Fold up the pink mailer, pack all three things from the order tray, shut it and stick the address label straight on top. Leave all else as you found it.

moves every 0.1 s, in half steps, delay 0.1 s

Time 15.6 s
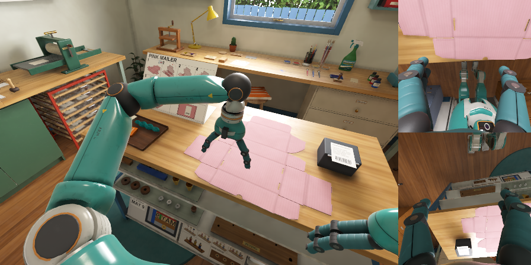C539 R565587273500600500416500555126t500425646i512574647m488574647e596535205 L522607355499600500585500447126t500575645i512426647m488426647e449562362

hold
B495498504
B482495513
B468490524
B459487530
B459487529
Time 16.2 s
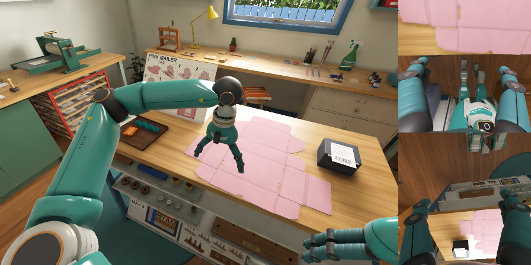C539 R560587266500600500413500549126t500425646i512574647m488574647e594535200 L511607346499600500588500452126t500575645i512426647m488426647e438562349

B469490522
B486495511
hold
hold
hold
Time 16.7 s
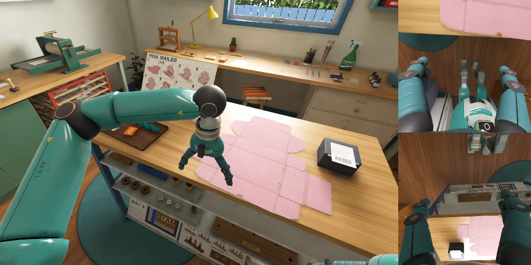C539 R556587262500600500411500546126t500425646i512574647m488574647e593535197 L505608339499600500590500456126t500575645i512426647m488426647e432562339

hold
hold
hold
hold
hold
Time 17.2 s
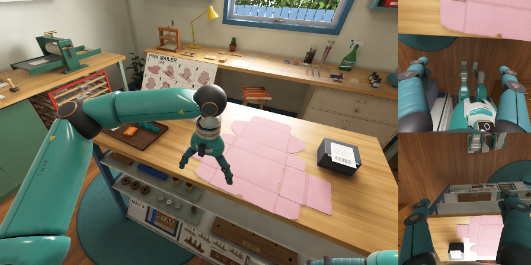C539 R556587262500600500411500546126t500425646i512574647m488574647e593535197 L505608339499600500590500456126t500575645i512426647m488426647e432562339

R502498500502498500500
R506496506504496502500
R512494510506494504500e504506492
R518492514508494504500e506508486
R524490516512490506500e510512484
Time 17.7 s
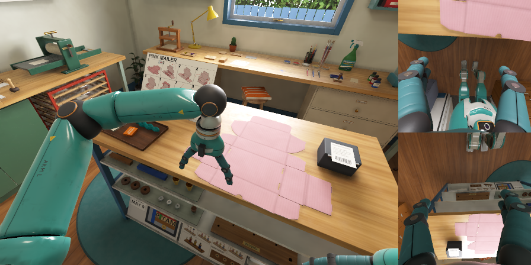C539 R559586263498600505409496542126t500425646i512574647m488574647e594536195 L505608339499600500590500456126t500575645i512426647m488426647e432562339

R530488519516486506500e514516480
R536484523518484506500e516520480
R542484525520482506500e518524480
R549484527524480504500e520528478
R555482529526478502500e522532478
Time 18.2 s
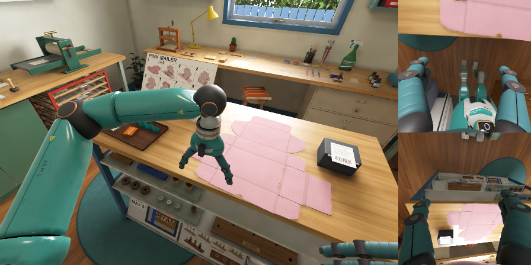C539 R569581270491597521404485526126t500425646i512574647m488574647e599542189 L505607339499600500590500456126t500575645i512426647m488426647e432562339

R561484531528476501500e522536480
R567486531530472499500e524540482
R571490533532470497500e528544483
R573494535532470493500e528548489
R575500539532468489500e528550497
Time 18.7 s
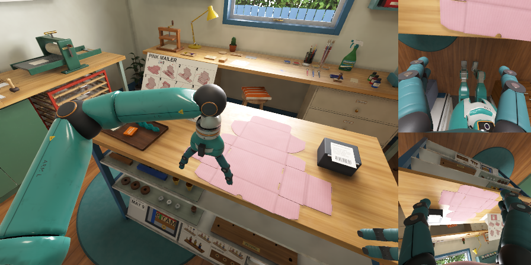C539 R586578280483588544402483495126t500425646i512574647m488574647e606554185 L505607339500600500590500456126t500575645i512426647m488426647e432562339

R577506541534468487500e530554503
R575510545534466483500e530554509
R571518551532464479500e528554519
R567530555530464475500e526554526
R559532563529462471500e525552534
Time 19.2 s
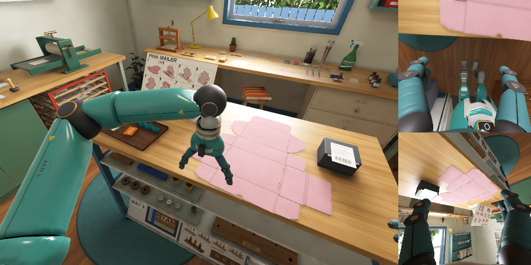C539 R606581293478575562408505461126t500425646i512574647m488574647e614569189 L505608339499600500590500456126t500575645i512426647m488426647e432562339

R553540567529462467500e521544538
R541540573527462463500e519544548
R533546575525460462500e515536552
R521548582523460458500e511530556
R512546584521460454500e507524562
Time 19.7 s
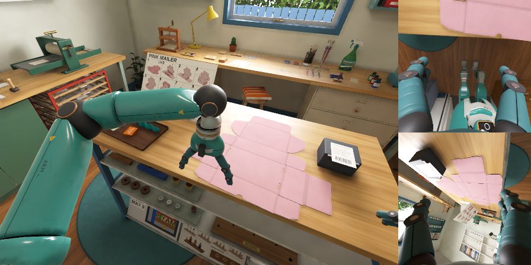C539 R616593313476567570436544437126t500425646i512574647m488574647e619580203 L505608339499600500590501456126t500575645i512426647m488426647e432562339

R502544586519458450500e503518568 Le502498500
R496542586517456448500e501512570
R488538584515456446500e497504570
R482534582515458446500e493498568
R477526578515458444500e489494566
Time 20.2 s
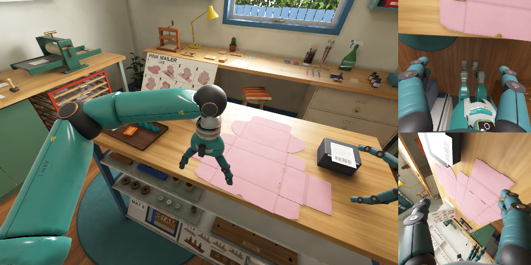C539 R614603336479567571494572431126t500425646i512574647m488574647e618583222 L505608339499600500590501456126t500575645i512426647m488426647e432563339

R475520572513458444500e485490562
R475516568511460444500e483484562
R475514564509462446500e481482556
R477512558507464446500e481484550
R479496552509466448500e481474546
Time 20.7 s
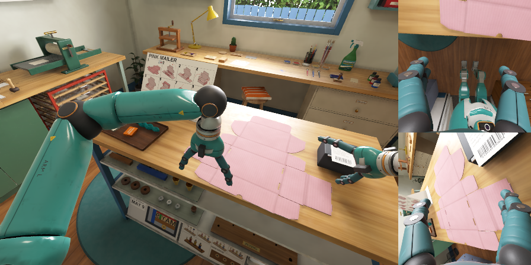C539 R607607355488568572554565447126t500425646i512574647m488574647e613579238 L505608339499600500590500456126t500575645i512426647m488426647e432562339

R479498544505468452500e479478542
R483492542505470456500e481478538
R485496536503474460500e481480532 Le500500500
R487496530503478464500e482482524
R490492524503482470500e484482522
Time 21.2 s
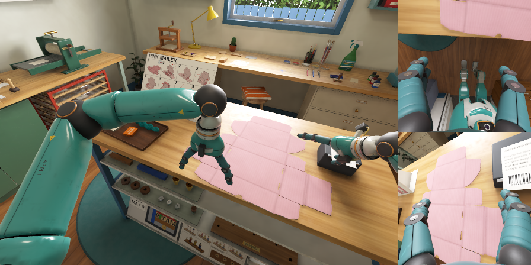C539 R603607365496569573587538469126t500425646i512574647m488574647e608573248 L505608339499600500590501456126t500575645i512426647m488426647e432562339

R492490520504486476500e488488514
R494494514502490482500e490490512
R496496510502494488500
R498498504500496494500
R500498500500498498500
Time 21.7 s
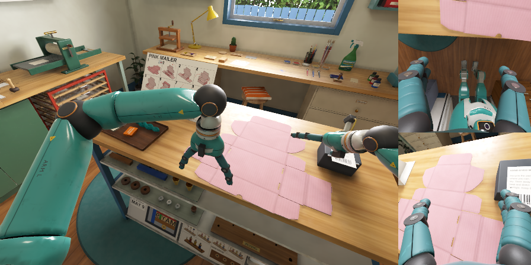C539 R601605369500568574594525478126t500425646i512574647m488574647e605571251 L505608339499600500590500456126t500575645i512426647m488426647e432562339

hold
hold
hold
Rt500507500i500494500m500494500 L513498538508502490500t500493500i500507500m500507500
Rt500512500i500488500m500488500 L525496578518504480500t500488500i500512500m500512500
Rt500511500 L530496593520506476500t500488500i500512500m500512500
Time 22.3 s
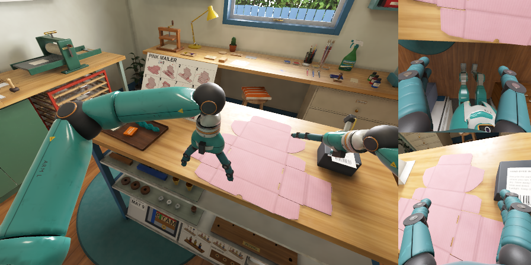C539 R602605369500568574594525478120t500431646i512568647m488568647e605571251 L508607347506600506589497454120t500569646i512432647m488432647e431563339

Rt500509499i500489499m500490499 L530496593520506474500t500490500i500511500m500511500
Rt500507500i500489500m500489500 L528496594522506474500t500493500i500511500m500511500
Rt500506500i500489500m500489500 L528494596522506474500t500495500i500511500m500511500e486510502
R500500502t500506500i500488500m500488500 L530496595522506474500t500495500i500510500m500510500
R500502502t500506500i500489500m500489500 L532496593522506474500t500494500i500504500m500504500
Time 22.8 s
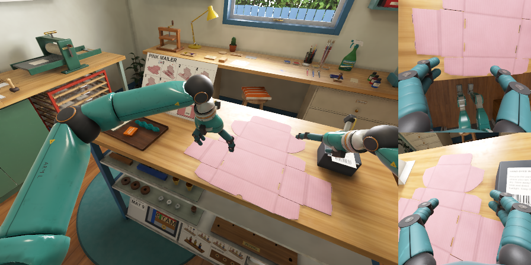C539 R602605369500568574594525478091t500443646i512551647m488551647e605570251 L516606372530593522584486448091t500557646i512449647m488449647e428567340

Rt500507500i500488500m500488500 L532498593522506474500t500493500i500503500m500503500
Rt500508500i500495500m500490500 L530496593522506474500t500501500i500503500m500503500
Rt500509500i500495500m500495500 L530496593522504474500t500490500i500512499m500512499
Rt500509500i500496500m500497500 L530498593522504474500t500497500i500501500m500501500
Rt500509500 L532496595522506474500t500491500i500504500m500504500
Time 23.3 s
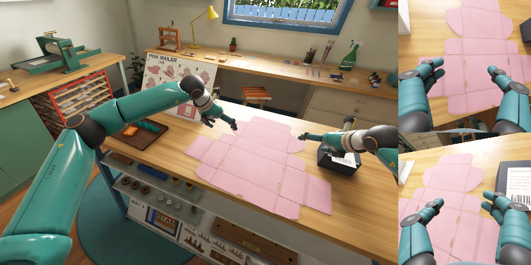C539 R602605369500568574594525478069t500454646i512540647m488540647e605571251 L524605398551578536577478440074t500548646i512457646m488457646e430574342

Rt500504499i500494499m500493499 L530498589522506476500t500501499i500495500m500495500
Rt500502500i500499500m500499500 L517498556514502484500i500496500m500496500
Rt500506499i500495499m500495499 L506500520506500494500
Rt500502500i500501500m500502500
hold
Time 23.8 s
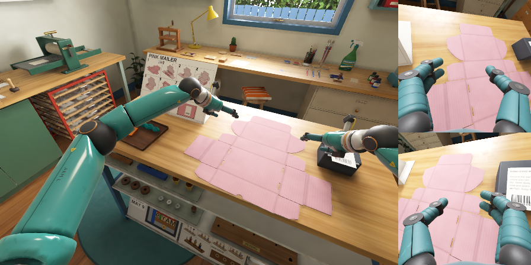C539 R602605369500568574594525478056t500462645i512535646m488535646e605571251 L529605410560568542572475435080t500549645i512452647m488452647e434579342

L500500500
hold
hold
R500540500498502502500 L502538500498500500500
R500580502494502504500 L502578502494500502500
R502600504492500504500 L504600504492500504500
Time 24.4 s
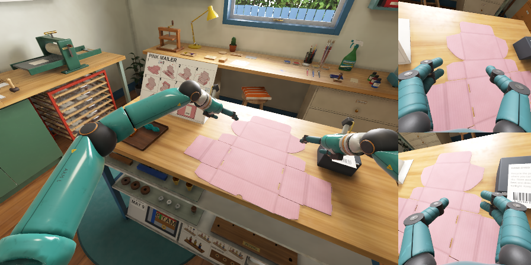C539 R601613369499569572594526476059t500461645i512537646m488537646e606574252 L529613410560569541573475436080t500549645i512452647m488452647e434582343

R502594504492500504500 L504594506492502504500
R500582500 L502582502
R498566498 L498566498
R500546498 L498546498
R500528498 L500528500
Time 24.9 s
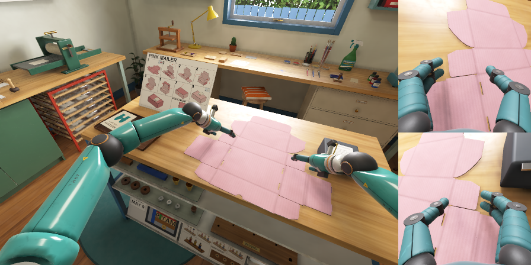C539 R602633369498572570593526476059t500461645i512537646m488537646e606583254 L529633411559572537572474436080t500549645i512452647m488452647e435592343

R500512500
R500508500498500500500
Rm500502501 L500502500
hold
hold
Rm500503501
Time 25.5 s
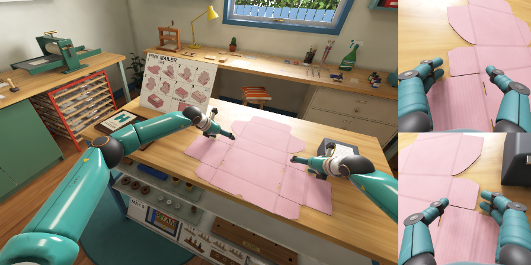C539 R602634369499572570593526476059t500461645i512537646m488537646e606583254 L529634410559571538572474436080t500549645i512452647m488452647e435592343

hold
L502502502
Rm500504501
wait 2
R490506484498500502500m500504501 L490504484498500500500
R481504466m500505501 L479506464e458486503
R471504449494500504500m500504501e519478466 L467506447494498502500
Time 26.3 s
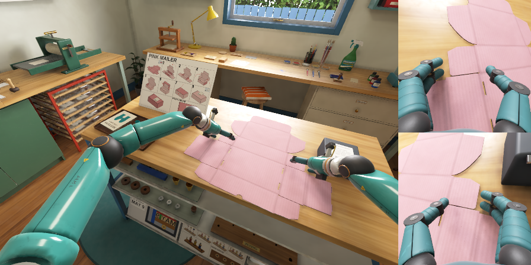C539 R600634367498572570593526476059t500461645i512537646m488538646e607582251 L528634408559572537572474436080t500549645i512452647m488453647e431591343

R465506441490500506500m500504501e517472464 L459506433490498504500
R463506439490498506500e517480464 L455506429488498506500m500498500
R463506437488498506500 L455506427488500506500
R463506435488500506500 L457506427488500506500m500497500
R465508437490500506500 L459506429490498504500m500496500
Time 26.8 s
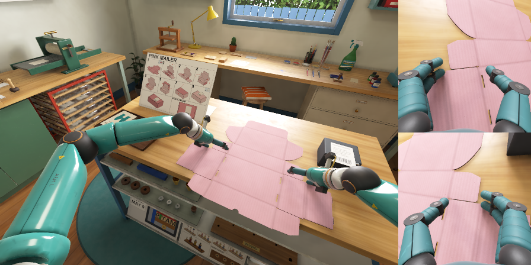C539 R591633352495576564593527475060t500461645i512537646m488539647e612576241 L517634390556576533574472439079t500549645i512452647m488454647e415586341

R471508449492500506500m500502500 L467506441490498504500
R479508462492500506500 L475506456
R488508478 L488508478494500502500m500496500
R496508490496500502500 Lm500496500
L498508498
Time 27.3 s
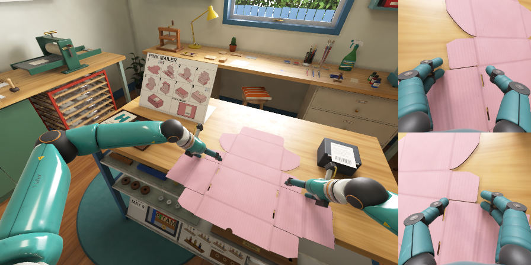C539 R585633342493579561592529474059t500461645i512537646m488538647e613575236 L511634379553579530576472441080t500549645i512452647m488453646e409584339

hold
R498502500 L498502498500502500500
R496482502496500502500 L496478490506508504500m500495500
R488460506492502500500 L492452480516516508500
R464462511484504496500m500499500e477472542 L485454460532528511500m500499500
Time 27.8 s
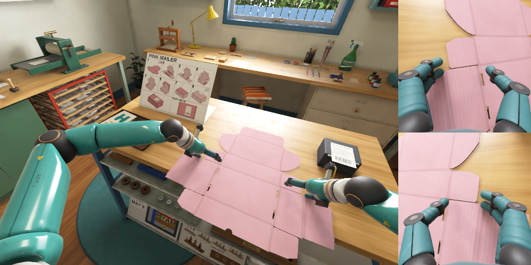C539 R585631342492580559592528473060t500461645i512537646m488540647e613573238 L510631378553579530573476437081t500549645i512452647m488450646e407581338

R440488511472506495500e461474573 L479478444542538515500m500502500
R426502513466506495500e450478587 L475494438546542519500m500503500
R426504515464508495500e440482591 L475496436546544519500
R428504513464508493500e432484589 L475496434546544519500
R426502513464506493500 L473496434546544519500
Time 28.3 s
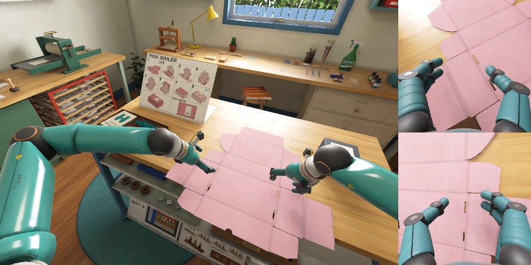C539 R569629345500594535591515461060t500461645i512537646m488539647e599567259 L504625362554573542546516413081t500549645i512452647m488451646e398577334

R426502513466506493500 L473496436546544519500
R430508511468508495500 L477498434540544517500
R454526507478506496500 L494508418518552510500
R480542502490502498500 L512522400492560502500
R498540500 L520528392478562498500
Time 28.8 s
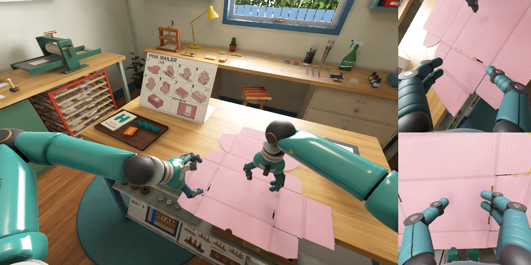C539 R553633347506599509589499455060t500461645i512537646m488539647e582569275 L500626342564568537501547412081t500549645i512452647m488451646e389575328

R500526502 L524532396480562496500e500502500
R500518500 L541558427502554492500e530528523
R500520500m500499500 L555580463522544486500
Rm500498500 L542560483518526488500
L516522496508510494500
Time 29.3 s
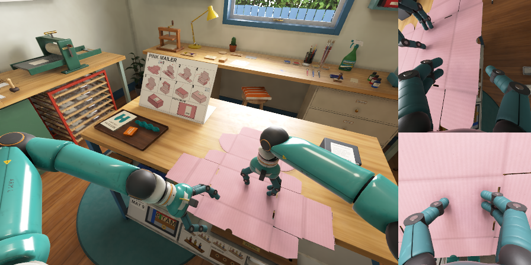C539 R553637347506599509589499455060t500462645i512537646m488540646e582571275 L511640322577564502462549421081t500549645i512452647m488451646e395584333

Rm500497501
Rt500499501
Rm500496501
hold
Rt500498501 L502500504
Rm500495501 L502498504
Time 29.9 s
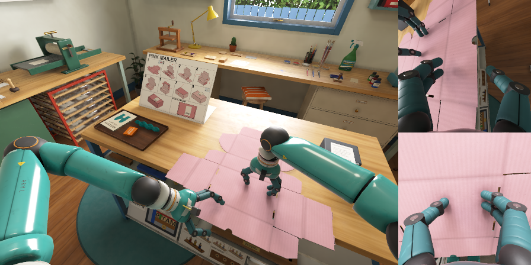C539 R553637347506599509589499455060t500461645i512537646m488540646e583571275 L511641322578563502461551423081t500549645i512452647m488451646e395584333

hold
R500520500m500495501
Rm500495501
hold
Rm500494501 L506498512506500496500
R500524500 L515490532520500490500
L519472540518498492500
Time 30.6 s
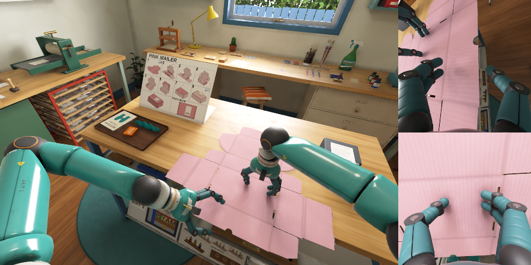C539 R553637347506599509589499455060t500461646i512537646m488539647e583571275 L512640323579561505462554425081t500549645i512452647m488451646e395585333

L517446534500498502500
Rt500498500 L515436532484498512500
Rm500493501 L517446536476500512500t500497501
L523456542470502511500t500495501
L529462555466502511500e536494515
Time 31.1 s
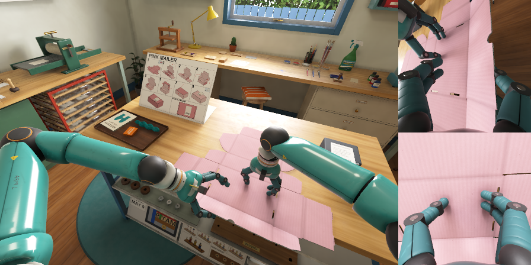C539 R553637347507599509589498454061t500460645i512537646m488538647e582571275 L516628332576565501460547421084t500553645i512452647m488451646e399575334

L535470565468502511500t500494501e550514523
L539486571478502506500t500494501e550520523
L539498571488500502500t500492500
Rt500500501 L533514563t500491500
L527522550500498500500t500490500
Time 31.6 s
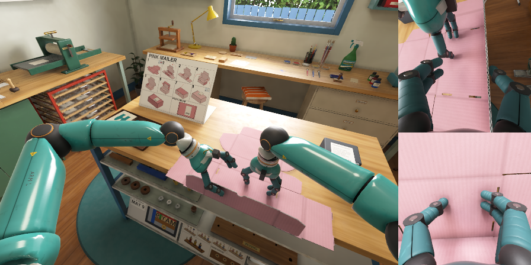C539 R553637347507599509589498454061t500460645i512537646m488538647e582571275 L525624349571569486457528414084t500552645i512452647m488451646e411580339

L517518532t500490500
L504500508502498504500
Rm500494500 L488474476502496514500
L477454452504494522500
L475446446505492528500
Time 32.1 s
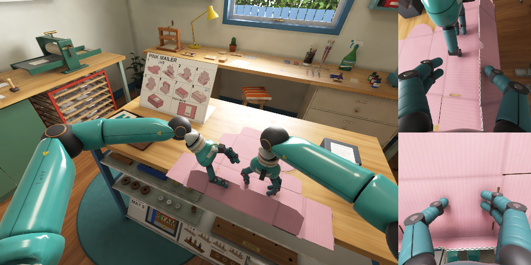C539 R553637347506599509589498454060t500460646i512537646m488538647e582571275 L525622349567574488456526414077t500545645i512452647m488451646e413575339

Rt500501500 L479454456504494526500t500498500
L490474478502496516500t500500501
L498494494t500505500
hold
Rt500501500m500493501 Lt500505500
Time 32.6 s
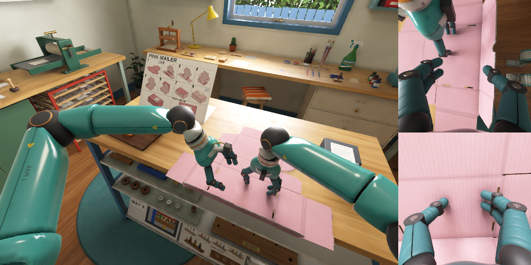C539 R553637347506599509589499454060t500460646i512537646m488539646e583571275 L521614341556583493457522412077t500545646i512452647m488451646e414568338

hold
hold
L502502502
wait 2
R504482502502500508500
R512446502506500516500
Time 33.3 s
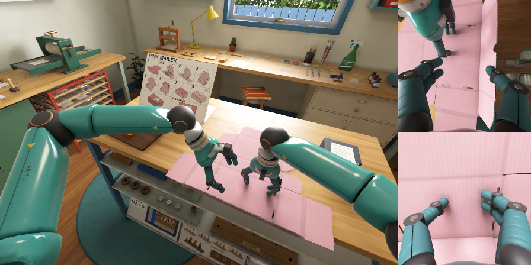C539 R553637347506599509589498454060t500461645i512537646m488538647e583571275 L521614341556583493457522413081t500549646i512452647m488451646e415568338

R530430505517500534500m500499500e553480453 L500500500
R542446503523498550500m500504499e575504437 L502500498498498502500
R550458503527496556500m500505499e583534430 L508504504494478506500
R552462505529496555500m500504500e571544437 L514508510490454512500
R554468503529496555500 L516510512488440514500e538466497
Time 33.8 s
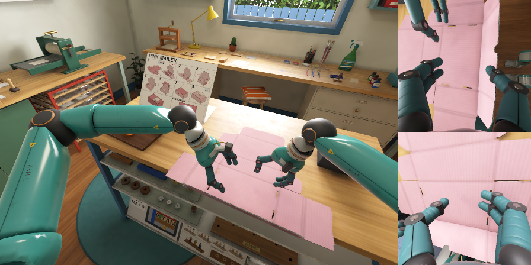C539 R561622348469592525583539459058t500461646i512537646m488536646e600574260 L522615342554584496466518408081t500549646i512452647m488451646e417566338

R556472499531496555500 L516508512488436516500
R568490493537498551500m500501500 L518506512488434516500
R580508487541500545500 L522512512488436516500
R586516482543500543500 L538532501488452516500
R584516482545500545500 L556556487490470516500
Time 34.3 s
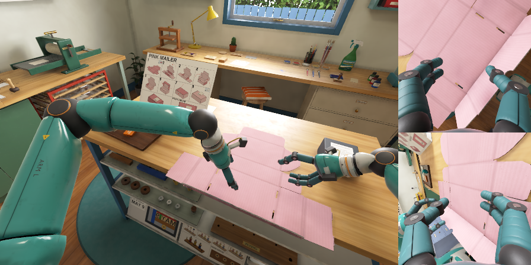C539 R579618347433556549555582482059t500461646i512537646m488538647e612593243 L527618346538592514521506402081t500549646i512452647m488451646e433560338

R582518482545500545500 L572578475490484518500
R576518485543500541500 L573582469492494518500e612530492
R546512491528500525500 L548554477e574518491
R514506496 L516520492500500502500
hold
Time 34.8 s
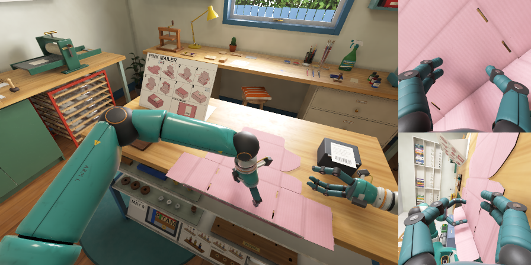C539 R596620344422514561526596511059t500461646i512537646m488538647e611609240 L542634340524597511530504405081t500549646i512452647m488451646e455565337

L498500500
hold
hold
R498500502
L500498498
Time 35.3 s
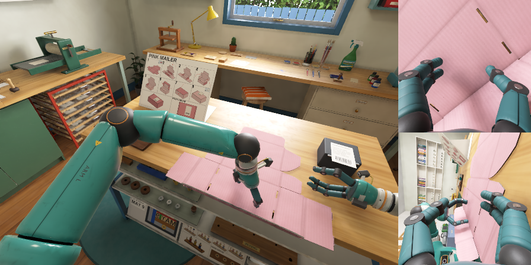C539 R596620344421514560526596511059t500461646i512537646m488538647e611609241 L542634340524596511530504405081t500549646i512452647m488451646e455565337

R500502500
hold
L500500500
hold
L498508500
L498520500
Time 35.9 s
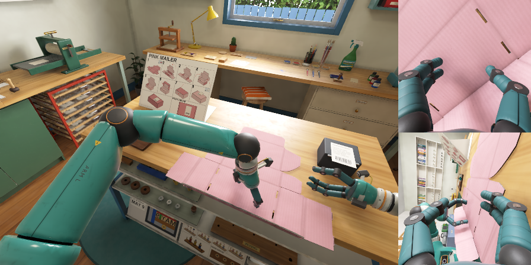C539 R596620344421514560526596511059t500461646i512537646m488538647e611609241 L542634340524596511530504405081t500549646i512452647m488451646e454565337

L498526500502500500500
L498518498508500498500
L496510498516500494500
L496510496520500490500m500501500
L496510496526500490500
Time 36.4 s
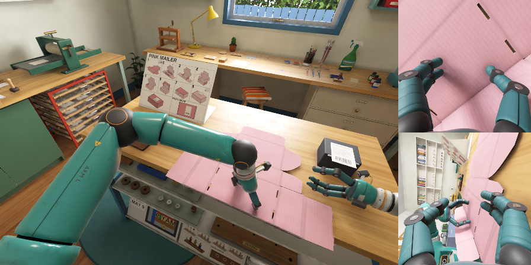C539 R596620344421514560526596511059t500461646i512537646m488538647e611609241 L542637339530593520531511405081t500549646i512452647m488451646e453564337

L494510494530498487500
L494510494534498485500
R500502504500498502500 L494512494536500485500
R494502510 L496512496534500485500m500501501
R484504518500496500500 L496514498530498487500e516504498
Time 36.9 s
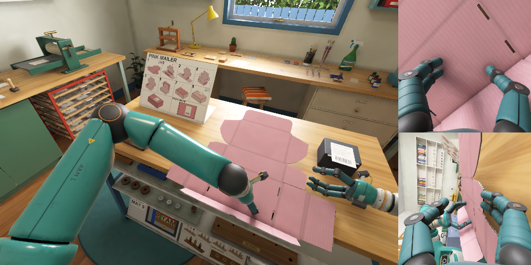C539 R595620344421513560525596512059t500461646i512537646m488538647e610609242 L541636338541580543533530411080t500549646i512452647m488451646e451562337

R463504531500494500500 L498514500522498492500m500502501
R437506545500494500500
R423504551498494500500 Lt500501500
R425502547498496500500
R441500535504496498500 L500514510496500504500m500503500
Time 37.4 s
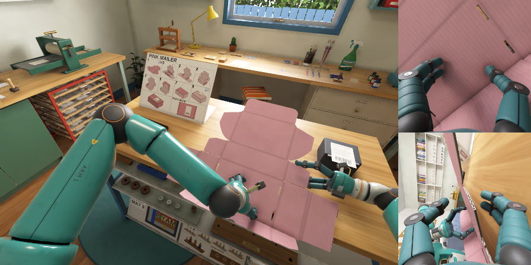C539 R581621354418514555524596512059t500461646i512537646m488538647e605610251 L541635337546572551536538415080t500548645i512452647m488451647e453562336

R464502517510498496500 L502514512484500508500
R484504504514498494500 L502514514474502510500m500503500
R494506498516498492500 L502514514468502511500
R496504496518498492500 L502514514466502509500
R498500496520498492500 L502516512462504509500m500503501
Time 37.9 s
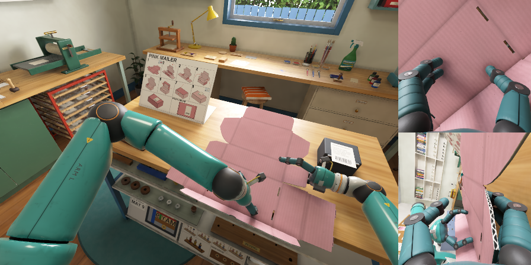C539 R573622356417512555529593523062t500461646i512540646m488541647e604613252 L541636338542584535532522408081t500549645i512452647m488452646e449561337

R498500496520498492500i500497500m500496499 L502518512460504507500
R496500498522498488500i500495500m500494499 L502522514458502505500
R494502496524500484500i500493500m500492499e510502486 L502528510462502503500
R492500492524500480500i500491500m500491499 L502530506472502501500
R490498488524500478500i500490500m500490499 L500532502482502498500m500502503
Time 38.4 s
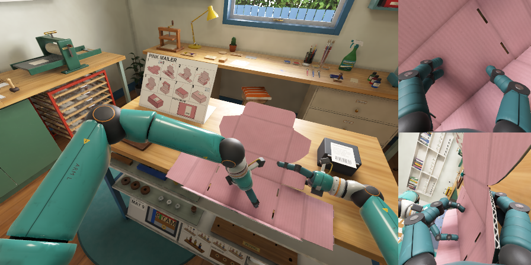C539 R572623355418511556539582541065t500461646i512543647m488544647e605615248 L541635340537592509531497405080t500550645i512452647m488452645e447565339

R488496484526500474500i500490500m500489499 Lm500502504
R486500482525500472500i500490499m500488499 L500528498490502496500m500501504
R484500482525500472500m500488499 L500524498492502494500m500498504
R484506484523500470500 Lm500497503
R484510486519500470500 L502526500m500496503
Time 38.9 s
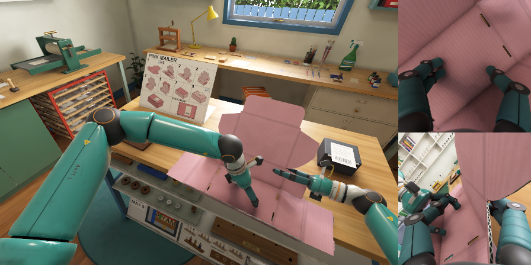C539 R569623350422517560557558558059t500461646i512536646m488538646e609615240 L541636340538592507531494405079t500550645i512452647m488456646e446566339

R484514488517498468500 Lm500496503
R482518488517498468500i500498500m500492500 L502526500m500495503
R484520490517500468500m500493500 Lm500494503
R490524492515500466500i500499500m500494500 Lm500493502
R494528494515498466500i500500501 Lm500493502
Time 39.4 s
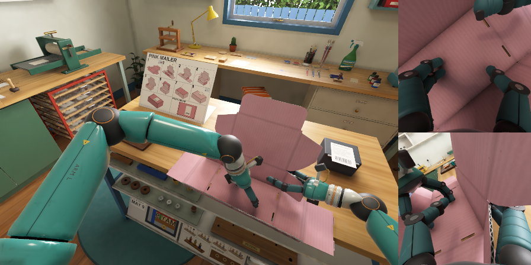C539 R565625347429528565570526566057t500461646i512535646m488535646e612613235 L541636340538592507531494405079t500550645i512452647m488455647e446566339

R494528496513498466500m500496500 Lm500492502
R496530496513500466500i500500501m500497500e510480488 Lm500492501
R498528498513500466500i500499500m500498500
R498528498513500466500i500499499 Lm500491501
R496528496515500466500m500500499 Lm500491501
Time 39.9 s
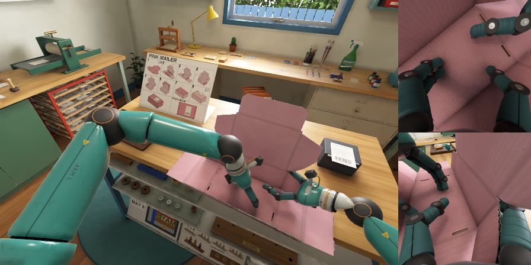C539 R564630347439538569573493568058t500461646i512538647m488533647e614609233 L541636340538592507531494405080t500550645i512452647m488454647e446566339

R496524498512500474500m500502500 Lm500491501
R498518500504500486500m500503500 Lm500491501
Ri500496500m500503501 Lm500491501
Rm500503500 Lm500490501
Rm500503500
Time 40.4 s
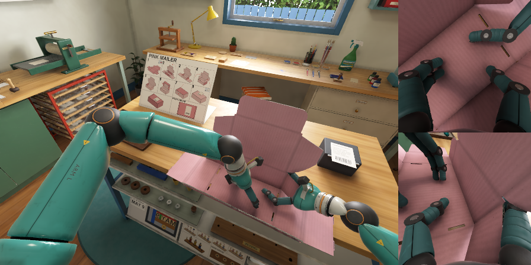C539 R564632346445542572570477567059t500461646i512539646m488536647e615607232 L541636340539592507531494405080t500550645i512452647m488453646e446566339

R496518498m500503500
R492526492i500495500
R492534490 L498520506m500490501
R496540494 L494508506494504498500m500489501
R500536500i500496501m500499500 L480494512496510496500
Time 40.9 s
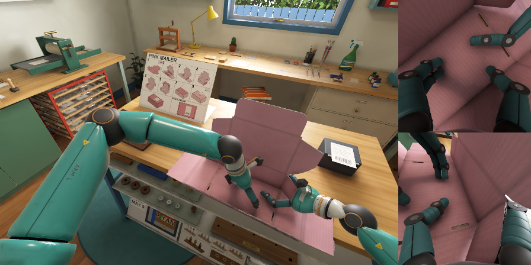C539 R563635344445542572570477567059t500461646i512537646m488538647e615608230 L541636339539592506531493405080t500550645i512452647m488453647e445566339

Rt500499500 L460482521500518492500
R498528502i500499501 L449478531506524486500m500501500
L443488535512528484500m500507499e410506502
Ri500501500 L441496539514530484500m500508499e412510498
L441500541514530484500m500506499
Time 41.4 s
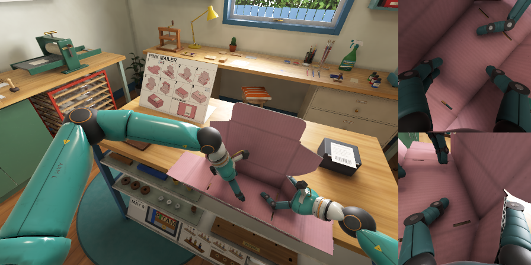C539 R563635344445542572570478567058t500462645i512535647m488538647e615608230 L529632346548588503511498401083t500549645i512452647m488447647e425568340

L443500541514530484500
Ri500501500 L443502539512530484500m500502500
Rt500498501i500502499 L443502539508530482500
L445504541502530480500
L447504541496532480500
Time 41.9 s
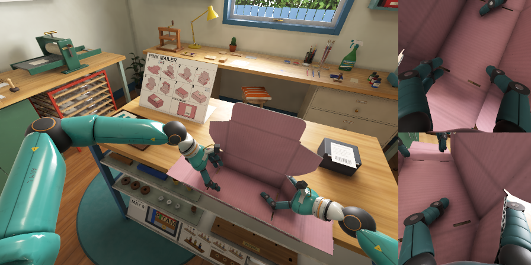C539 R563635344445542572570477567059t500462645i512537647m488538647e615608230 L514631356562579496484508402081t500550645i512452647m488452646e405576337

L447504541494532480500
Rt500497500i500501500 L445502543496528482500
L439502551498520486500e482520494
L433502559498512490500e488512496
Rt500497500 L429500567e490508496
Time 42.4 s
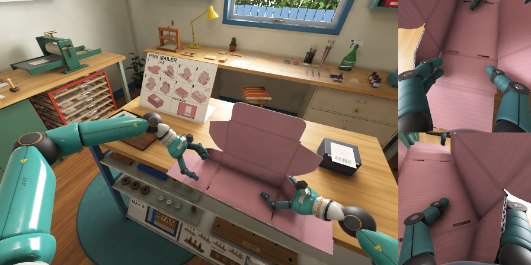C539 R563635344445542572570478567060t500462645i512538646m488538647e615608230 L498631367570568478463508408081t500550645i512452647m488452646e398583335

L443500555
Rt500497501 L473502529500502500500
Rt500496501 L494502508
hold
R498528502i500499501
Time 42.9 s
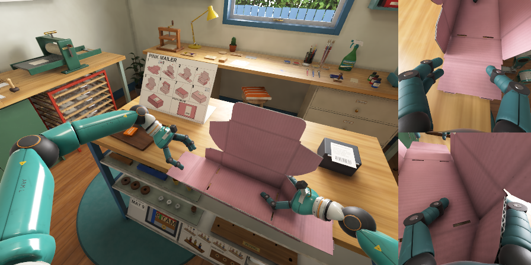C539 R563635344445542572571478567060t500461645i512539646m488538647e615608230 L489631375571566476461508408081t500550645i512452647m488452646e398584335

hold
hold
Ri500499500 L500504504
hold
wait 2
R498534502 L519504530
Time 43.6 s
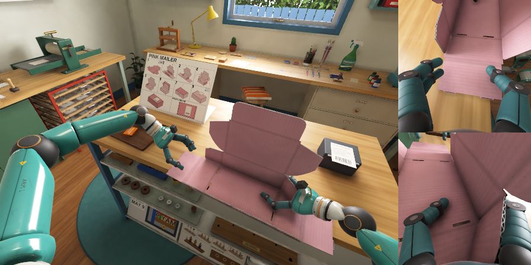C539 R563635344444542572570478567060t500461645i512538647m488538647e615608230 L488631376571567476461508408081t500550645i512452647m488452646e398585335

R498540502 L537506551
R498542502i500500499 L553508537
Rt500496501 L558506505
R498542502 L554504475
Ri500501500 L541502455
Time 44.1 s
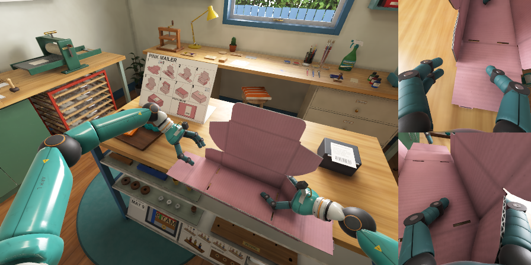C539 R563635344444541572571478567059t500462645i512538646m488538647e615609230 L501632379570567476461508408081t500550645i512452647m488452646e409588339

L509502446
Rt500495501 L485504440
R498542502 L497506438
L523506440
Rt500494501 L549506449i500503500
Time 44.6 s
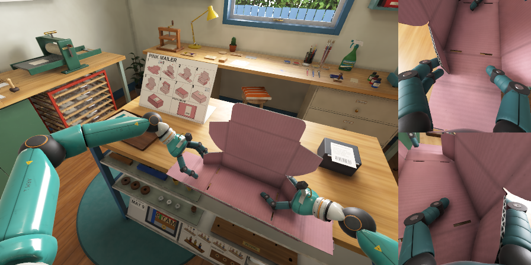C539 R563635344444541572571479567059t500462645i512538646m488538647e615609230 L503633363571567477461509408082t500550645i512450647m488452646e401585336

L557504463
L524502492
Rt500494501 L476500518i500502500
Rt500494501i500500501 L435498537
L413498542e456486479
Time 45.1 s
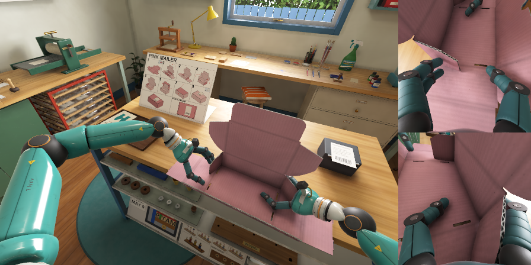C539 R563635344444541572571479567060t500462645i512539647m488538647e615609230 L501632363571567476461509408080t500550645i512453646m488452646e400586336

L405498536i500499500e449486473
Rt500493501 L408498522i500499500e449486471
Ri500499500 L424502489
L449504457
L491510442
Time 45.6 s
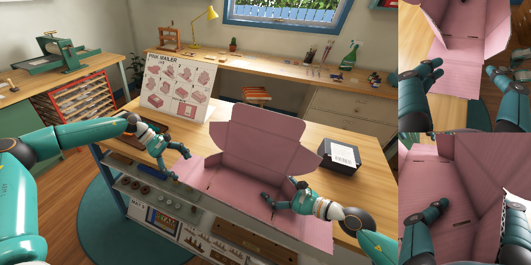C539 R563635344444541572571479567060t500461645i512538647m488538647e615609230 L482632361571566476461509408081t500550645i512452646m488452646e386581327

L529510449
Ri500499499 L556500483
Rt500493501 L566488517
L571484535
L575486537t500499500
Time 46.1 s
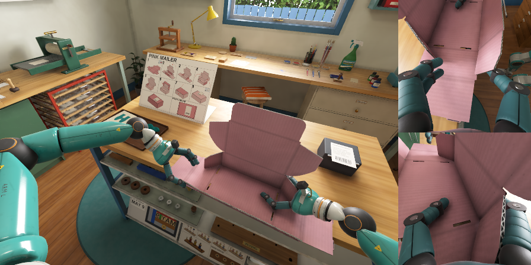C539 R563635344444541572571479567059t500461645i512537646m488538647e615609230 L495630358571567476461508408081t500550645i512452646m488452646e392583332

L576498521e563506533
Rt500492501 L580510501e557508527
L578520483t500498500i500492501e548510521
Rt500490501 L570526475i500489501
L542516483t500497500i500492500
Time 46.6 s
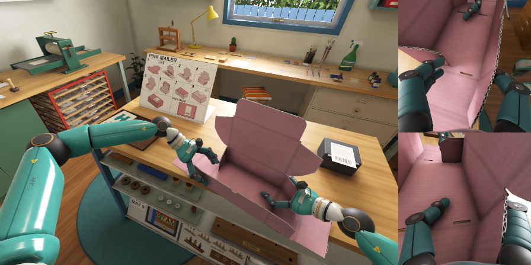C539 R563635345445540573572478566059t500463646i512539646m488538647e615609230 L514632357571567476461509409082t500552645i512452647m488452646e406586338

Rt500489500 L516510496t500496500
Ri500498501 Lt500495500
Li500499500
L500504502500500500500
Rt500489500i500498500 L484504496500512500500m500501500
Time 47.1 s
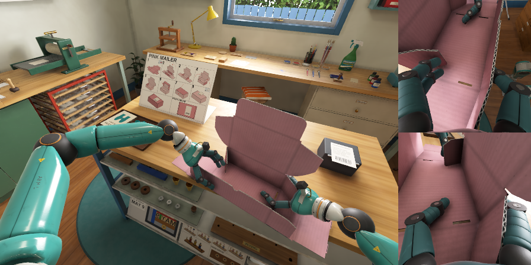C539 R563635345445540574572478566059t500462646i512539647m488538647e615609230 L516633356570567475460508409083t500550645i512449647m488452646e408586339

R496544496i500498500 L466506493500522500500t500494500i500504500m500504500
L452508505500518500500t500490500i500508500m500508500
R496546496t500489500 L448506521500512500500t500489500i500510500m500509500
L447506533t500504500i500501500m500497500
L447506541t500508500i500497500
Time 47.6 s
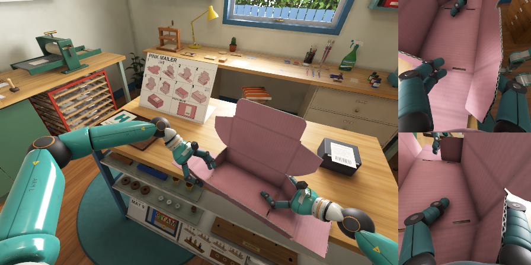C539 R563635345445540574572478565059t500462645i512538647m488538647e615609230 L504634358567567467449509415066t500540645i512456647m488459647e403588337

R496548496t500489500i500498500 L449512549
Ri500498499 L457514549
L477512532t500501500
Ri500498499 L494506514
hold
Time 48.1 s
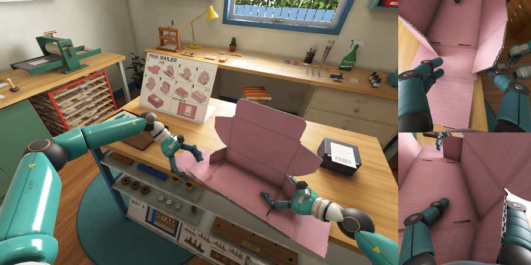C539 R563635345445540574572478565059t500462645i512538646m488538647e615609230 L494636366567567466449509415080t500549645i512452647m488452646e401589336

hold
hold
Rt500488500
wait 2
L502508504496502504500t500491500i500508500m500509500
R496548496i500498500 L504512504494504510500t500487500i500512500m500512500
L506512506494502510500i500512500m500512500
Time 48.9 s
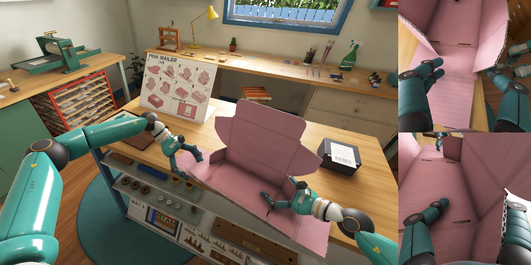C539 R563635345446540574572478565059t500462645i512538646m488538647e615609230 L495637366564568464447505415068t500543645i512458647m488458646e403590337

L506512508494502510500t500489500i500512500m500512500
L504514508494500510500t500490500i500511500m500512500
L504514506494500510500t500496500i500505500m500512500
L504514506492498512500t500501500i500505500
L504514506492498512500t500491497i500507498m500507499
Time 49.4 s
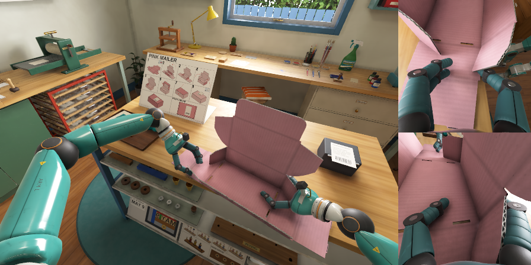C539 R563635345446540574573478565059t500462645i512538646m488538647e615609230 L496636368559571462447499415048t500533646i512470647m488465646e408589339

L504516506492496512500t500478494i500515496m500515497
L504516504492494510500t500469489i500521493m500521495
Ri500499500 L504514504492492510500t500477491i500516495
L506514506492490510500t500487495i500512497m500518496
Rt500489501 L508510506492486510500t500505503i500497502m500507500
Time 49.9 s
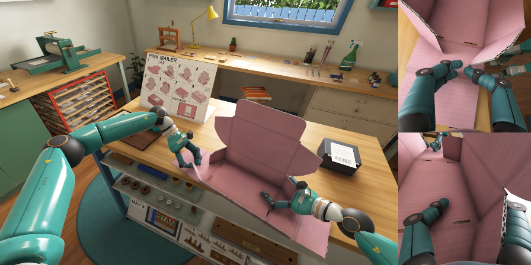C539 R563635345446540574573478565059t500462645i512538646m488538647e615609230 L498637369556574463453492412000t500504636i512491641m488485642e411589340

L508506506492482508500t500522510i500484506m500490505
L508506506492478506500t500524509i500481506m500482507
L508506506492478504500m500479507
Li500493501m500478506
Rt500488501 L504510504498496502500m500477505
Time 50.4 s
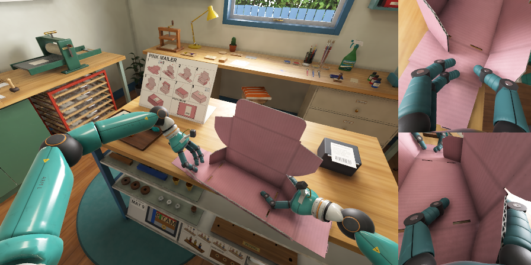C539 R563635345445540574572478565059t500462645i512538647m488538647e615609230 L499636370558575468468485407032t500527645i512474647m488482644e410587340

R502504504500500500500 L502504504500500500500m500476505
Lm500476504
L500508504m500478503
Rt500505500
Rt500508500
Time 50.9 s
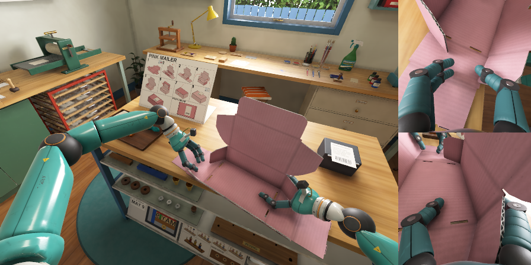C539 R563635345445539574573478565067t500454646i512538646m488538647e615609230 L499635370559574468468485406040t500528645i512473647m488470647e410587339

Rt500501500i500498501m500499500
Rt500503499i500495500m500495499 Lm500486502
R498526500496498498500t500501499 L500514502496494502500m500487502
R496552498492496494500 L504518502494486504500m500488502
R494560496492496494500 L504522504494482504500
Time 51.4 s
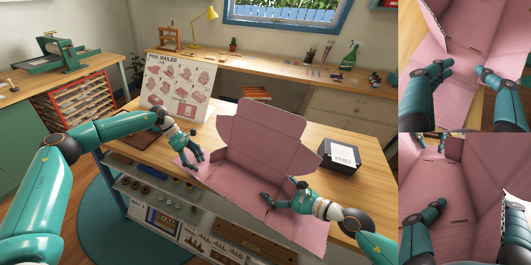C539 R563635345445539574572477566060t500458645i512537647m488534646e614610230 L500635370560575470472484405040t500528645i512473647m488469647e409586339

R496560498492496494500t500501500m500498500 L506526504492480506500m500490501
Ri500494499m500496500 L504528504492484506500
R500558500t500500501i500493499m500495500 L502528504m500491502
Rt500499501i500494499m500496500 Lm500491502
Rt500497501i500496500m500497500 Lm500492503
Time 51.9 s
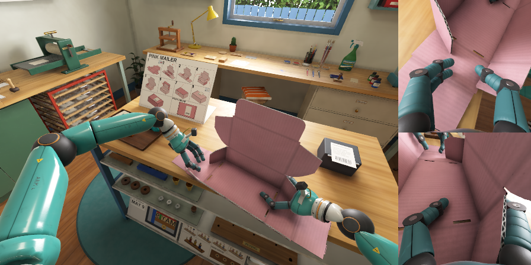C539 R563636344445539573572479566059t500461645i512538647m488536646e614610230 L501635370561575475482483403040t500528645i512473647m488470646e407586339

Rt500494501i500497500m500499500 Lt500502500i500498500m500490503
L494520514496506502500t500510500i500490500m500481502
Rt500493501i500498500 L489510530500516498500t500517500i500483500m500471500
Rm500499500 L479506542502520494500m500467499
Rt500492501m500499500 L475506540504522492500m500468497
R500556500t500492500m500501500 L471508529506522494500
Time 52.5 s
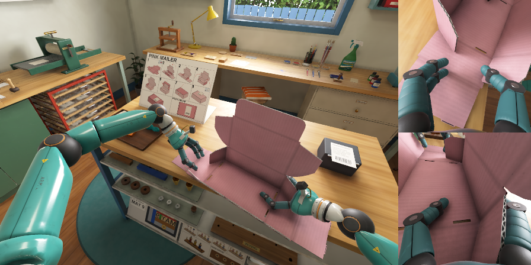C539 R563636344444539573572479566060t500461645i512539647m488536647e614610230 L498634375561573470471485405072t500543646i512458647m488451647e411588340

L470508517506524494500i500498500
L474504500506524492500m500497499
Rt500494501m500499500 L480504484506524492500m500512502
Rt500495501i500497500m500498500 L488506474504518494500m500518502
R498554500t500496501i500496500m500497500 L495506470m500517502
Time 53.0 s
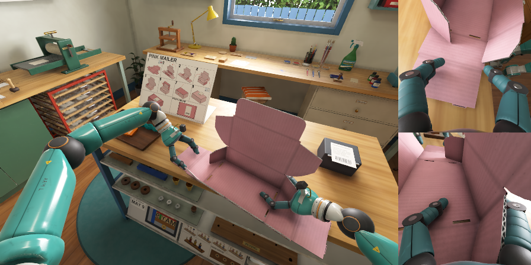C539 R563635345445540573572479566060t500460645i512538647m488537647e614610230 L490635374559571461450494413080t500545645i512456647m488441645e409590339

L509506472
Rt500495501m500499500 L524506478e496490498
R500552500t500494501i500498500 L532506483e506494502
L530508491m500501500
Rt500493500m500500499 L520514498
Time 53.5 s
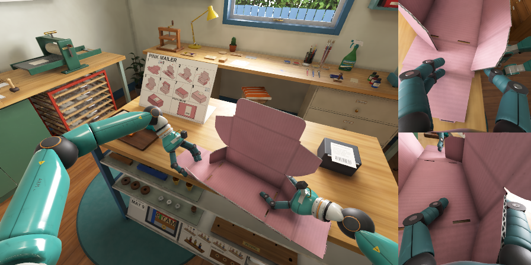C539 R563635345444540573572479566060t500460645i512538647m488536647e614610230 L495636367559571461449495414073t500545646i512456647m488455647e408589339

L510518502
Ri500499499m500501500 L502518502
hold
Rt500494500i500498499m500499500 L502518502
Rt500496501i500496500m500497500
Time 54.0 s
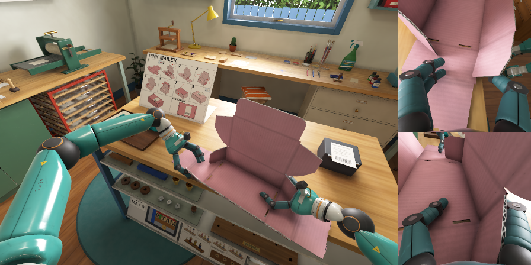C539 R563636345445540573572479566060t500460645i512538647m488537646e614610230 L496636367560571462449497414073t500546646i512456647m488457646e408590339

Rt500497501i500495500m500496500 Li500501500m500501501
Rm500497500 L502516504494500504500t500491500i500509500m500510501
Rt500496501i500496500m500498500 L504514506490498506500t500488500i500512500m500511501
Rt500495501i500497500m500499500 L506514508486496508500t500489500i500511500
Rt500494501i500498500 L506514508486494508500t500492499i500506499m500509500
Rm500500501 L508514508484492510500t500483496i500511498m500517498
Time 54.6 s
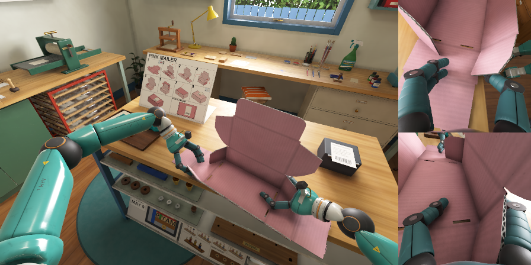C539 R563635345444540573572479566060t500460645i512538647m488536646e614610230 L497636368559570461452492413055t500536646i512466647m488461646e410590340

Rt500493500m500501500 L508514508482490510500t500474491i500518495m500524495
Ri500499500 L508514506480484510500t500479493i500514496m500521496
L508510506480478508500t500485496i500514497m500519497
L508504508486480506500t500502502i500500501m500501501
Rt500495501i500497500m500499500 Lt500512505i500493503m500492503
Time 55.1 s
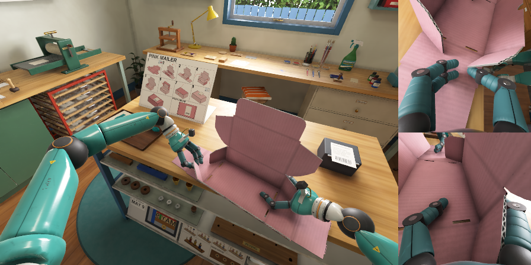C539 R563635345445540573572479566061t500460645i512538647m488537647e615610230 L499636369560569460465477409010t500511639i512484642m488485642e412590340

Rm500498500 Lt500525507i500483504m500483504
Rt500496501 L502504504498500500500t500526506i500486503m500483504
Lt500522503m500482504
Rt500494501m500499500 Lt500514501m500482504
R502504504500500500500 L502504506t500507500m500482503
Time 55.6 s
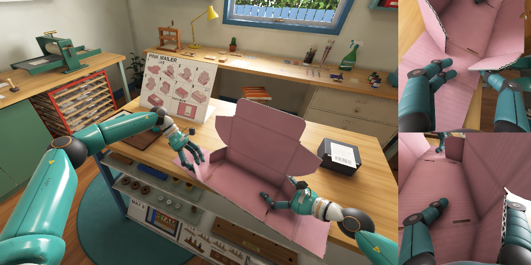C539 R563635345444540573572479566060t500460645i512538647m488536647e614610230 L499635369561569460468475409053t500542647i512469647m488476645e412590340

Rt500494500i500498499 Lt500501500m500481503
Lt500497499m500481502
R498508502 Lt500494499m500481502
Lt500493499m500482502
R500510502t500501500i500497500m500499500 L502510500t500493499m500483502
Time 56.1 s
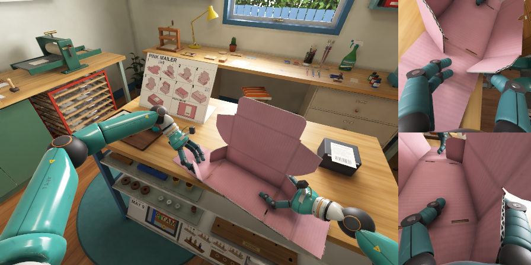C539 R563635345444539573572480566065t500455645i512538646m488536647e615610230 L499635370561569460468475409055t500541646i512468647m488469645e412590340

R500526500498498494500t500509500i500491499m500493499 Lt500493500
R498546498496496490500t500517499i500485498m500488498 L502512500t500494500m500485503
R498550496494496490500t500519498i500484497m500487497 L504514500t500494500
R500552498t500515499i500486498m500489498 L504516502
Rt500507499i500488498m500491498 Lm500488502
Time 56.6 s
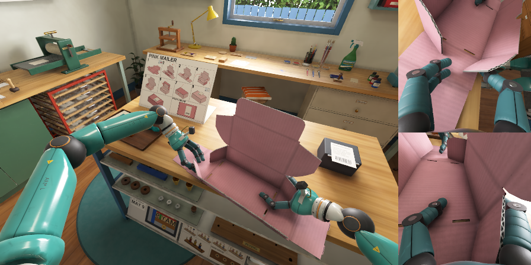C539 R563636345444540573571478566054t500465645i512537646m488534646e614611230 L499634369561569461468476408050t500533646i512468647m488465647e412589340

Rt500495501i500493499m500495499 Lm500488502
Rt500491501i500495500m500498500 Lm500489502
R498546498t500489502i500497500m500499500
Rt500487502i500498500m500501500 Lt500501500i500497500m500487502
Ri500499500m500501500 L508512508502504498500t500511500i500489500m500477500
Rt500486501m500501500 L514504514508510494500t500519499i500484500m500469498
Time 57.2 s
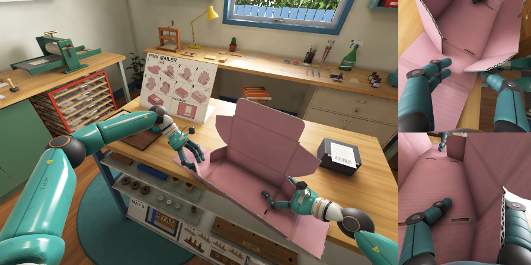C539 R563636345445540573571477566051t500468644i512537647m488535646e614610230 L499634370561569461468477408049t500533646i512467647m488466647e412590340

Ri500499500m500501500 L518498518512514490500t500520499m500467497
L520498516514514490500t500516498m500474496
Rt500486501m500501500 L522494510514514490500t500510499m500494499
Rm500501500 L522492506514514490500m500512501
Ri500500499 L524492504514512488500t500501500m500517502
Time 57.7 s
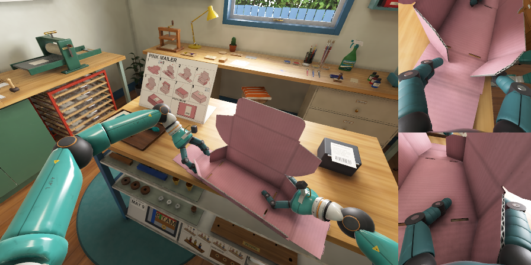C539 R563636345445540573572478566053t500467644i512537647m488536646e614610230 L504633372563568462454493412095t500557644i512452647m488437645e416591341

Rt500486502i500500499m500501500 L524492502514512488500t500498500m500515501
Ri500501500 L524494500514512490500t500496501
L526496500512508492500t500495501
L532502493508506494500t500492502i500505500m500506501
Ri500499500 L538508485504504498500t500479501i500516499m500515500
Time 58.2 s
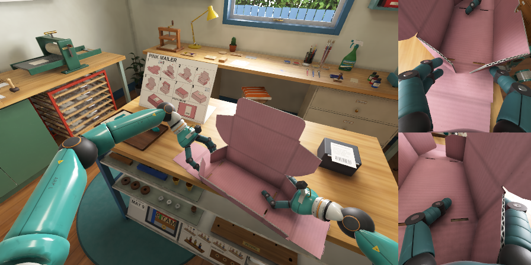C539 R563636345445541573572478566053t500467644i512538646m488536646e614610230 L510631372565567463446507416086t500555645i512452647m488452646e419592342

L546510475t500478500m500516500
L549510469500500500500t500480498
L536508475t500491498i500502500m500503499
Lt500502500i500495501m500496500
Lt500509501i500491501m500492500
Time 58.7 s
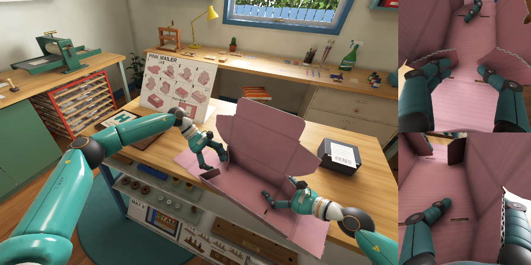C539 R563636345445541573571478566053t500467644i512538646m488536646e614610230 L520632365565567463444508417047t500531644i512467646m488467646e423593342

Lt500511502i500490501m500491501
Lt500510501i500491500m500493500
L502502504t500508500i500493500m500494500
Lt500506500i500494500
Lt500505500m500497500
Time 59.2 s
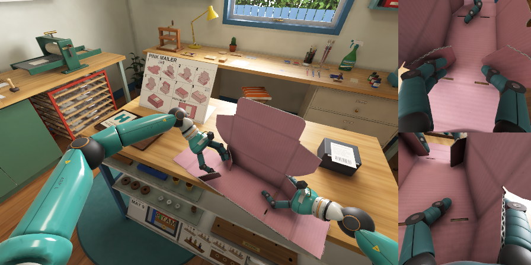C539 R563636345445541573571478566053t500467644i512538646m488536646e614610230 L520632366565567463445508417068t500542645i512458646m488456647e423593342

Lt500504500
Li500496500m500498500
L502504502t500503500
L498504504i500496500e498492500
L470502527500494502500
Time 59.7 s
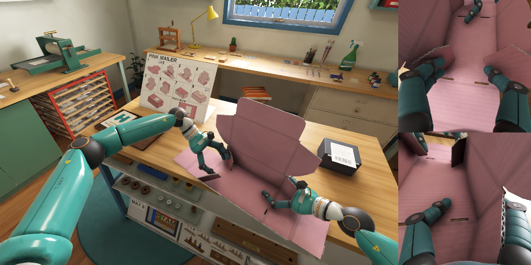C539 R563636345445541573571478566053t500467644i512538646m488536646e614610230 L520632365565567463445508417074t500546645i512456646m488454647e422592342

L439498551502486502500t500502500
L425500561502478504500
L431500563504470508500t500502500i500498500m500499500
L447500567504466510500
L465502569502468512500
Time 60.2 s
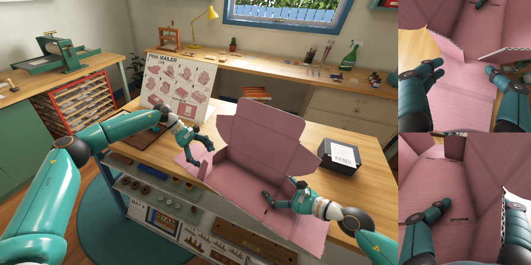C539 R563636345445541573571478566053t500467644i512538646m488536646e614610230 L504631379567571478461509408078t500548645i512453646m488453647e411589340

L495506558496472514500m500499500
L525508544488478514500
L540514525484486510500
L542520511484492508500
L528528503490496504500
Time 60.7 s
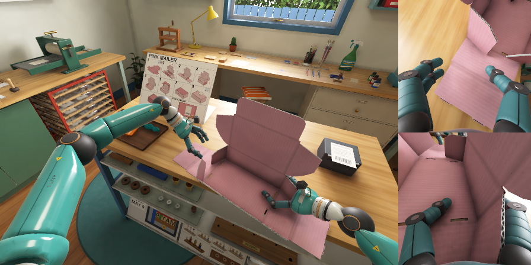C539 R563636345445541573571478566053t500467644i512538646m488536646e614610230 L506633390563576485480497402079t500549645i512452646m488452647e423589342

L510530502
L492526494500496500500e478500498
L484516482500492500500
L471516473498488502500
L467514467496486502500
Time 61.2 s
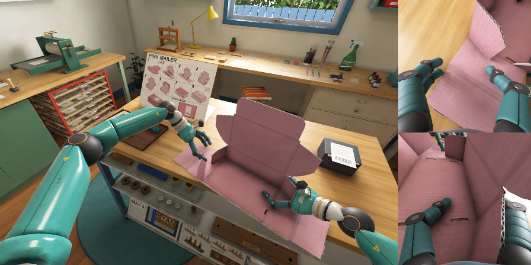C539 R563636345445541573571478566053t500467644i512538646m488536646e614610230 L507637388564576487484496401081t500549645i512452646m488448646e417588341

L465514463496484502500m500505501
L467514461496484502500m500508501
Rt500486501 L469512459494482502500m500510501
L471510461492482504500m500512501
L475494470490488506500m500514501
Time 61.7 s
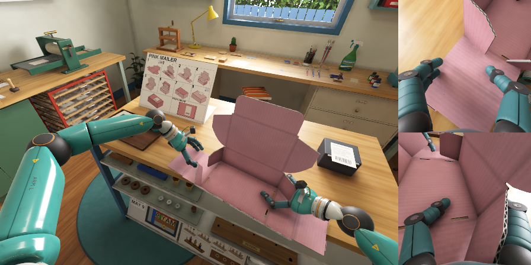C539 R563636345443540572571479568058t500463644i512539647m488536646e614611231 L498637377565576498501497400083t500549645i512452646m488445646e401583336

L480476480484494508500m500515501
L480470484476498512500m500514500
Rt500492501 L474478482470500517500m500512500
Rt500493501i500497500 L470484485468502519500m500498500
Rm500499500 L470486485468504521500m500493500
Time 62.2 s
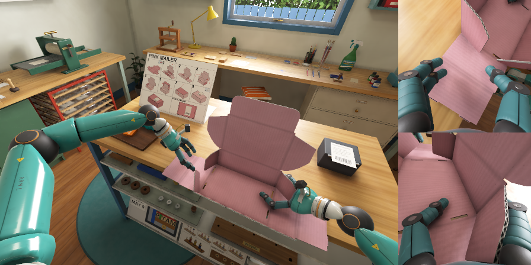C539 R562636345443540572571479568060t500461644i512539647m488536646e614611231 L492631372557581486505479402076t500549645i512452646m488460647e401580335

L470488485468504521500e522488510
L470488485468502521500
Ri500498500 L470488485470502521500
Rt500492501m500501500 L472492485470504521500
L482494492480502512500m500499500
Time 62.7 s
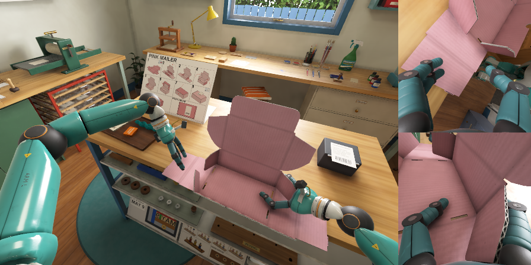C539 R562636345443540572571480568059t500461644i512539647m488536646e614611231 L483627366541583461509454412080t500549645i512452646m488453647e407578338

L496498498
hold
hold
L476514498508474500500
Rt500493501 L450524491518448498500
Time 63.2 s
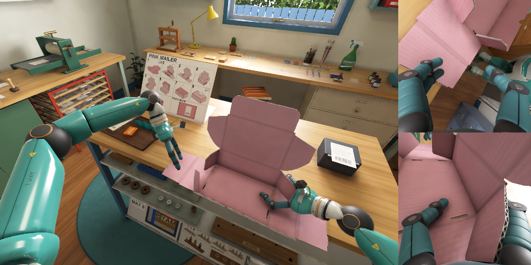C539 R562636345443540572571480568060t500460644i512539647m488536646e614610231 L480627365540582460516451414080t500549645i512452646m488452647e403578336

Rm500499500 L438524487522436496500
Rt500495501i500496499m500498500 L440524485522436496500
L442526485520436496500
Rt500494501i500496499m500499500 L444528485520436496500
Rt500493501i500497500 L448528487520438496500
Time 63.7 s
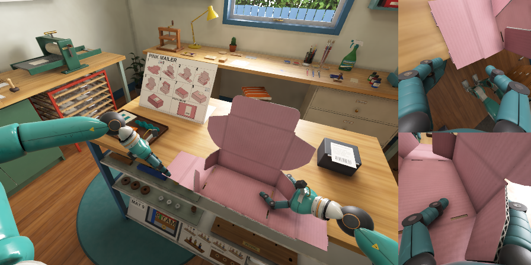C539 R562636345443540572571480568059t500461644i512539646m488535646e614611231 L463634362553584507563466430080t500549645i512452646m488452647e374570313

Rt500492501i500498500m500501500 L454528487520444498500
L472534489520456500500
L492542492520472502500
Rm500501500 L504548494520480502500
L506548496520482504500
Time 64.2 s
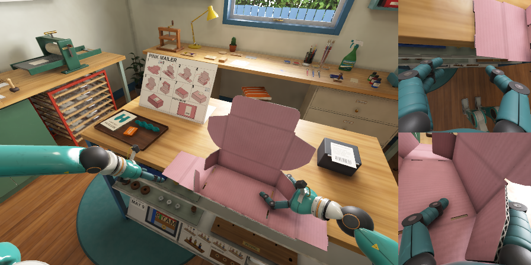C539 R562636345443540572571480568060t500461644i512539647m488536646e614611231 L456644359545579541584478451080t500549645i512452646m488452647e369567305

L506542496520482502500
L504526500514488500500
hold
Ri500497500
hold
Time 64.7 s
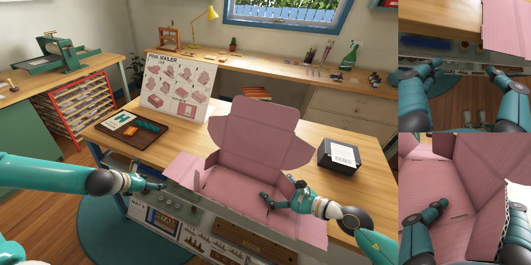C539 R562636345443540572571480568060t500461644i512539647m488536646e614611231 L457649358541575553588483456080t500549645i512452646m488452647e370570309

L504502508
R504544496 L519502530510496498500
R504540498 L533496549520494496500
L527470538514494496500
L514438516506498498500
Rt500495501i500496499m500499500 L512420502500502500500
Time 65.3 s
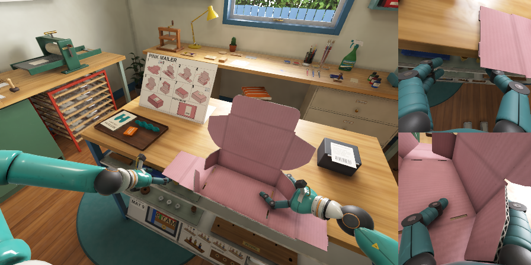C539 R563636345443541571571480568061t500460644i512539647m488536646e614610231 L462644365541568561589485458080t500549645i512452646m488452647e372572312

Rt500496501m500498500 L518420500494502502500
L526426498488504502500
Ri500496500 L534432497482504502500
Rt500494501 L542440497472500501500
Ri500497500m500501500 L548450495466496501500t500501500e539496541
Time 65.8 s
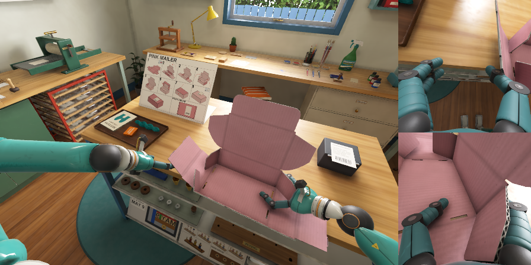C539 R562636345443541572571479568059t500461644i512539647m488535646e614610231 L468624364541574553588482457080t500549645i512452646m488452647e374569313

Rt500493501 L546462489464490499500
L542470481466484497500
Ri500498500m500501500 L536482477466480497500
Rt500493501 L534486477468478497500
Ri500497500 L532486477470476497500
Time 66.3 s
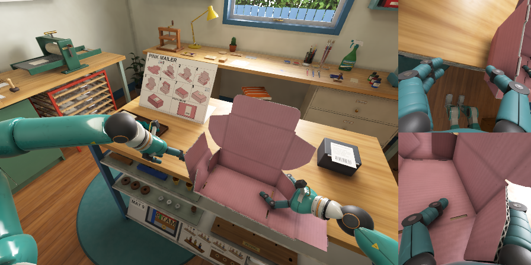C539 R562636345443541572571479568060t500460644i512539647m488536646e614610231 L478616359538587533592469477080t500549646i512452646m488452647e384568323

Rt500494501 L530486477472478497500
L520494488482486498500
Rm500499500 L508500498
hold
hold
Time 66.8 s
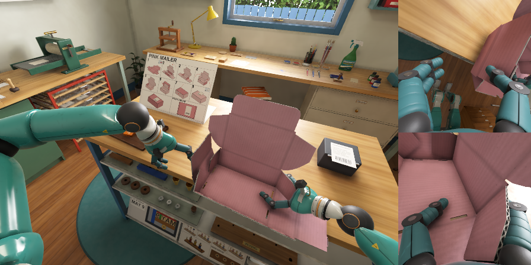C539 R562636345443541572571479568060t500460644i512539647m488535646e614610231 L483614355536590523593464494080t500549646i512452646m488452647e389567326

L512500490492488496500
L524500476486476490500
Rm500501500 L529498469482472490500
R502542496t500493501 L529498469482474490500
R502542496500500490500 L529500469482474488500t500501500
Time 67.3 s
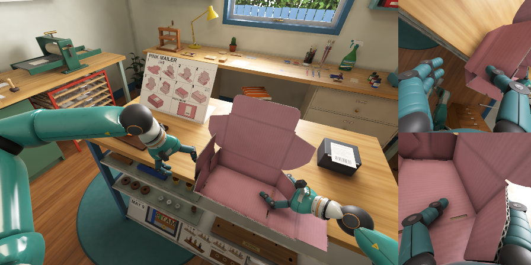C539 R562636345443541572571479568060t500460644i512539647m488536646e614610231 L489613348539590519589458519080t500549645i512452646m488452647e392567328

R502542496502500490500 L529502469482474488500
R504540496506500486500t500494501 L527504471484474484500
R504538496512500484500 L525508472488474480500
R504538498516500482500i500496499m500499500 L523510472490474478500
R504538498516502480500t500497501i500494499m500498500 L525510472490476478500
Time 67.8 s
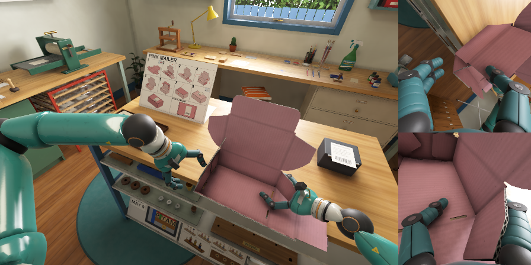C539 R562635345445536575570471566061t500460644i512541647m488536646e614612229 L495614340548586519574449543080t500549645i512452646m488452647e392568328

R504538500514502482500t500499501i500492499m500496500 L532514475494478480500
R504540500510502484500t500501501i500490499m500495500 L538518477498482482500t500501500e518504512
L544520485500488488500e532502519
Rt500498501i500493499m500498499 L546520499500494494500
R508542504t500496501i500495499m500500499 L546518521494500506500
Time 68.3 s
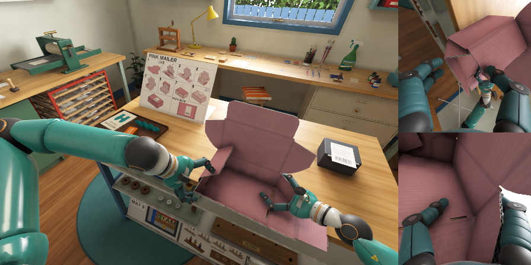C539 R562634344446533578568464563058t500461644i512539647m488534647e614613227 L505618335556579525559441555081t500550645i512452646m488452647e398569332

Rt500495502i500496500 L545516539488506516500
Rt500494501m500501500 L539516545484508524500
Ri500497500 L531518539482508526500
Rt500493501i500497500m500501501 L518512526i500502500
Rt500493501 L508508512496502506500
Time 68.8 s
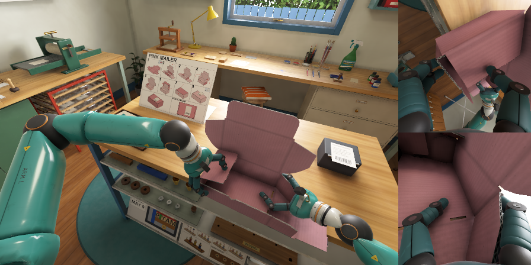C539 R562634344446533578568463563060t500460644i512539647m488535646e614613227 L513621343543590512571458557082t500550645i512450646m488452647e413570338

Rt500493501i500498499m500501500 Li500503501
Lt500499501i500504501
L502504506498500502500
Rt500494501i500497500 L504512512492500512500
Rt500495501i500496500m500499500 L506520518484500522500i500504500
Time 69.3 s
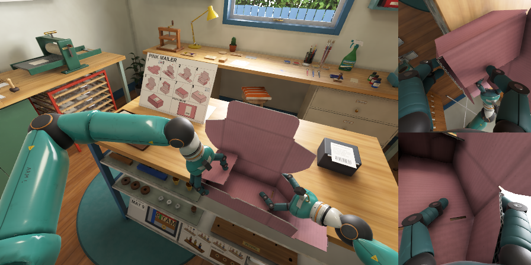C539 R562634344446533578568463563060t500460644i512539646m488536646e614613227 L513622343539591510572463558081t500550646i512451647m488452647e415570339

Rt500496501i500495500m500498500 L504522520481500528500t500499500
L500522518481500530500t500499499
L496520514489504530500
Rt500495501i500496500 L494518512497508528500
Rt500494501m500501500 L494514508506514522500e534488499
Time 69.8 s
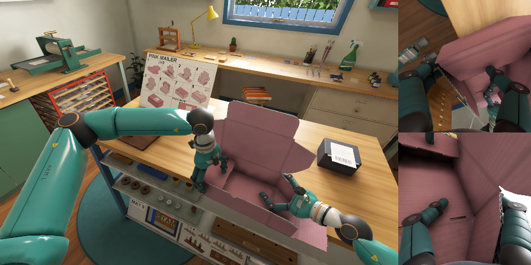C539 R562634344446533578568463563060t500460644i512539647m488535646e614613227 L511626346514599498580490559080t500549645i512452647m488452647e429571341

Rt500493501i500497500 L494510504514522518500
L492508502518526516500
L492508504516528512500
L494508510512532508500
Rt500494501 L496506516506534506500t500497501
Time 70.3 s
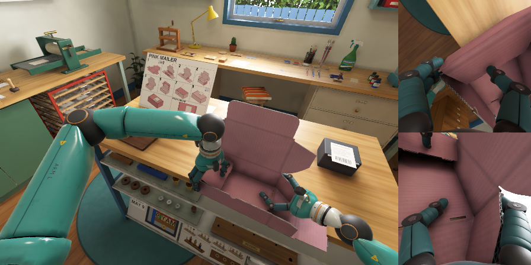C539 R562634344446533578568463563060t500460644i512539647m488536646e614613227 L509627346504599510593493537080t500550645i512454647m488452647e432568340

Rt500495501i500496499m500499500 L496504518502534504500i500499500
L496504518502534502500i500498500
L496506518504534502500
L498506520504536502500
Rt500494501 L498504520504536502500t500497500
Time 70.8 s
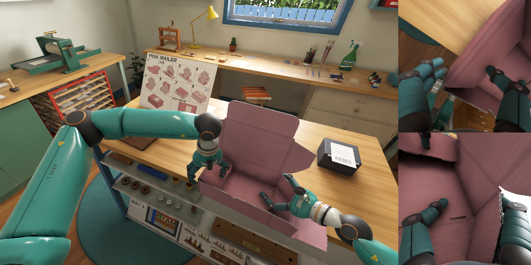C539 R562634344446533578568463563060t500460644i512539646m488535646e614613227 L508628350505599512600494504080t500549646i512453647m488452647e430570341

Ri500497500m500501500 L500504520504534502500
L502504518504534502500
Rt500493501 L502506518502534500500e496500500
L502506520502534500500e492496498
Rt500494501 L502506520504534500500e494502500
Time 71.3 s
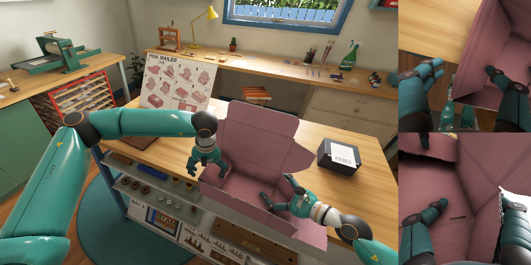C539 R562634344446533578568463563060t500460644i512539647m488536646e614613227 L508628354509599512596495472079t500549646i512453647m488452647e429570341

Rt500496501i500496500m500499500 L504506518504534500500
L504502518504532498500
L502506514502520500500
Rt500495501
hold
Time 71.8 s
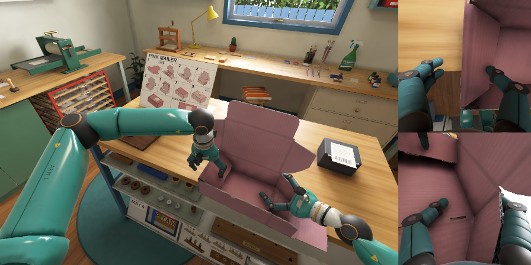C539 R562634344446533578568463563060t500460644i512539647m488535646e614613227 L509628357513598513587495451080t500549646i512453647m488452647e427571341

Rt500494501
Rt500493501i500497499m500501500 L500506504t500499500i500504500m500504500
L500508504500500502500i500512500m500512500
Ri500497500 L502510502502500504500t500499500
L504512502t500499500i500512500m500512500
Rt500495501i500496500m500499500 L504514502i500512500m500512500
L502514502500498502500i500512500m500512500
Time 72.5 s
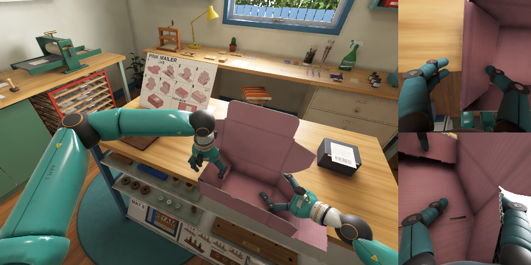C539 R562634344446533578568463563060t500460644i512539647m488536646e614613227 L509629357511598514587497451067t500549645i512465647m488465647e428572341

L502514502t500496500i500501499m500501499
L504512502500500502500t500493500i500500499m500500499
L504512502t500489500i500502499m500502499
Rt500494501 L502510504500500502500
Rm500501500 L502510504
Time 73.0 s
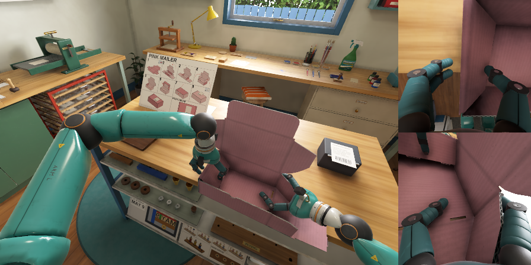C539 R562634344446533578568463563060t500460644i512539647m488535646e614613227 L509631357510598514588498452055t500544645i512472646m488471646e429572341

L502510504500500502500t500494500i500504500m500503500
Ri500497499 L502508504500500502500t500494500i500504500m500503500
L502508504t500494500m500504500
L502508504500500502500t500494500i500503500m500504500
Rt500495501i500496500m500499500 L502508502i500503500m500504500
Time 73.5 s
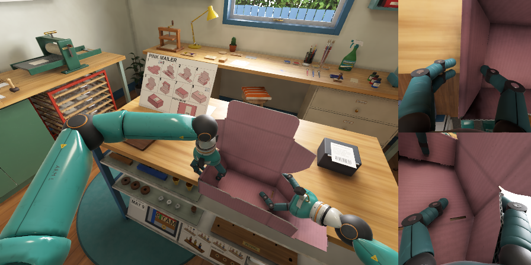C539 R562634344446533578568463563060t500460644i512539646m488536646e614613227 L509632356509599514588499452043t500537646i512477646m488477646e430573341

L502508502500500502500t500495499i500504500m500504500
L502508504t500495499i500504500m500504500
L502508504500500502500t500495499i500504499
Lt500495500m500503500
Rt500494501 Lt500495500i500503500m500503500
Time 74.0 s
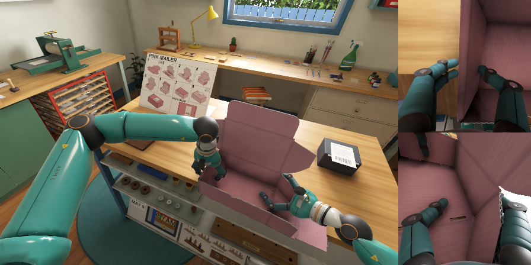C539 R562634344446533578568463563060t500460644i512539647m488535646e614613227 L509633356508599515588500452034t500533645i512482646m488482646e430573342

Ri500497500m500501500
Lt500496499i500503500m500503499
Lt500495499
Lt500494499i500504499m500503499
Rm500499500 Lt500494499m500503499
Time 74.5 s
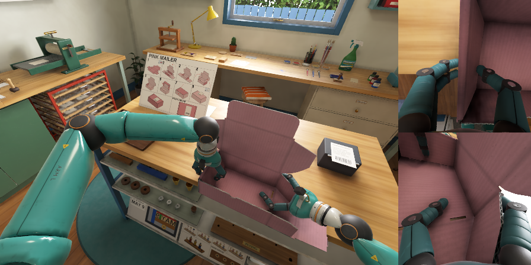C539 R562634344446533578568463563060t500460644i512539647m488536646e614613227 L509633356508599515588500452029t500530645i512484646m488484645e430573342

Rt500495501i500496499 L500502504t500493499i500504499m500504499
L498500506498500496500t500493499i500505499m500505499
L498500506496500492500t500492498i500506498m500506499
Ri500496500 L496500506494500488500t500491498i500507498m500506499
Rt500494501i500497500 L496500506492500486500t500491497i500507498m500507498
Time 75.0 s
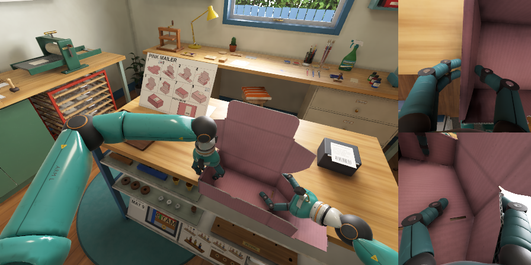C539 R562634344446533578568463563060t500460644i512539646m488535646e614613227 L509633357512598513588496452022t500526645i512487645m488487645e427574341

Rm500501500 L496502508492500484500t500490497i500507498m500507498
L496500508492500484500t500489497i500507498m500508498
L496500508492500488500t500487497i500507498
L496500508494500490500t500486496i500507498m500508497
Ri500496500 Lt500484495i500508498m500509497
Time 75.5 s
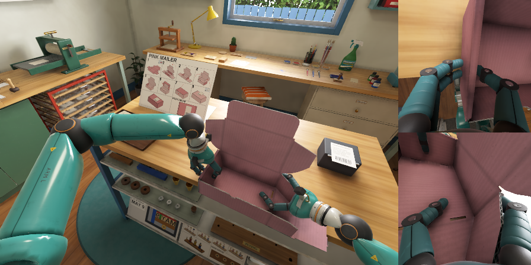C539 R562634344446533578568463563060t500460644i512539647m488536646e614613227 L508633357524597506586481453019t500526645i512490645m488490645e420576341

Rt500495501m500499500 Lt500482494i500509497m500510496
hold
Lt500480493i500510496m500511496
hold
Lt500479492i500511495m500512495
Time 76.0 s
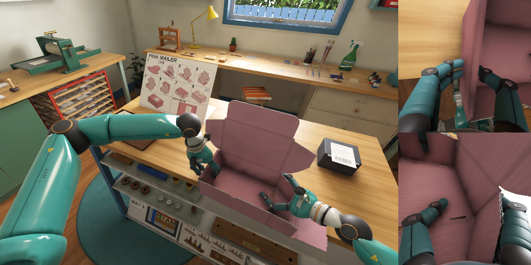C539 R562634344446533578568463563060t500460644i512539647m488535646e614613227 L508633357526596506586480453018t500526645i512491645m488490645e420576341

Rt500494501
Ri500497500m500501500 Lt500477491i500512495m500513494
L498500506496498496500
L498500506494498492500t500476490i500513494m500514493
L496500506494500490500
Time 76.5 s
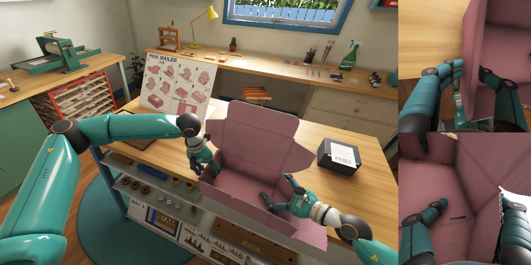C539 R562634344446533578568463563060t500460644i512539647m488536646e614613227 L508633357527596504586478453018t500526645i512492645m488491645e418577341

Rt500495501m500499500 L496498506496500490500t500474489i500513494m500515493
Ri500496499 L496498506494500490500t500475489i500514494m500515493
L498496506494500490500t500475489i500514494m500516493
L498496506496500492500i500515493m500517492
Ri500496500 Lt500480491i500516493m500518492
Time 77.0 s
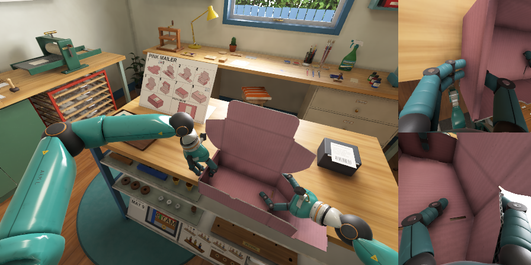C539 R562634344446533578568463563060t500460644i512539646m488535646e614613227 L507634358535594500583469454006t500517643i512495644m488494644e414579340

Rt500494501 Lt500479490i500516492m500518491
Ri500497500m500501500 Lt500478489i500517492m500519491
L502496502500500502500
L504498500506498512500
L508500500512498524500
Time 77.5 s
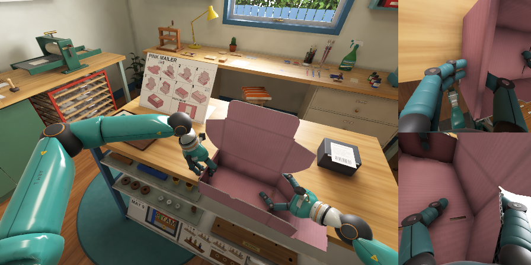C539 R562634344446533578568463563060t500460644i512539647m488535646e614613227 L507633358534594501584470454005t500518643i512496645m488495645e416578340

L510500498517500530500e558476509
Rt500495501i500496500m500499500 L510504498517500532500e566474503
L510506498517498534500i500518490m500520489
L510506498517498532500
L508508498510500520500
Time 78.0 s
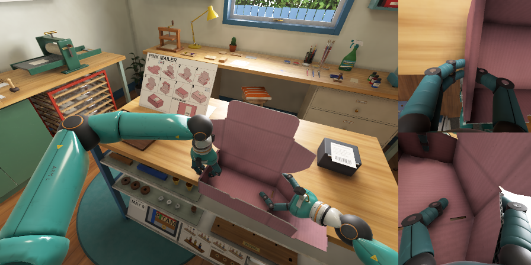C539 R562634344446533578568463563060t500460644i512539647m488535646e614613227 L508633357506598516589502454003t500515642i512495645m488494645e432572341

Rt500494501 L506508500t500481492i500520489
Rm500501500
Rt500493501i500497499
hold
L502502504500500500500t500482492i500521488m500522488
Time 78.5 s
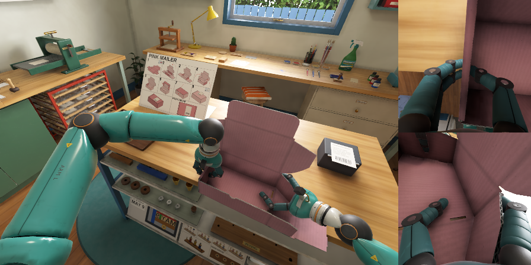C539 R562634344446533578568463563060t500460644i512539646m488536646e614613227 L508633357501598520588509454003t500514642i512494646m488494646e434572341

Ri500497500
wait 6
Lt500483493
Rt500495501i500496500m500499500 Lt500492497i500510495m500511495
Ri500495500 Lt500501500i500499500m500499500
Lt500502500i500498500m500498500
Lt500503500i500497500m500497500
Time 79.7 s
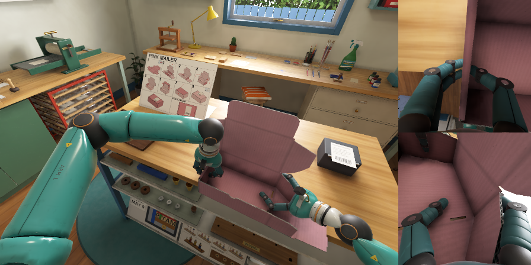C539 R562634344447533578568463563060t500460644i512539647m488535646e614613227 L508633357501598520588509454007t500516643i512492646m488492646e433572341

Lt500503500i500497499m500497499
Rt500494501i500496499 Lt500510502i500486500m500486500
Rm500501500 Lt500520502i500477500m500477500
Ri500497499 Lt500527502i500473501m500473501
Ri500497500 Lt500529501i500471500m500471500
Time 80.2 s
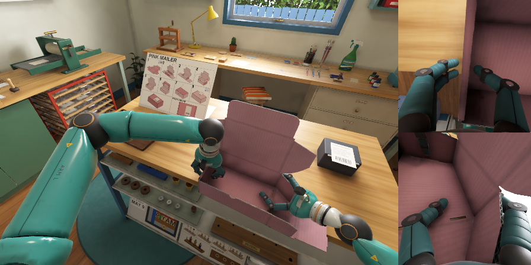C539 R562634344447533578568463563060t500460644i512539646m488535646e614613227 L508633357501598520588509454045t500534645i512473646m488472647e433572341

Lt500518501
Ri500496500m500499500 Lt500507500i500487500
Rt500495501 Lt500499500
Lm500498500
hold
L502494502498500498500
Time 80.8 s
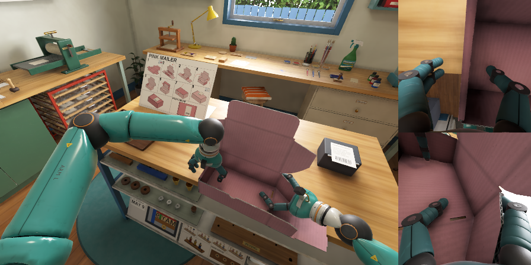C539 R562634344446533578568463563060t500460644i512539647m488535646e614613227 L508633357501598520588509454080t500549645i512452647m488453646e433572341

Rt500494501 L502482500494498494500
L500462500490498490500
Rm500501500 L498442500486496484500
Ri500497500 L496436500488492484500
L496444498490486486500
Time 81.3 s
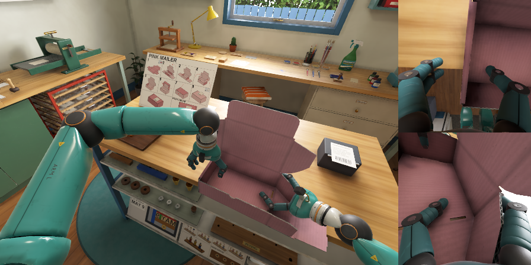C539 R562634344446533578568463563060t500460644i512539647m488535646e614613227 L508621356511599512590495457080t500549645i512452647m488452646e428569340

L498464498492478490500
Ri500496500 L498486498496470496500
Rt500495502m500499500 L500498498498464500500
L500502498500462500500
Rt500495501 L500500498500462500500
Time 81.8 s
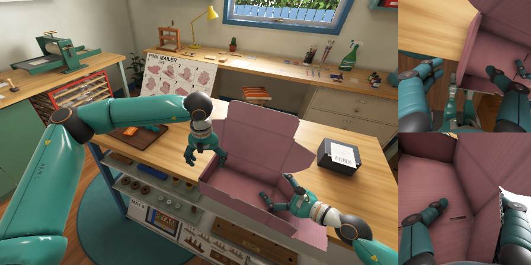C539 R562634344446533578568463563060t500460644i512539647m488536646e614613227 L507616355512599512598490481080t500549645i512452647m488452646e426566340

L500500498498464500500e506484496
Rt500494501 L500500498498464500500
Rm500501500 L500500498500462500500
Rt500493501 L500502498500462500500
Ri500497500 L500504496498464498500
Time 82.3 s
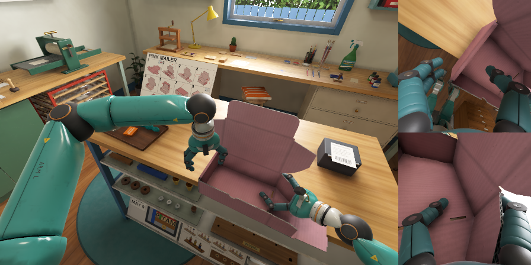C539 R562634344446533578568463563060t500460644i512539647m488535646e614613227 L506615353508598516598489516080t500549645i512452647m488452646e428563339

L498506496496466492500
Rt500494501i500496499m500499500 L496508496494466486500
Rt500495501 L496510496494466484500
Ri500495499 L498512496494468484500
L498512494494468484500
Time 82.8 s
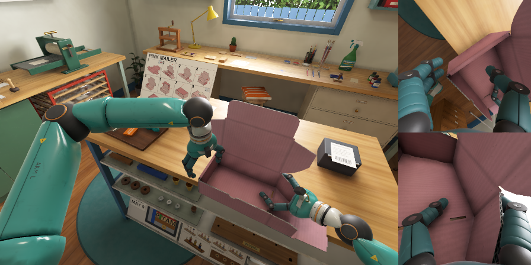C539 R562634344446533578568463563060t500460644i512539647m488535646e614613227 L505616351513598515587481547080t500549645i512452647m488452646e423564339

Ri500496500 L496510494494468482500
L498510494494468482500
Rt500494501 L498512494494468482500
L498512494494468484500
Ri500497500m500501500 L496510494494466484500
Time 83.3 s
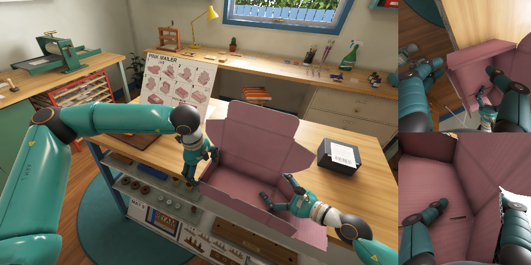C539 R562634344446533578568463563060t500460644i512539647m488535646e614613227 L504619348525595516562471573080t500549645i512452647m488452646e415566338

L500512498498466484500
L508514502500468486500e488496496
L514516508500472492500e508498502
Ri500496500m500499500 L516518512496476498500e520502506
L514524514486482506500
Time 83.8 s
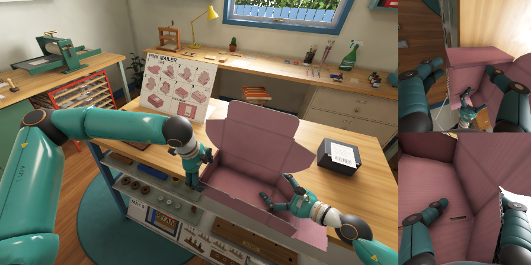C539 R562634344446533578568463563060t500460644i512540647m488536646e614613227 L506621348530593523538466586080t500549645i512452647m488452646e415567338

Rt500495501 L510528514476490510500
L506530512478496510500
Rt500494501
Rt500493501m500501500
Rt500492501 Lt500498502m500503501
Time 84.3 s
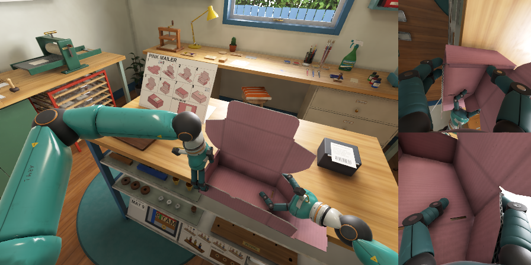C539 R562634344447533578568462562059t500461644i512540647m488535646e614613228 L507622349525595517532475591082t500551644i512452647m488450646e418567338

Ri500497499 Lm500503500
hold
Li500499500m500501500
L498520504494506504500t500508502i500490500m500491500
Ri500496500 L494498496504516500500t500510502m500489500
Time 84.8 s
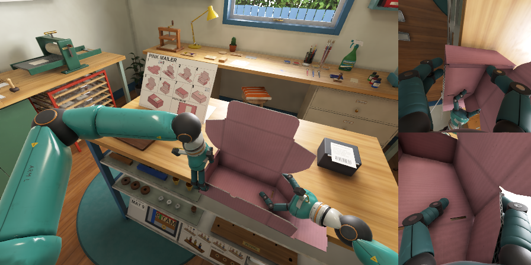C539 R562634344447533578568462562060t500461644i512540646m488536646e614613228 L507622349526595518532474591082t500551645i512452647m488452647e417567338

Rt500493501 L496484496506524502500t500511501
Ri500496500m500499500 L500482502502530510500m500496500
Rt500495501i500496500 L500488508498532518500t500501499
L500494510496532520500t500498499
L502496510496530522500
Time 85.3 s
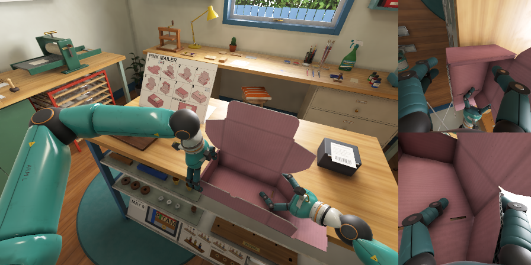C539 R562634344447533578568463563060t500461644i512539647m488536646e615613227 L506619348522596516555474579102t500561646i512442647m488442647e419566338

Rt500494501 L502496510498530522500
L500496512498530522500
Rt500493501i500497500 L500496512498530522500
Rm500501500 L502496510498530520500
L502496510498530520500e534490499
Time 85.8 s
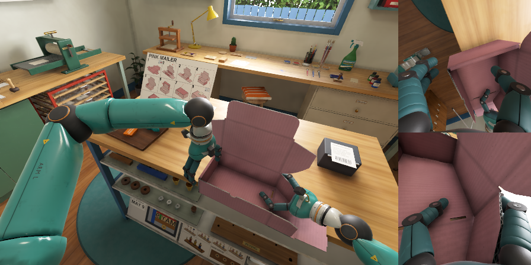C539 R562634344447533578568463563060t500460644i512539647m488536646e615613227 L505617350505599509581491558100t500559646i512442647m488442647e428565339

L500498512498530522500e536486497
L502498510498530520500e534490497
Rt500494501m500499500 L506504510500532516500e532498499
Ri500496500 L510510514504534510500e522506502
L514514516504536506500
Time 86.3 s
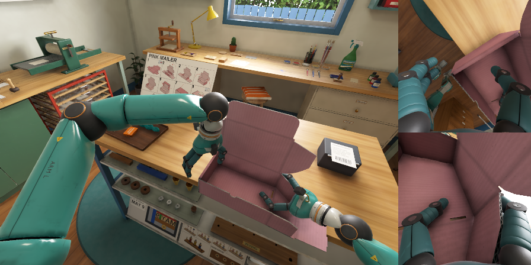C539 R562634344447533578568463563060t500460644i512539647m488536646e615613227 L505616352492599509594504535100t500559646i512442647m488442647e436563339

L514516514504536504500
L514516514504536504500
Ri500497499 L514514514506536504500
Rt500493501m500501500 L514514514504536504500
L514514514504536504500
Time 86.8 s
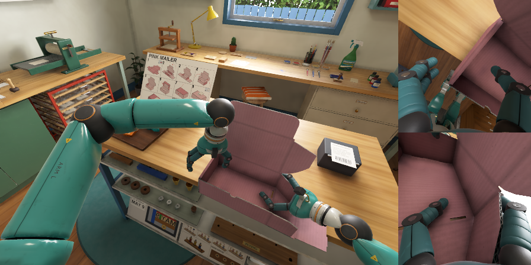C539 R562634344447533578568463563060t500460644i512539647m488535646e615613227 L509619355492598516600507502100t500559646i512442647m488442647e439565340

Ri500498500 L516520516506536504500
Ri500497500 L516526516506536504500
Rt500494501 L516540516506536502500
Ri500496500m500499500 L518556516506536498500
L516564514506532498500
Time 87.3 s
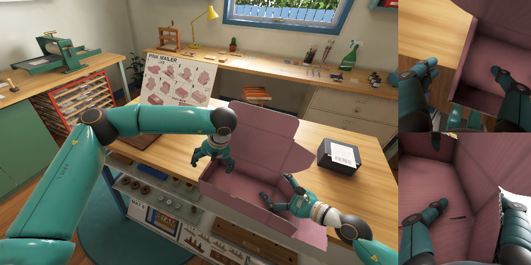C539 R562634344447533578568463563060t500460644i512539647m488536646e615613227 L513626358496597523594511469100t500559646i512442647m488442647e440570341

L512558512504524498500
L508550508502514498500e496516504
Ri500497500 L504540506
L500530504
Rt500493501m500501500 L500530506
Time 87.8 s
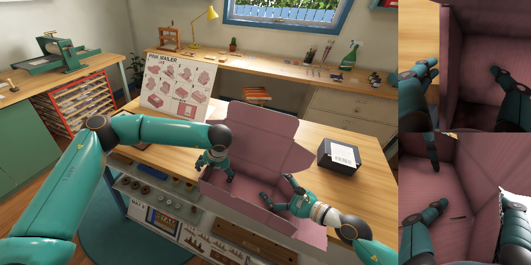C539 R562634344447533578568462563060t500461644i512539647m488535646e614613228 L515637360504596526589509454099t500558645i512442647m488442647e439574342

Ri500497500 L500528504500500506500
Rt500492501 Lt500502501
hold
R510528504494500492500i500499499m500502500 L500528504
R516506502488496492500t500491501i500503500m500506500 L500532504t500503501
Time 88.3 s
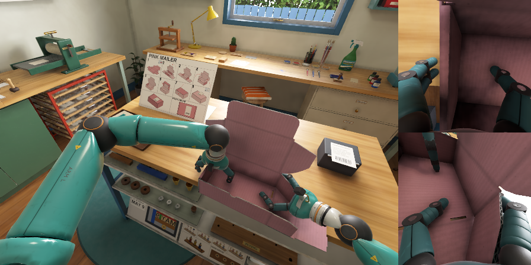C539 R562634344446534577568463563060t500461645i512539647m488536646e615612228 L515637360506597525588506454099t500558645i512442647m488442647e438574342

R522498496480494494500t500491501i500507500m500510500 L500534504
R526500490472490499500t500492500i500509500m500510500 Lt500504501
R528502487468488503500t500496500
R528502485466488503500m500504500
R538498479466490497500 Lt500505500
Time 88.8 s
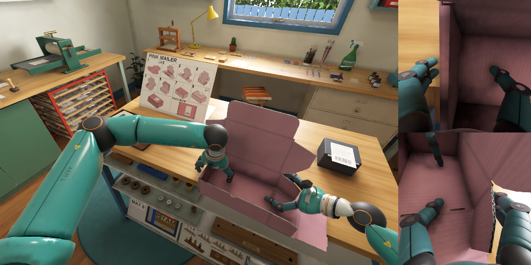C539 R568634341440552561561480577079t500451645i512547647m488547646e615607231 L515637360508597524588505453098t500557646i512442647m488442647e437574342

R553490471466492489500 Lt500506500
R537490459474496486500
R495498448484498490500
R457508461e508480478 Lt500506500
R434506489e500488502
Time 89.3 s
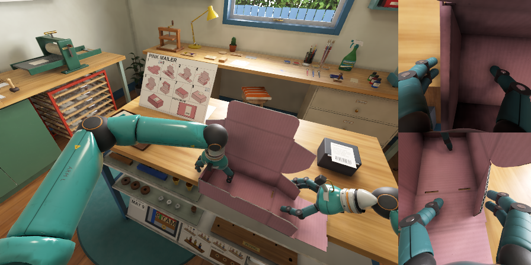C539 R572632330443567548557491581081t500451645i512549646m488548646e617598228 L515637360508597524588505453099t500558646i512442647m488442647e437574342

R442504507 Lt500507500
R472502507i500498500
R520500490i500496500
R561498467 Lt500507500
R583498450i500497501 Lt500507500
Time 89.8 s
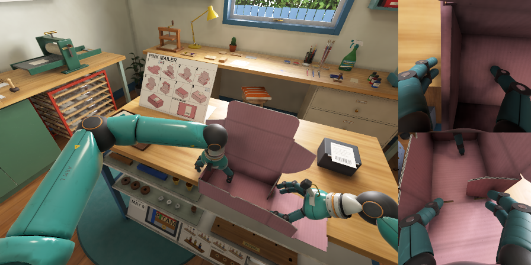C539 R566632327443567548557491581080t500451645i512548646m488548646e618596225 L515637360508597524588505453099t500558646i512442647m488442647e437574342

R587498440i500500501
R561498435i500501500 Lt500508500
R527500431
R485506452
R452512487e500488492
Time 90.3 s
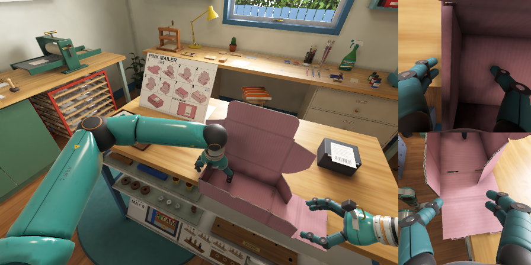C539 R580631310443567548557491581080t500451645i512548647m488548646e620590207 L515637360508597524588505453099t500558646i512442647m488442647e437574342

R450514525 L502534502t500508499
R473508555
R493506574 Lt500508499
R502504582
R503502564t500501500
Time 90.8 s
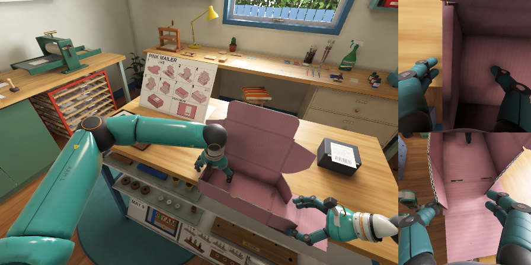C539 R571633320443567547557491582081t500450645i512548646m488548646e618596222 L515637360508597524588505453100t500559646i512442647m488442647e437574342

R503502532
Rt500502500
R502504504500500500500
hold
Rt500503500 Lt500506500
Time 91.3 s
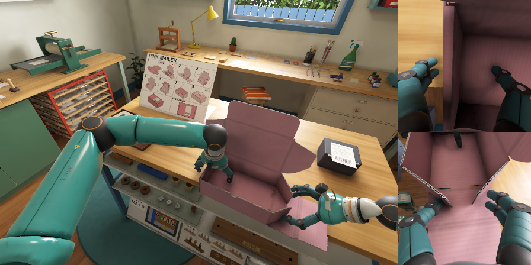C539 R571633326443567547557491582081t500450645i512548646m488548646e618597225 L515637360508597525588505453101t500560645i512442647m488442647e437574342

R490502516
R471502537 Lt500505500
R449502543500498500500t500502501
R433504531
R430506523500496500500e487502540
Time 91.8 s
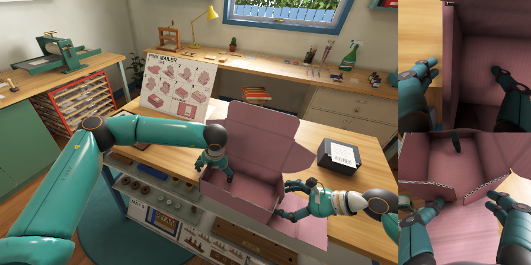C539 R564632332443567547556491582078t500453646i512549646m488548646e615599234 L515637360508597524588505453101t500560646i512442647m488442647e437574342

R440506525500490500500t500499500e485502542
R462504523t500498500
R484504512498496500500t500497500i500501501
Lt500504500
hold
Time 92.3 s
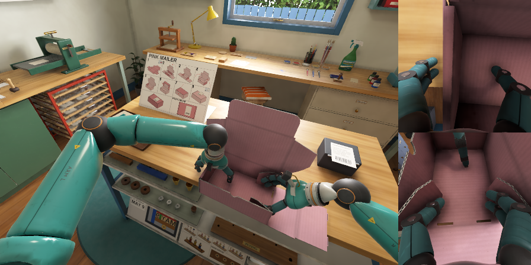C539 R553633336440568543552491585078t500453646i512548647m488548646e613599241 L515637360508597524588505453101t500560645i512442647m488442647e437574342

Rt500497499
hold
hold
R552496473500504502500t500504499i500497499m500495500 Lt500504500
R599488442498508502500t500512500i500490499m500488500
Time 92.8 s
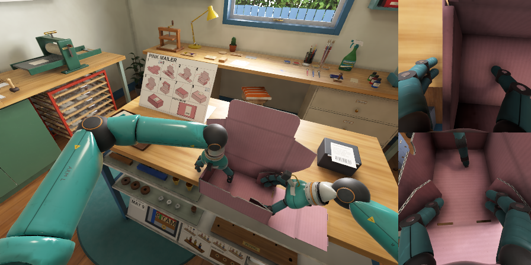C539 R556632334441567544553491585079t500452645i512547647m488547646e614599237 L515637360508597524588504453102t500560645i512442647m488442647e437574342

R611484430492512502500i500489499m500488500 Lt500503500
R591486436482514504500t500511500i500488500m500488500 Lt500503500
R561484443462522507500t500505500i500495500m500496500
R535484449446530509500t500517496i500486498m500486498
R523484452438532511500t500502500i500498500m500498500e500460500
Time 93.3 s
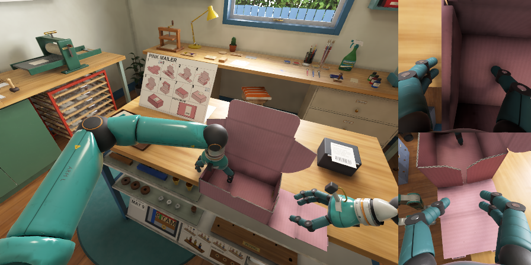C539 R576628318445574539565509575053t500465645i512535646m488534647e619590221 L515637360508597524588505453101t500560645i512442647m488442647e437574342

R523484452438534513500t500512497i500490498m500489498e498464506
R519488454446538511500t500494502i500503501m500504501 Lt500503501
R513496460458542507500
R501516464480554498500
R491526472500564490500
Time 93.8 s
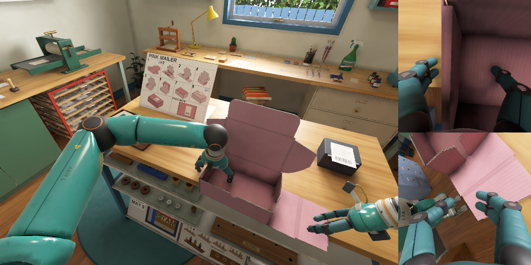C539 R580626305448583522583543535045t500468645i512531646m488531646e619582215 L515637360508597524588505453100t500559645i512442647m488442647e437574342

R487532472510566486500t500499500m500501500
R486532474512566486500
R486530478512562486500
R486528480512558488500
R482546488508552492500
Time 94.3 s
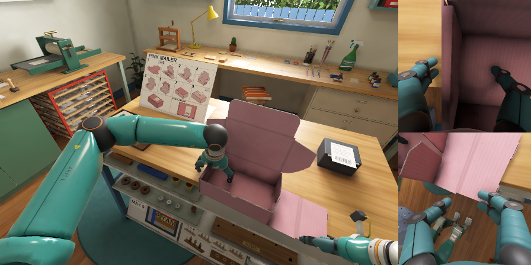C539 R577633298481584552594530485048t500467645i512532646m488532647e618575199 L515637360508597524588505453100t500559645i512442647m488442647e437574342

R478584504502542498500
R478592516498530502500
R486574514494514504500i500508505e509544544 Lt500503501
R500522510i500502501 Lt500501501
Lt500500501
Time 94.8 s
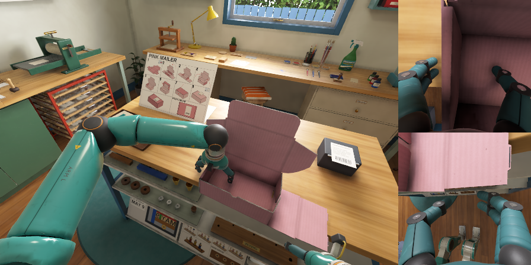C539 R572649298497583556587529460049t500467645i512532647m488532647e619585209 L515637360508597524588504453103t500561645i512442647m488442647e437574342

hold
Lt500499501
Lt500499501
R506502504 Lt500498501
hold
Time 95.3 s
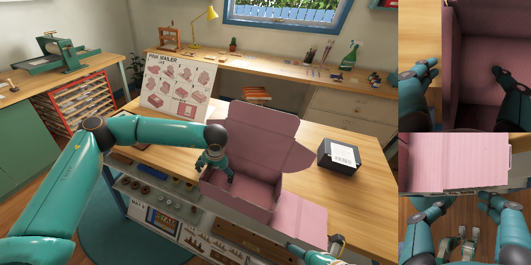C539 R572649298497583556587529460048t500467645i512532647m488532647e619585208 L515637360508597524588504453102t500561645i512442647m488442647e437574342

R504504504
Lt500498501
Lt500498501
R502502504500500500500 Lt500497501
R506502514510500494500
R512504526524500486500 L496530502
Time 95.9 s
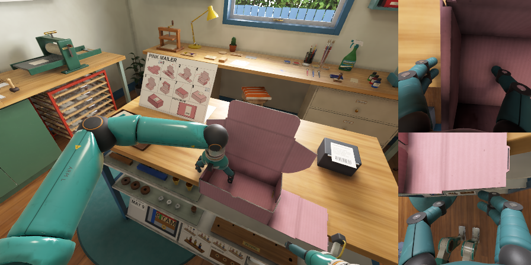C539 R573649298498583556587529460048t500467645i512532647m488532647e619585208 L516637360508597524588504453101t500560645i512442647m488442647e437574342

R517504530530498481500
R517502532530498479500 L496528502t500497502
R513488528524492486500
R510470524516488492500 Lt500496502
R506456520506486496500
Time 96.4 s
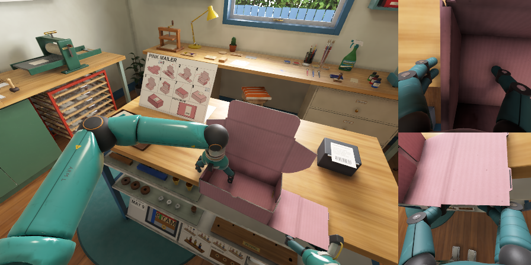C539 R576647306506567574592525471048t500467645i512532647m488532647e620589207 L516637360508597525588505454101t500560646i512442647m488442647e437574342

R496448518500488500500
R488446516496494504500 Lt500495501
R482446516494498504500
R476450520492500506500e499480532 Lt500494501e520506502
R472452525488500508500
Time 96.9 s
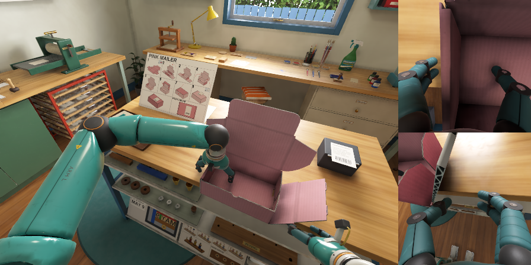C539 R573633309500567574594524478048t500467645i512532647m488532647e619582209 L516637360508597525589505454102t500560645i512442647m488442647e437574342

R470454527484502510500
R472456527478502510500 Lt500494501
R478454526472504509500
R487448528468506507500
R493450528466506505500 Lt500493502
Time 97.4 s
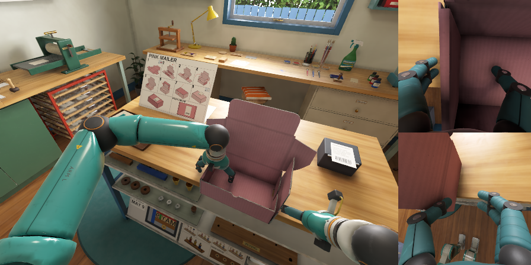C539 R567621315497580560592526470048t500467645i512532647m488532647e617579226 L516637360507597525589505454101t500560645i512442647m488442647e438574342

R497458528464506503500
R501462528464508501500
R503466528466508501500
R502480520478504500500t500499501 Lt500492502
hold
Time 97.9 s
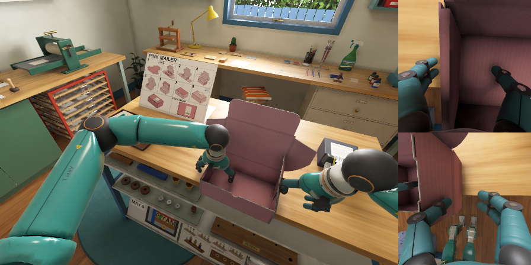C539 R567610322498594534589517458048t500467645i512532647m488532647e610574244 L516637360508597525589505454101t500560645i512442647m488442647e437574342

R502500502
hold
Lt500492502
R500502504498500500500
R500500514492500496500t500492499i500507500m500507500
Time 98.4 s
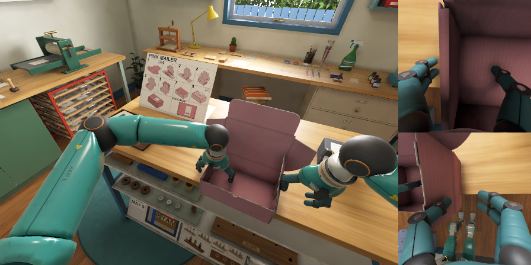C539 R567610322498595532589516458049t500467646i512532647m488532647e610573244 L516637360508597525589505454101t500560645i512442647m488442647e437574342

R497494534480502488500t500486499i500511500m500511500
R491492546474502484500t500485499 Lt500492502
R481496544480500486500t500486499e445478571
R473504535488500492500t500489499e457486551
R468512527t500491499
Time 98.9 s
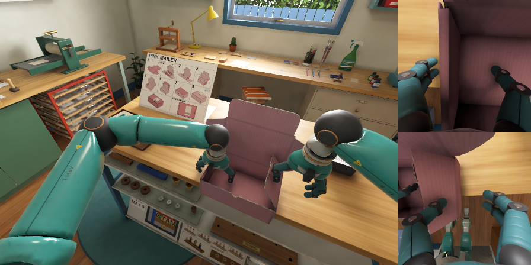C539 R564608329508598517590501456070t500455645i512542647m488542647e598569260 L516637360508597525589505454101t500560646i512442647m488442647e438574342

R468524523498500498500
R472532519t500496500 Lt500491501
R478538514t500498501
R488542508t500500501
R496542504500500502500t500502501
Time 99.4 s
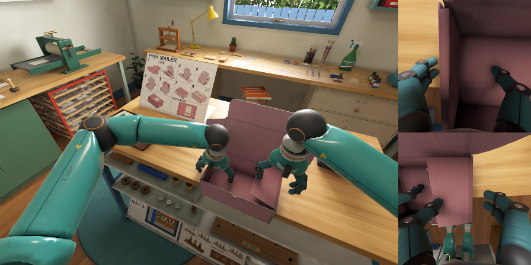C539 R557615334508598515590499456076t500450645i512543647m488543647e595573265 L516637360508597525589505454100t500559645i512442647m488442647e438574342

R502542502502500504500t500503501 L492528502
R508538502t500504501
R512534500502500502500t500504501
R510530498502500504500t500504500 Lt500491502
R512526496500498504500t500504500
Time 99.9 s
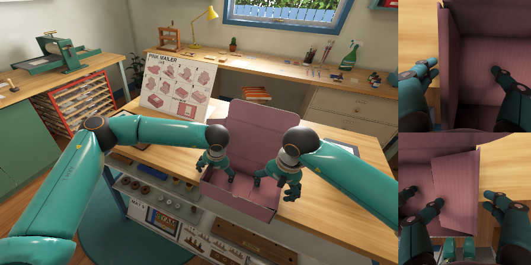C539 R558624333506598517590503456073t500453646i512543647m488543647e598578263 L516637360508597525589505454100t500559645i512442647m488442647e438574342

R512520498500498502500t500505500
hold
R504506502500500500500t500506500
R502502502
R502502502t500506499 Lt500490502
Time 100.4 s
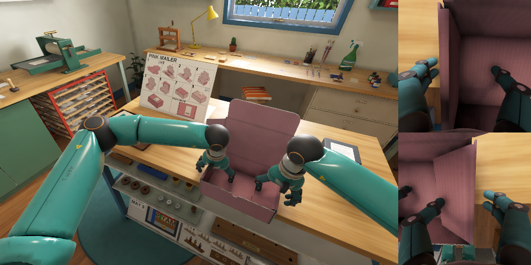C539 R559627333504598518590505457072t500454646i512543647m488543647e600579261 L516637360508597525589505454101t500560645i512442647m488442647e438574342

hold
Rt500500499i500493500m500492500
R502504502498502496500t500499500i500488500m500488500
R502508502t500498500i500488500m500488500
R500512502498500496500i500488500m500488500 Lt500490502
R500516502t500503501i500499500m500499500
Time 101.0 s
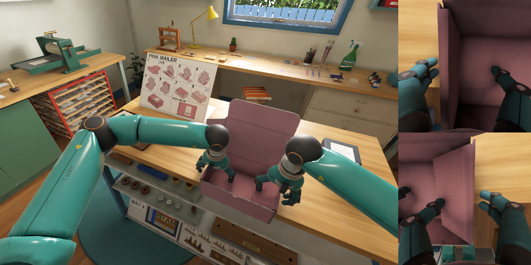C539 R560628332505598517590503456061t500454645i512532647m488532647e599579262 L516637360508597525589505454100t500559645i512442647m488442647e438574342

R500516502t500508500i500499499m500499499
R500514502t500510500i500498499m500498499
R502512502498500498500
R502510502t500507500i500496500m500497500
R502508502t500506500i500497500m500497500
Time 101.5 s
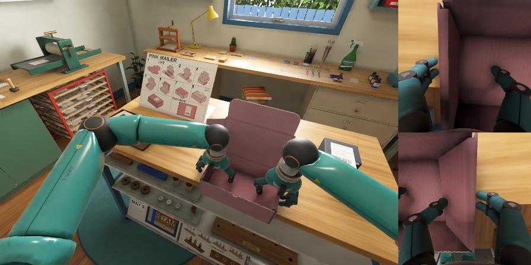C539 R559631332507598516590501456050t500461645i512528646m488528646e599581263 L516637360508597525589505454100t500559646i512442647m488442647e438574342

R502510502t500506500i500497500m500497500
R502510502498500498500t500506500i500497500m500496500
R502508502i500496500m500496500
R502508502t500505499i500496500m500496500
R502508502t500505499i500496500m500496500
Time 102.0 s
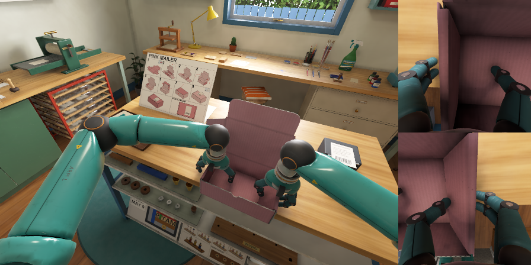C539 R559632332508598516590500456040t500466645i512523646m488523646e599581263 L516637360508597525589505454100t500559646i512442647m488442647e438574342

R502508502498502498500t500505499i500496499
Rt500505500m500497500
Rt500505500i500497500m500497500
hold
Rt500505500i500496500m500497500
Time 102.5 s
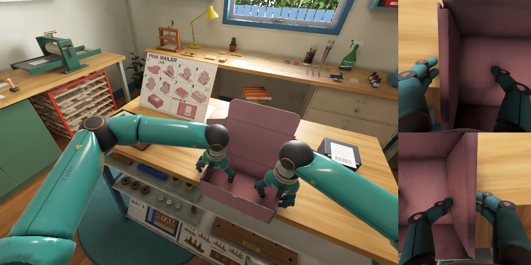C539 R560633332509599515589499455031t500471645i512519646m488519646e598581263 L516637360508597525589505454100t500559646i512442647m488442647e438574342

Rt500506499i500495499m500496499
Rt500507499i500494499m500495499
Rt500508498i500493498m500494498
Rt500508498i500492498m500493498 Lt500490501
R500502502t500509498i500491498m500492498
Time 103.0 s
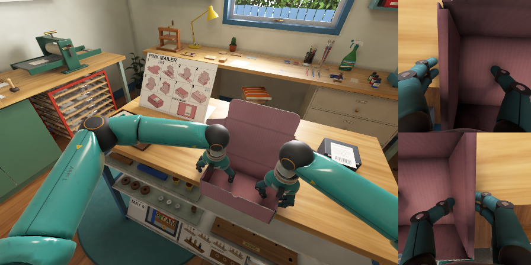C539 R560633332509599515589499455025t500475645i512517646m488517646e598581263 L516637360508597525589505454100t500559646i512442647m488442647e438574342

R502502502t500508498i500491498m500491498
R502500502502500504500t500508498i500490497m500491498
R502500502504500508500t500510497i500490497m500490497
R504500502506500512500t500511497i500489497 Lt500491502
R506500500508500516500t500513496i500489496m500490496
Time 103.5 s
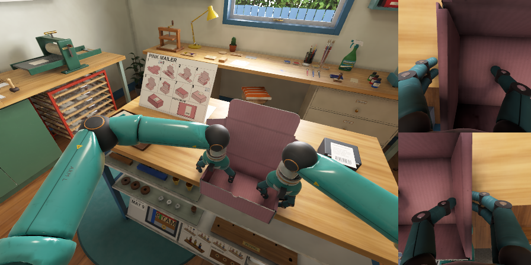C539 R560633332505598517589503455021t500476645i512514646m488514646e601582261 L516637360508597525589505454100t500559645i512442647m488442647e438574342

R506500500508500518500t500514495i500489496m500489496
R506502500508500516500t500515495i500488496
R506500500506500514500t500516494m500489496
R506500502504500510500t500517494i500488496m500489496
R504500502t500519493m500489496
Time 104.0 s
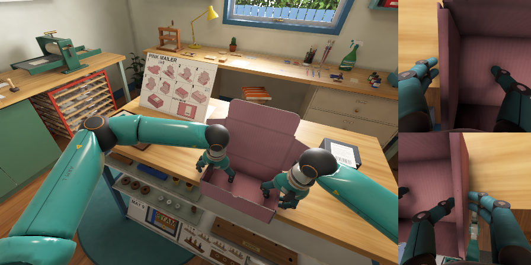C539 R561633331491597523588518456019t500476645i512512645m488512645e605585255 L516637360508597525589505454100t500559645i512442647m488442647e438574342

hold
Rt500521492i500488495m500488496
hold
Rt500522491i500487494m500487495 Lt500490502
hold
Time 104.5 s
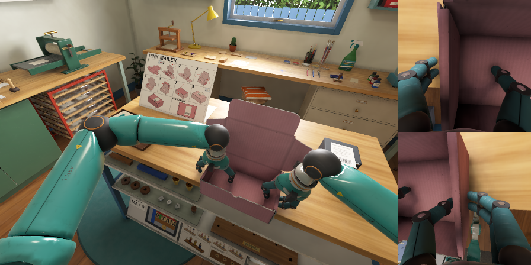C539 R561633331491597524588519456019t500476645i512512645m488512645e606585254 L516637360508597525589505454101t500559645i512442647m488442647e438574342

Rt500524490i500486494m500486494
Rt500525490i500485494m500485494
R502500502502500502500t500525489i500484493m500484493 Lt500490502
R502500502502500504500t500524489i500483492m500483493
R502500502504500508500t500523489i500481492m500482492
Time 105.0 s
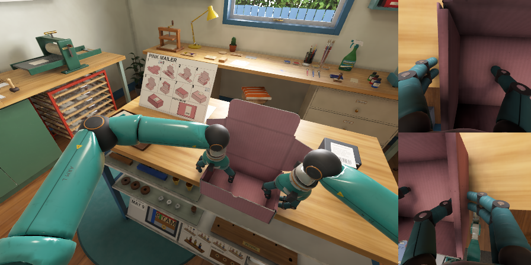C539 R562633331490596525588520456012t500482644i512510645m488510645e606585254 L516637360508597525589505454100t500559645i512442647m488442647e438574342

R502498502506500510500t500522490i500481492m500482492
R502498502506500512500i500481491m500481491
R502498502504500512500t500520490i500480490m500481491
R502496502504500510500
R500496504504500506500
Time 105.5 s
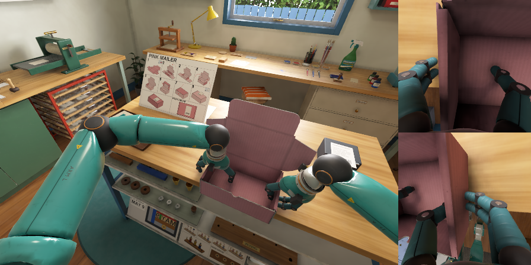C539 R562633331482594528585529457005t500485643i512507644m488507645e609587249 L516637360508597525589505454100t500559646i512442647m488442647e438574342

hold
hold
R496498504494500488500
R492498506486500474500 Lt500491502
R490500506483500468500
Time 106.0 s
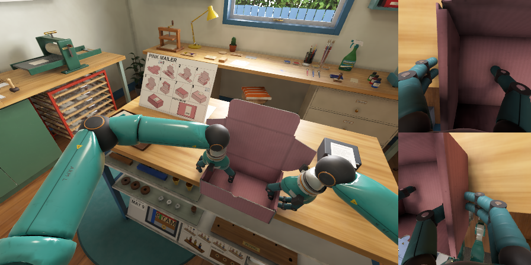C539 R562633331487596526587524456004t500485643i512507645m488507645e606585253 L516637360508597525589505454099t500558646i512442647m488442647e438574342

R490502506483500468500e461470551
R490504506483502468500 Lt500492501
R490504508483502468500
R492504506488500478500t500518491i500479488m500480490
hold
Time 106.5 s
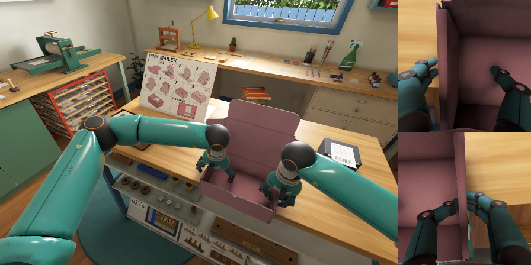C539 R561633332515598512588492454003t500488642i512509646m488508645e596580265 L516637360507597525589505454099t500558645i512442647m488442647e438574342

hold
Lt500493502
Rt500516492i500477487m500479489 L490526502t500494502
L486510500500496512500
L480492498496494508500
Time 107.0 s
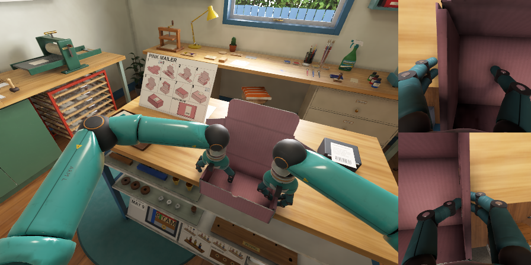C539 R561633332516598511588491454003t500488642i512508645m488508645e596580265 L515637360506597524589505455100t500559646i512442647m488442647e437574342

L472488495490498502500
L468490493486502496500t500499500
L478496494488502498500t500505499
hold
L500500500t500505499
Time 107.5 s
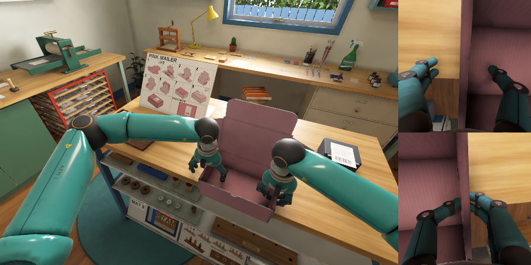C539 R561633332516598511588491454003t500487642i512507645m488507645e596580266 L510635359507599515589500455098t500556647i512442647m488442647e431574342

L500500500500500500500
hold
Lt500491500i500508500m500509500
Lt500475501i500519501m500519501
Lt500477502i500517502
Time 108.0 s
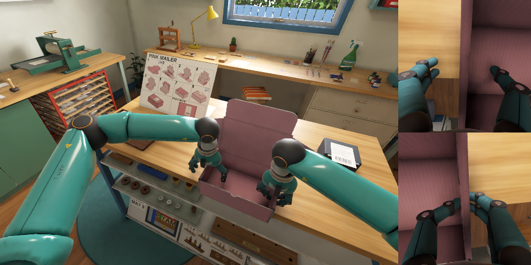C539 R561633332516598511588491454003t500487642i512507645m488507645e596580266 L510635359507599515589500455085t500550646i512449647m488449647e431573342

Lt500478501i500517501m500517501
Lt500480499i500515500m500515500
Lt500480498i500516499m500514500
Rt500517493i500478487 Lt500481497i500514499m500514499
Lt500482497i500513499m500513499
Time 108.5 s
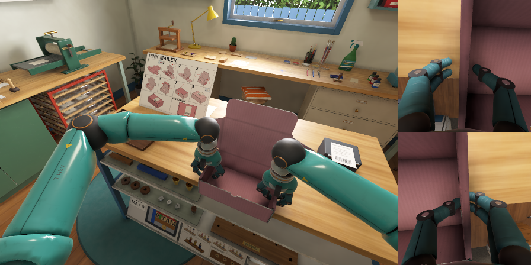C539 R561633332516598511588491454003t500487642i512507645m488507645e596580266 L510635359507599515589500455029t500518646i512473648m488472648e431573342

Li500513499m500513499
Li500513499m500513499
Lt500491497i500513498m500513498
Lt500489496i500512497m500513497
Lt500486494i500514496m500514496
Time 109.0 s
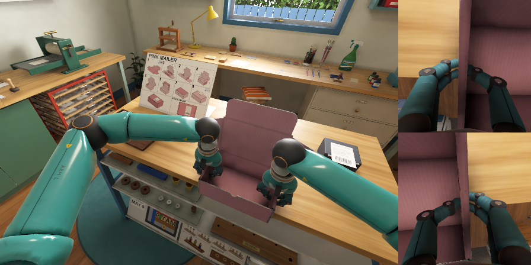C539 R561633332516598511588491454003t500487642i512507645m488507645e596580266 L510635359507599515589500455005t500509645i512487647m488487647e431573342

Lt500484493m500514495
Lt500483492
Lt500481490i500513495m500513495
L498502498t500479489
Lt500478487
hold
Rt500517493i500477486 L500500500
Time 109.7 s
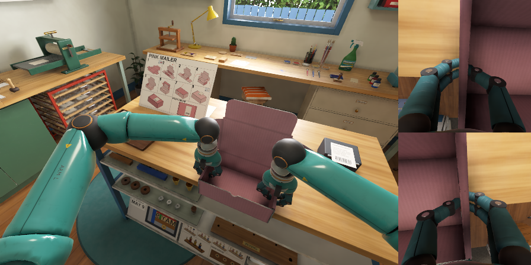C539 R561633332516598511588491454003t500486643i512507645m488507645e596580266 L510635358507599515589500455004t500508645i512487647m488487647e431573342

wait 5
R500500500 L500496500
R500490500500500500500 L500488500
R510476494 L510474494
R530462481 L528462483
R547454471 L545454471
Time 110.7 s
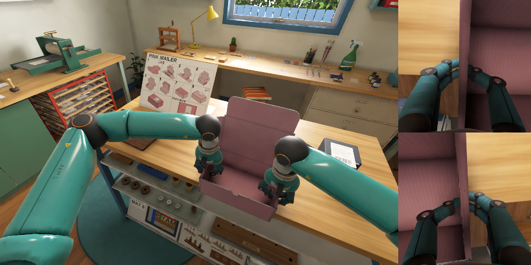C539 R563629331516598511589491454003t500486643i512507645m488506645e598577263 L512630357507599515589500455004t500508645i512487647m488487647e433571341

R559452465 L559450463
R565450463 L565450461
R567450461 L565450461
R549462469 L549462469
R524482486t500516493m500480488 L524480484
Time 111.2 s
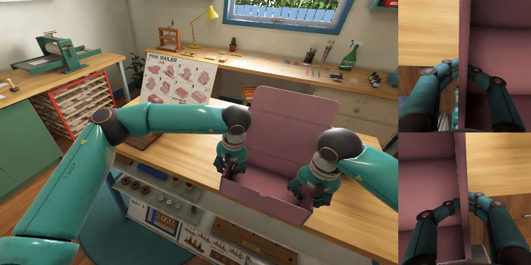C539 R579616321516598512588491454003t500486643i512506645m488506645e606572250 L528618347507599516589501455004t500508645i512487647m488487647e449566338

R504496498
hold
hold
hold
R500500500
R498498498 L502500500
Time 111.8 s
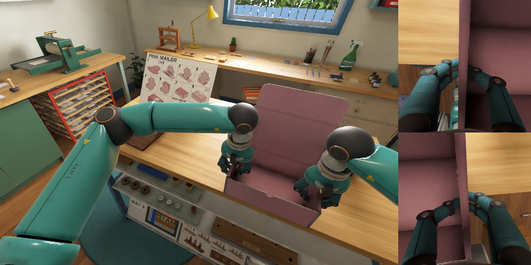C539 R580616321516598511588491454003t500486643i512506645m488506645e606572250 L529617347507599515589501455004t500508645i512487647m488487647e450565338

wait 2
L500498498
hold
Rt500516494i500477485
B501502500
B502506500
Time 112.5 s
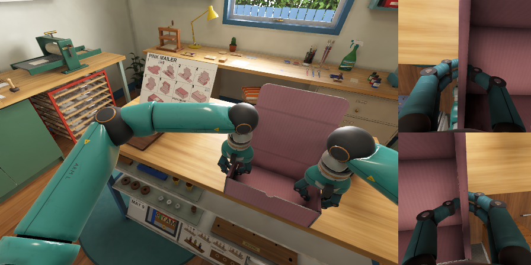C539 R580615321516598511588491454003t500486643i512506645m488506645e606572250 L529617347507599516589501455004t500507645i512487647m488487647e450565338

B503510500
B505515500
B507520500
B508524500
B509527500
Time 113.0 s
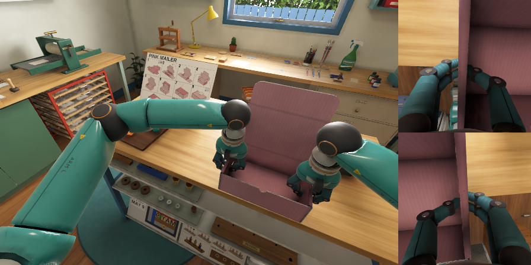C539 R574615326516598511588491454003t500486643i512506645m488506645e600572257 L523617352507599516589501455004t500507645i512487647m488487647e443565345

B511530501
R498500500 B512533501
B512535500
B512537500
B513538500
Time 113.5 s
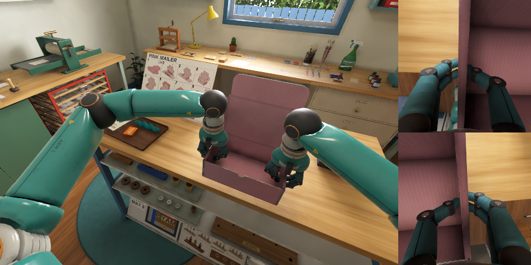C539 R561615340516598511588491454003t500486643i512506645m488506645e586572270 L510617366507599515589501455004t500507645i512487647m488487647e430565358

B513538500
B513537500
B512536501
B512535501
Rt500515494i500476484m500479487 B511533500
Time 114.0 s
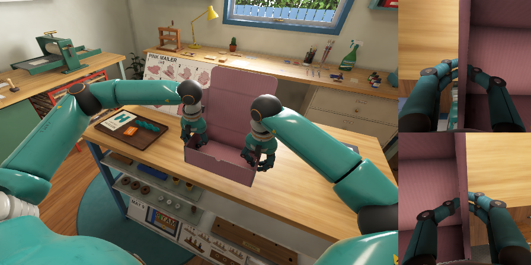C539 R546615355516598511589491454003t500486643i512506645m488506645e571572286 L495617381507599515589501455004t500507645i512487647m488487647e415565373

B510530500
B509526500
B508523500
B507519500
B505515500
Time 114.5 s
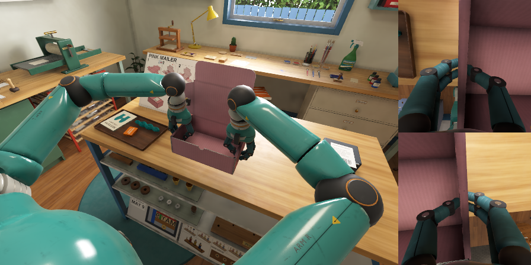C539 R535615366516598511589491454003t500486643i512506645m488506645e561572296 L484617392507599515589500455004t500507645i512486647m488487647e405565384

B503510500
B502505500
hold
hold
hold
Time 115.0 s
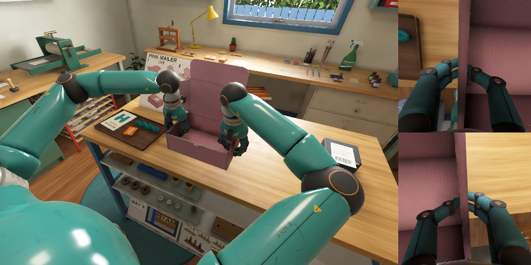C539 R532615369516598511589491454003t500486643i512506645m488506645e559572298 L481617395507599515589501455004t500507645i512486648m488487647e403565386

hold
hold
hold
hold
R502540496 L502540498
R506576494 L506576498
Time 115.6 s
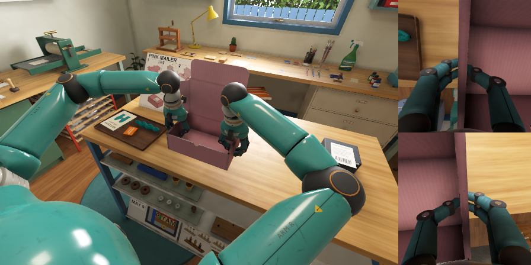C539 R532618369516598512589491454003t500486643i512506645m488506645e560573298 L481620395507598516589501455004t500507645i512486647m488487647e403567386

R506576496500500500500 L506576498
R504550498 L502550500500500498500
R500536498 L500536498
R500528500 L500530500
R500518500 L500516500
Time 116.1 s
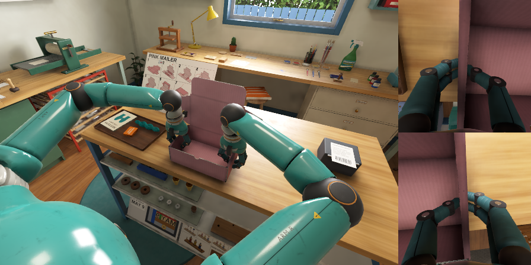C539 R533632368516598512589491454003t500486643i512506645m488506645e562579297 L482634395508598516589500455004t500507645i512486647m488487647e403574388

R500506500500500500500 L500506500
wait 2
Rt500511496i500481488m500484491 Lt500499499i500511496m500511496
Rt500504499i500493497m500494498 Li500504499m500504499
Rt500499500i500501500m500501500 Lt500501500i500499500m500499500
Rt500498500i500502500m500502500 Lt500500499i500497500m500497500
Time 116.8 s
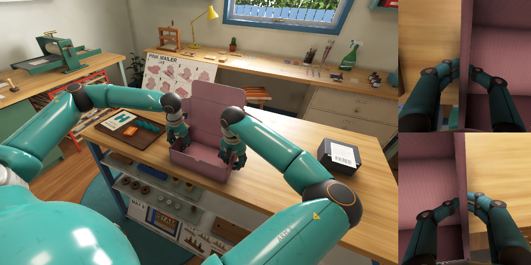C539 R533633368515598512589492454006t500485643i512508646m488508646e562580297 L482635395508598516589500455007t500510645i512486648m488486647e403574388

Rt500497500i500503500m500503500 Lt500501499i500496500m500496500
Rt500496500i500503499m500504499 Lt500503500i500495500m500495500
Rt500492501i500511500m500511500 Lt500512500i500491499m500491499
Ri500510501 Li500495499m500495499
Rt500497501m500509501
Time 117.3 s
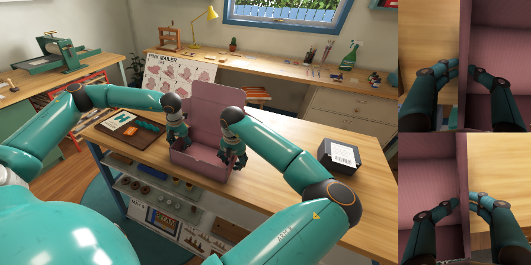C539 R533633368516598512589491454022t500477644i512516645m488516645e562580297 L482635394508598515589500455023t500519645i512479647m488479647e403574388

Rt500501501i500504501 Lt500503500
R500496500i500502501m500502501 L500496500i500501500
R500476502502500506500t500501501 L498472500
R498452506506498512500 L498444502
R496436508506498516500 L500430500496500496500
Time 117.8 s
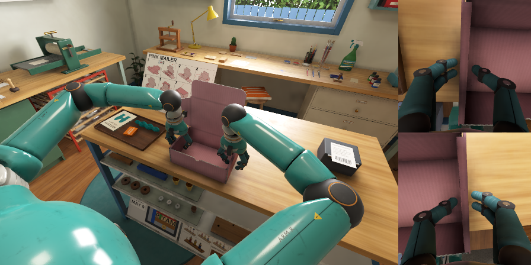C539 R533628369511598514589496455026t500478645i512521647m488521647e562578295 L482629395508598515589500455026t500522645i512479647m488478646e403572388

R492434508506496518500 L504430498492500492500
R486442510504496518500 L512440498490502490500
R484456512502498516500 L518456494490504490500
R484486510500500510500 L518484492
R486512508500500504500 L514510494498500498500
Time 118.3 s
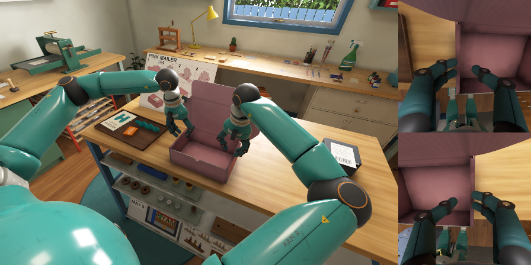C539 R529615371497599517590510457026t500478645i512521647m488521647e562575296 L485616393515598508588490454026t500522645i512479647m488478646e402568387

R492524504 L508524496
R498524500 L502526500
R502522500m500503501 L502526500m500500501
Ri500501500m500505502 Lm500499503
Rm500507502 L504522498
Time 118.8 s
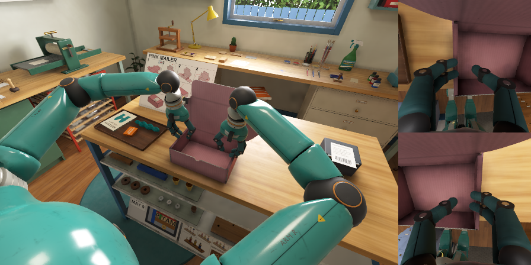C539 R527618372497598517590510457022t500478645i512518646m488516645e561577296 L486618393515598508588490454025t500522645i512479646m488481644e403569387

Ri500504501m500508503 Lm500496504
Rm500509503 Lm500496505
Ri500505501m500510503 Li500499500m500495505
Ri500506502m500511504 Lm500495505
Rt500499500i500507502m500513504 Lt500503500i500497500m500491505
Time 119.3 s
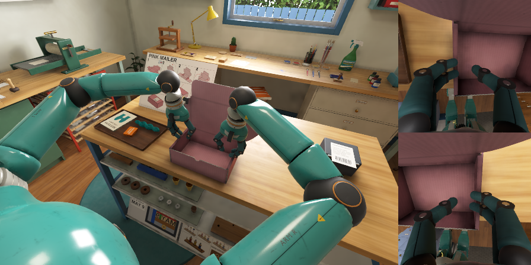C539 R527618372497598517590510457023t500478645i512519646m488516645e561577296 L486618393515598508588490454025t500522645i512479647m488482645e403569387

R506500498t500498500i500509502m500515504 L504506496t500511500i500489500m500481504e498492498
R506480494m500516503e500482492 L500482492t500519500i500481500m500468503e496480496
R506464492500498500500m500515503 L482464498500500502500t500525500i500475500m500456500e486482498
R506454490502492500500i500502500m500509501 L462456507500500506500t500527500i500473500m500458496e476478498
R512466486502482498500i500497499m500496499 L442470515496498512500t500525500i500473500m500475497
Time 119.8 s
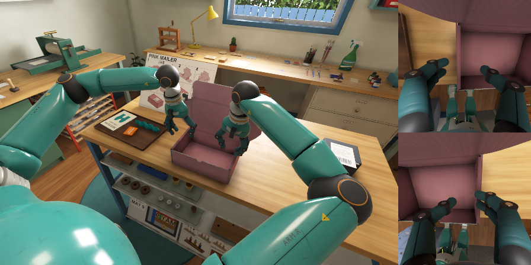C539 R528612370497599517591510459036t500476646i512527648m488532649e561573295 L482612393513599508588492454081t500547646i512455647m488443648e401565386

R524472486504472496500m500492498 L432474523496498514500t500517500i500480499m500491499
R530480483504464494500m500492498 L427482529498500512500t500513500
R530480481504462494500 L423486531498502510500m500503501
R530480481504464496500i500499500 L423494537500502504500t500504500i500498500
R530480483504464496500 L427500543502504498500t500500499
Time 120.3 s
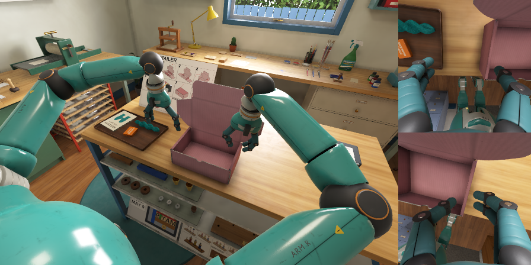C539 R535605366496598520599507489031t500476646i512524647m488524647e564571288 L462607400504600506589499454115t500567646i512435646m488434647e387563387

R530480483504462496500 L427504545504506496500t500499500
R530480481504462494500 L427504545504506496500
R532482481504464494500 L427502545504506494500e428502489
R532480483504464494500 L427502545504506494500
R530480491504464494500 L427504545504506494500
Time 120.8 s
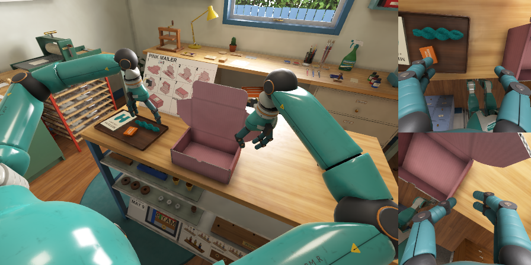C539 R544600361494597521597501524030t500476646i512523647m488524647e566571282 L443607413510599509586496449115t500566646i512435647m488435647e367565385

R528480501504464494500 L427506547504506494500
R526480512506464494500 L431510551504504494500
R526480516506464494500 L437514555504504494500
R526480518506464492500 L441516559504506494500
R526480520508464492500 L441518561504506494500
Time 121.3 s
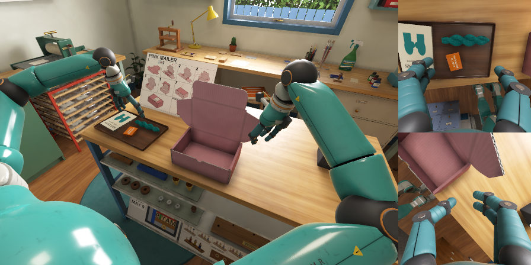C539 R551594364492597524584493554030t500476646i512523647m488524647e566570283 L425610427516598511583493444115t500566646i512435647m488435647e353569381

R526482520508464492500 L439518559504504494500
R528482517506464492500 L439518559504504494500
R528480517506464492500 L441518559504504494500e482502490
R526480518508462492500 L441518559504506494500e486502492
R526480518508464492500 L441516561506506494500
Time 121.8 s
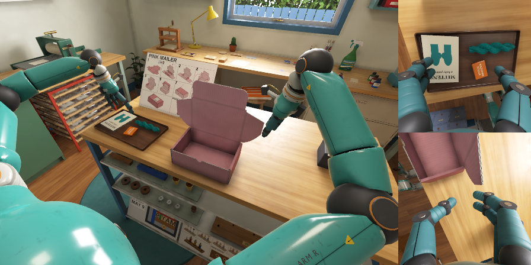C539 R559588369490596527557483581030t500476646i512523647m488524647e564569288 L407616444523596513579489440115t500566646i512435647m488435647e348571379

R526480518506464492500 L441518559504504494500
R518488514504474496500 L457514541504502496500
L482506518
R502500500
hold
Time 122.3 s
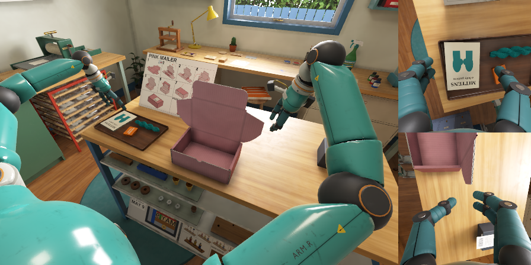C539 R562586372488595528544480587030t500476646i512523647m488524647e562568291 L400618451526595515578488438115t500566646i512435647m488435647e347573379

R500500500500500498500
R500500500
hold
hold
L522520522
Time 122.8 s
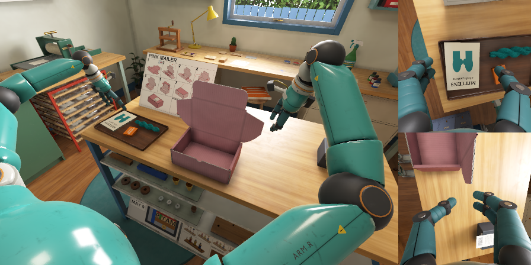C539 R562586372489595528544479587030t500476646i512523647m488524647e562568291 L400618451526595515578489438115t500566646i512435647m488435647e347573379

L545540541498502500500
L551552545
L541548537
L522542520
L508536506
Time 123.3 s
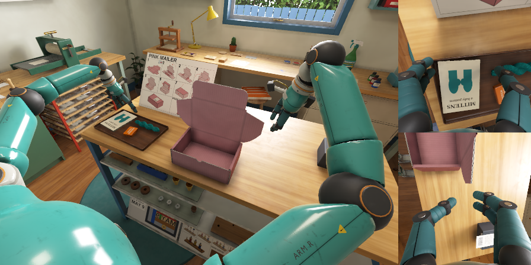C539 R562586372489595528544479587030t500476646i512523647m488524647e562568291 L410629460526596514577488438115t500566646i512435647m488435647e361579386

L502526500
L504516498
hold
hold
L500500500
hold
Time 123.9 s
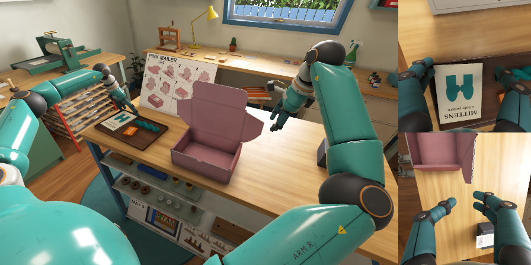C539 R562586372489595528544479587030t500476646i512523647m488524647e562568291 L410633460526596514577488438115t500566646i512435647m488435647e360580386

hold
L502502500
L504502498
L506502496
L510502492
L512502490
L514502488
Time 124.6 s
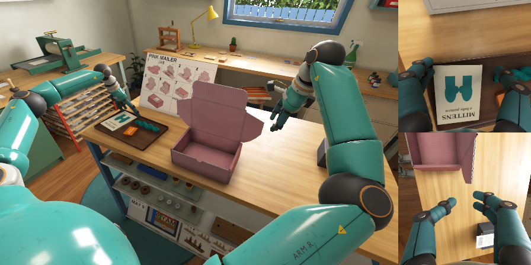C539 R562586372489595528544479587030t500476646i512523647m488524647e562568291 L412633459526596514577489438115t500566646i512435647m488434646e360580386

L514502488m500502500
L514502490
L508502494
Lm500502501
hold
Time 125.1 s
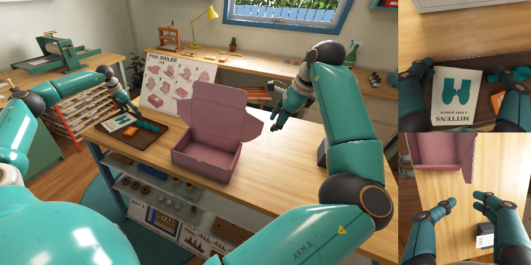C539 R562586372489595528544479587030t500476646i512523647m488524647e562568291 L415634457526596515577489438115t500566646i512434647m488434646e359580386

hold
L480494480492504512500i500501500m500503501
L457488461486508524500
L449482453485512530500
L451486453485512530500m500499500
L463500465488508522500
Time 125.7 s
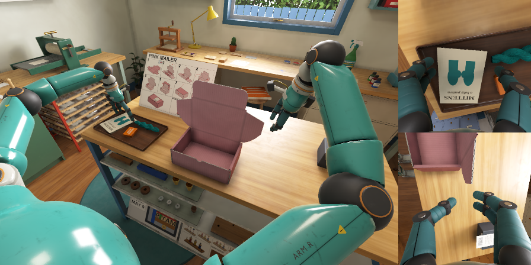C539 R562586372489595528544479587030t500476646i512523647m488524647e562568291 L405631447507600503574497433113t500566646i512435647m488436647e358577385

L478518478492506514500
L490534490496504508500
L498542496
L500530498
hold
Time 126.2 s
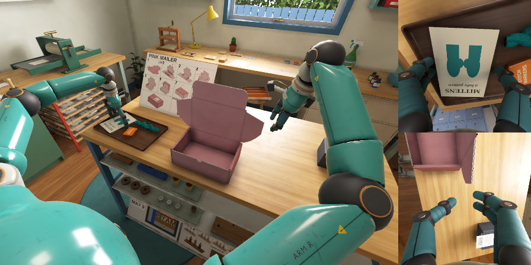C539 R562586372489595528544479587030t500476646i512523647m488524647e562568291 L402637444500600500572500431114t500566646i512435647m488435647e357578384

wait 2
Lt500495500i500505500m500505500
hold
Li500505500
Lt500496500i500506500m500506500
Li500506500m500506500
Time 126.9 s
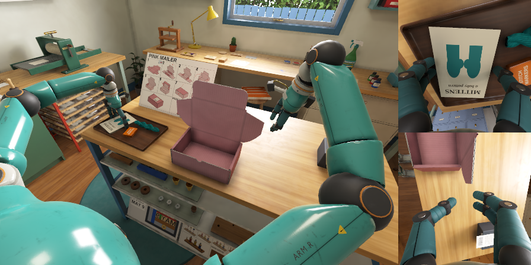C539 R562586372489595528544479587030t500476646i512523647m488524647e562568291 L401637444500600500572500431107t500562645i512439646m488438646e357578384

Lt500500501i500506500m500507500
Lt500502501i500507501m500507501
Lt500502500i500502501m500507501
Lm500507501
Lm500507501
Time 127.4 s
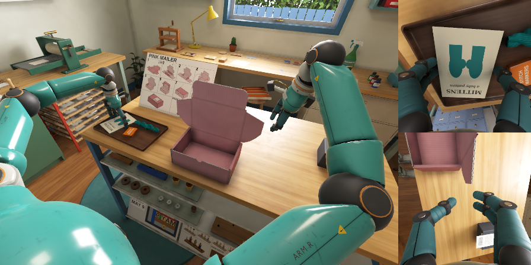C539 R562586372489595528544479587030t500476646i512523647m488524647e562568291 L401637444499600500572501431105t500564646i512442646m488443646e357578384

hold
Lt500496501i500502501m500503501
Lt500492501i500505501m500506501
Lt500489501i500508501m500508501
Lm500509501
Li500509501m500510501
L500504500
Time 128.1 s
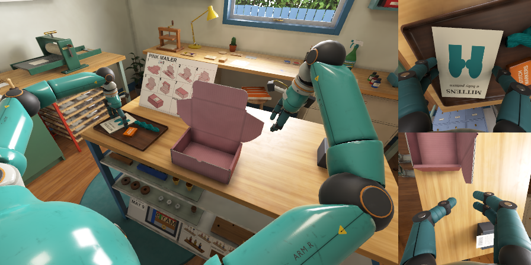C539 R562586372489595528544479587030t500476646i512523647m488524647e562568291 L401637444499600500572501431101t500561646i512442646m488443646e357578384

hold
L502488498
L504462494e504476498
L506432486e500468496
L508410478e496468492
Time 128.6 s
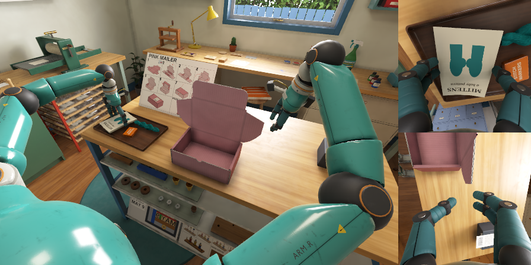C539 R562586372489595528544479587030t500476646i512523647m488524647e562567291 L402628442500600500572500431099t500561645i512444647m488445647e356575384

L519412466500506500500e498468492
L539428451500518500500
L557446441498528500500
L565454435498532500500
L565464439500534500500
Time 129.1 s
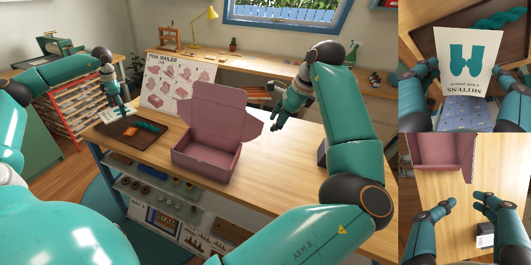C539 R562586372489595528544479587030t500476646i512523647m488524647e562567291 L413612429500600500558500419099t500561645i512445647m488445647e357568383

L561480449500536500500
L557492455498536500500
L557496459498538500500
L557496461500538500500
L557498461500536500500e532494507
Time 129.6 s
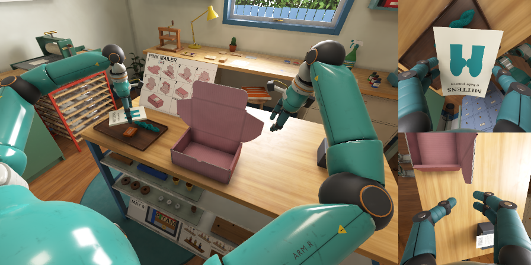C539 R562586372489595528544479587030t500476646i512523647m488524647e562567291 L429609417500600500527500404099t500561645i512445647m488445647e365567385

L555498461500536500500e534494507
L555498459498536500500e538494507
L557498459498536498500
L557498461500536498500
L559498461500534500500
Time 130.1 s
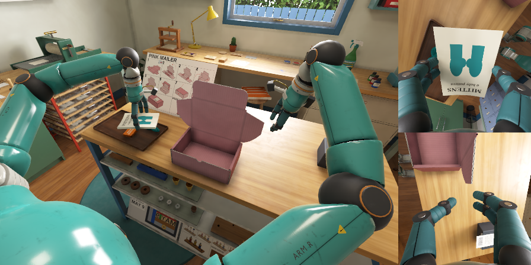C539 R562586372489595528544479587030t500476646i512523647m488524647e562568291 L445608406500600499494499400099t500561645i512445647m488445647e375566387

L565498461500532500500
L575500463500528500500
L587502462500522498500
L595504462500518498500
L597504462500516500500e588494488
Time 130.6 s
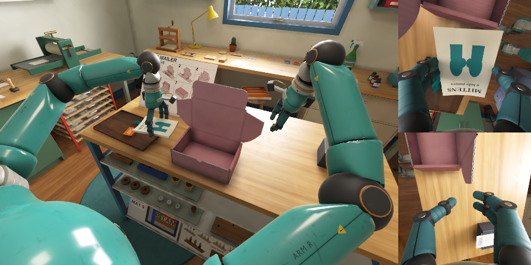C539 R562586372489595528544479587030t500476646i512523647m488524647e562568291 L466608396500600499470499405099t500561645i512445647m488445647e394566388

L595504462500518500500
L595502462500518500500
L597506464500516500500
L597510468502512498500
L598516472502508498500
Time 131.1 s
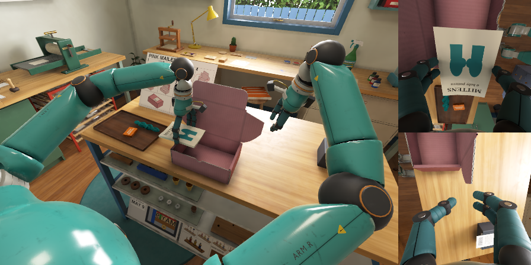C539 R562586372489595528544479587030t500476646i512523647m488524647e562568291 L493610387500600499456499410099t500561645i512445647m488445647e420566381

L598520474
L576518481
L536510491
hold
hold
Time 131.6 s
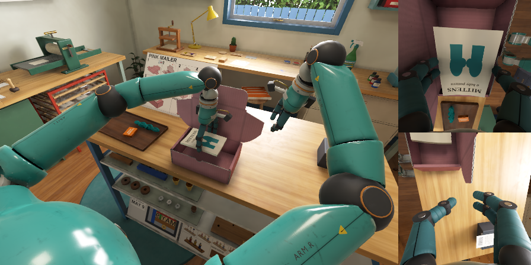C539 R562586372489595528544479588030t500476646i512523647m488524647e562568291 L508613383500600500455500411099t500561645i512445647m488445647e435568372

hold
hold
L502544502
L502586502
L502596502
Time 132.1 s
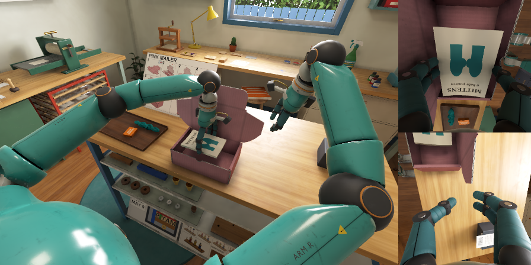C539 R562586372489595528544479587030t500476646i512523647m488524647e562568291 L508625383500600500455500411099t500561645i512445647m488445647e434573374

L502576502
L502560500
L500546500t500491501i500505500m500507500
L500526500
hold
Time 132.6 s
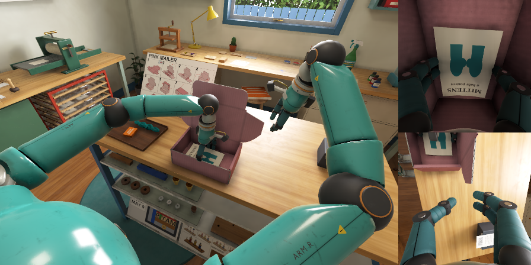C539 R562586372489595528544479587030t500476646i512523647m488524647e562568291 L508637383500600500455500411100t500561645i512444647m488444646e434581375

hold
Lt500493501i500504500m500506500
Lt500498500i500502500m500502500
Lt500501500i500499500m500499500
Lt500502500i500498500m500498500
Lt500503500i500496500m500496500
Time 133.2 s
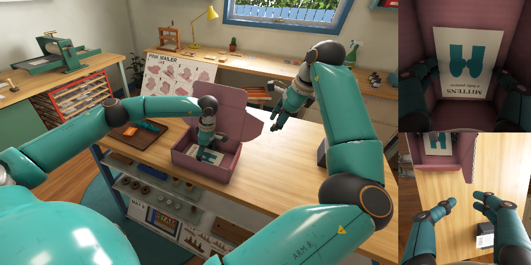C539 R562586372489595528544479587030t500476646i512523647m488524647e562568291 L508638383500600500455500411103t500563645i512443646m488443646e434581376

Lt500504500i500495500m500495500
Lt500502500i500495500m500493500
Lt500499500m500493500
hold
Lm500496500
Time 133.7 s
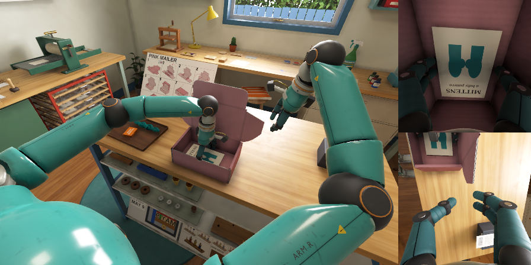C539 R562586372489595528544479587030t500476646i512523647m488524647e562568291 L508638383500600500455500411110t500564645i512437646m488436647e434581375

hold
Lt500499501m500498500
L500498500
L500486500
L500468500m500500499
L500444500
L498424498t500501499
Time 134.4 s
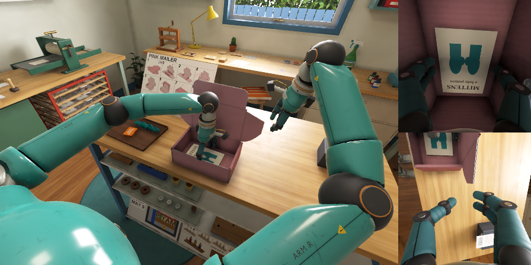C539 R562586372489595528544479587030t500476646i512523647m488524647e562568291 L508629383500600500455500411110t500563646i512437646m488436646e434577375

L498412496m500501500
L498414494500500502500
L498446496
L500482498
Lm500501500
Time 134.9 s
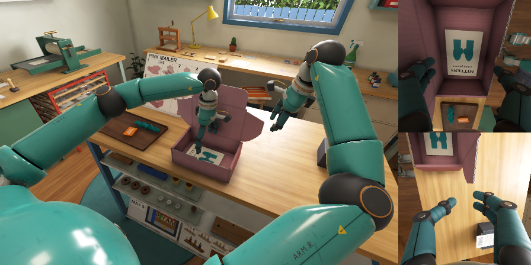C539 R562586372489595528544479587030t500476646i512523647m488524647e562568291 L508614382500600500455500411111t500564645i512437646m488436646e435569372

hold
L492498502t500495500i500505500m500505500
L456488509t500488500i500512500m500513500
L418478518500498498500i500512500
L402474524500494498500t500491500i500512500m500513500e399478550
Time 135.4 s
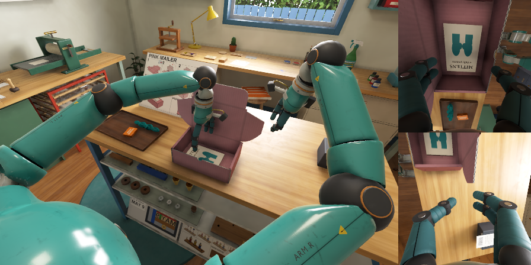C539 R563586372489595528544479587030t500476646i512523647m488524647e562568291 L499612384500600500456500410092t500555645i512447646m488446646e426567378

L408478524500490500500t500495500i500512500m500513500e409484538
L424486521500478502500t500496500i500512500m500513500e428488525
L438494523498468502500t500495500i500512500m500511500e442498519
L444498525498462500500t500492500i500505500m500505500e446498515
L444500525500462500500t500491500i500504500m500504500
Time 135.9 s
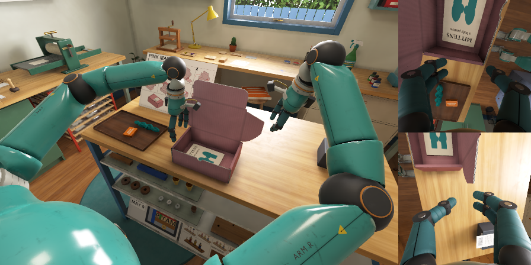C539 R562586372489595528544479587030t500476646i512523647m488524647e562568291 L479609391500600500477500403069t500547645i512462646m488462646e406565385

L444496525500462500500t500490500i500502500
L444498525498462500500t500500501i500504500m500503500
L444498525498462500500t500497500i500506500m500505500
L444498525500462502500t500499500i500501500m500501500
L444498525500462502500t500494499i500502500m500502500
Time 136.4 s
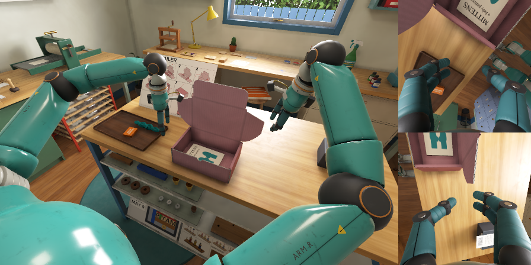C539 R562586372489595528544479587030t500476646i512523647m488524647e562568291 L464608397500600500512500401057t500540645i512466647m488466646e391564387

L446498525500462500500t500497500i500498500m500498500
L444498525500462500500i500498500
L448498523500462500500
L462500521498462500500
L478500516498462500500
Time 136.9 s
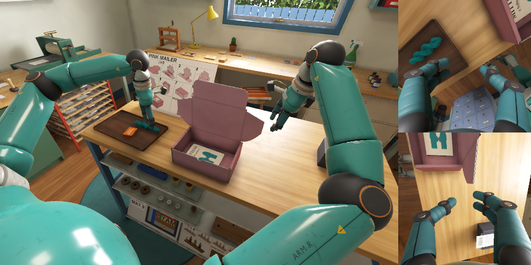C539 R562586372489595528544479587030t500476646i512523647m488524647e562568291 L450608404501600500547500412056t500537645i512465646m488465646e379564387

L490500514500462500500e492490496
L496500514500462500500
L498500514500462500500
L498504514500462502500
L498502514500462500500
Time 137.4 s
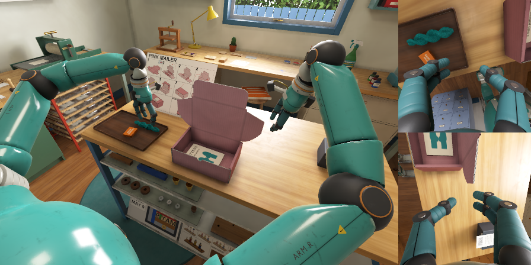C539 R562586372489595528544479587030t500476646i512523647m488524647e562568291 L449608407500600500575500434056t500537645i512464646m488464646e378563386

L498500514500462500500
L498500514500462500500
L498500512500462500500
L498502512500462500500
L498502514500462500500
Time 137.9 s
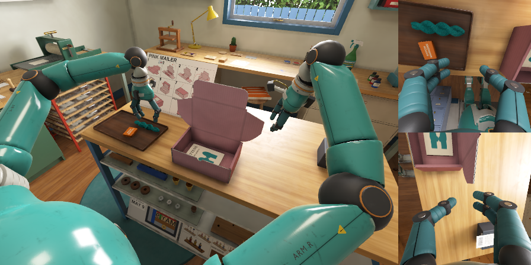C539 R562586372489595528544479587030t500476646i512523647m488524647e562568291 L448608411500600500593500464056t500537645i512464646m488464646e379563386

L498502514500462500500
L498500514500462500500
L498500512500462500500
L498500512500462500500
L498502514500462500500
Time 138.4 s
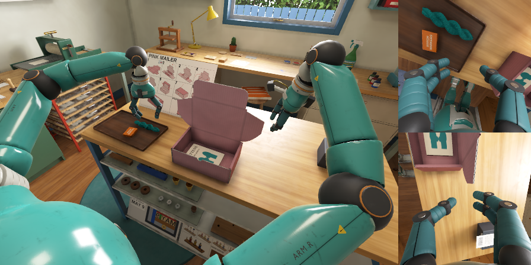C539 R562586372489595528544479587030t500476646i512523647m488524647e562568291 L448608415500600500600500500056t500537645i512464646m488464646e380563387

L498502514500462500500e502494498
L498502512500464500500e502494498
L498500512500464498500e504494500
L498502514500462500500
L496500514500462500500
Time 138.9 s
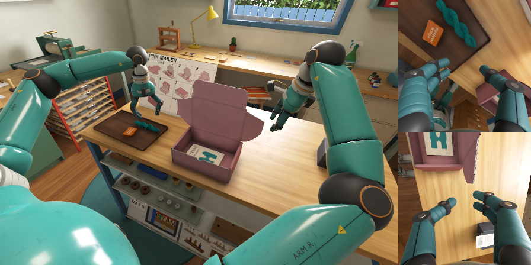C539 R562586372489595528544479587030t500476646i512523647m488524647e562568291 L447609418500600500594500534056t500537645i512464646m488464646e380562386

L496502514500462500500
L496502514500462500500
L498502514500462500500
L498500514500462500500
L498500512500462500500
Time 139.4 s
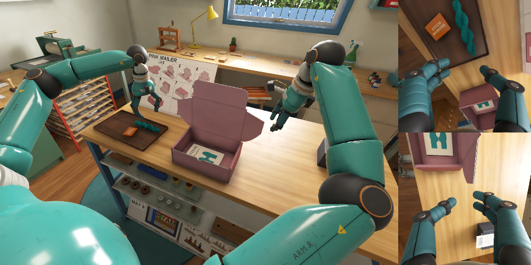C539 R562586372489595528544479587030t500476646i512523647m488524647e562568291 L446609422500600500576500565056t500537645i512464646m488464646e382562386

L498500512500462500500
L498502512500462500500
L494504516500464500500
L479512530500472500500
L459524547500484500500
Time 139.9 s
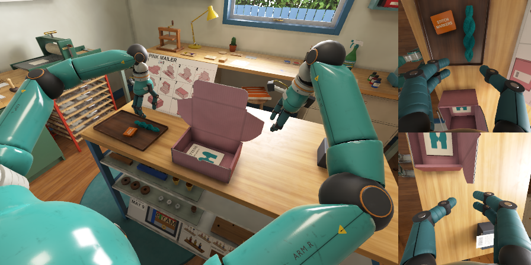C539 R562586372489595528544479587030t500476646i512523647m488524647e562568291 L444610427500600500551500586056t500537645i512464646m488464646e382563387

L441534559
L435536563500498498500
L457524541
L486508514
hold
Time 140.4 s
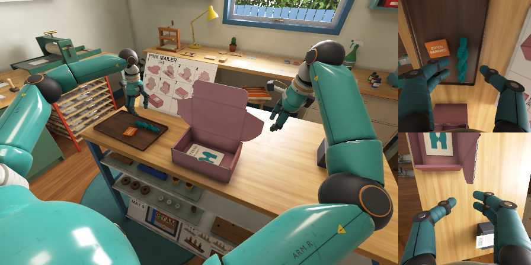C539 R562586372489595528544479587030t500476646i512523647m488524647e562568291 L432617438501600500548500588056t500537645i512464646m488464646e378567388

hold
hold
hold
hold
L512534482500500502500
L523568468e490516502
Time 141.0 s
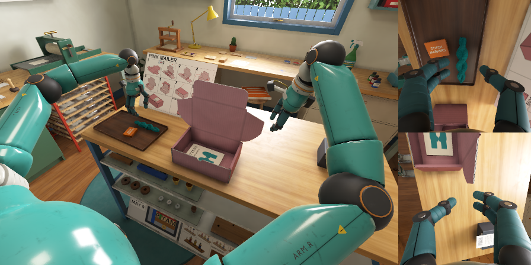C539 R562586372489595528544479587030t500476646i512523647m488524647e562568291 L434619437500600500548500588056t500537645i512464646m488464646e377568388

L521576472
L514562484
L506552492
L500544498
L498526500
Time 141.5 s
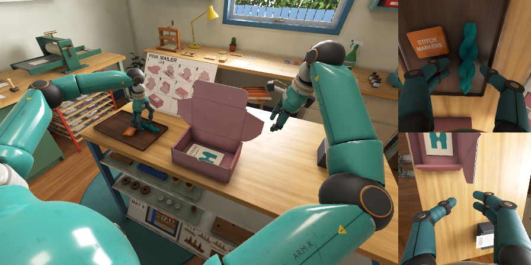C539 R562586372489595528544479587030t500476646i512523647m488524647e562568291 L437636433500600500548500588056t500537645i512464646m488464646e376573389

L500510500
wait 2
Lt500495500i500505500m500505500
hold
Lt500495500
Lt500495500i500505500m500505500
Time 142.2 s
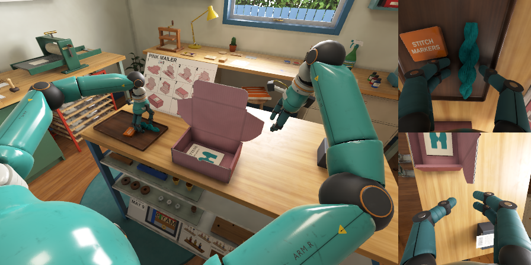C539 R562586372489595528544479587030t500476646i512523647m488524647e562568291 L437637432500600500548500588049t500534645i512467647m488468646e376574389

Lt500495500i500505500m500505500
Lt500495500i500505500m500505500
Lt500495500i500505500m500505500
Lt500495500i500505500m500505500
Lt500495500i500505500m500505500
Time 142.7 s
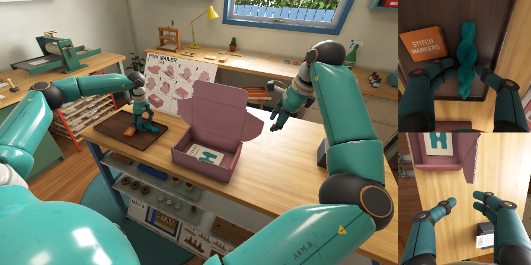C539 R562586372489595528544479587030t500476646i512523647m488524647e562568291 L437637432500600500548500588036t500527646i512473647m488474646e376574389

Lt500495500i500505500m500505500
Lt500500499i500505500m500499500
Lt500498500i500501500m500501500
Lt500495498i500503499m500504499
Lt500491497i500504498m500506498
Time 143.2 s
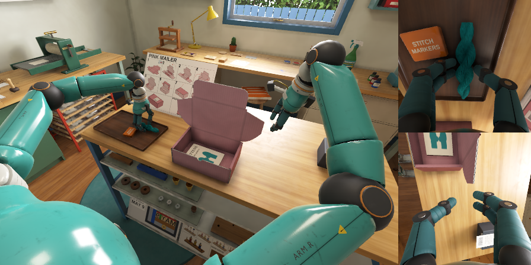C539 R562586372489595528544479587030t500476646i512523647m488524647e562568291 L437637432500600500548500588031t500524646i512476647m488476647e376574389

Lt500490497i500506498m500507498
hold
hold
Lt500493498i500506498m500507498
Li500507498
hold
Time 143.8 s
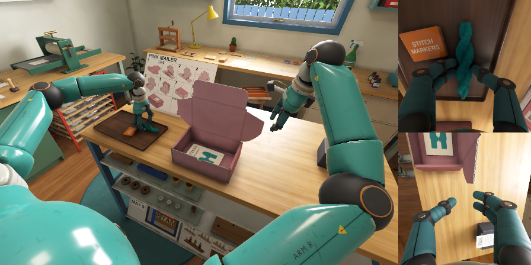C539 R562586372489595528544479587030t500476646i512523647m488524647e562567291 L437637433500600500548500588026t500521645i512478646m488478646e376574389

hold
hold
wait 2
L500498500
L500494500
L502476496
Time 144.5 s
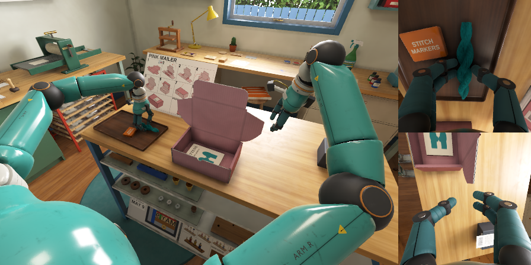C539 R562586372489595528544479587030t500476646i512523647m488524647e562567291 L437637433500600500548500588024t500521645i512479645m488480646e376574389

L504450490
L508426484
L510410476
L517414460
L531432437e506462490
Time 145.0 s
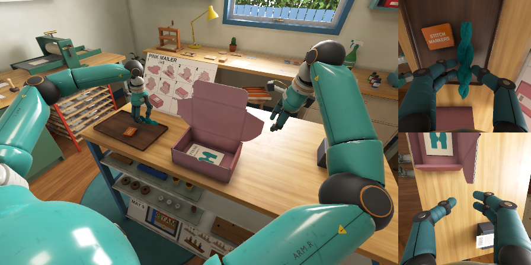C539 R562586372489595528544479587030t500476646i512523647m488524647e562567291 L438620428500600500548500588024t500521645i512479645m488480646e376566387

L543452421e510464490
L544464413500498500500
L546474413498496500500
L550486417498496500500
L565494429
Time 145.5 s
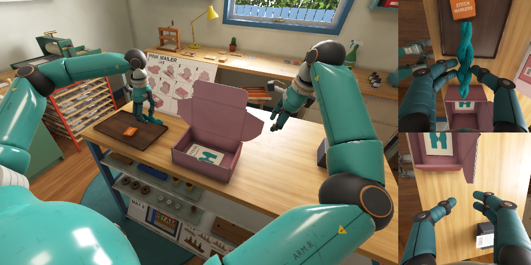C539 R562586372489595528544479587030t500476646i512523647m488524647e562568291 L450609407500600500546500589024t500521645i512479645m488480646e380559385

L583502446498498500500
L597504458
L599504464
L599504464
L597504462e594494476
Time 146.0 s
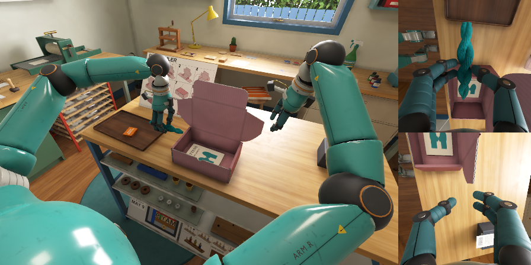C539 R562586372489595528544479587030t500476646i512523647m488524647e562568291 L474609394499600500545501589024t500521645i512479645m488480646e403558384

L597506464e595498470
L597510466
L599518470
L600522474
L576520483
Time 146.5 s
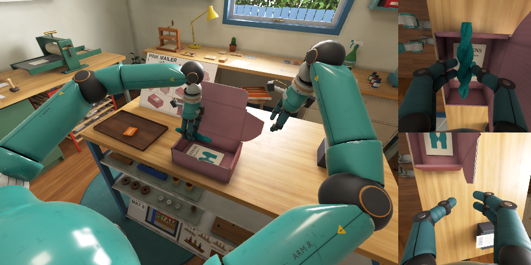C539 R562586372489595528544479587030t500476646i512523647m488524647e562568291 L503613384499600500545501589024t500521645i512479645m488480646e430561373

L536512491
hold
hold
hold
hold
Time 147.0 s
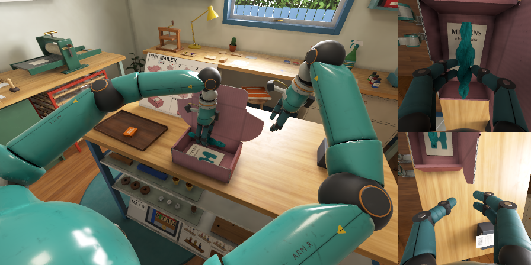C539 R562586372489595528544479587030t500476646i512523647m488524647e562568291 L508614383500600500545500589024t500521645i512480645m488480646e434563370

L508534508514498494500
L514568514528498485500
L514576514526498486500
L510566510518500490500
L504556504510500496500
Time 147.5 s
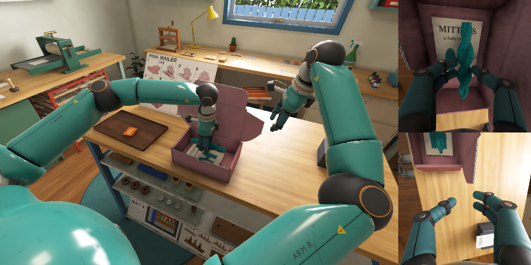C539 R562586372489595528544479587030t500476646i512523647m488524647e562568291 L510627386508598516543482588024t500521645i512480645m488480646e431566374

L502546502
L500526500
L500508500
hold
hold
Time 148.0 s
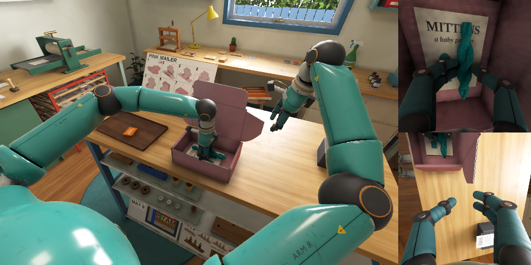C539 R562586372489595528544479587030t500476646i512523647m488524647e562568291 L511635386509598519543479588024t500521645i512480645m488480645e431569375

L500500500t500497499i500502500m500502500
Lt500501500i500500501m500500501
Lt500502500i500498500m500498500
Lt500503500i500497500m500497500
Lt500503500i500495500m500495500
Lt500508500i500490500m500490500
Lt500516501i500479501m500479501
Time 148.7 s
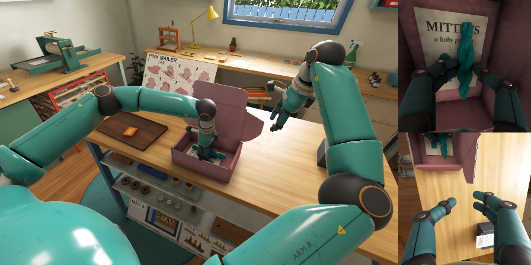C539 R562586372489595528544479587030t500476646i512523647m488524647e562568291 L511635386509598519543479588030t500525645i512477645m488478645e431569375

Li500476500m500477500
Lt500511500i500477500m500477500
Li500481500m500481500
Li500485500
hold
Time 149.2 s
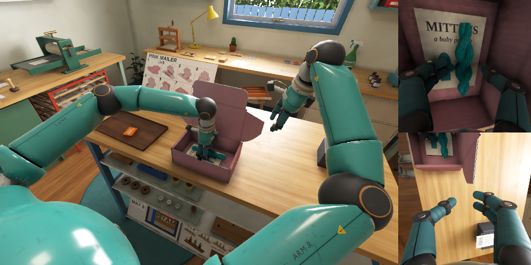C539 R562586372489595528544479587030t500476646i512523647m488524647e562568291 L511634387509598519543480588067t500541645i512457645m488457645e431569375

Li500491501m500492501
Li500493501m500493501
L500500498i500495501m500495501
L500480498i500497501m500497501
L498450494494500502500i500499501m500499501
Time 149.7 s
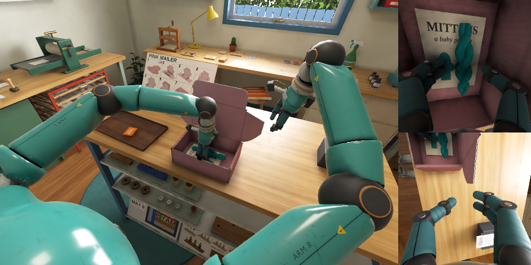C539 R562586372489595528544479587030t500476646i512523647m488524647e562568291 L511633386508598518543480588073t500541645i512450646m488451646e431568374

L494420488480500508500i500508501m500507501
L482416488474500512500i500509500m500509500
L464426493478500512500i500509500
L440444503486500508500
L418458514
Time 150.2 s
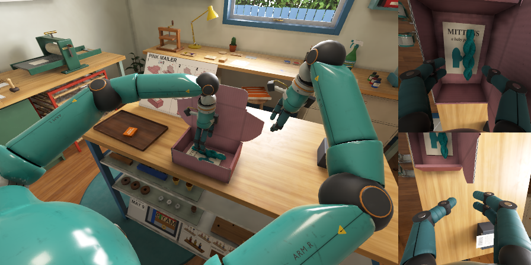C539 R562586372489595528544479587030t500476646i512523647m488524647e562568291 L505614384500600502544498590066t500541645i512458647m488459647e429561374

L404474522498504500500
L403484530498512500500
L405490536500522502500e409490530
L407494540500528502500e408496524
L407496542500528502500e412502520
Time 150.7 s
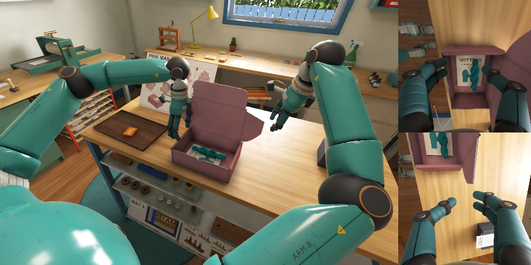C539 R562586372489595528544479587030t500476646i512523647m488524647e562568291 L480608391500600501554499584065t500541645i512460647m488459647e403557383

L405498544500528502500e414502514
L405496542500530500500
L405496542500530500500
L421496537500530502500
L449500529500534502500
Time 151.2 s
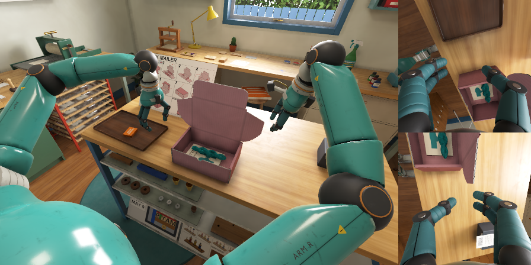C539 R562586372489595528544479587030t500476646i512523647m488524647e562568291 L454607402500600501575499566065t500541645i512460647m488459647e381559385

L470502523500536500500
L478502520500536500500
L480502520500536502500
L480502518500536502500
L482504518500536500500
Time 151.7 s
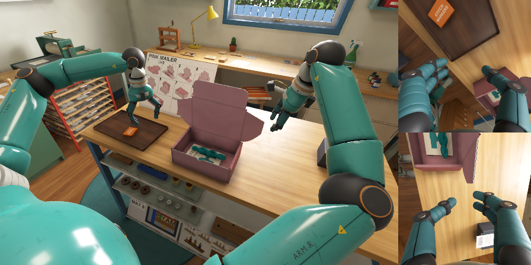C539 R562586372489595528544479587030t500476646i512523647m488524647e562568291 L446608408500600500593500538065t500541645i512460647m488459647e376562386

L480504518500536500500
L480502518500536500500
L480502518500536500500
L480502520500536500500
L480502520502536500500
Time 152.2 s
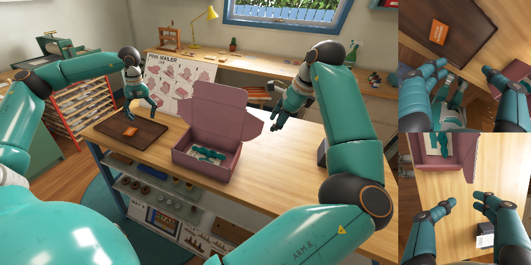C539 R562586372489595528544479587030t500476646i512523647m488524647e562568291 L440608414500600500600500501065t500541645i512460647m488459647e373564386

L480502518502536500500e490498498
L480504518500538500500
L472508527500532500500
L457520543500518500500
L443530555500508500500
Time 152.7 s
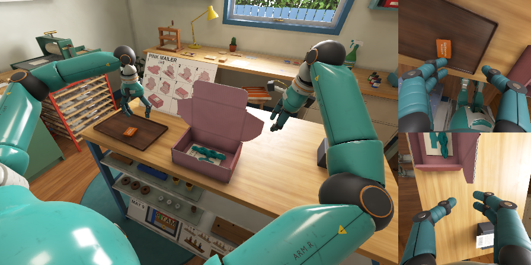C539 R562586372489595528544479587030t500476646i512523647m488524647e562568291 L434610419500600500596500474065t500541645i512460647m488459647e369565385

L435538563
L447530551
L474514524
L494502506
hold
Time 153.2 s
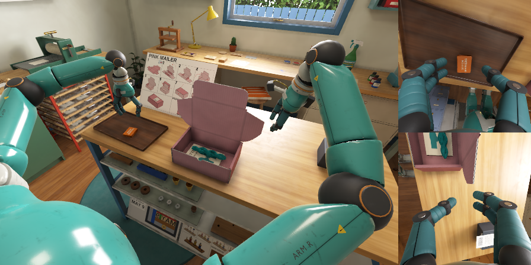C539 R562586372489595528544479587030t500476646i512523647m488524647e562568291 L422616431500600499596500472065t500541645i512460647m488459647e364569385

hold
hold
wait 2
L496536478
L491570458500498500500
L489578462500496500500
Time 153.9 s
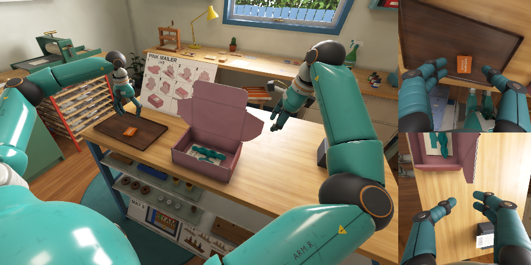C539 R562586372489595528544479587030t500476646i512523647m488524647e562568291 L422622428500600500596500472065t500541645i512460647m488459647e360571384

L494564476e478512494
L498556488
L500546496
L500530500
hold
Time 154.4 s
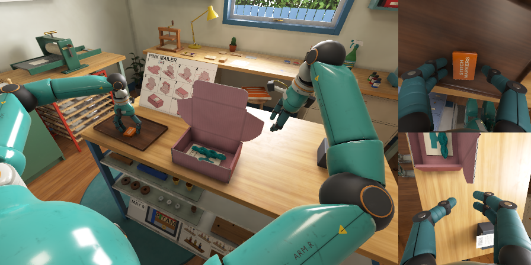C539 R562586372489595528544479587030t500476646i512523647m488524647e562567291 L421637423500600500596500473065t500541645i512460647m488459647e357574384

hold
Lm500501500
Lt500496500i500504500m500504500
Lt500495500i500505500m500505500
hold
Lt500495500i500505500m500505500
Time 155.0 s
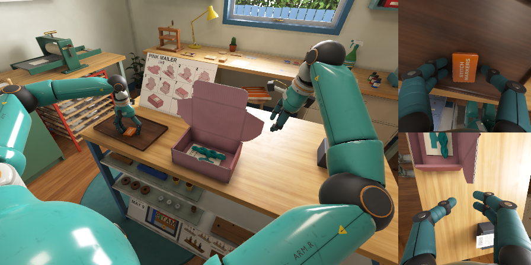C539 R562586372489595528544479587030t500476646i512523647m488524647e562567291 L420637423499600500596501474059t500537645i512462647m488461646e357574384

Lt500495500i500505500m500505500
Li500505500m500505500
Lt500496500i500505500m500505500
Lt500496500i500505500m500505500
Lt500496500i500505500m500505500
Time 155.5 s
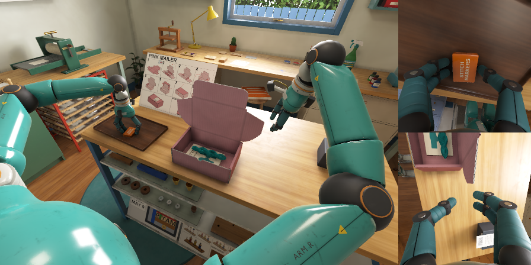C539 R562586372489595528544479587030t500476646i512523647m488524647e562567291 L420637423499600500596501474050t500532645i512465647m488465646e357574384

Lt500496500i500505500m500505500
Lt500496500i500505500m500505500
Lt500496500i500505500m500505500
Lt500501500i500505500m500501500
Lt500497499i500503499m500503499
Lt500492498i500506499m500506499
Lt500488497i500508499m500508499
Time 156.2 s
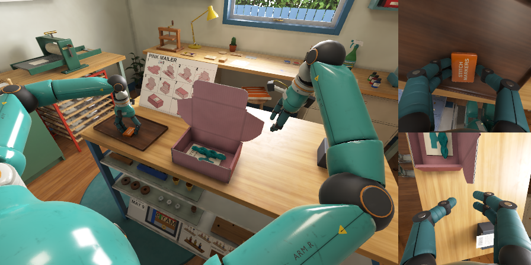C539 R562586372489595528544479587030t500476646i512523647m488524647e562567291 L421637423499600500596501473042t500527645i512469646m488469646e357574384

Li500508499m500508499
Li500509498
Lt500490497i500510498m500509498
hold
hold
hold
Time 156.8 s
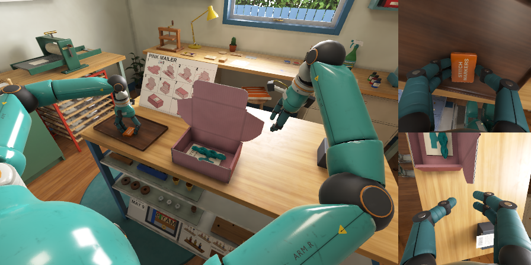C539 R562586372489595528544479587030t500476646i512523647m488524647e562567291 L421637423499600500596501473041t500526645i512469646m488469646e357574384

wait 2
L500500500
L502484498
L502462494
L506430486
L512412476
L527416467500502500500
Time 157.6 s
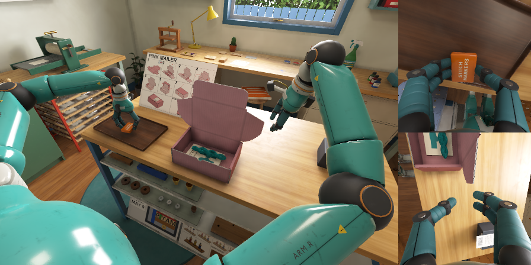C539 R562586372489595528544479587030t500476646i512523647m488524647e562567291 L423622419500600500596500473040t500526645i512469646m488469646e357570383

L545430461
L565444459500504500500e546470507
L579456455500506500500
L585468452500510500500
L587480452498516500500
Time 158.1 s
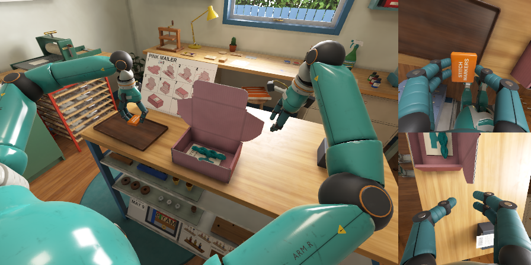C539 R562586372489595528544479587030t500476646i512523647m488524647e562568291 L442609408500600500594500467040t500526645i512469646m488469646e370564385

L589490452500518500500
L591496452500516500500
L593500452
L593502454500504500500
L591504454500504500500e582490490
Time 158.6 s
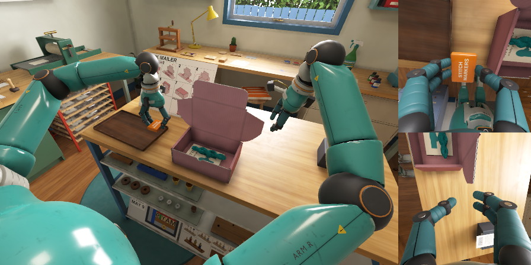C539 R562586372489595528544479587030t500476646i512523647m488524647e562568291 L464609396499600500591501458040t500526645i512469646m488469646e392563387

L591504454
L593504454500502498500
L593506454500502498500
L591508456
L589512454500502500500
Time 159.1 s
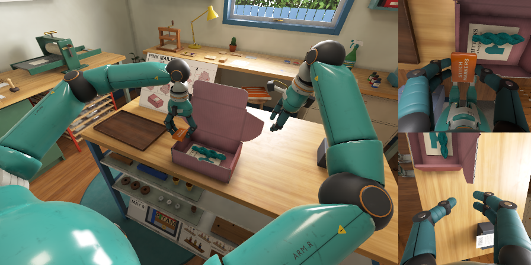C539 R562586372489595528544479587030t500476646i512523647m488524647e562568291 L489610384500600500590500456040t500526645i512469646m488469646e416562381

L589520454
L583522456
L552516473
hold
hold
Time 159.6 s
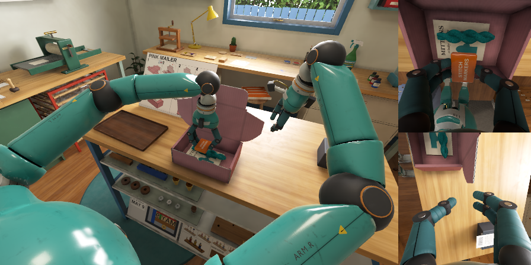C539 R562586372489595528544479587030t500476646i512523647m488524647e562568291 L506614376499600500590501456040t500526645i512469646m488469646e432565373

hold
hold
hold
L502540500
L502576502500500498500
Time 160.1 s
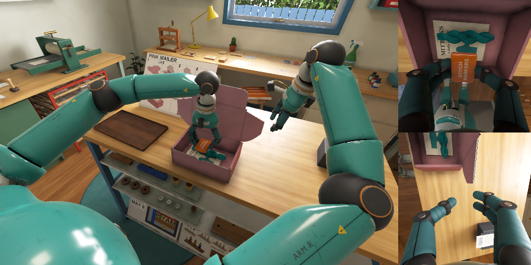C539 R562586372489595528544479587030t500476646i512523647m488524647e562568291 L506617376500600500590500456040t500526645i512469646m488469646e432566374

L502582502
L500564502
L500552498
L500540500
L500524500
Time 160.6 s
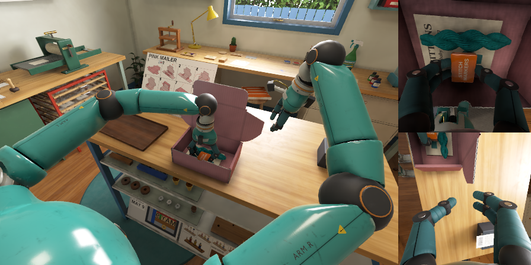C539 R562586372489595528544479587030t500476646i512523647m488524647e562568291 L506634376500600500590500455040t500526645i512469646m488469646e431575376

L500508500
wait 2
Lt500492498i500506499m500506499
Lt500497500i500502500m500502500
Lt500501500i500499500m500499500
Lt500502500i500498500m500498500
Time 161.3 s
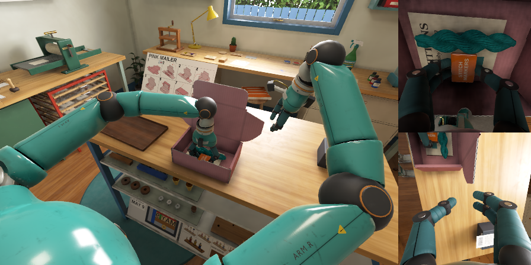C539 R562586372489595528544479587030t500476646i512523647m488524647e562568291 L506635376501600500590500455043t500528646i512468647m488468646e431575377

Lt500503500i500497500m500497500
Lt500504500i500496500m500496500
Lt500507500i500496500m500496500
Li500499500m500498500
Lt500505500
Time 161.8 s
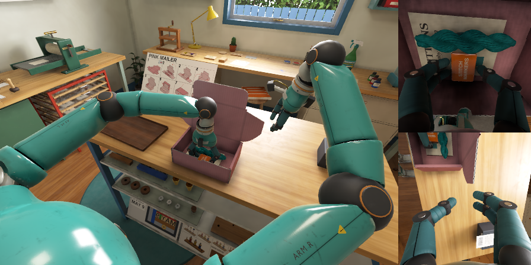C539 R562586372489595528544479587030t500476646i512523647m488524647e562568291 L506635376501600500590500455054t500535646i512464646m488464646e431575377

Lm500501500
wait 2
L500498500
L500488500
L500474500
L498452498
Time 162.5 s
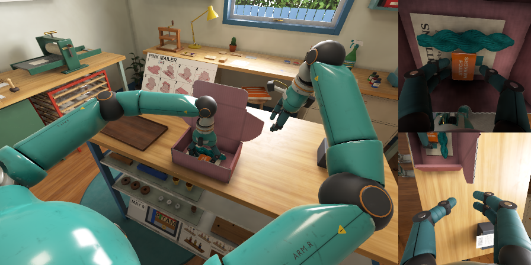C539 R562586372489595528544479587030t500476646i512523647m488524647e562568291 L506632376500600500590500455055t500536646i512465647m488465646e431574376

L498434498
L498422496
L498420494
L498448496
L500482498
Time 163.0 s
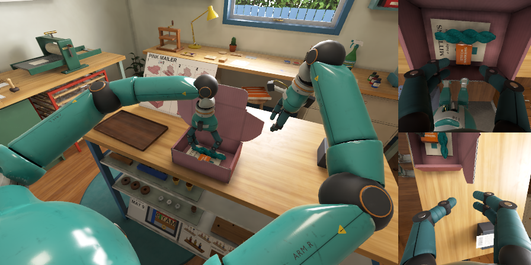C539 R562586372489595528544479587030t500476646i512523647m488524647e562568291 L505614375501600500590499456055t500537646i512465647m488465646e431565374

hold
hold
L486486510506514500500t500496500i500504500m500504500
L470472523510528500500t500488500i500512500m500512500
L464464527510534500500t500488500e460472513
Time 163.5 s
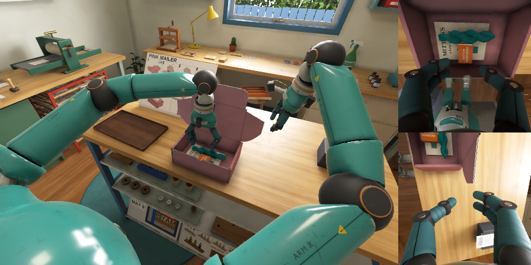C539 R562586372489595528544479587030t500476646i512523647m488524647e562568291 L503611377501600504585501447048t500533646i512468647m488468646e428563375

L464466525510536500500t500497500i500502500m500502500
L464466525510536498500t500494498i500505499m500505499
L464466527510534498500t500498500i500501500m500501500
L466466527510534500500t500493498i500505499m500505499
L466466525510534500500t500492498i500506499m500506499
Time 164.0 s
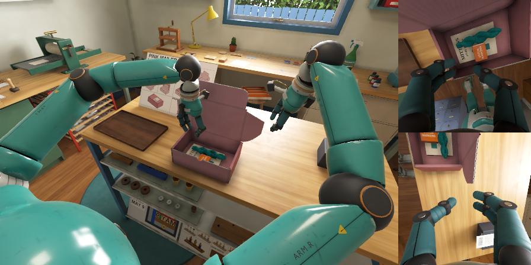C539 R562586372489595528544479587030t500476646i512523647m488524647e562568291 L493602385505599512563506423031t500524645i512476646m488476646e417558379

L468468525510536500500t500500501i500501500m500500501
L471470529508536498500t500498500i500503500m500502500
L477474530508534498500t500505502i500498501m500498501
L483478530508534498500
L487478530506534498500
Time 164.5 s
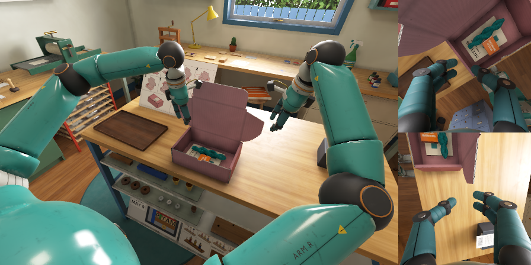C539 R562586372489595528544479587030t500476646i512523647m488524647e562567291 L486594392511598517535513407028t500523645i512478646m488478646e407556381

L487480530506536498500
L485478532506536496500
L485480530506534496500
L485480532508534498500
L487480530508536498500
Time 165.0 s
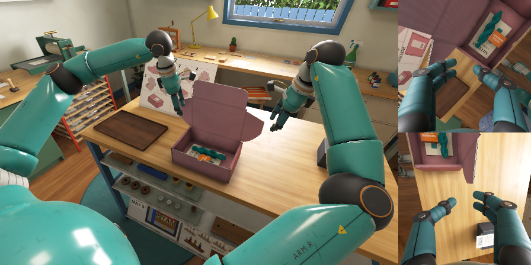C539 R562586372489595528544479587030t500476646i512523647m488524647e562567291 L482589401520596518503518402030t500524646i512477647m488477646e401556383

R496500506 L487478532506536498500
R490498514 L487480532506536496500
R478494526 L491484538504534496500
R469492537 L499492546502534498500
R465492545 L509500556500536500500
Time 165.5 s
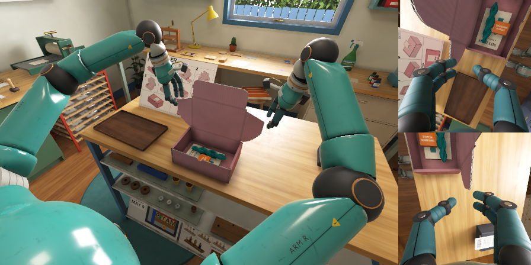C539 R558585377489595528544479588030t500476646i512523647m488524647e559566296 L480584410528595514472522407030t500524646i512477647m488477646e398558384

R469494543 L513504558500534502500
R482496526 L509504536500522502500
R494498508502498502500 L504500512
L500498500
R500500498500500500500
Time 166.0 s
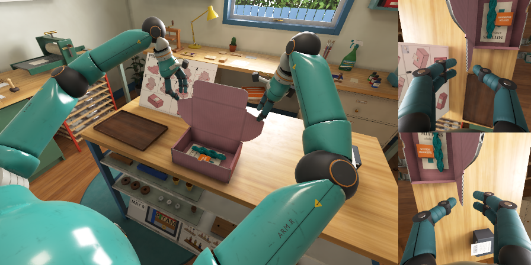C539 R554584383488595528543479588030t500476646i512523647m488524647e556565301 L482585418529596508456520412030t500524646i512477647m488477646e404559384

R500502500t500504500i500496500m500496500 L500502500t500495500i500504500m500504500
R500514500498500500500t500505500i500495500m500495500 L500516500498498500500i500505500m500505500
R500528500496500502500t500505500i500495500 L498528500496498502500t500495500
R500534500494500504500t500505500i500495500m500495500 L498534500494500502500t500496500i500505500m500505500
R498534502494500502500t500503499i500497499m500498499 L498534498494500502500t500497499i500502499m500502499
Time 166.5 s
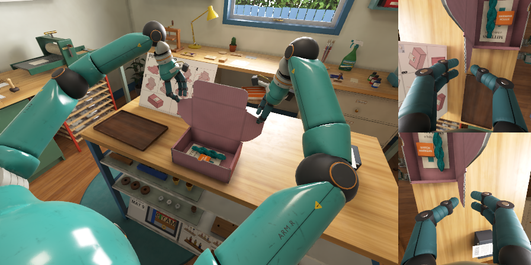C539 R554589382487596526544482588020t500481645i512518647m488519647e556568302 L482590418528596506457518412020t500519646i512482647m488482646e403562385

R500534502494500502500t500512496i500491497m500491497 L498534498494500502500t500493498i500504499m500504499
R500532500494500502500t500503499i500498499m500498499 L498532498494498502500t500498500i500501500m500501500
R500520500t500509497i500493498m500493498 L500520498t500495498i500504499m500503499
Rt500495502i500503502m500502502 Lt500502501i500500501m500500501
L500500500
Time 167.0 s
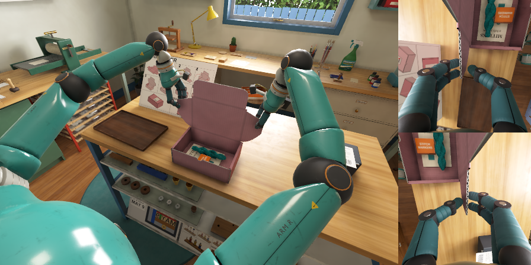C539 R554595383486597522544486589008t500488644i512513645m488513645e556570302 L481596417526596503457514411012t500514644i512486646m488485646e402565386

hold
hold
hold
Rt500504500i500495500m500495500 Lt500496500i500505500m500505500
hold
Ri500494500m500495500 Lt500495500i500506500m500505500
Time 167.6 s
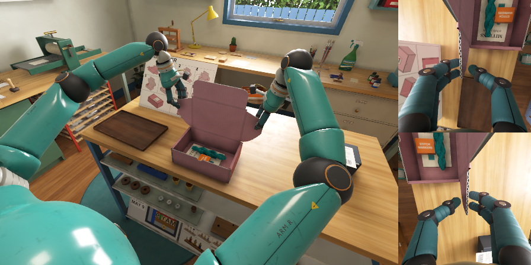C539 R554595383486597522544486589009t500486645i512513647m488512647e556570302 L481596418526596503457514411009t500514645i512487647m488487647e402565386

Rt500504501i500494500m500495500 Lt500495500i500506500m500506500
Rt500504501i500494500m500495500 Lt500495500i500506500m500505500
Rt500504500i500494500m500495500 Lt500495500i500506500m500506500
Rt500501499i500498499m500499499 Lt500499500i500502499m500501499
Rt500506497i500495497m500497498 Lt500495497i500505497m500504498
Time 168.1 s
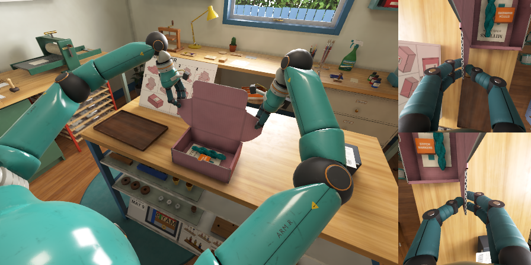C539 R554595383486597522544486589001t500489646i512507647m488507647e556570302 L481596418526596503457514411000t500509646i512492648m488492647e402565386

Rt500511495i500492496m500494497 Lt500490495i500509495m500507496
Rt500514493i500490495m500491496 Lt500487494i500511495m500509496
Lt500488494m500509496
Rt500512494 Lm500509496
hold
Ri500490496
R498500496500506502500 L500500496500494498500
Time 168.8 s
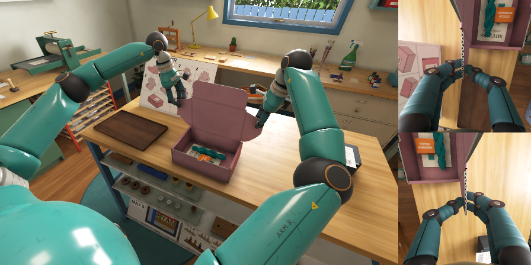C539 R554595383486597522544486589000t500491645i512507646m488507646e556570302 L481596418526596503457514411000t500508645i512492647m488493646e402565386

R494500492500518502500 L498500490498482498500
R492500488502528504500 L496500486498472496500
R490498486502534504500e517498470 L496498482498466496500e474490500
R488500486502536504500 L498498482496464494500
R486500486502536504500 L498498482496464494500
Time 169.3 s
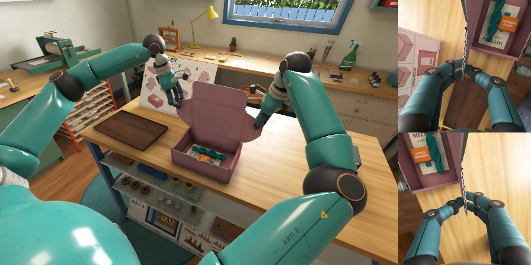C539 R552595380490596527565486575000t500492645i512506646m488507646e560570296 L480596414528596508482514403000t500508645i512493646m488492646e397563386

R486500488502536506500 L500500480498464494500
R484500490502536506500 L502500480498464496500
R482498492504536506500t500511495m500489496 L506498480496464494500i500509496m500512495
R480498494504536506500 L508498480496464494500
R480498494502536506500 L508498480498464494500
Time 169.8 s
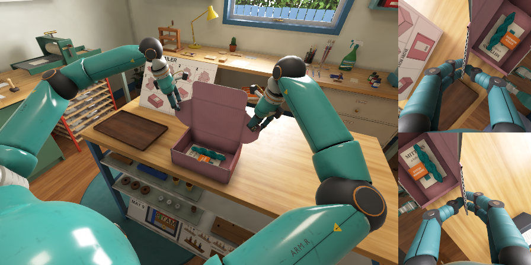C539 R549595377495595532587488548000t500492645i512506647m488507646e563571291 L480596410528595516516512402000t500507645i512493647m488492646e394562386

R480500494502536504500 L508498480498464494500
R480500496502536504500 L508500480496464494500
R480500496502536506500 L508500482496464494500
R480500496504536506500 L510498482498464494500i500511495m500510496
R478500498504536504500 L512500482498464494500
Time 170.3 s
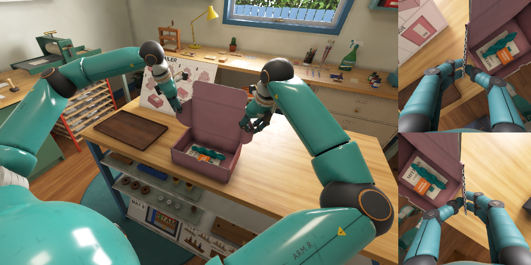C539 R544595375502594534598492516000t500492645i512507647m488507646e563570290 L481596405526594523548508413000t500508645i512493647m488493646e395560386

R478500498502536504500 L512500482498464494500
R478500498502536506500 L512500482498464496500
R478500500502536506500i500489495m500491496 L512500484498464496500
R480502500502536504500 L512500484498464494500e518486492
R480502502504536504500e492490508 L512502486498464494500e518486492
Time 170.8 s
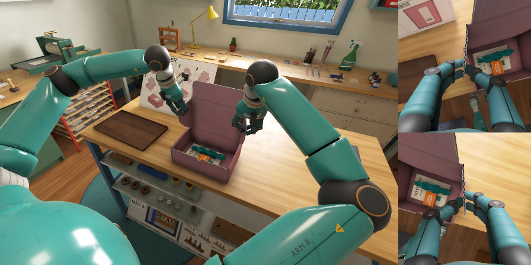C539 R539596374511594534598496479000t500491645i512507647m488506646e562569292 L484597401520593530577504436000t500508645i512493647m488492646e399558384

R480500502506536504500 L514502486498464492500
R480502504506536504500 L516502488500464492500
R480502504504536504500 L514502488500464494500
R480502502506536502500 L514502488502464494500
R480506500508534502500 L512506486502466492500
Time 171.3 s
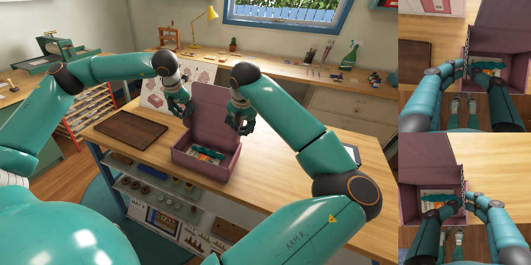C539 R534596375518592534587501451000t500491645i512507647m488506646e560567295 L488597398516592535593499462000t500508645i512493647m488493646e405556382

R480516488514528498500 L502516476510472488500
R481528472524518492500 L489530466520482486500
R483540464530510487500 L481540462528490483500
R487544464532506485500 L481544466532494483500
R491548468532500483500 L481546472532498485500
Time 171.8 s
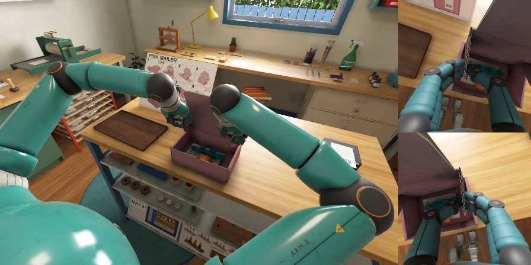C539 R529604367532579552579509439000t500491645i512505646m488507646e564570288 L485605389522579558597491476000t500508645i512494646m488492647e403556383

R497552472532496481500 L480550478532504487500i500509497
R500544478522494486500 L484540484524506490500
R502524490510496494500 L492520492512502496500
L498504500502500500500
Ri500492496m500489495
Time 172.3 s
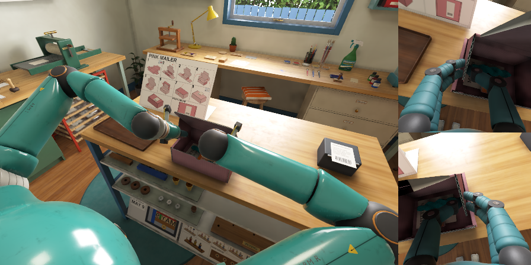C539 R529610364536568564581511443000t500491645i512505646m488508647e567574281 L482611387528568568595489472000t500508645i512494646m488491647e402559384

hold
L500500500
Lt500491496i500505497m500509496
Lt500497499i500502499m500503499
Lt500501500i500499500m500499500
Lt500502500i500498500m500498500
Lt500503500i500497500m500497500
Lt500504500i500496500m500496500
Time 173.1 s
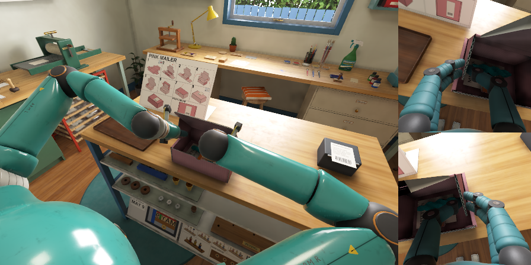C539 R529610364536568564581511443000t500491645i512505646m488508647e567574281 L482611387528568568595489472003t500510645i512492646m488488648e402559384

Ri500493497m500488494 Lt500512500i500485500m500488499
Lt500520500i500476500m500479498
Lt500522500i500476500m500475497
Li500484500m500484499
Lm500494500
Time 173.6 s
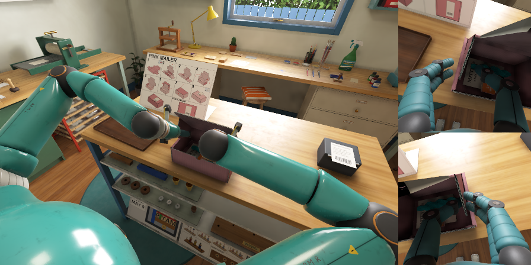C539 R529610364536568564581511443000t500491645i512505646m488508647e567574281 L482611387528568567595489472050t500533645i512467647m488464646e402559384

hold
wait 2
L500498498
L492482484e498480492
L483462470500502502500
L473446472498510510500
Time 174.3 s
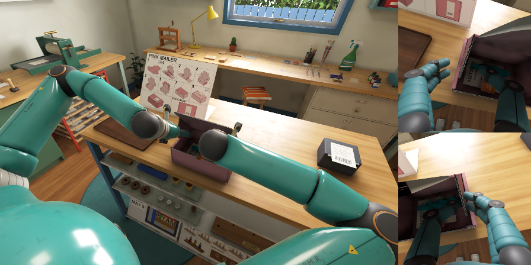C539 R529610364536568564581511443000t500491645i512505646m488508647e567574281 L481609384528568567595489472054t500536645i512465647m488465646e401555383

L468440481496522520500
R502504502 L460432493495536532500
Ri500494498m500487494 L456428503493546540500
L474426514493556538500
L498426522495562530500
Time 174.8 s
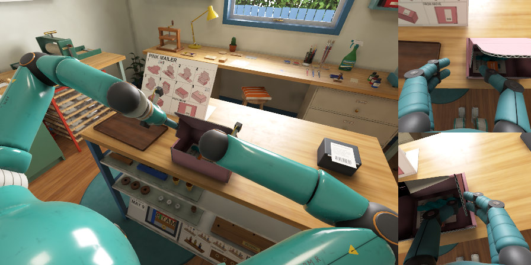C539 R529610364536568564581511443000t500491645i512505646m488508647e567575281 L471591381528578556583510445054t500536645i512465647m488465646e386547380

L516426526494566522500
L526430526494568518500e490498498
L544448517496570516500e518502502
L564468505500570514500e548504503
L582488492502570512500
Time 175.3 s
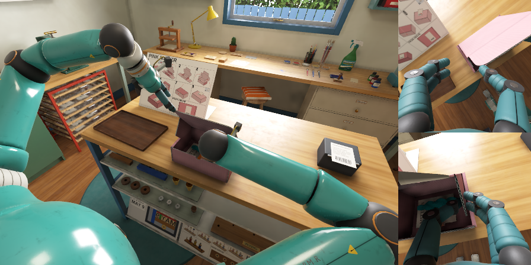C539 R529610364536568564581511443000t500491645i512505646m488508647e567575282 L481574386540588528526518405054t500536645i512465647m488465646e388547380

L592498486504568512500
L596500482506568512500
L594500480506566510500
L590508476502554508500
L586518472498538508500
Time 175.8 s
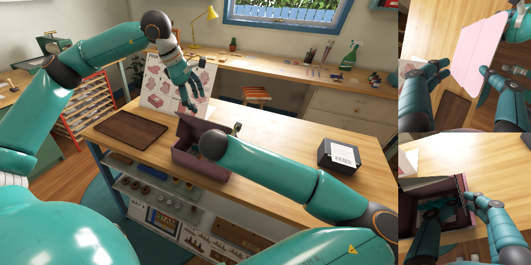C539 R529610364536568564581511443000t500491645i512505646m488508647e567575282 L503574381541591507470521407054t500536645i512465647m488465646e414551377

L579526467494520506500
L569530465492506504500
L540520477
L514508492
Ri500495498m500486493
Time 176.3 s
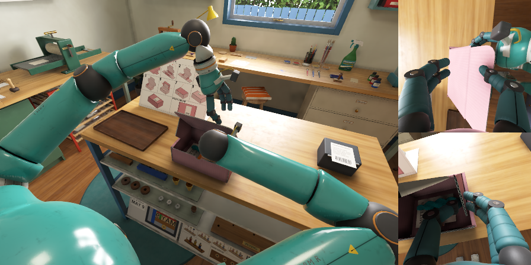C539 R529610364536568564581511443000t500491645i512505646m488508647e567575282 L519579373537593497457514411054t500536645i512465647m488465646e429553370

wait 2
Rt500508496i500496498m500489495
Rt500503499i500499500m500496499
Rt500499500i500501500m500501500
Rt500498500i500502500m500502500
Rt500497500i500503500m500503500
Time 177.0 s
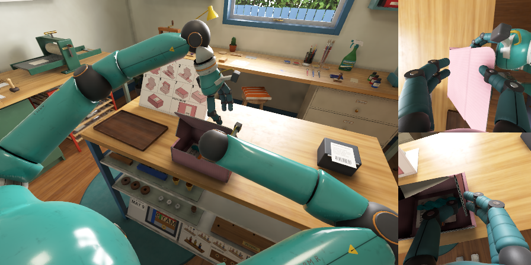C539 R529610364536568564581511443001t500490645i512507646m488510647e567575281 L519579373537593498457515411054t500536645i512465647m488465646e429553370

Rt500496500i500504500m500504500
Rt500488500i500514500m500512499
Rt500480500i500521500m500521498
Rt500474500i500526500m500525499
Rt500472500i500529500m500527500
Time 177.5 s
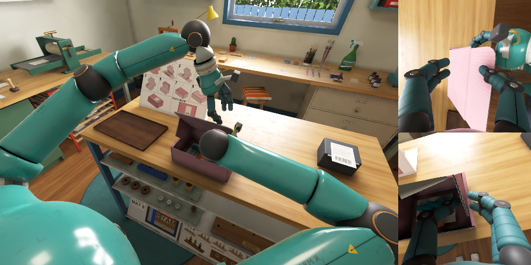C539 R529611364536568564581511443030t500475645i512521646m488524646e567575282 L519579374537593498457515411054t500536645i512465647m488465646e429553370

Rt500472500i500530500m500527500
Rt500471500i500530500m500527500 Lt500501501
Rt500477500i500525500m500522500
Rm500516500
L500500500
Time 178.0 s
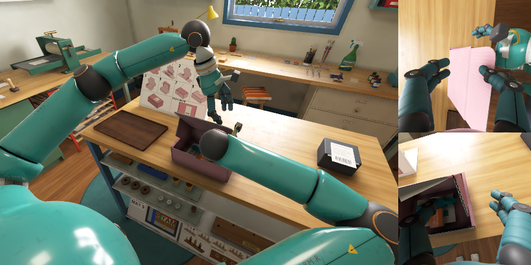C539 R529610364536568564581511443110t500435646i512563647m488562647e567575282 L519579373537593498457515411054t500536646i512465647m488465646e429553370

Lt500501500
hold
hold
hold
Lt500502500
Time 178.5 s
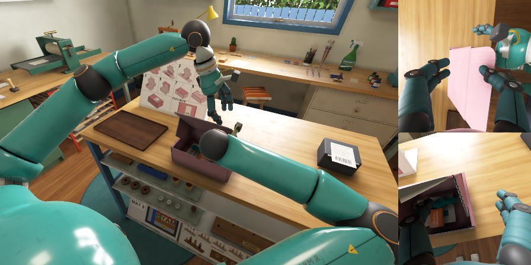C539 R529610364536568564581511443119t500431646i512567647m488568647e567575282 L519579374537593498457515411054t500536646i512465647m488465646e429553370

R498496496
R492480484
R487462470
R493460466494494500500
R509468470488488498500
R528480477482480496500 Lt500501499
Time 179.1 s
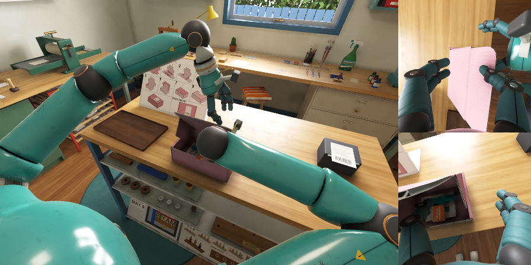C539 R528603357534571562584508446119t500431646i512567647m488568647e568570276 L519579374537593498457515411055t500537646i512465647m488465646e429553370

R542488481478474496500
R548490483476472496500
R548490483476472496500
R542496489484470496500
R534500495494470498500 Lt500500501
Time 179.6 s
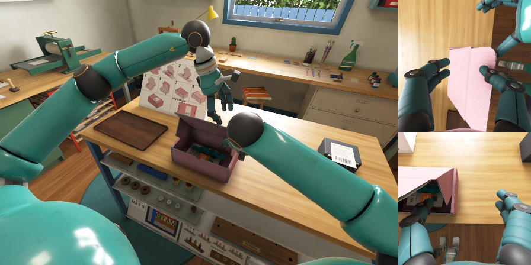C539 R539600353523580555594496466119t500431646i512567647m488568647e570568262 L519579373537593498457515411055t500537645i512465647m488465646e429553370

R526504502504468500500
R522508508510466504500
R518512510514466506500
R518510512516466506500
R516510512516466504500
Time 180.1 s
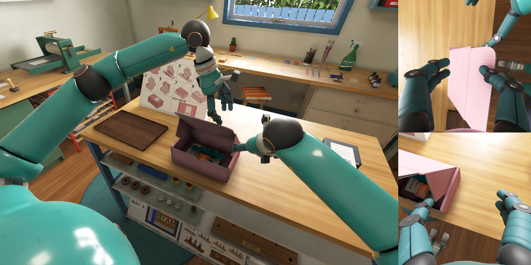C539 R544602355504577564600499496119t500431646i512567647m488568647e569569247 L519579373537593498457515411054t500536646i512465647m488465646e429553370

R516510510516466504500
R516510510516466504500
R518510510516466506500
R518510512514466506500
R518510512514466504500
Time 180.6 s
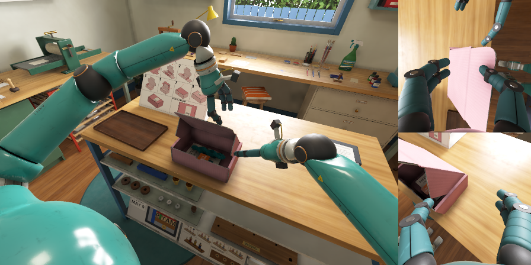C539 R548605358479567571596502527119t500431646i512567647m488568647e568569242 L519579373537593498457515411054t500536646i512465647m488465646e429553370

R516510512516464504500
R514510514516464506500
R508510516514468506500e509516530
R500510516512470506500
R490510518510470506500
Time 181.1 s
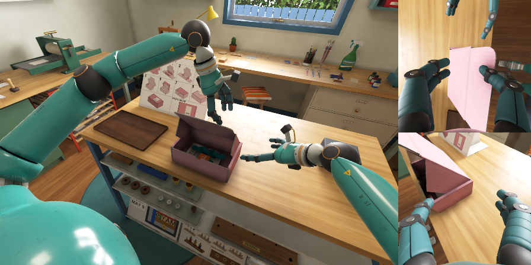C539 R551607362452555568582501557119t500431646i512567647m488568647e570574248 L519579374537593498457515411054t500536646i512465647m488465646e429553370

R486514520508472506500
R486512520506472506500
R486512520506472506500
R486512520506474508500
R486512520506474508500
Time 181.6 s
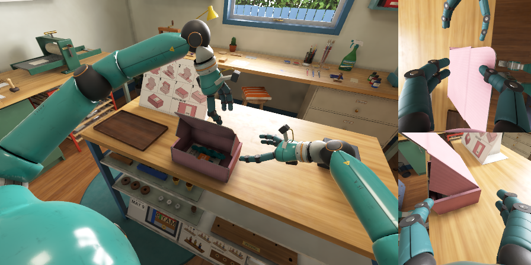C539 R547610367432547556565501576119t500431646i512567647m488568647e572583261 L519579374537593498457515411054t500536646i512465647m488465646e429553370

R486512522506474506500
R484514522506474506500
R480514520506478506500
R476516520504484504500
R470516519e494530526
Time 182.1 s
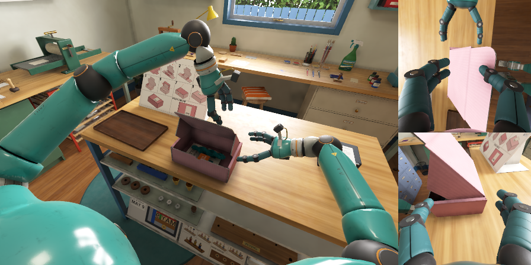C539 R543614372420541544548500588119t500431646i512567647m488568647e571591275 L519579374537593498457515411054t500536646i512465647m488465646e429553370

R466518519e496532514
R466520519
R466520519
R480524510 Lt500501499
R492526502
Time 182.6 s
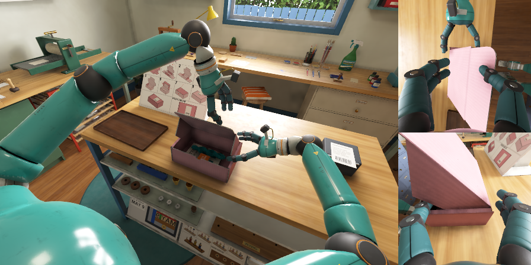C539 R534619377419541542546500589119t500431646i512567647m488568647e570597278 L519579374537593498457515411054t500536646i512465647m488465646e429553370

R500516500
Lt500501500
hold
Lt500501501
L500502500
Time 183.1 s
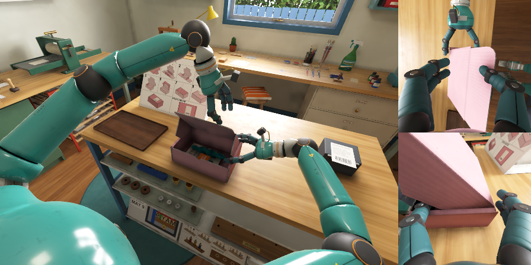C539 R534621377419541542546501589119t500431646i512567647m488568647e570597278 L519579373537593498457515411054t500536645i512465647m488465646e429553370

L496508494498502500500t500501501
L490518488498504500500
L486528482500504500500
L486536476
Rt500501500 L488544476e478510518
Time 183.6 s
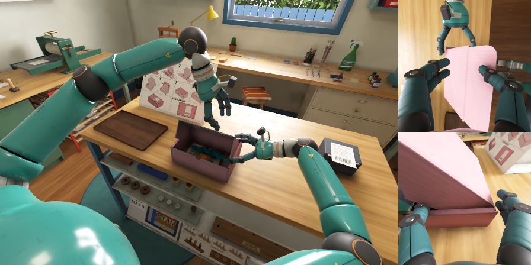C539 R534621377419541542546501589120t500431645i512567647m488568647e570597278 L516585369537593496455515412053t500534645i512465647m488465646e425556374

Re500508500 L492554482502502500500t500503500
L498560496504502500500
Rt500501500 L504564510504500500500t500505501
L512558526498500502500
Rt500501500 L519552536488500506500
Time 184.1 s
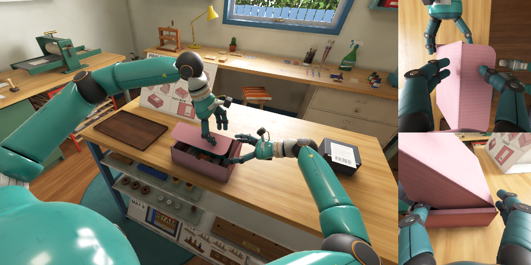C539 R534621377419541542546501589119t500431645i512567647m488568647e570598278 L517598369537593497455515412056t500538646i512465647m488465646e423562378

L523544544480500512500
R502502500t500501500 L523538546476500512500t500499500
R504494500502496500500 L517528534484500508500t500497500
R506486500502490500500 L508516520494500504500t500494500
R514488498502478500500 L504506510t500498500i500501500m500501500
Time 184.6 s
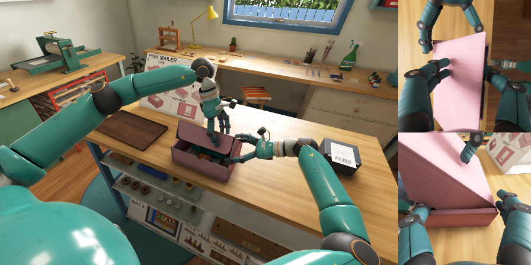C539 R535620377418541540544500590118t500432645i512567647m488568647e569598280 L520605377529594481454497411061t500542646i512465647m488464646e432568374

R518494498500470500500t500499500 L502506504502498500500t500493499i500505499m500506500
R514500500500474500500 L500514498510498496500t500489498i500509499m500510499
R508502500500484500500 L496522492520498490500t500486498i500510499m500512499
L492530486528500485500t500489498i500506499m500509499
L490536484532500483500t500496500i500499500m500505500
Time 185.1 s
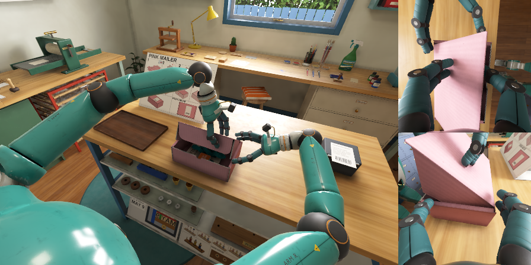C539 R537619376412540525527500596119t500431645i512567647m488568647e564602291 L520608375536593494455512412050t500536645i512473646m488466646e426568378

L490542482532500483500t500500501i500496500m500503500
L492544484530500485500
L496530492518500492500m500503500
L498514498t500499499i500498500m500503500
L500508502t500497499i500500501m500505500
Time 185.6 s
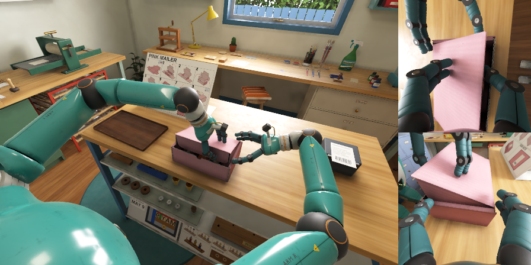C539 R537619376412541525527500596119t500431645i512567647m488568647e564602291 L518614372546588514457535417056t500540646i512470646m488463646e419567381

hold
L502506504
hold
L500506502492498504500t500501500i500494500m500500501
L498506498488498506500t500509501i500483501m500490501
L498506496484500508500t500514500i500477500m500483500
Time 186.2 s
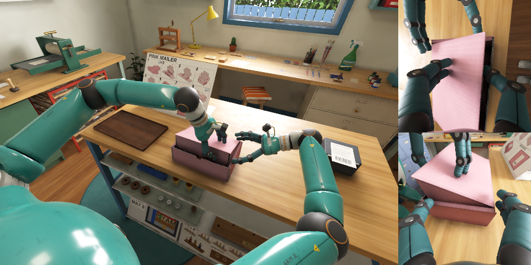C539 R537619376412541525527500596119t500431645i512567647m488568647e564602291 L517614371543590509457530415070t500546646i512461647m488457647e419568381

L498506496484500508500t500513500i500480500m500484500
L498502496484500506500t500510499m500487499
L496498492486500506500t500504499m500491499
L496498492486500508500t500501500
L498500492486500508500t500499500
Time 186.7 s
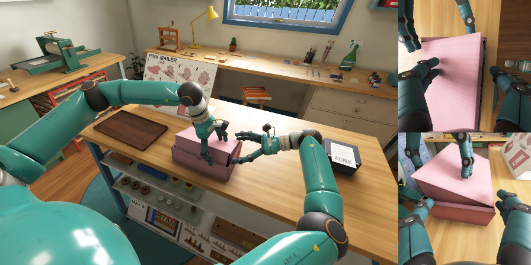C539 R537619376412541525527500596119t500431645i512567647m488568647e564602291 L517615369538593498455517412097t500557645i512445647m488440646e421569381

L498500492486500506500m500501500
L496502492486500506500m500503501
L496510494490500506500m500507501
L498522496494500504500m500510502
L498530498m500512502
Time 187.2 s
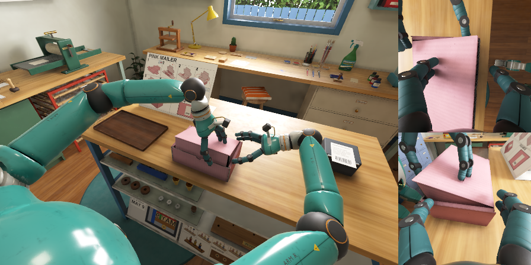C539 R537619376412541525527500596119t500431645i512567647m488568647e564602291 L516615368534594490455507411099t500556645i512445647m488436645e423571381

L500532498m500513502
L500522500m500514502
Lm500514502
Lm500513502
Lm500513502
hold
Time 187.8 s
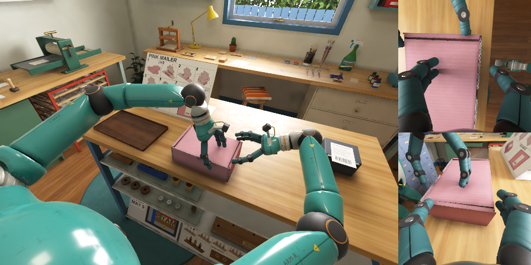C539 R537619376412541525527500596119t500431645i512567647m488568647e564602291 L516619368534594490455507411095t500556645i512445647m488443646e422573381

Re494516504
Re490528508 Lm500512501
R500502500e490532510
Re490530510
Re488528512 Lm500509501
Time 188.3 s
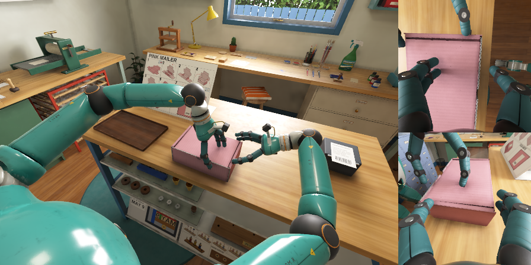C539 R537619376412541525527500596119t500431645i512567647m488568647e562609293 L516619368534594490455507411094t500556645i512445647m488446647e422573381

Re486526514
R500502500e484528514
R500500498t500503500i500498500m500498500e486526516 L498506498t500497500i500502500
R516480492500500498500t500511500i500490500m500489500e494502508 L496482500496498502500t500489500i500510500m500513500
R536454485502502494500t500512500i500489500m500488500e508472500 L494454504498492502500t500488500i500511500m500512500
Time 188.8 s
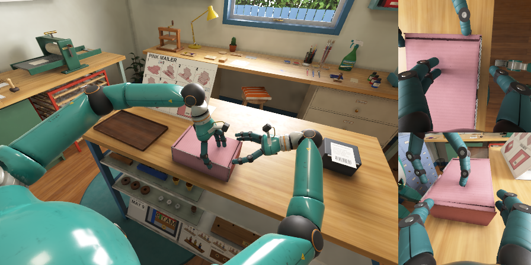C539 R539618375412541525527500596113t500435646i512564647m488565647e559614296 L515618368533594490455506411087t500553645i512447647m488452647e422572381

R538448479506508484500t500510500i500489500m500501500e522468478 L490448514500482498500t500490500i500511500m500504500
R522464478508512474500t500506500i500489500 L484468522502474498500t500494500i500505500m500504500
R512470480509516470500t500504500i500489500 L481482528502470498500t500496500i500505500
R510472480509516470500t500505500i500489500 L481482530504468496500t500506500i500502500m500502500
R510472478509516470500t500506500i500489500 L481484528504466496500t500498500i500508499m500506499e472478505
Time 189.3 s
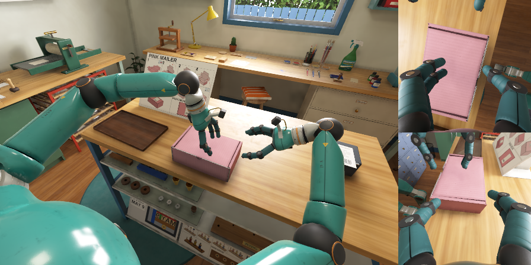C539 R545607370427557538537486592093t500447646i512547647m488566647e565608285 L511609374537593500477509403068t500543646i512458647m488459647e417566382

R508472478509516470500t500507500i500488500 L481484528504466496500t500499500i500501500m500501500e472476503
R508472478509516470500t500506500i500488500 L481484528502468498500t500491500i500503500m500504500e478478500
R510474480509514470500t500505500i500488500 L481484528502468498500t500498500i500499500m500498500
R508478480509516470500t500505500i500488500 L481482528504468498500i500499500
R504482482511516470500t500505500i500487500 L481484528504468496500
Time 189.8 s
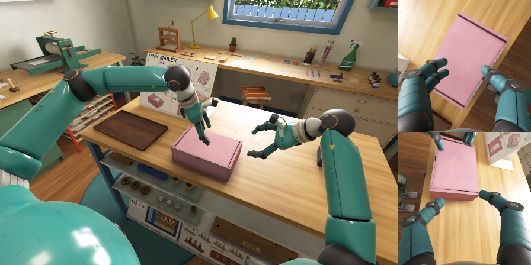C539 R548601365452570553543466584076t500455646i512531647m488566647e570603273 L506604382537592514508512401062t500540646i512461647m488461647e411560382

R500488486511518470500t500505500i500494500 L481484530504466496500t500501500
R496496488509518472500t500505500i500494500 L481484528502468498500
R494500488509520472500t500508500 L471488535496470496500
R492502490511520472500t500511500 L457494541486474494500
R490502492511518472500t500512500 L447496543480476492500
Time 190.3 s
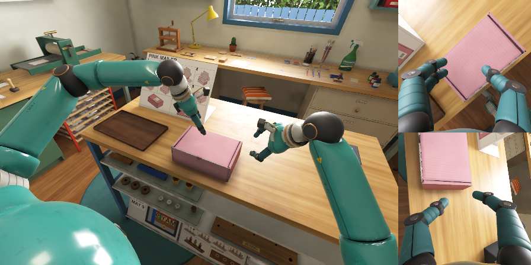C539 R548599361483573566545446571062t500464646i512522647m488566647e572599263 L499601391536591522536508407064t500541646i512460647m488460646e404558383

R492500490509518472500t500512500 L445498545478476492500
R494500490509520472500t500501499i500498499m500498500 L445498543480476492500
R492502490509520472500t500504499i500495499m500493501 L445498543480476492500
R490502490509518472500t500504500i500500499m500495500 L447496545478476490500e442506505
R492502490511518470500t500504500i500501500m500489499 L447498545478476490500e446506503
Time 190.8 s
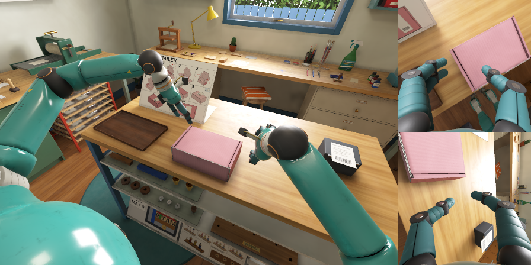C539 R546599359514566574539428558049t500474645i512518646m488561647e573594259 L484600403539591512556487418064t500541646i512460647m488460646e388561386

R494502490511520470500t500504500m500490499 L445498545480476492500
R492502490509520472500t500502500m500490499 L445498545480476492500
R492502492509518472500m500488500 L445496545478476492500
R492504492509518472500m500487500 L447498543478476492500
R494504494508516478500m500487500 L457500535484482492500
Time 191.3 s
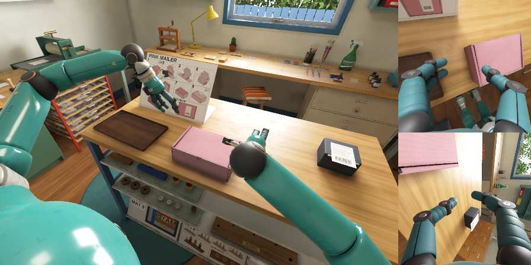C539 R545600356542551575527414544038t500478645i512520646m488545646e572594265 L469599414544590504571468437064t500541646i512460647m488460646e375565386

R496502496506512484500m500488500e495522536 L470500525490488494500
R490496502506506484500m500488500e489550546 L476498518492490496500
R486494506506502484500m500488500e467614573 L478498518490490498500
R496502498504506488500m500488500e441656579 L480500518492490498500
R506514490500510496500t500501500i500499500m500499500e447618553 L486502512494494498500
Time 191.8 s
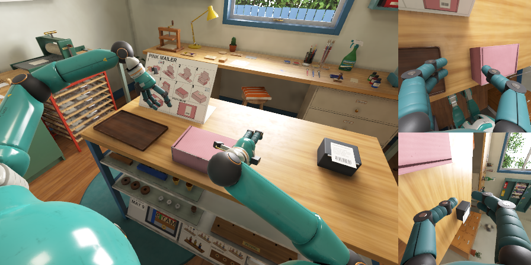C539 R543599356554540574517409537029t500478645i512520646m488528646e565616280 L462599420548588501575460448064t500541646i512460647m488460646e370566386

Rt500506498i500496499m500499499e474546520
Rt500499500i500501500m500495500
Rm500496500
Rt500497501m500496501
Rt500501500i500500501m500501500 B500497500
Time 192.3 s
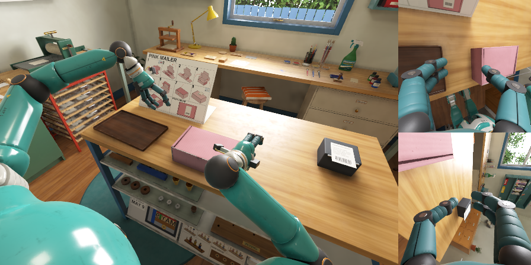C539 R544600355556540573518409536027t500478645i512521646m488524646e562622283 L461599420548588500576458449064t500541646i512460647m488460646e370566386

Rt500506498i500495499m500497499 B499491500
Rt500501500i500499500m500498500 B497484500
Rt500498501i500501500 B496478500
B496473500
R502500500 B496469501
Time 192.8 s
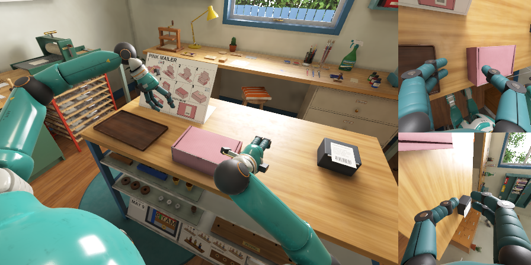C539 R551599350556540573518409536025t500479645i512520646m488522647e569622278 L469599415548588500576458449064t500541646i512460647m488460646e377566381

B496467501
B495466500
L500500500 B495466500
B495468500
B496471501
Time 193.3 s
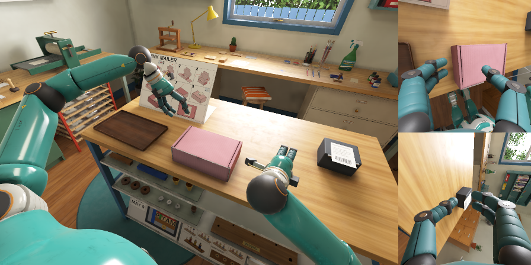C539 R566600340556540573518409536026t500478646i512521646m488522647e585622267 L484599404548588500576459449064t500541646i512460647m488460646e392566370

B496475500
B497481500
B498487500
hold
hold
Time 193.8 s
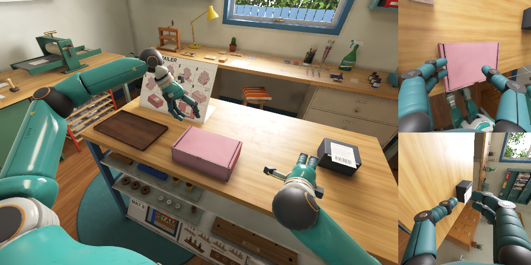C539 R574600334556540573518409536026t500478646i512521646m488522647e592622262 L491599399548588500576459450064t500541646i512460647m488460646e399566365

hold
hold
hold
hold
hold
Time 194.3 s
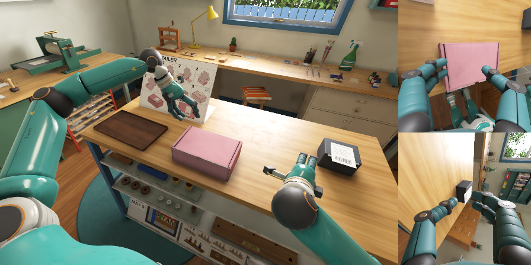C539 R574600335556540573518409536026t500478646i512521646m488522647e592622262 L491599399548588500576458450064t500541646i512460647m488460646e399566365

R540504513e523476456
R582510524500502500500e544448413
R601512528e542436405
R601510528500502500500e525456430
R599510530
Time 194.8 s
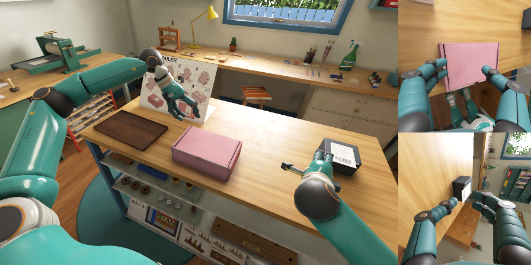C539 R592602341557540572518409537026t500478646i512521646m488522647e600612246 L491599399548588500576458450064t500541646i512460647m488460646e399566365

R599512530502502502500
R599512530
R599512530
R599512530500502500500
R590510526
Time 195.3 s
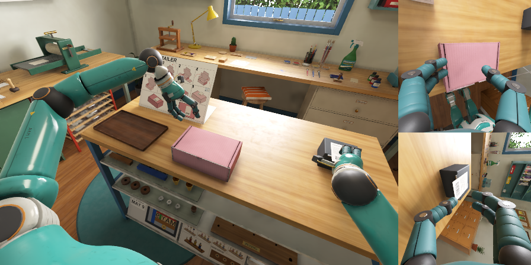C539 R619605349558540571520409536026t500478646i512521646m488522647e600610241 L491599399548588500576458450064t500541646i512460647m488460646e399566365

R556506517
R522502506
hold
hold
hold
hold
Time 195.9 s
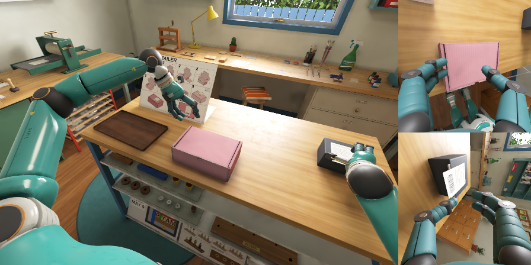C539 R626606352558540571520409536026t500478646i512521646m488522647e600610241 L491599399548588500576458450064t500541646i512460647m488460646e399566365

hold
R502534506t500502500i500499500m500499500e494524500
R506566512t500506498i500496499m500496499e490540500
R508570518t500502500i500499500m500498500e490538502
R510550520500498498500t500506498i500495499m500495499e490528508
R512532524t500500501i500500501m500499500
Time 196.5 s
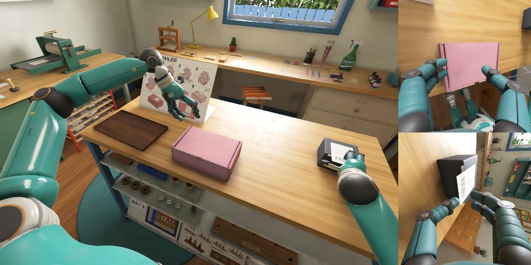C539 R628618355558540571519409536020t500482645i512518646m488519646e598617242 L491599399548588500576458450064t500541646i512460647m488460646e399566365

R514518526t500505498i500496499m500496499
R515512528t500497501i500501501m500500501
R515512528
R508508518
Ri500501500
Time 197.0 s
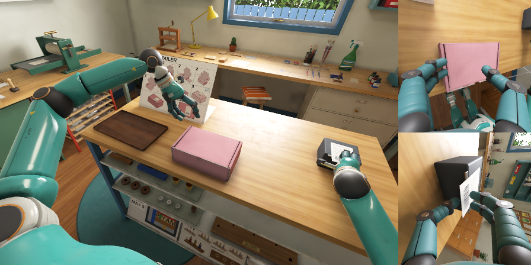C539 R631622362558540571519409536019t500481645i512518647m488518647e597619248 L491599400548588500576459450064t500541646i512460647m488460646e399566365

hold
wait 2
Rt500504500i500496500m500495500
Rt500505500i500495500m500494500
hold
Rt500505500i500495500m500494499
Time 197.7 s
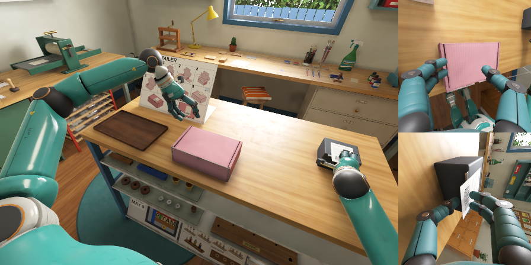C539 R631622362558540571519409536013t500484645i512515647m488514647e597619248 L491599399548588500576458450064t500541646i512460647m488460646e399566365

Rt500505500i500495500m500494500
Ri500495500m500494500
Rt500505500i500495500m500495500
Rt500505500i500500499m500499499
Rt500505500i500501499m500500499
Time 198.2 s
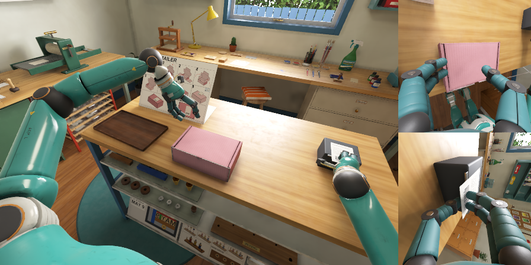C539 R631622362558540571519409536002t500490645i512510647m488508647e597619248 L491599399548588500576458450064t500541646i512460647m488460646e399566365

Rt500501499i500497499m500496499
Rt500503498i500493498m500493498
Rt500506496i500490497m500490496
Rm500491496
Rm500492497
R500500500
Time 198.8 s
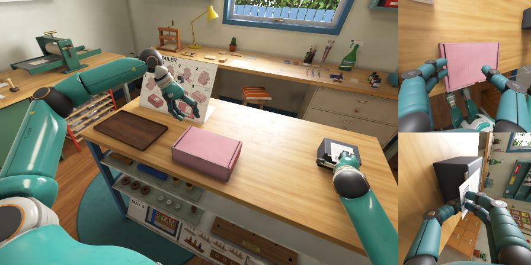C539 R631622362558540571519408536000t500492645i512509646m488507647e597619248 L491599399548588500576458450064t500541646i512460647m488460646e399566365

R500496498
R500490498t500507497i500493498
R498476494
R496462490
R492446486
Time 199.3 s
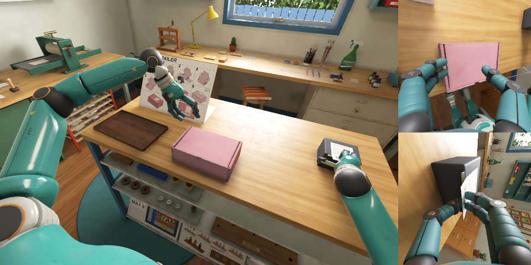C539 R631618361558540571519409536000t500493645i512507646m488505646e598617248 L491599400548588500576458450064t500541646i512460647m488460646e399566365

R488438486
R474434488e506476504
R456440489
R428460493
R404484498
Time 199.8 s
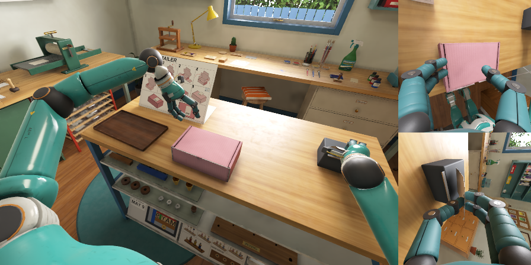C539 R623603358558540571519409536000t500493645i512507646m488505646e599611249 L491599399548588500576458450064t500541646i512460647m488460646e399566365

R392496502
R392498504e485516548
R392496502e483512554
R392496502e489486552
R392494502e493458550
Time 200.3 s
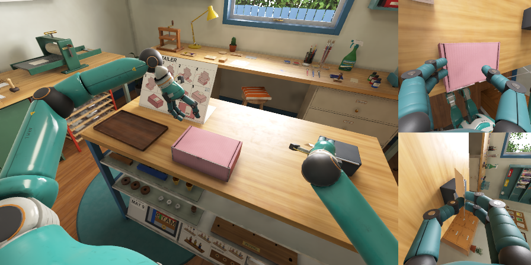C539 R594601357558540571519408536000t500493645i512507646m488505646e596612261 L491599399548588500576459450064t500541646i512460647m488460646e399567365

R394496502e491446554
R392496502e485444562
R392498502e475446570
R392494502e467444575
R392496500500498500500e459440575
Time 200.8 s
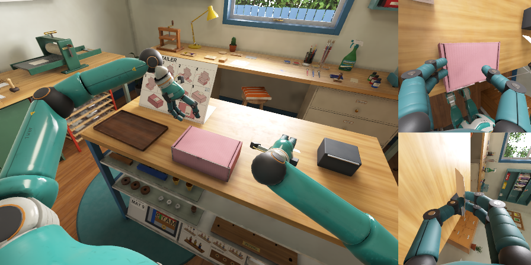C539 R565600358558540571519408536000t500493645i512507646m488505646e590597279 L491599399548588500576459450064t500541646i512460647m488460646e399566365

R392496500e447434577
R400494502e445420569
R438496501e461434541
hold
hold
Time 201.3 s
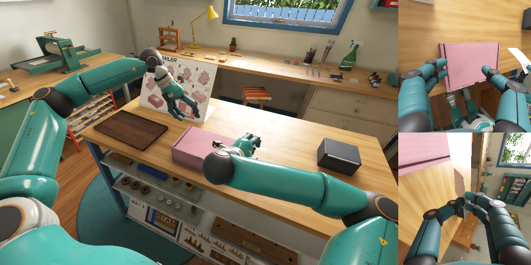C539 R542599358557539572518408536000t500493645i512507646m488505646e580581292 L491599400548588500576458450064t500541646i512460647m488460646e399566365

hold
R470500521e472482525 L524504498504496514500
R439500539e443458547 L550506497511494528500
R429500547e431450551 L564506495513494532500
R431500545e431452545 L562506495513492532500
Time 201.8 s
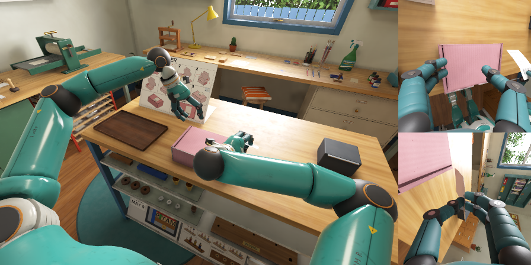C539 R534600363557540572518409536000t500493645i512507646m488505646e571575300 L497600399536593505582471450064t500541646i512460647m488460646e413563366

R429502545 L560508495513492534500
R429502543 L560508495513492532500
R435506539500498502500 L558510491513492528500
R441510535 L554516487510494522500
R450520525496498502500t500508496i500496498 L546522483506498512500
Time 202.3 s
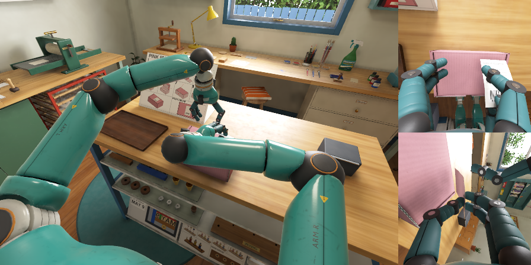C539 R516601374557541572519409536000t500493645i512507646m488505646e552572310 L513602398509598517589500455064t500541646i512460647m488460646e441559360

R462526515494498502500 L540530479
R478526504494498504500 L534534479500500500500
R490522498 L532536479498500502500
R498518494494500504500e472394481 L530538479e518510494
R498518492494500504500e468376477 L526536482e520518498
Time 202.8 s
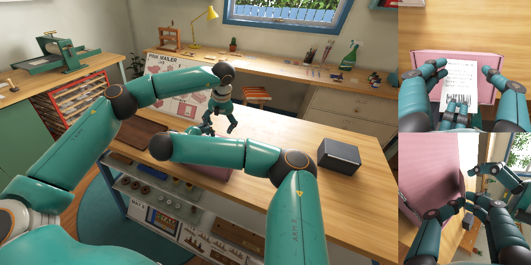C539 R509608377555545570521411541000t500493645i512507646m488505646e545567311 L522611393504598518589504455064t500541646i512460647m488460646e450562358

R502506492496502504500 L516530486e512518500
R498518494492500504500 L512536492e508518502
R500502500 L508526498
L502524498
L498520500
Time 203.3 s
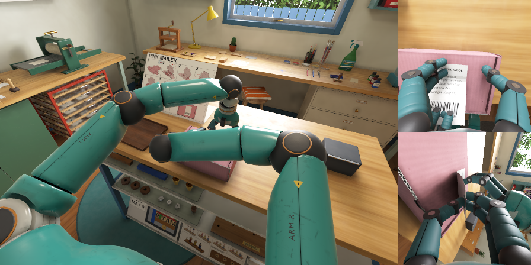C539 R509610375554549568523413544000t500493645i512507646m488506647e544560310 L526618390505598518589504455064t500541645i512460647m488460646e452566358

L498518500498500502500
Lm500500501
hold
Rt500505497i500498499m500494497
Rt500502499i500499500m500498499 L500520500
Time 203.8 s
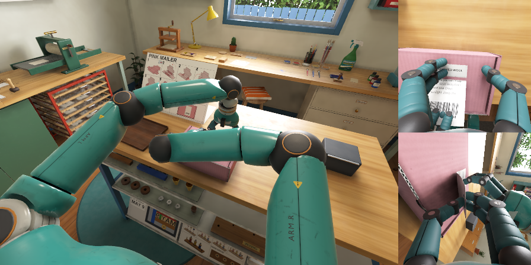C539 R509610375554549568523413544000t500493645i512506646m488506647e544560310 L526618390505598518590504456064t500541645i512460647m488460646e452566358

Rt500499500i500501500m500501500
Rt500498500i500503500m500503500
Rt500497500i500504500m500504500 Lm500501502
Rt500496500i500505500m500505500 Lt500501501
Rt500494500i500505500m500506500
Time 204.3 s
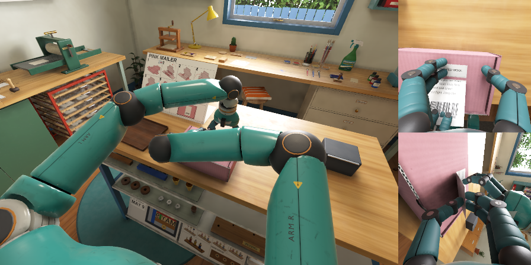C539 R508610375554549568523413544002t500490645i512509646m488509647e544560310 L526618390505598518590504456064t500541645i512460647m488460646e452566358

Rt500494500
Rt500494501i500503501
hold
Rt500497501
hold
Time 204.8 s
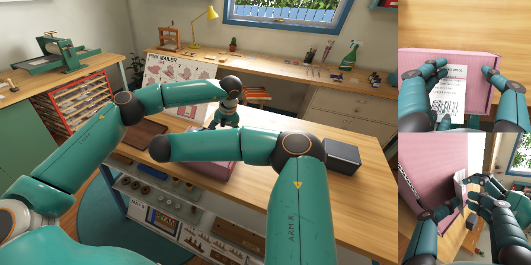C539 R508610375554549568523413544015t500482646i512514647m488514647e544560310 L526618390504598518590504456064t500541646i512460647m488460647e452566358

R500502500t500499500 L498522502t500502501
R496500490t500501500 Lt500502500
R490500480
R485498472t500502500e486480496 Lm500501500
R485498472t500503500e482468492
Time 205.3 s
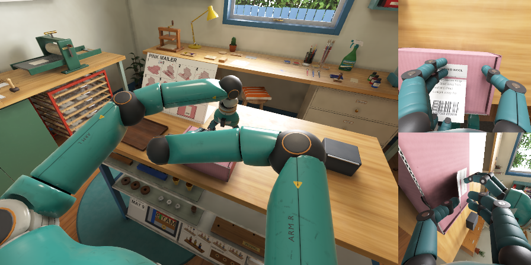C539 R507610372554549568523413544015t500482646i512514647m488514647e542558309 L526618390504598518590504456064t500541645i512460647m488460647e452566358

R490498482
Lm500500501
L500522500t500501501
hold
hold
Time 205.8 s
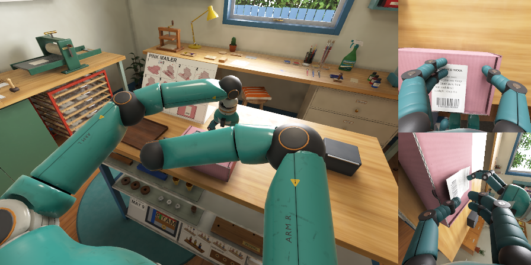C539 R505610368554549568523413544012t500485646i512514647m488514647e541555309 L526618390504598518590504456064t500541645i512460647m488460646e452566358

hold
R502502504
hold
hold
hold
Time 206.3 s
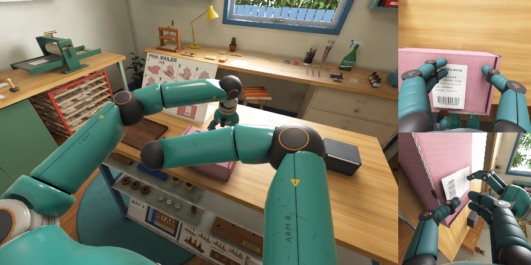C539 R505610369554549568523413544012t500485646i512514647m488514647e541555309 L526618390505598518590504456064t500541646i512460647m488460646e452566358

R492496486e488480494 L496500496496502494500
R485490466e480460486 L490482490492504488500
R497480454 L484476480492504484500
R519474450 L479480470492502484500t500499500
R535474451 L483492472494502486500m500500499
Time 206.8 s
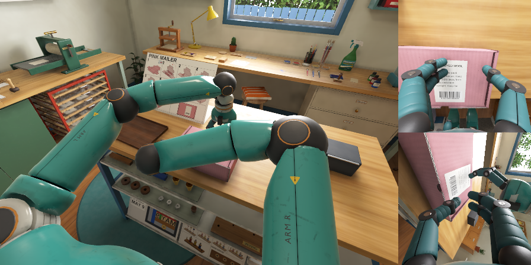C539 R504607361554549568523413544012t500485646i512514647m488514647e541548305 L524615387513598513588494454066t500542646i512460647m488460647e442564362

R541476453 L488500480494502488500t500499499
R541478457 L492504488494502490500
R537480463 L494508492496502494500
R524488478 L498518496
L498524500498500498500
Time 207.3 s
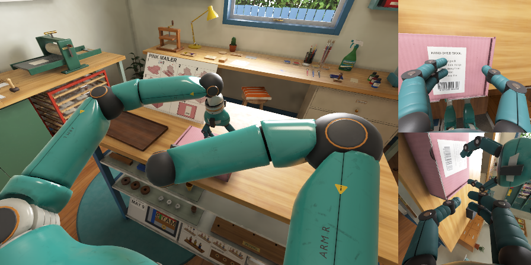C539 R515601350554549568523413544012t500485646i512514647m488514647e551543298 L522615382522597508587484453064t500541645i512460647m488460646e435566365

L498518502
L500514500
hold
Lm500497502
L502512500
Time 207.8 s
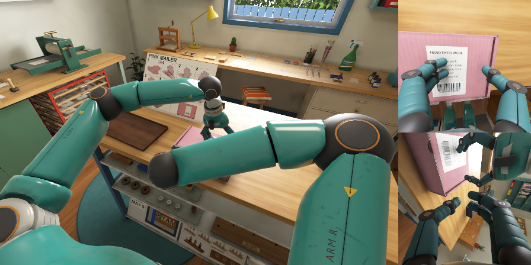C539 R515601350554549568523413544012t500485646i512514647m488514647e551543298 L521617382522597508587484453064t500541645i512460647m488462645e435566365

Lm500497502
L502510500m500497502
L500494496m500496502
L496480490m500496502
L486478474
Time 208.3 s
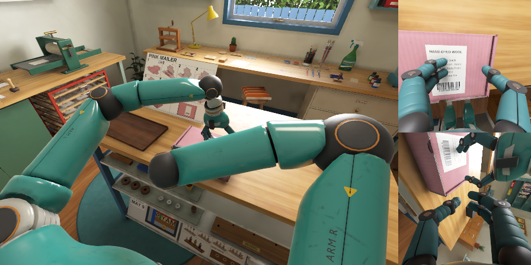C539 R515601350554549568523414545012t500485646i512514647m488514647e551543298 L521615381522597508587484453065t500541645i512460647m488458647e435565365

L479490460m500501499
L483510468m500502499
L492524484m500502499
L496528496
L500524498
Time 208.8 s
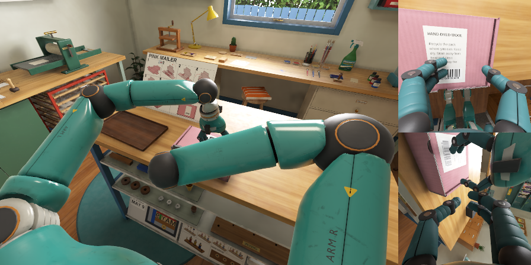C539 R515601350554549568523413544012t500485646i512514647m488514647e551543298 L518617375523597508587483453064t500541645i512460647m488460646e430565366

hold
L502518498
Lm500499502
hold
hold
R512496496t500492500i500508500m500508500 L502496498m500498503
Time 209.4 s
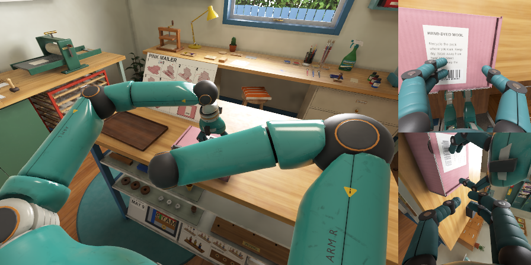C539 R515601350554549568523413544012t500485646i512514647m488514647e551543298 L517617375522597509587485453064t500541645i512460647m488461645e430565365

R522492490t500484500i500516500m500516500 L498476498
R526488486t500482500i500518500m500518500 L476456504
R526486486 L448446509m500501499e450468497
R524488488 L430446511e436472497
R526490488 L424446511e432476495
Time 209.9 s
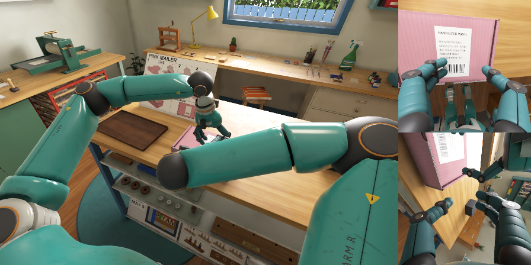C539 R521598347554549568523413544047t500467646i512531647m488531647e558542293 L510608376523597508587483453065t500541645i512460647m488460647e421560365

R526490488 L424446511e432482493
R524488488 L430448511
R514494492 L456470507
R506498498 L484490502
hold
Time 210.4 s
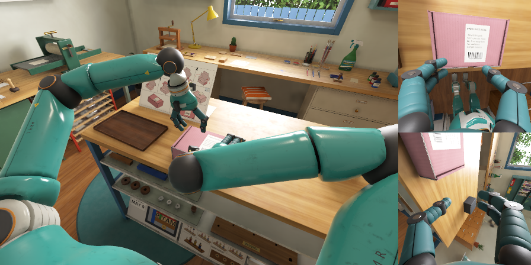C539 R526596344554549568523413544050t500466646i512533647m488533647e563541289 L494596378523597508587483453064t500541645i512460647m488460647e409557363

L502502500500500502500
L500500500
hold
R498500498
hold
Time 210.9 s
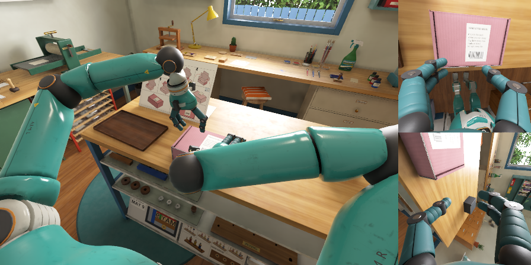C539 R526596344554549568523413544050t500466646i512533647m488533647e563541289 L494596378522597508587484453064t500541645i512460647m488460647e409557363

hold
hold
hold
hold
hold
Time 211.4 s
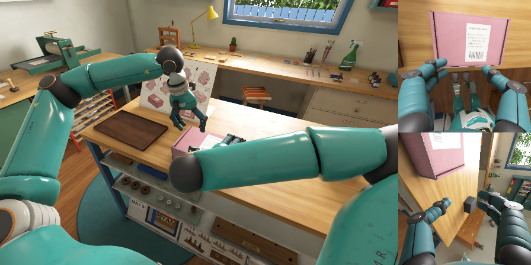C539 R526596344554549568523413544050t500466646i512533647m488533647e563541289 L494596378522597508587484453064t500541645i512460647m488460647e409557363

hold
hold
hold
hold
hold
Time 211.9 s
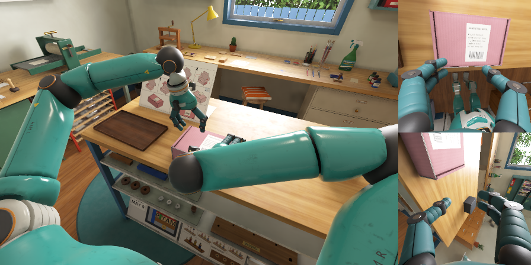C539 R526596344554549568523413544050t500466646i512533647m488533647e563541289 L494596378522597508587484453064t500541645i512460647m488460647e409557363

done
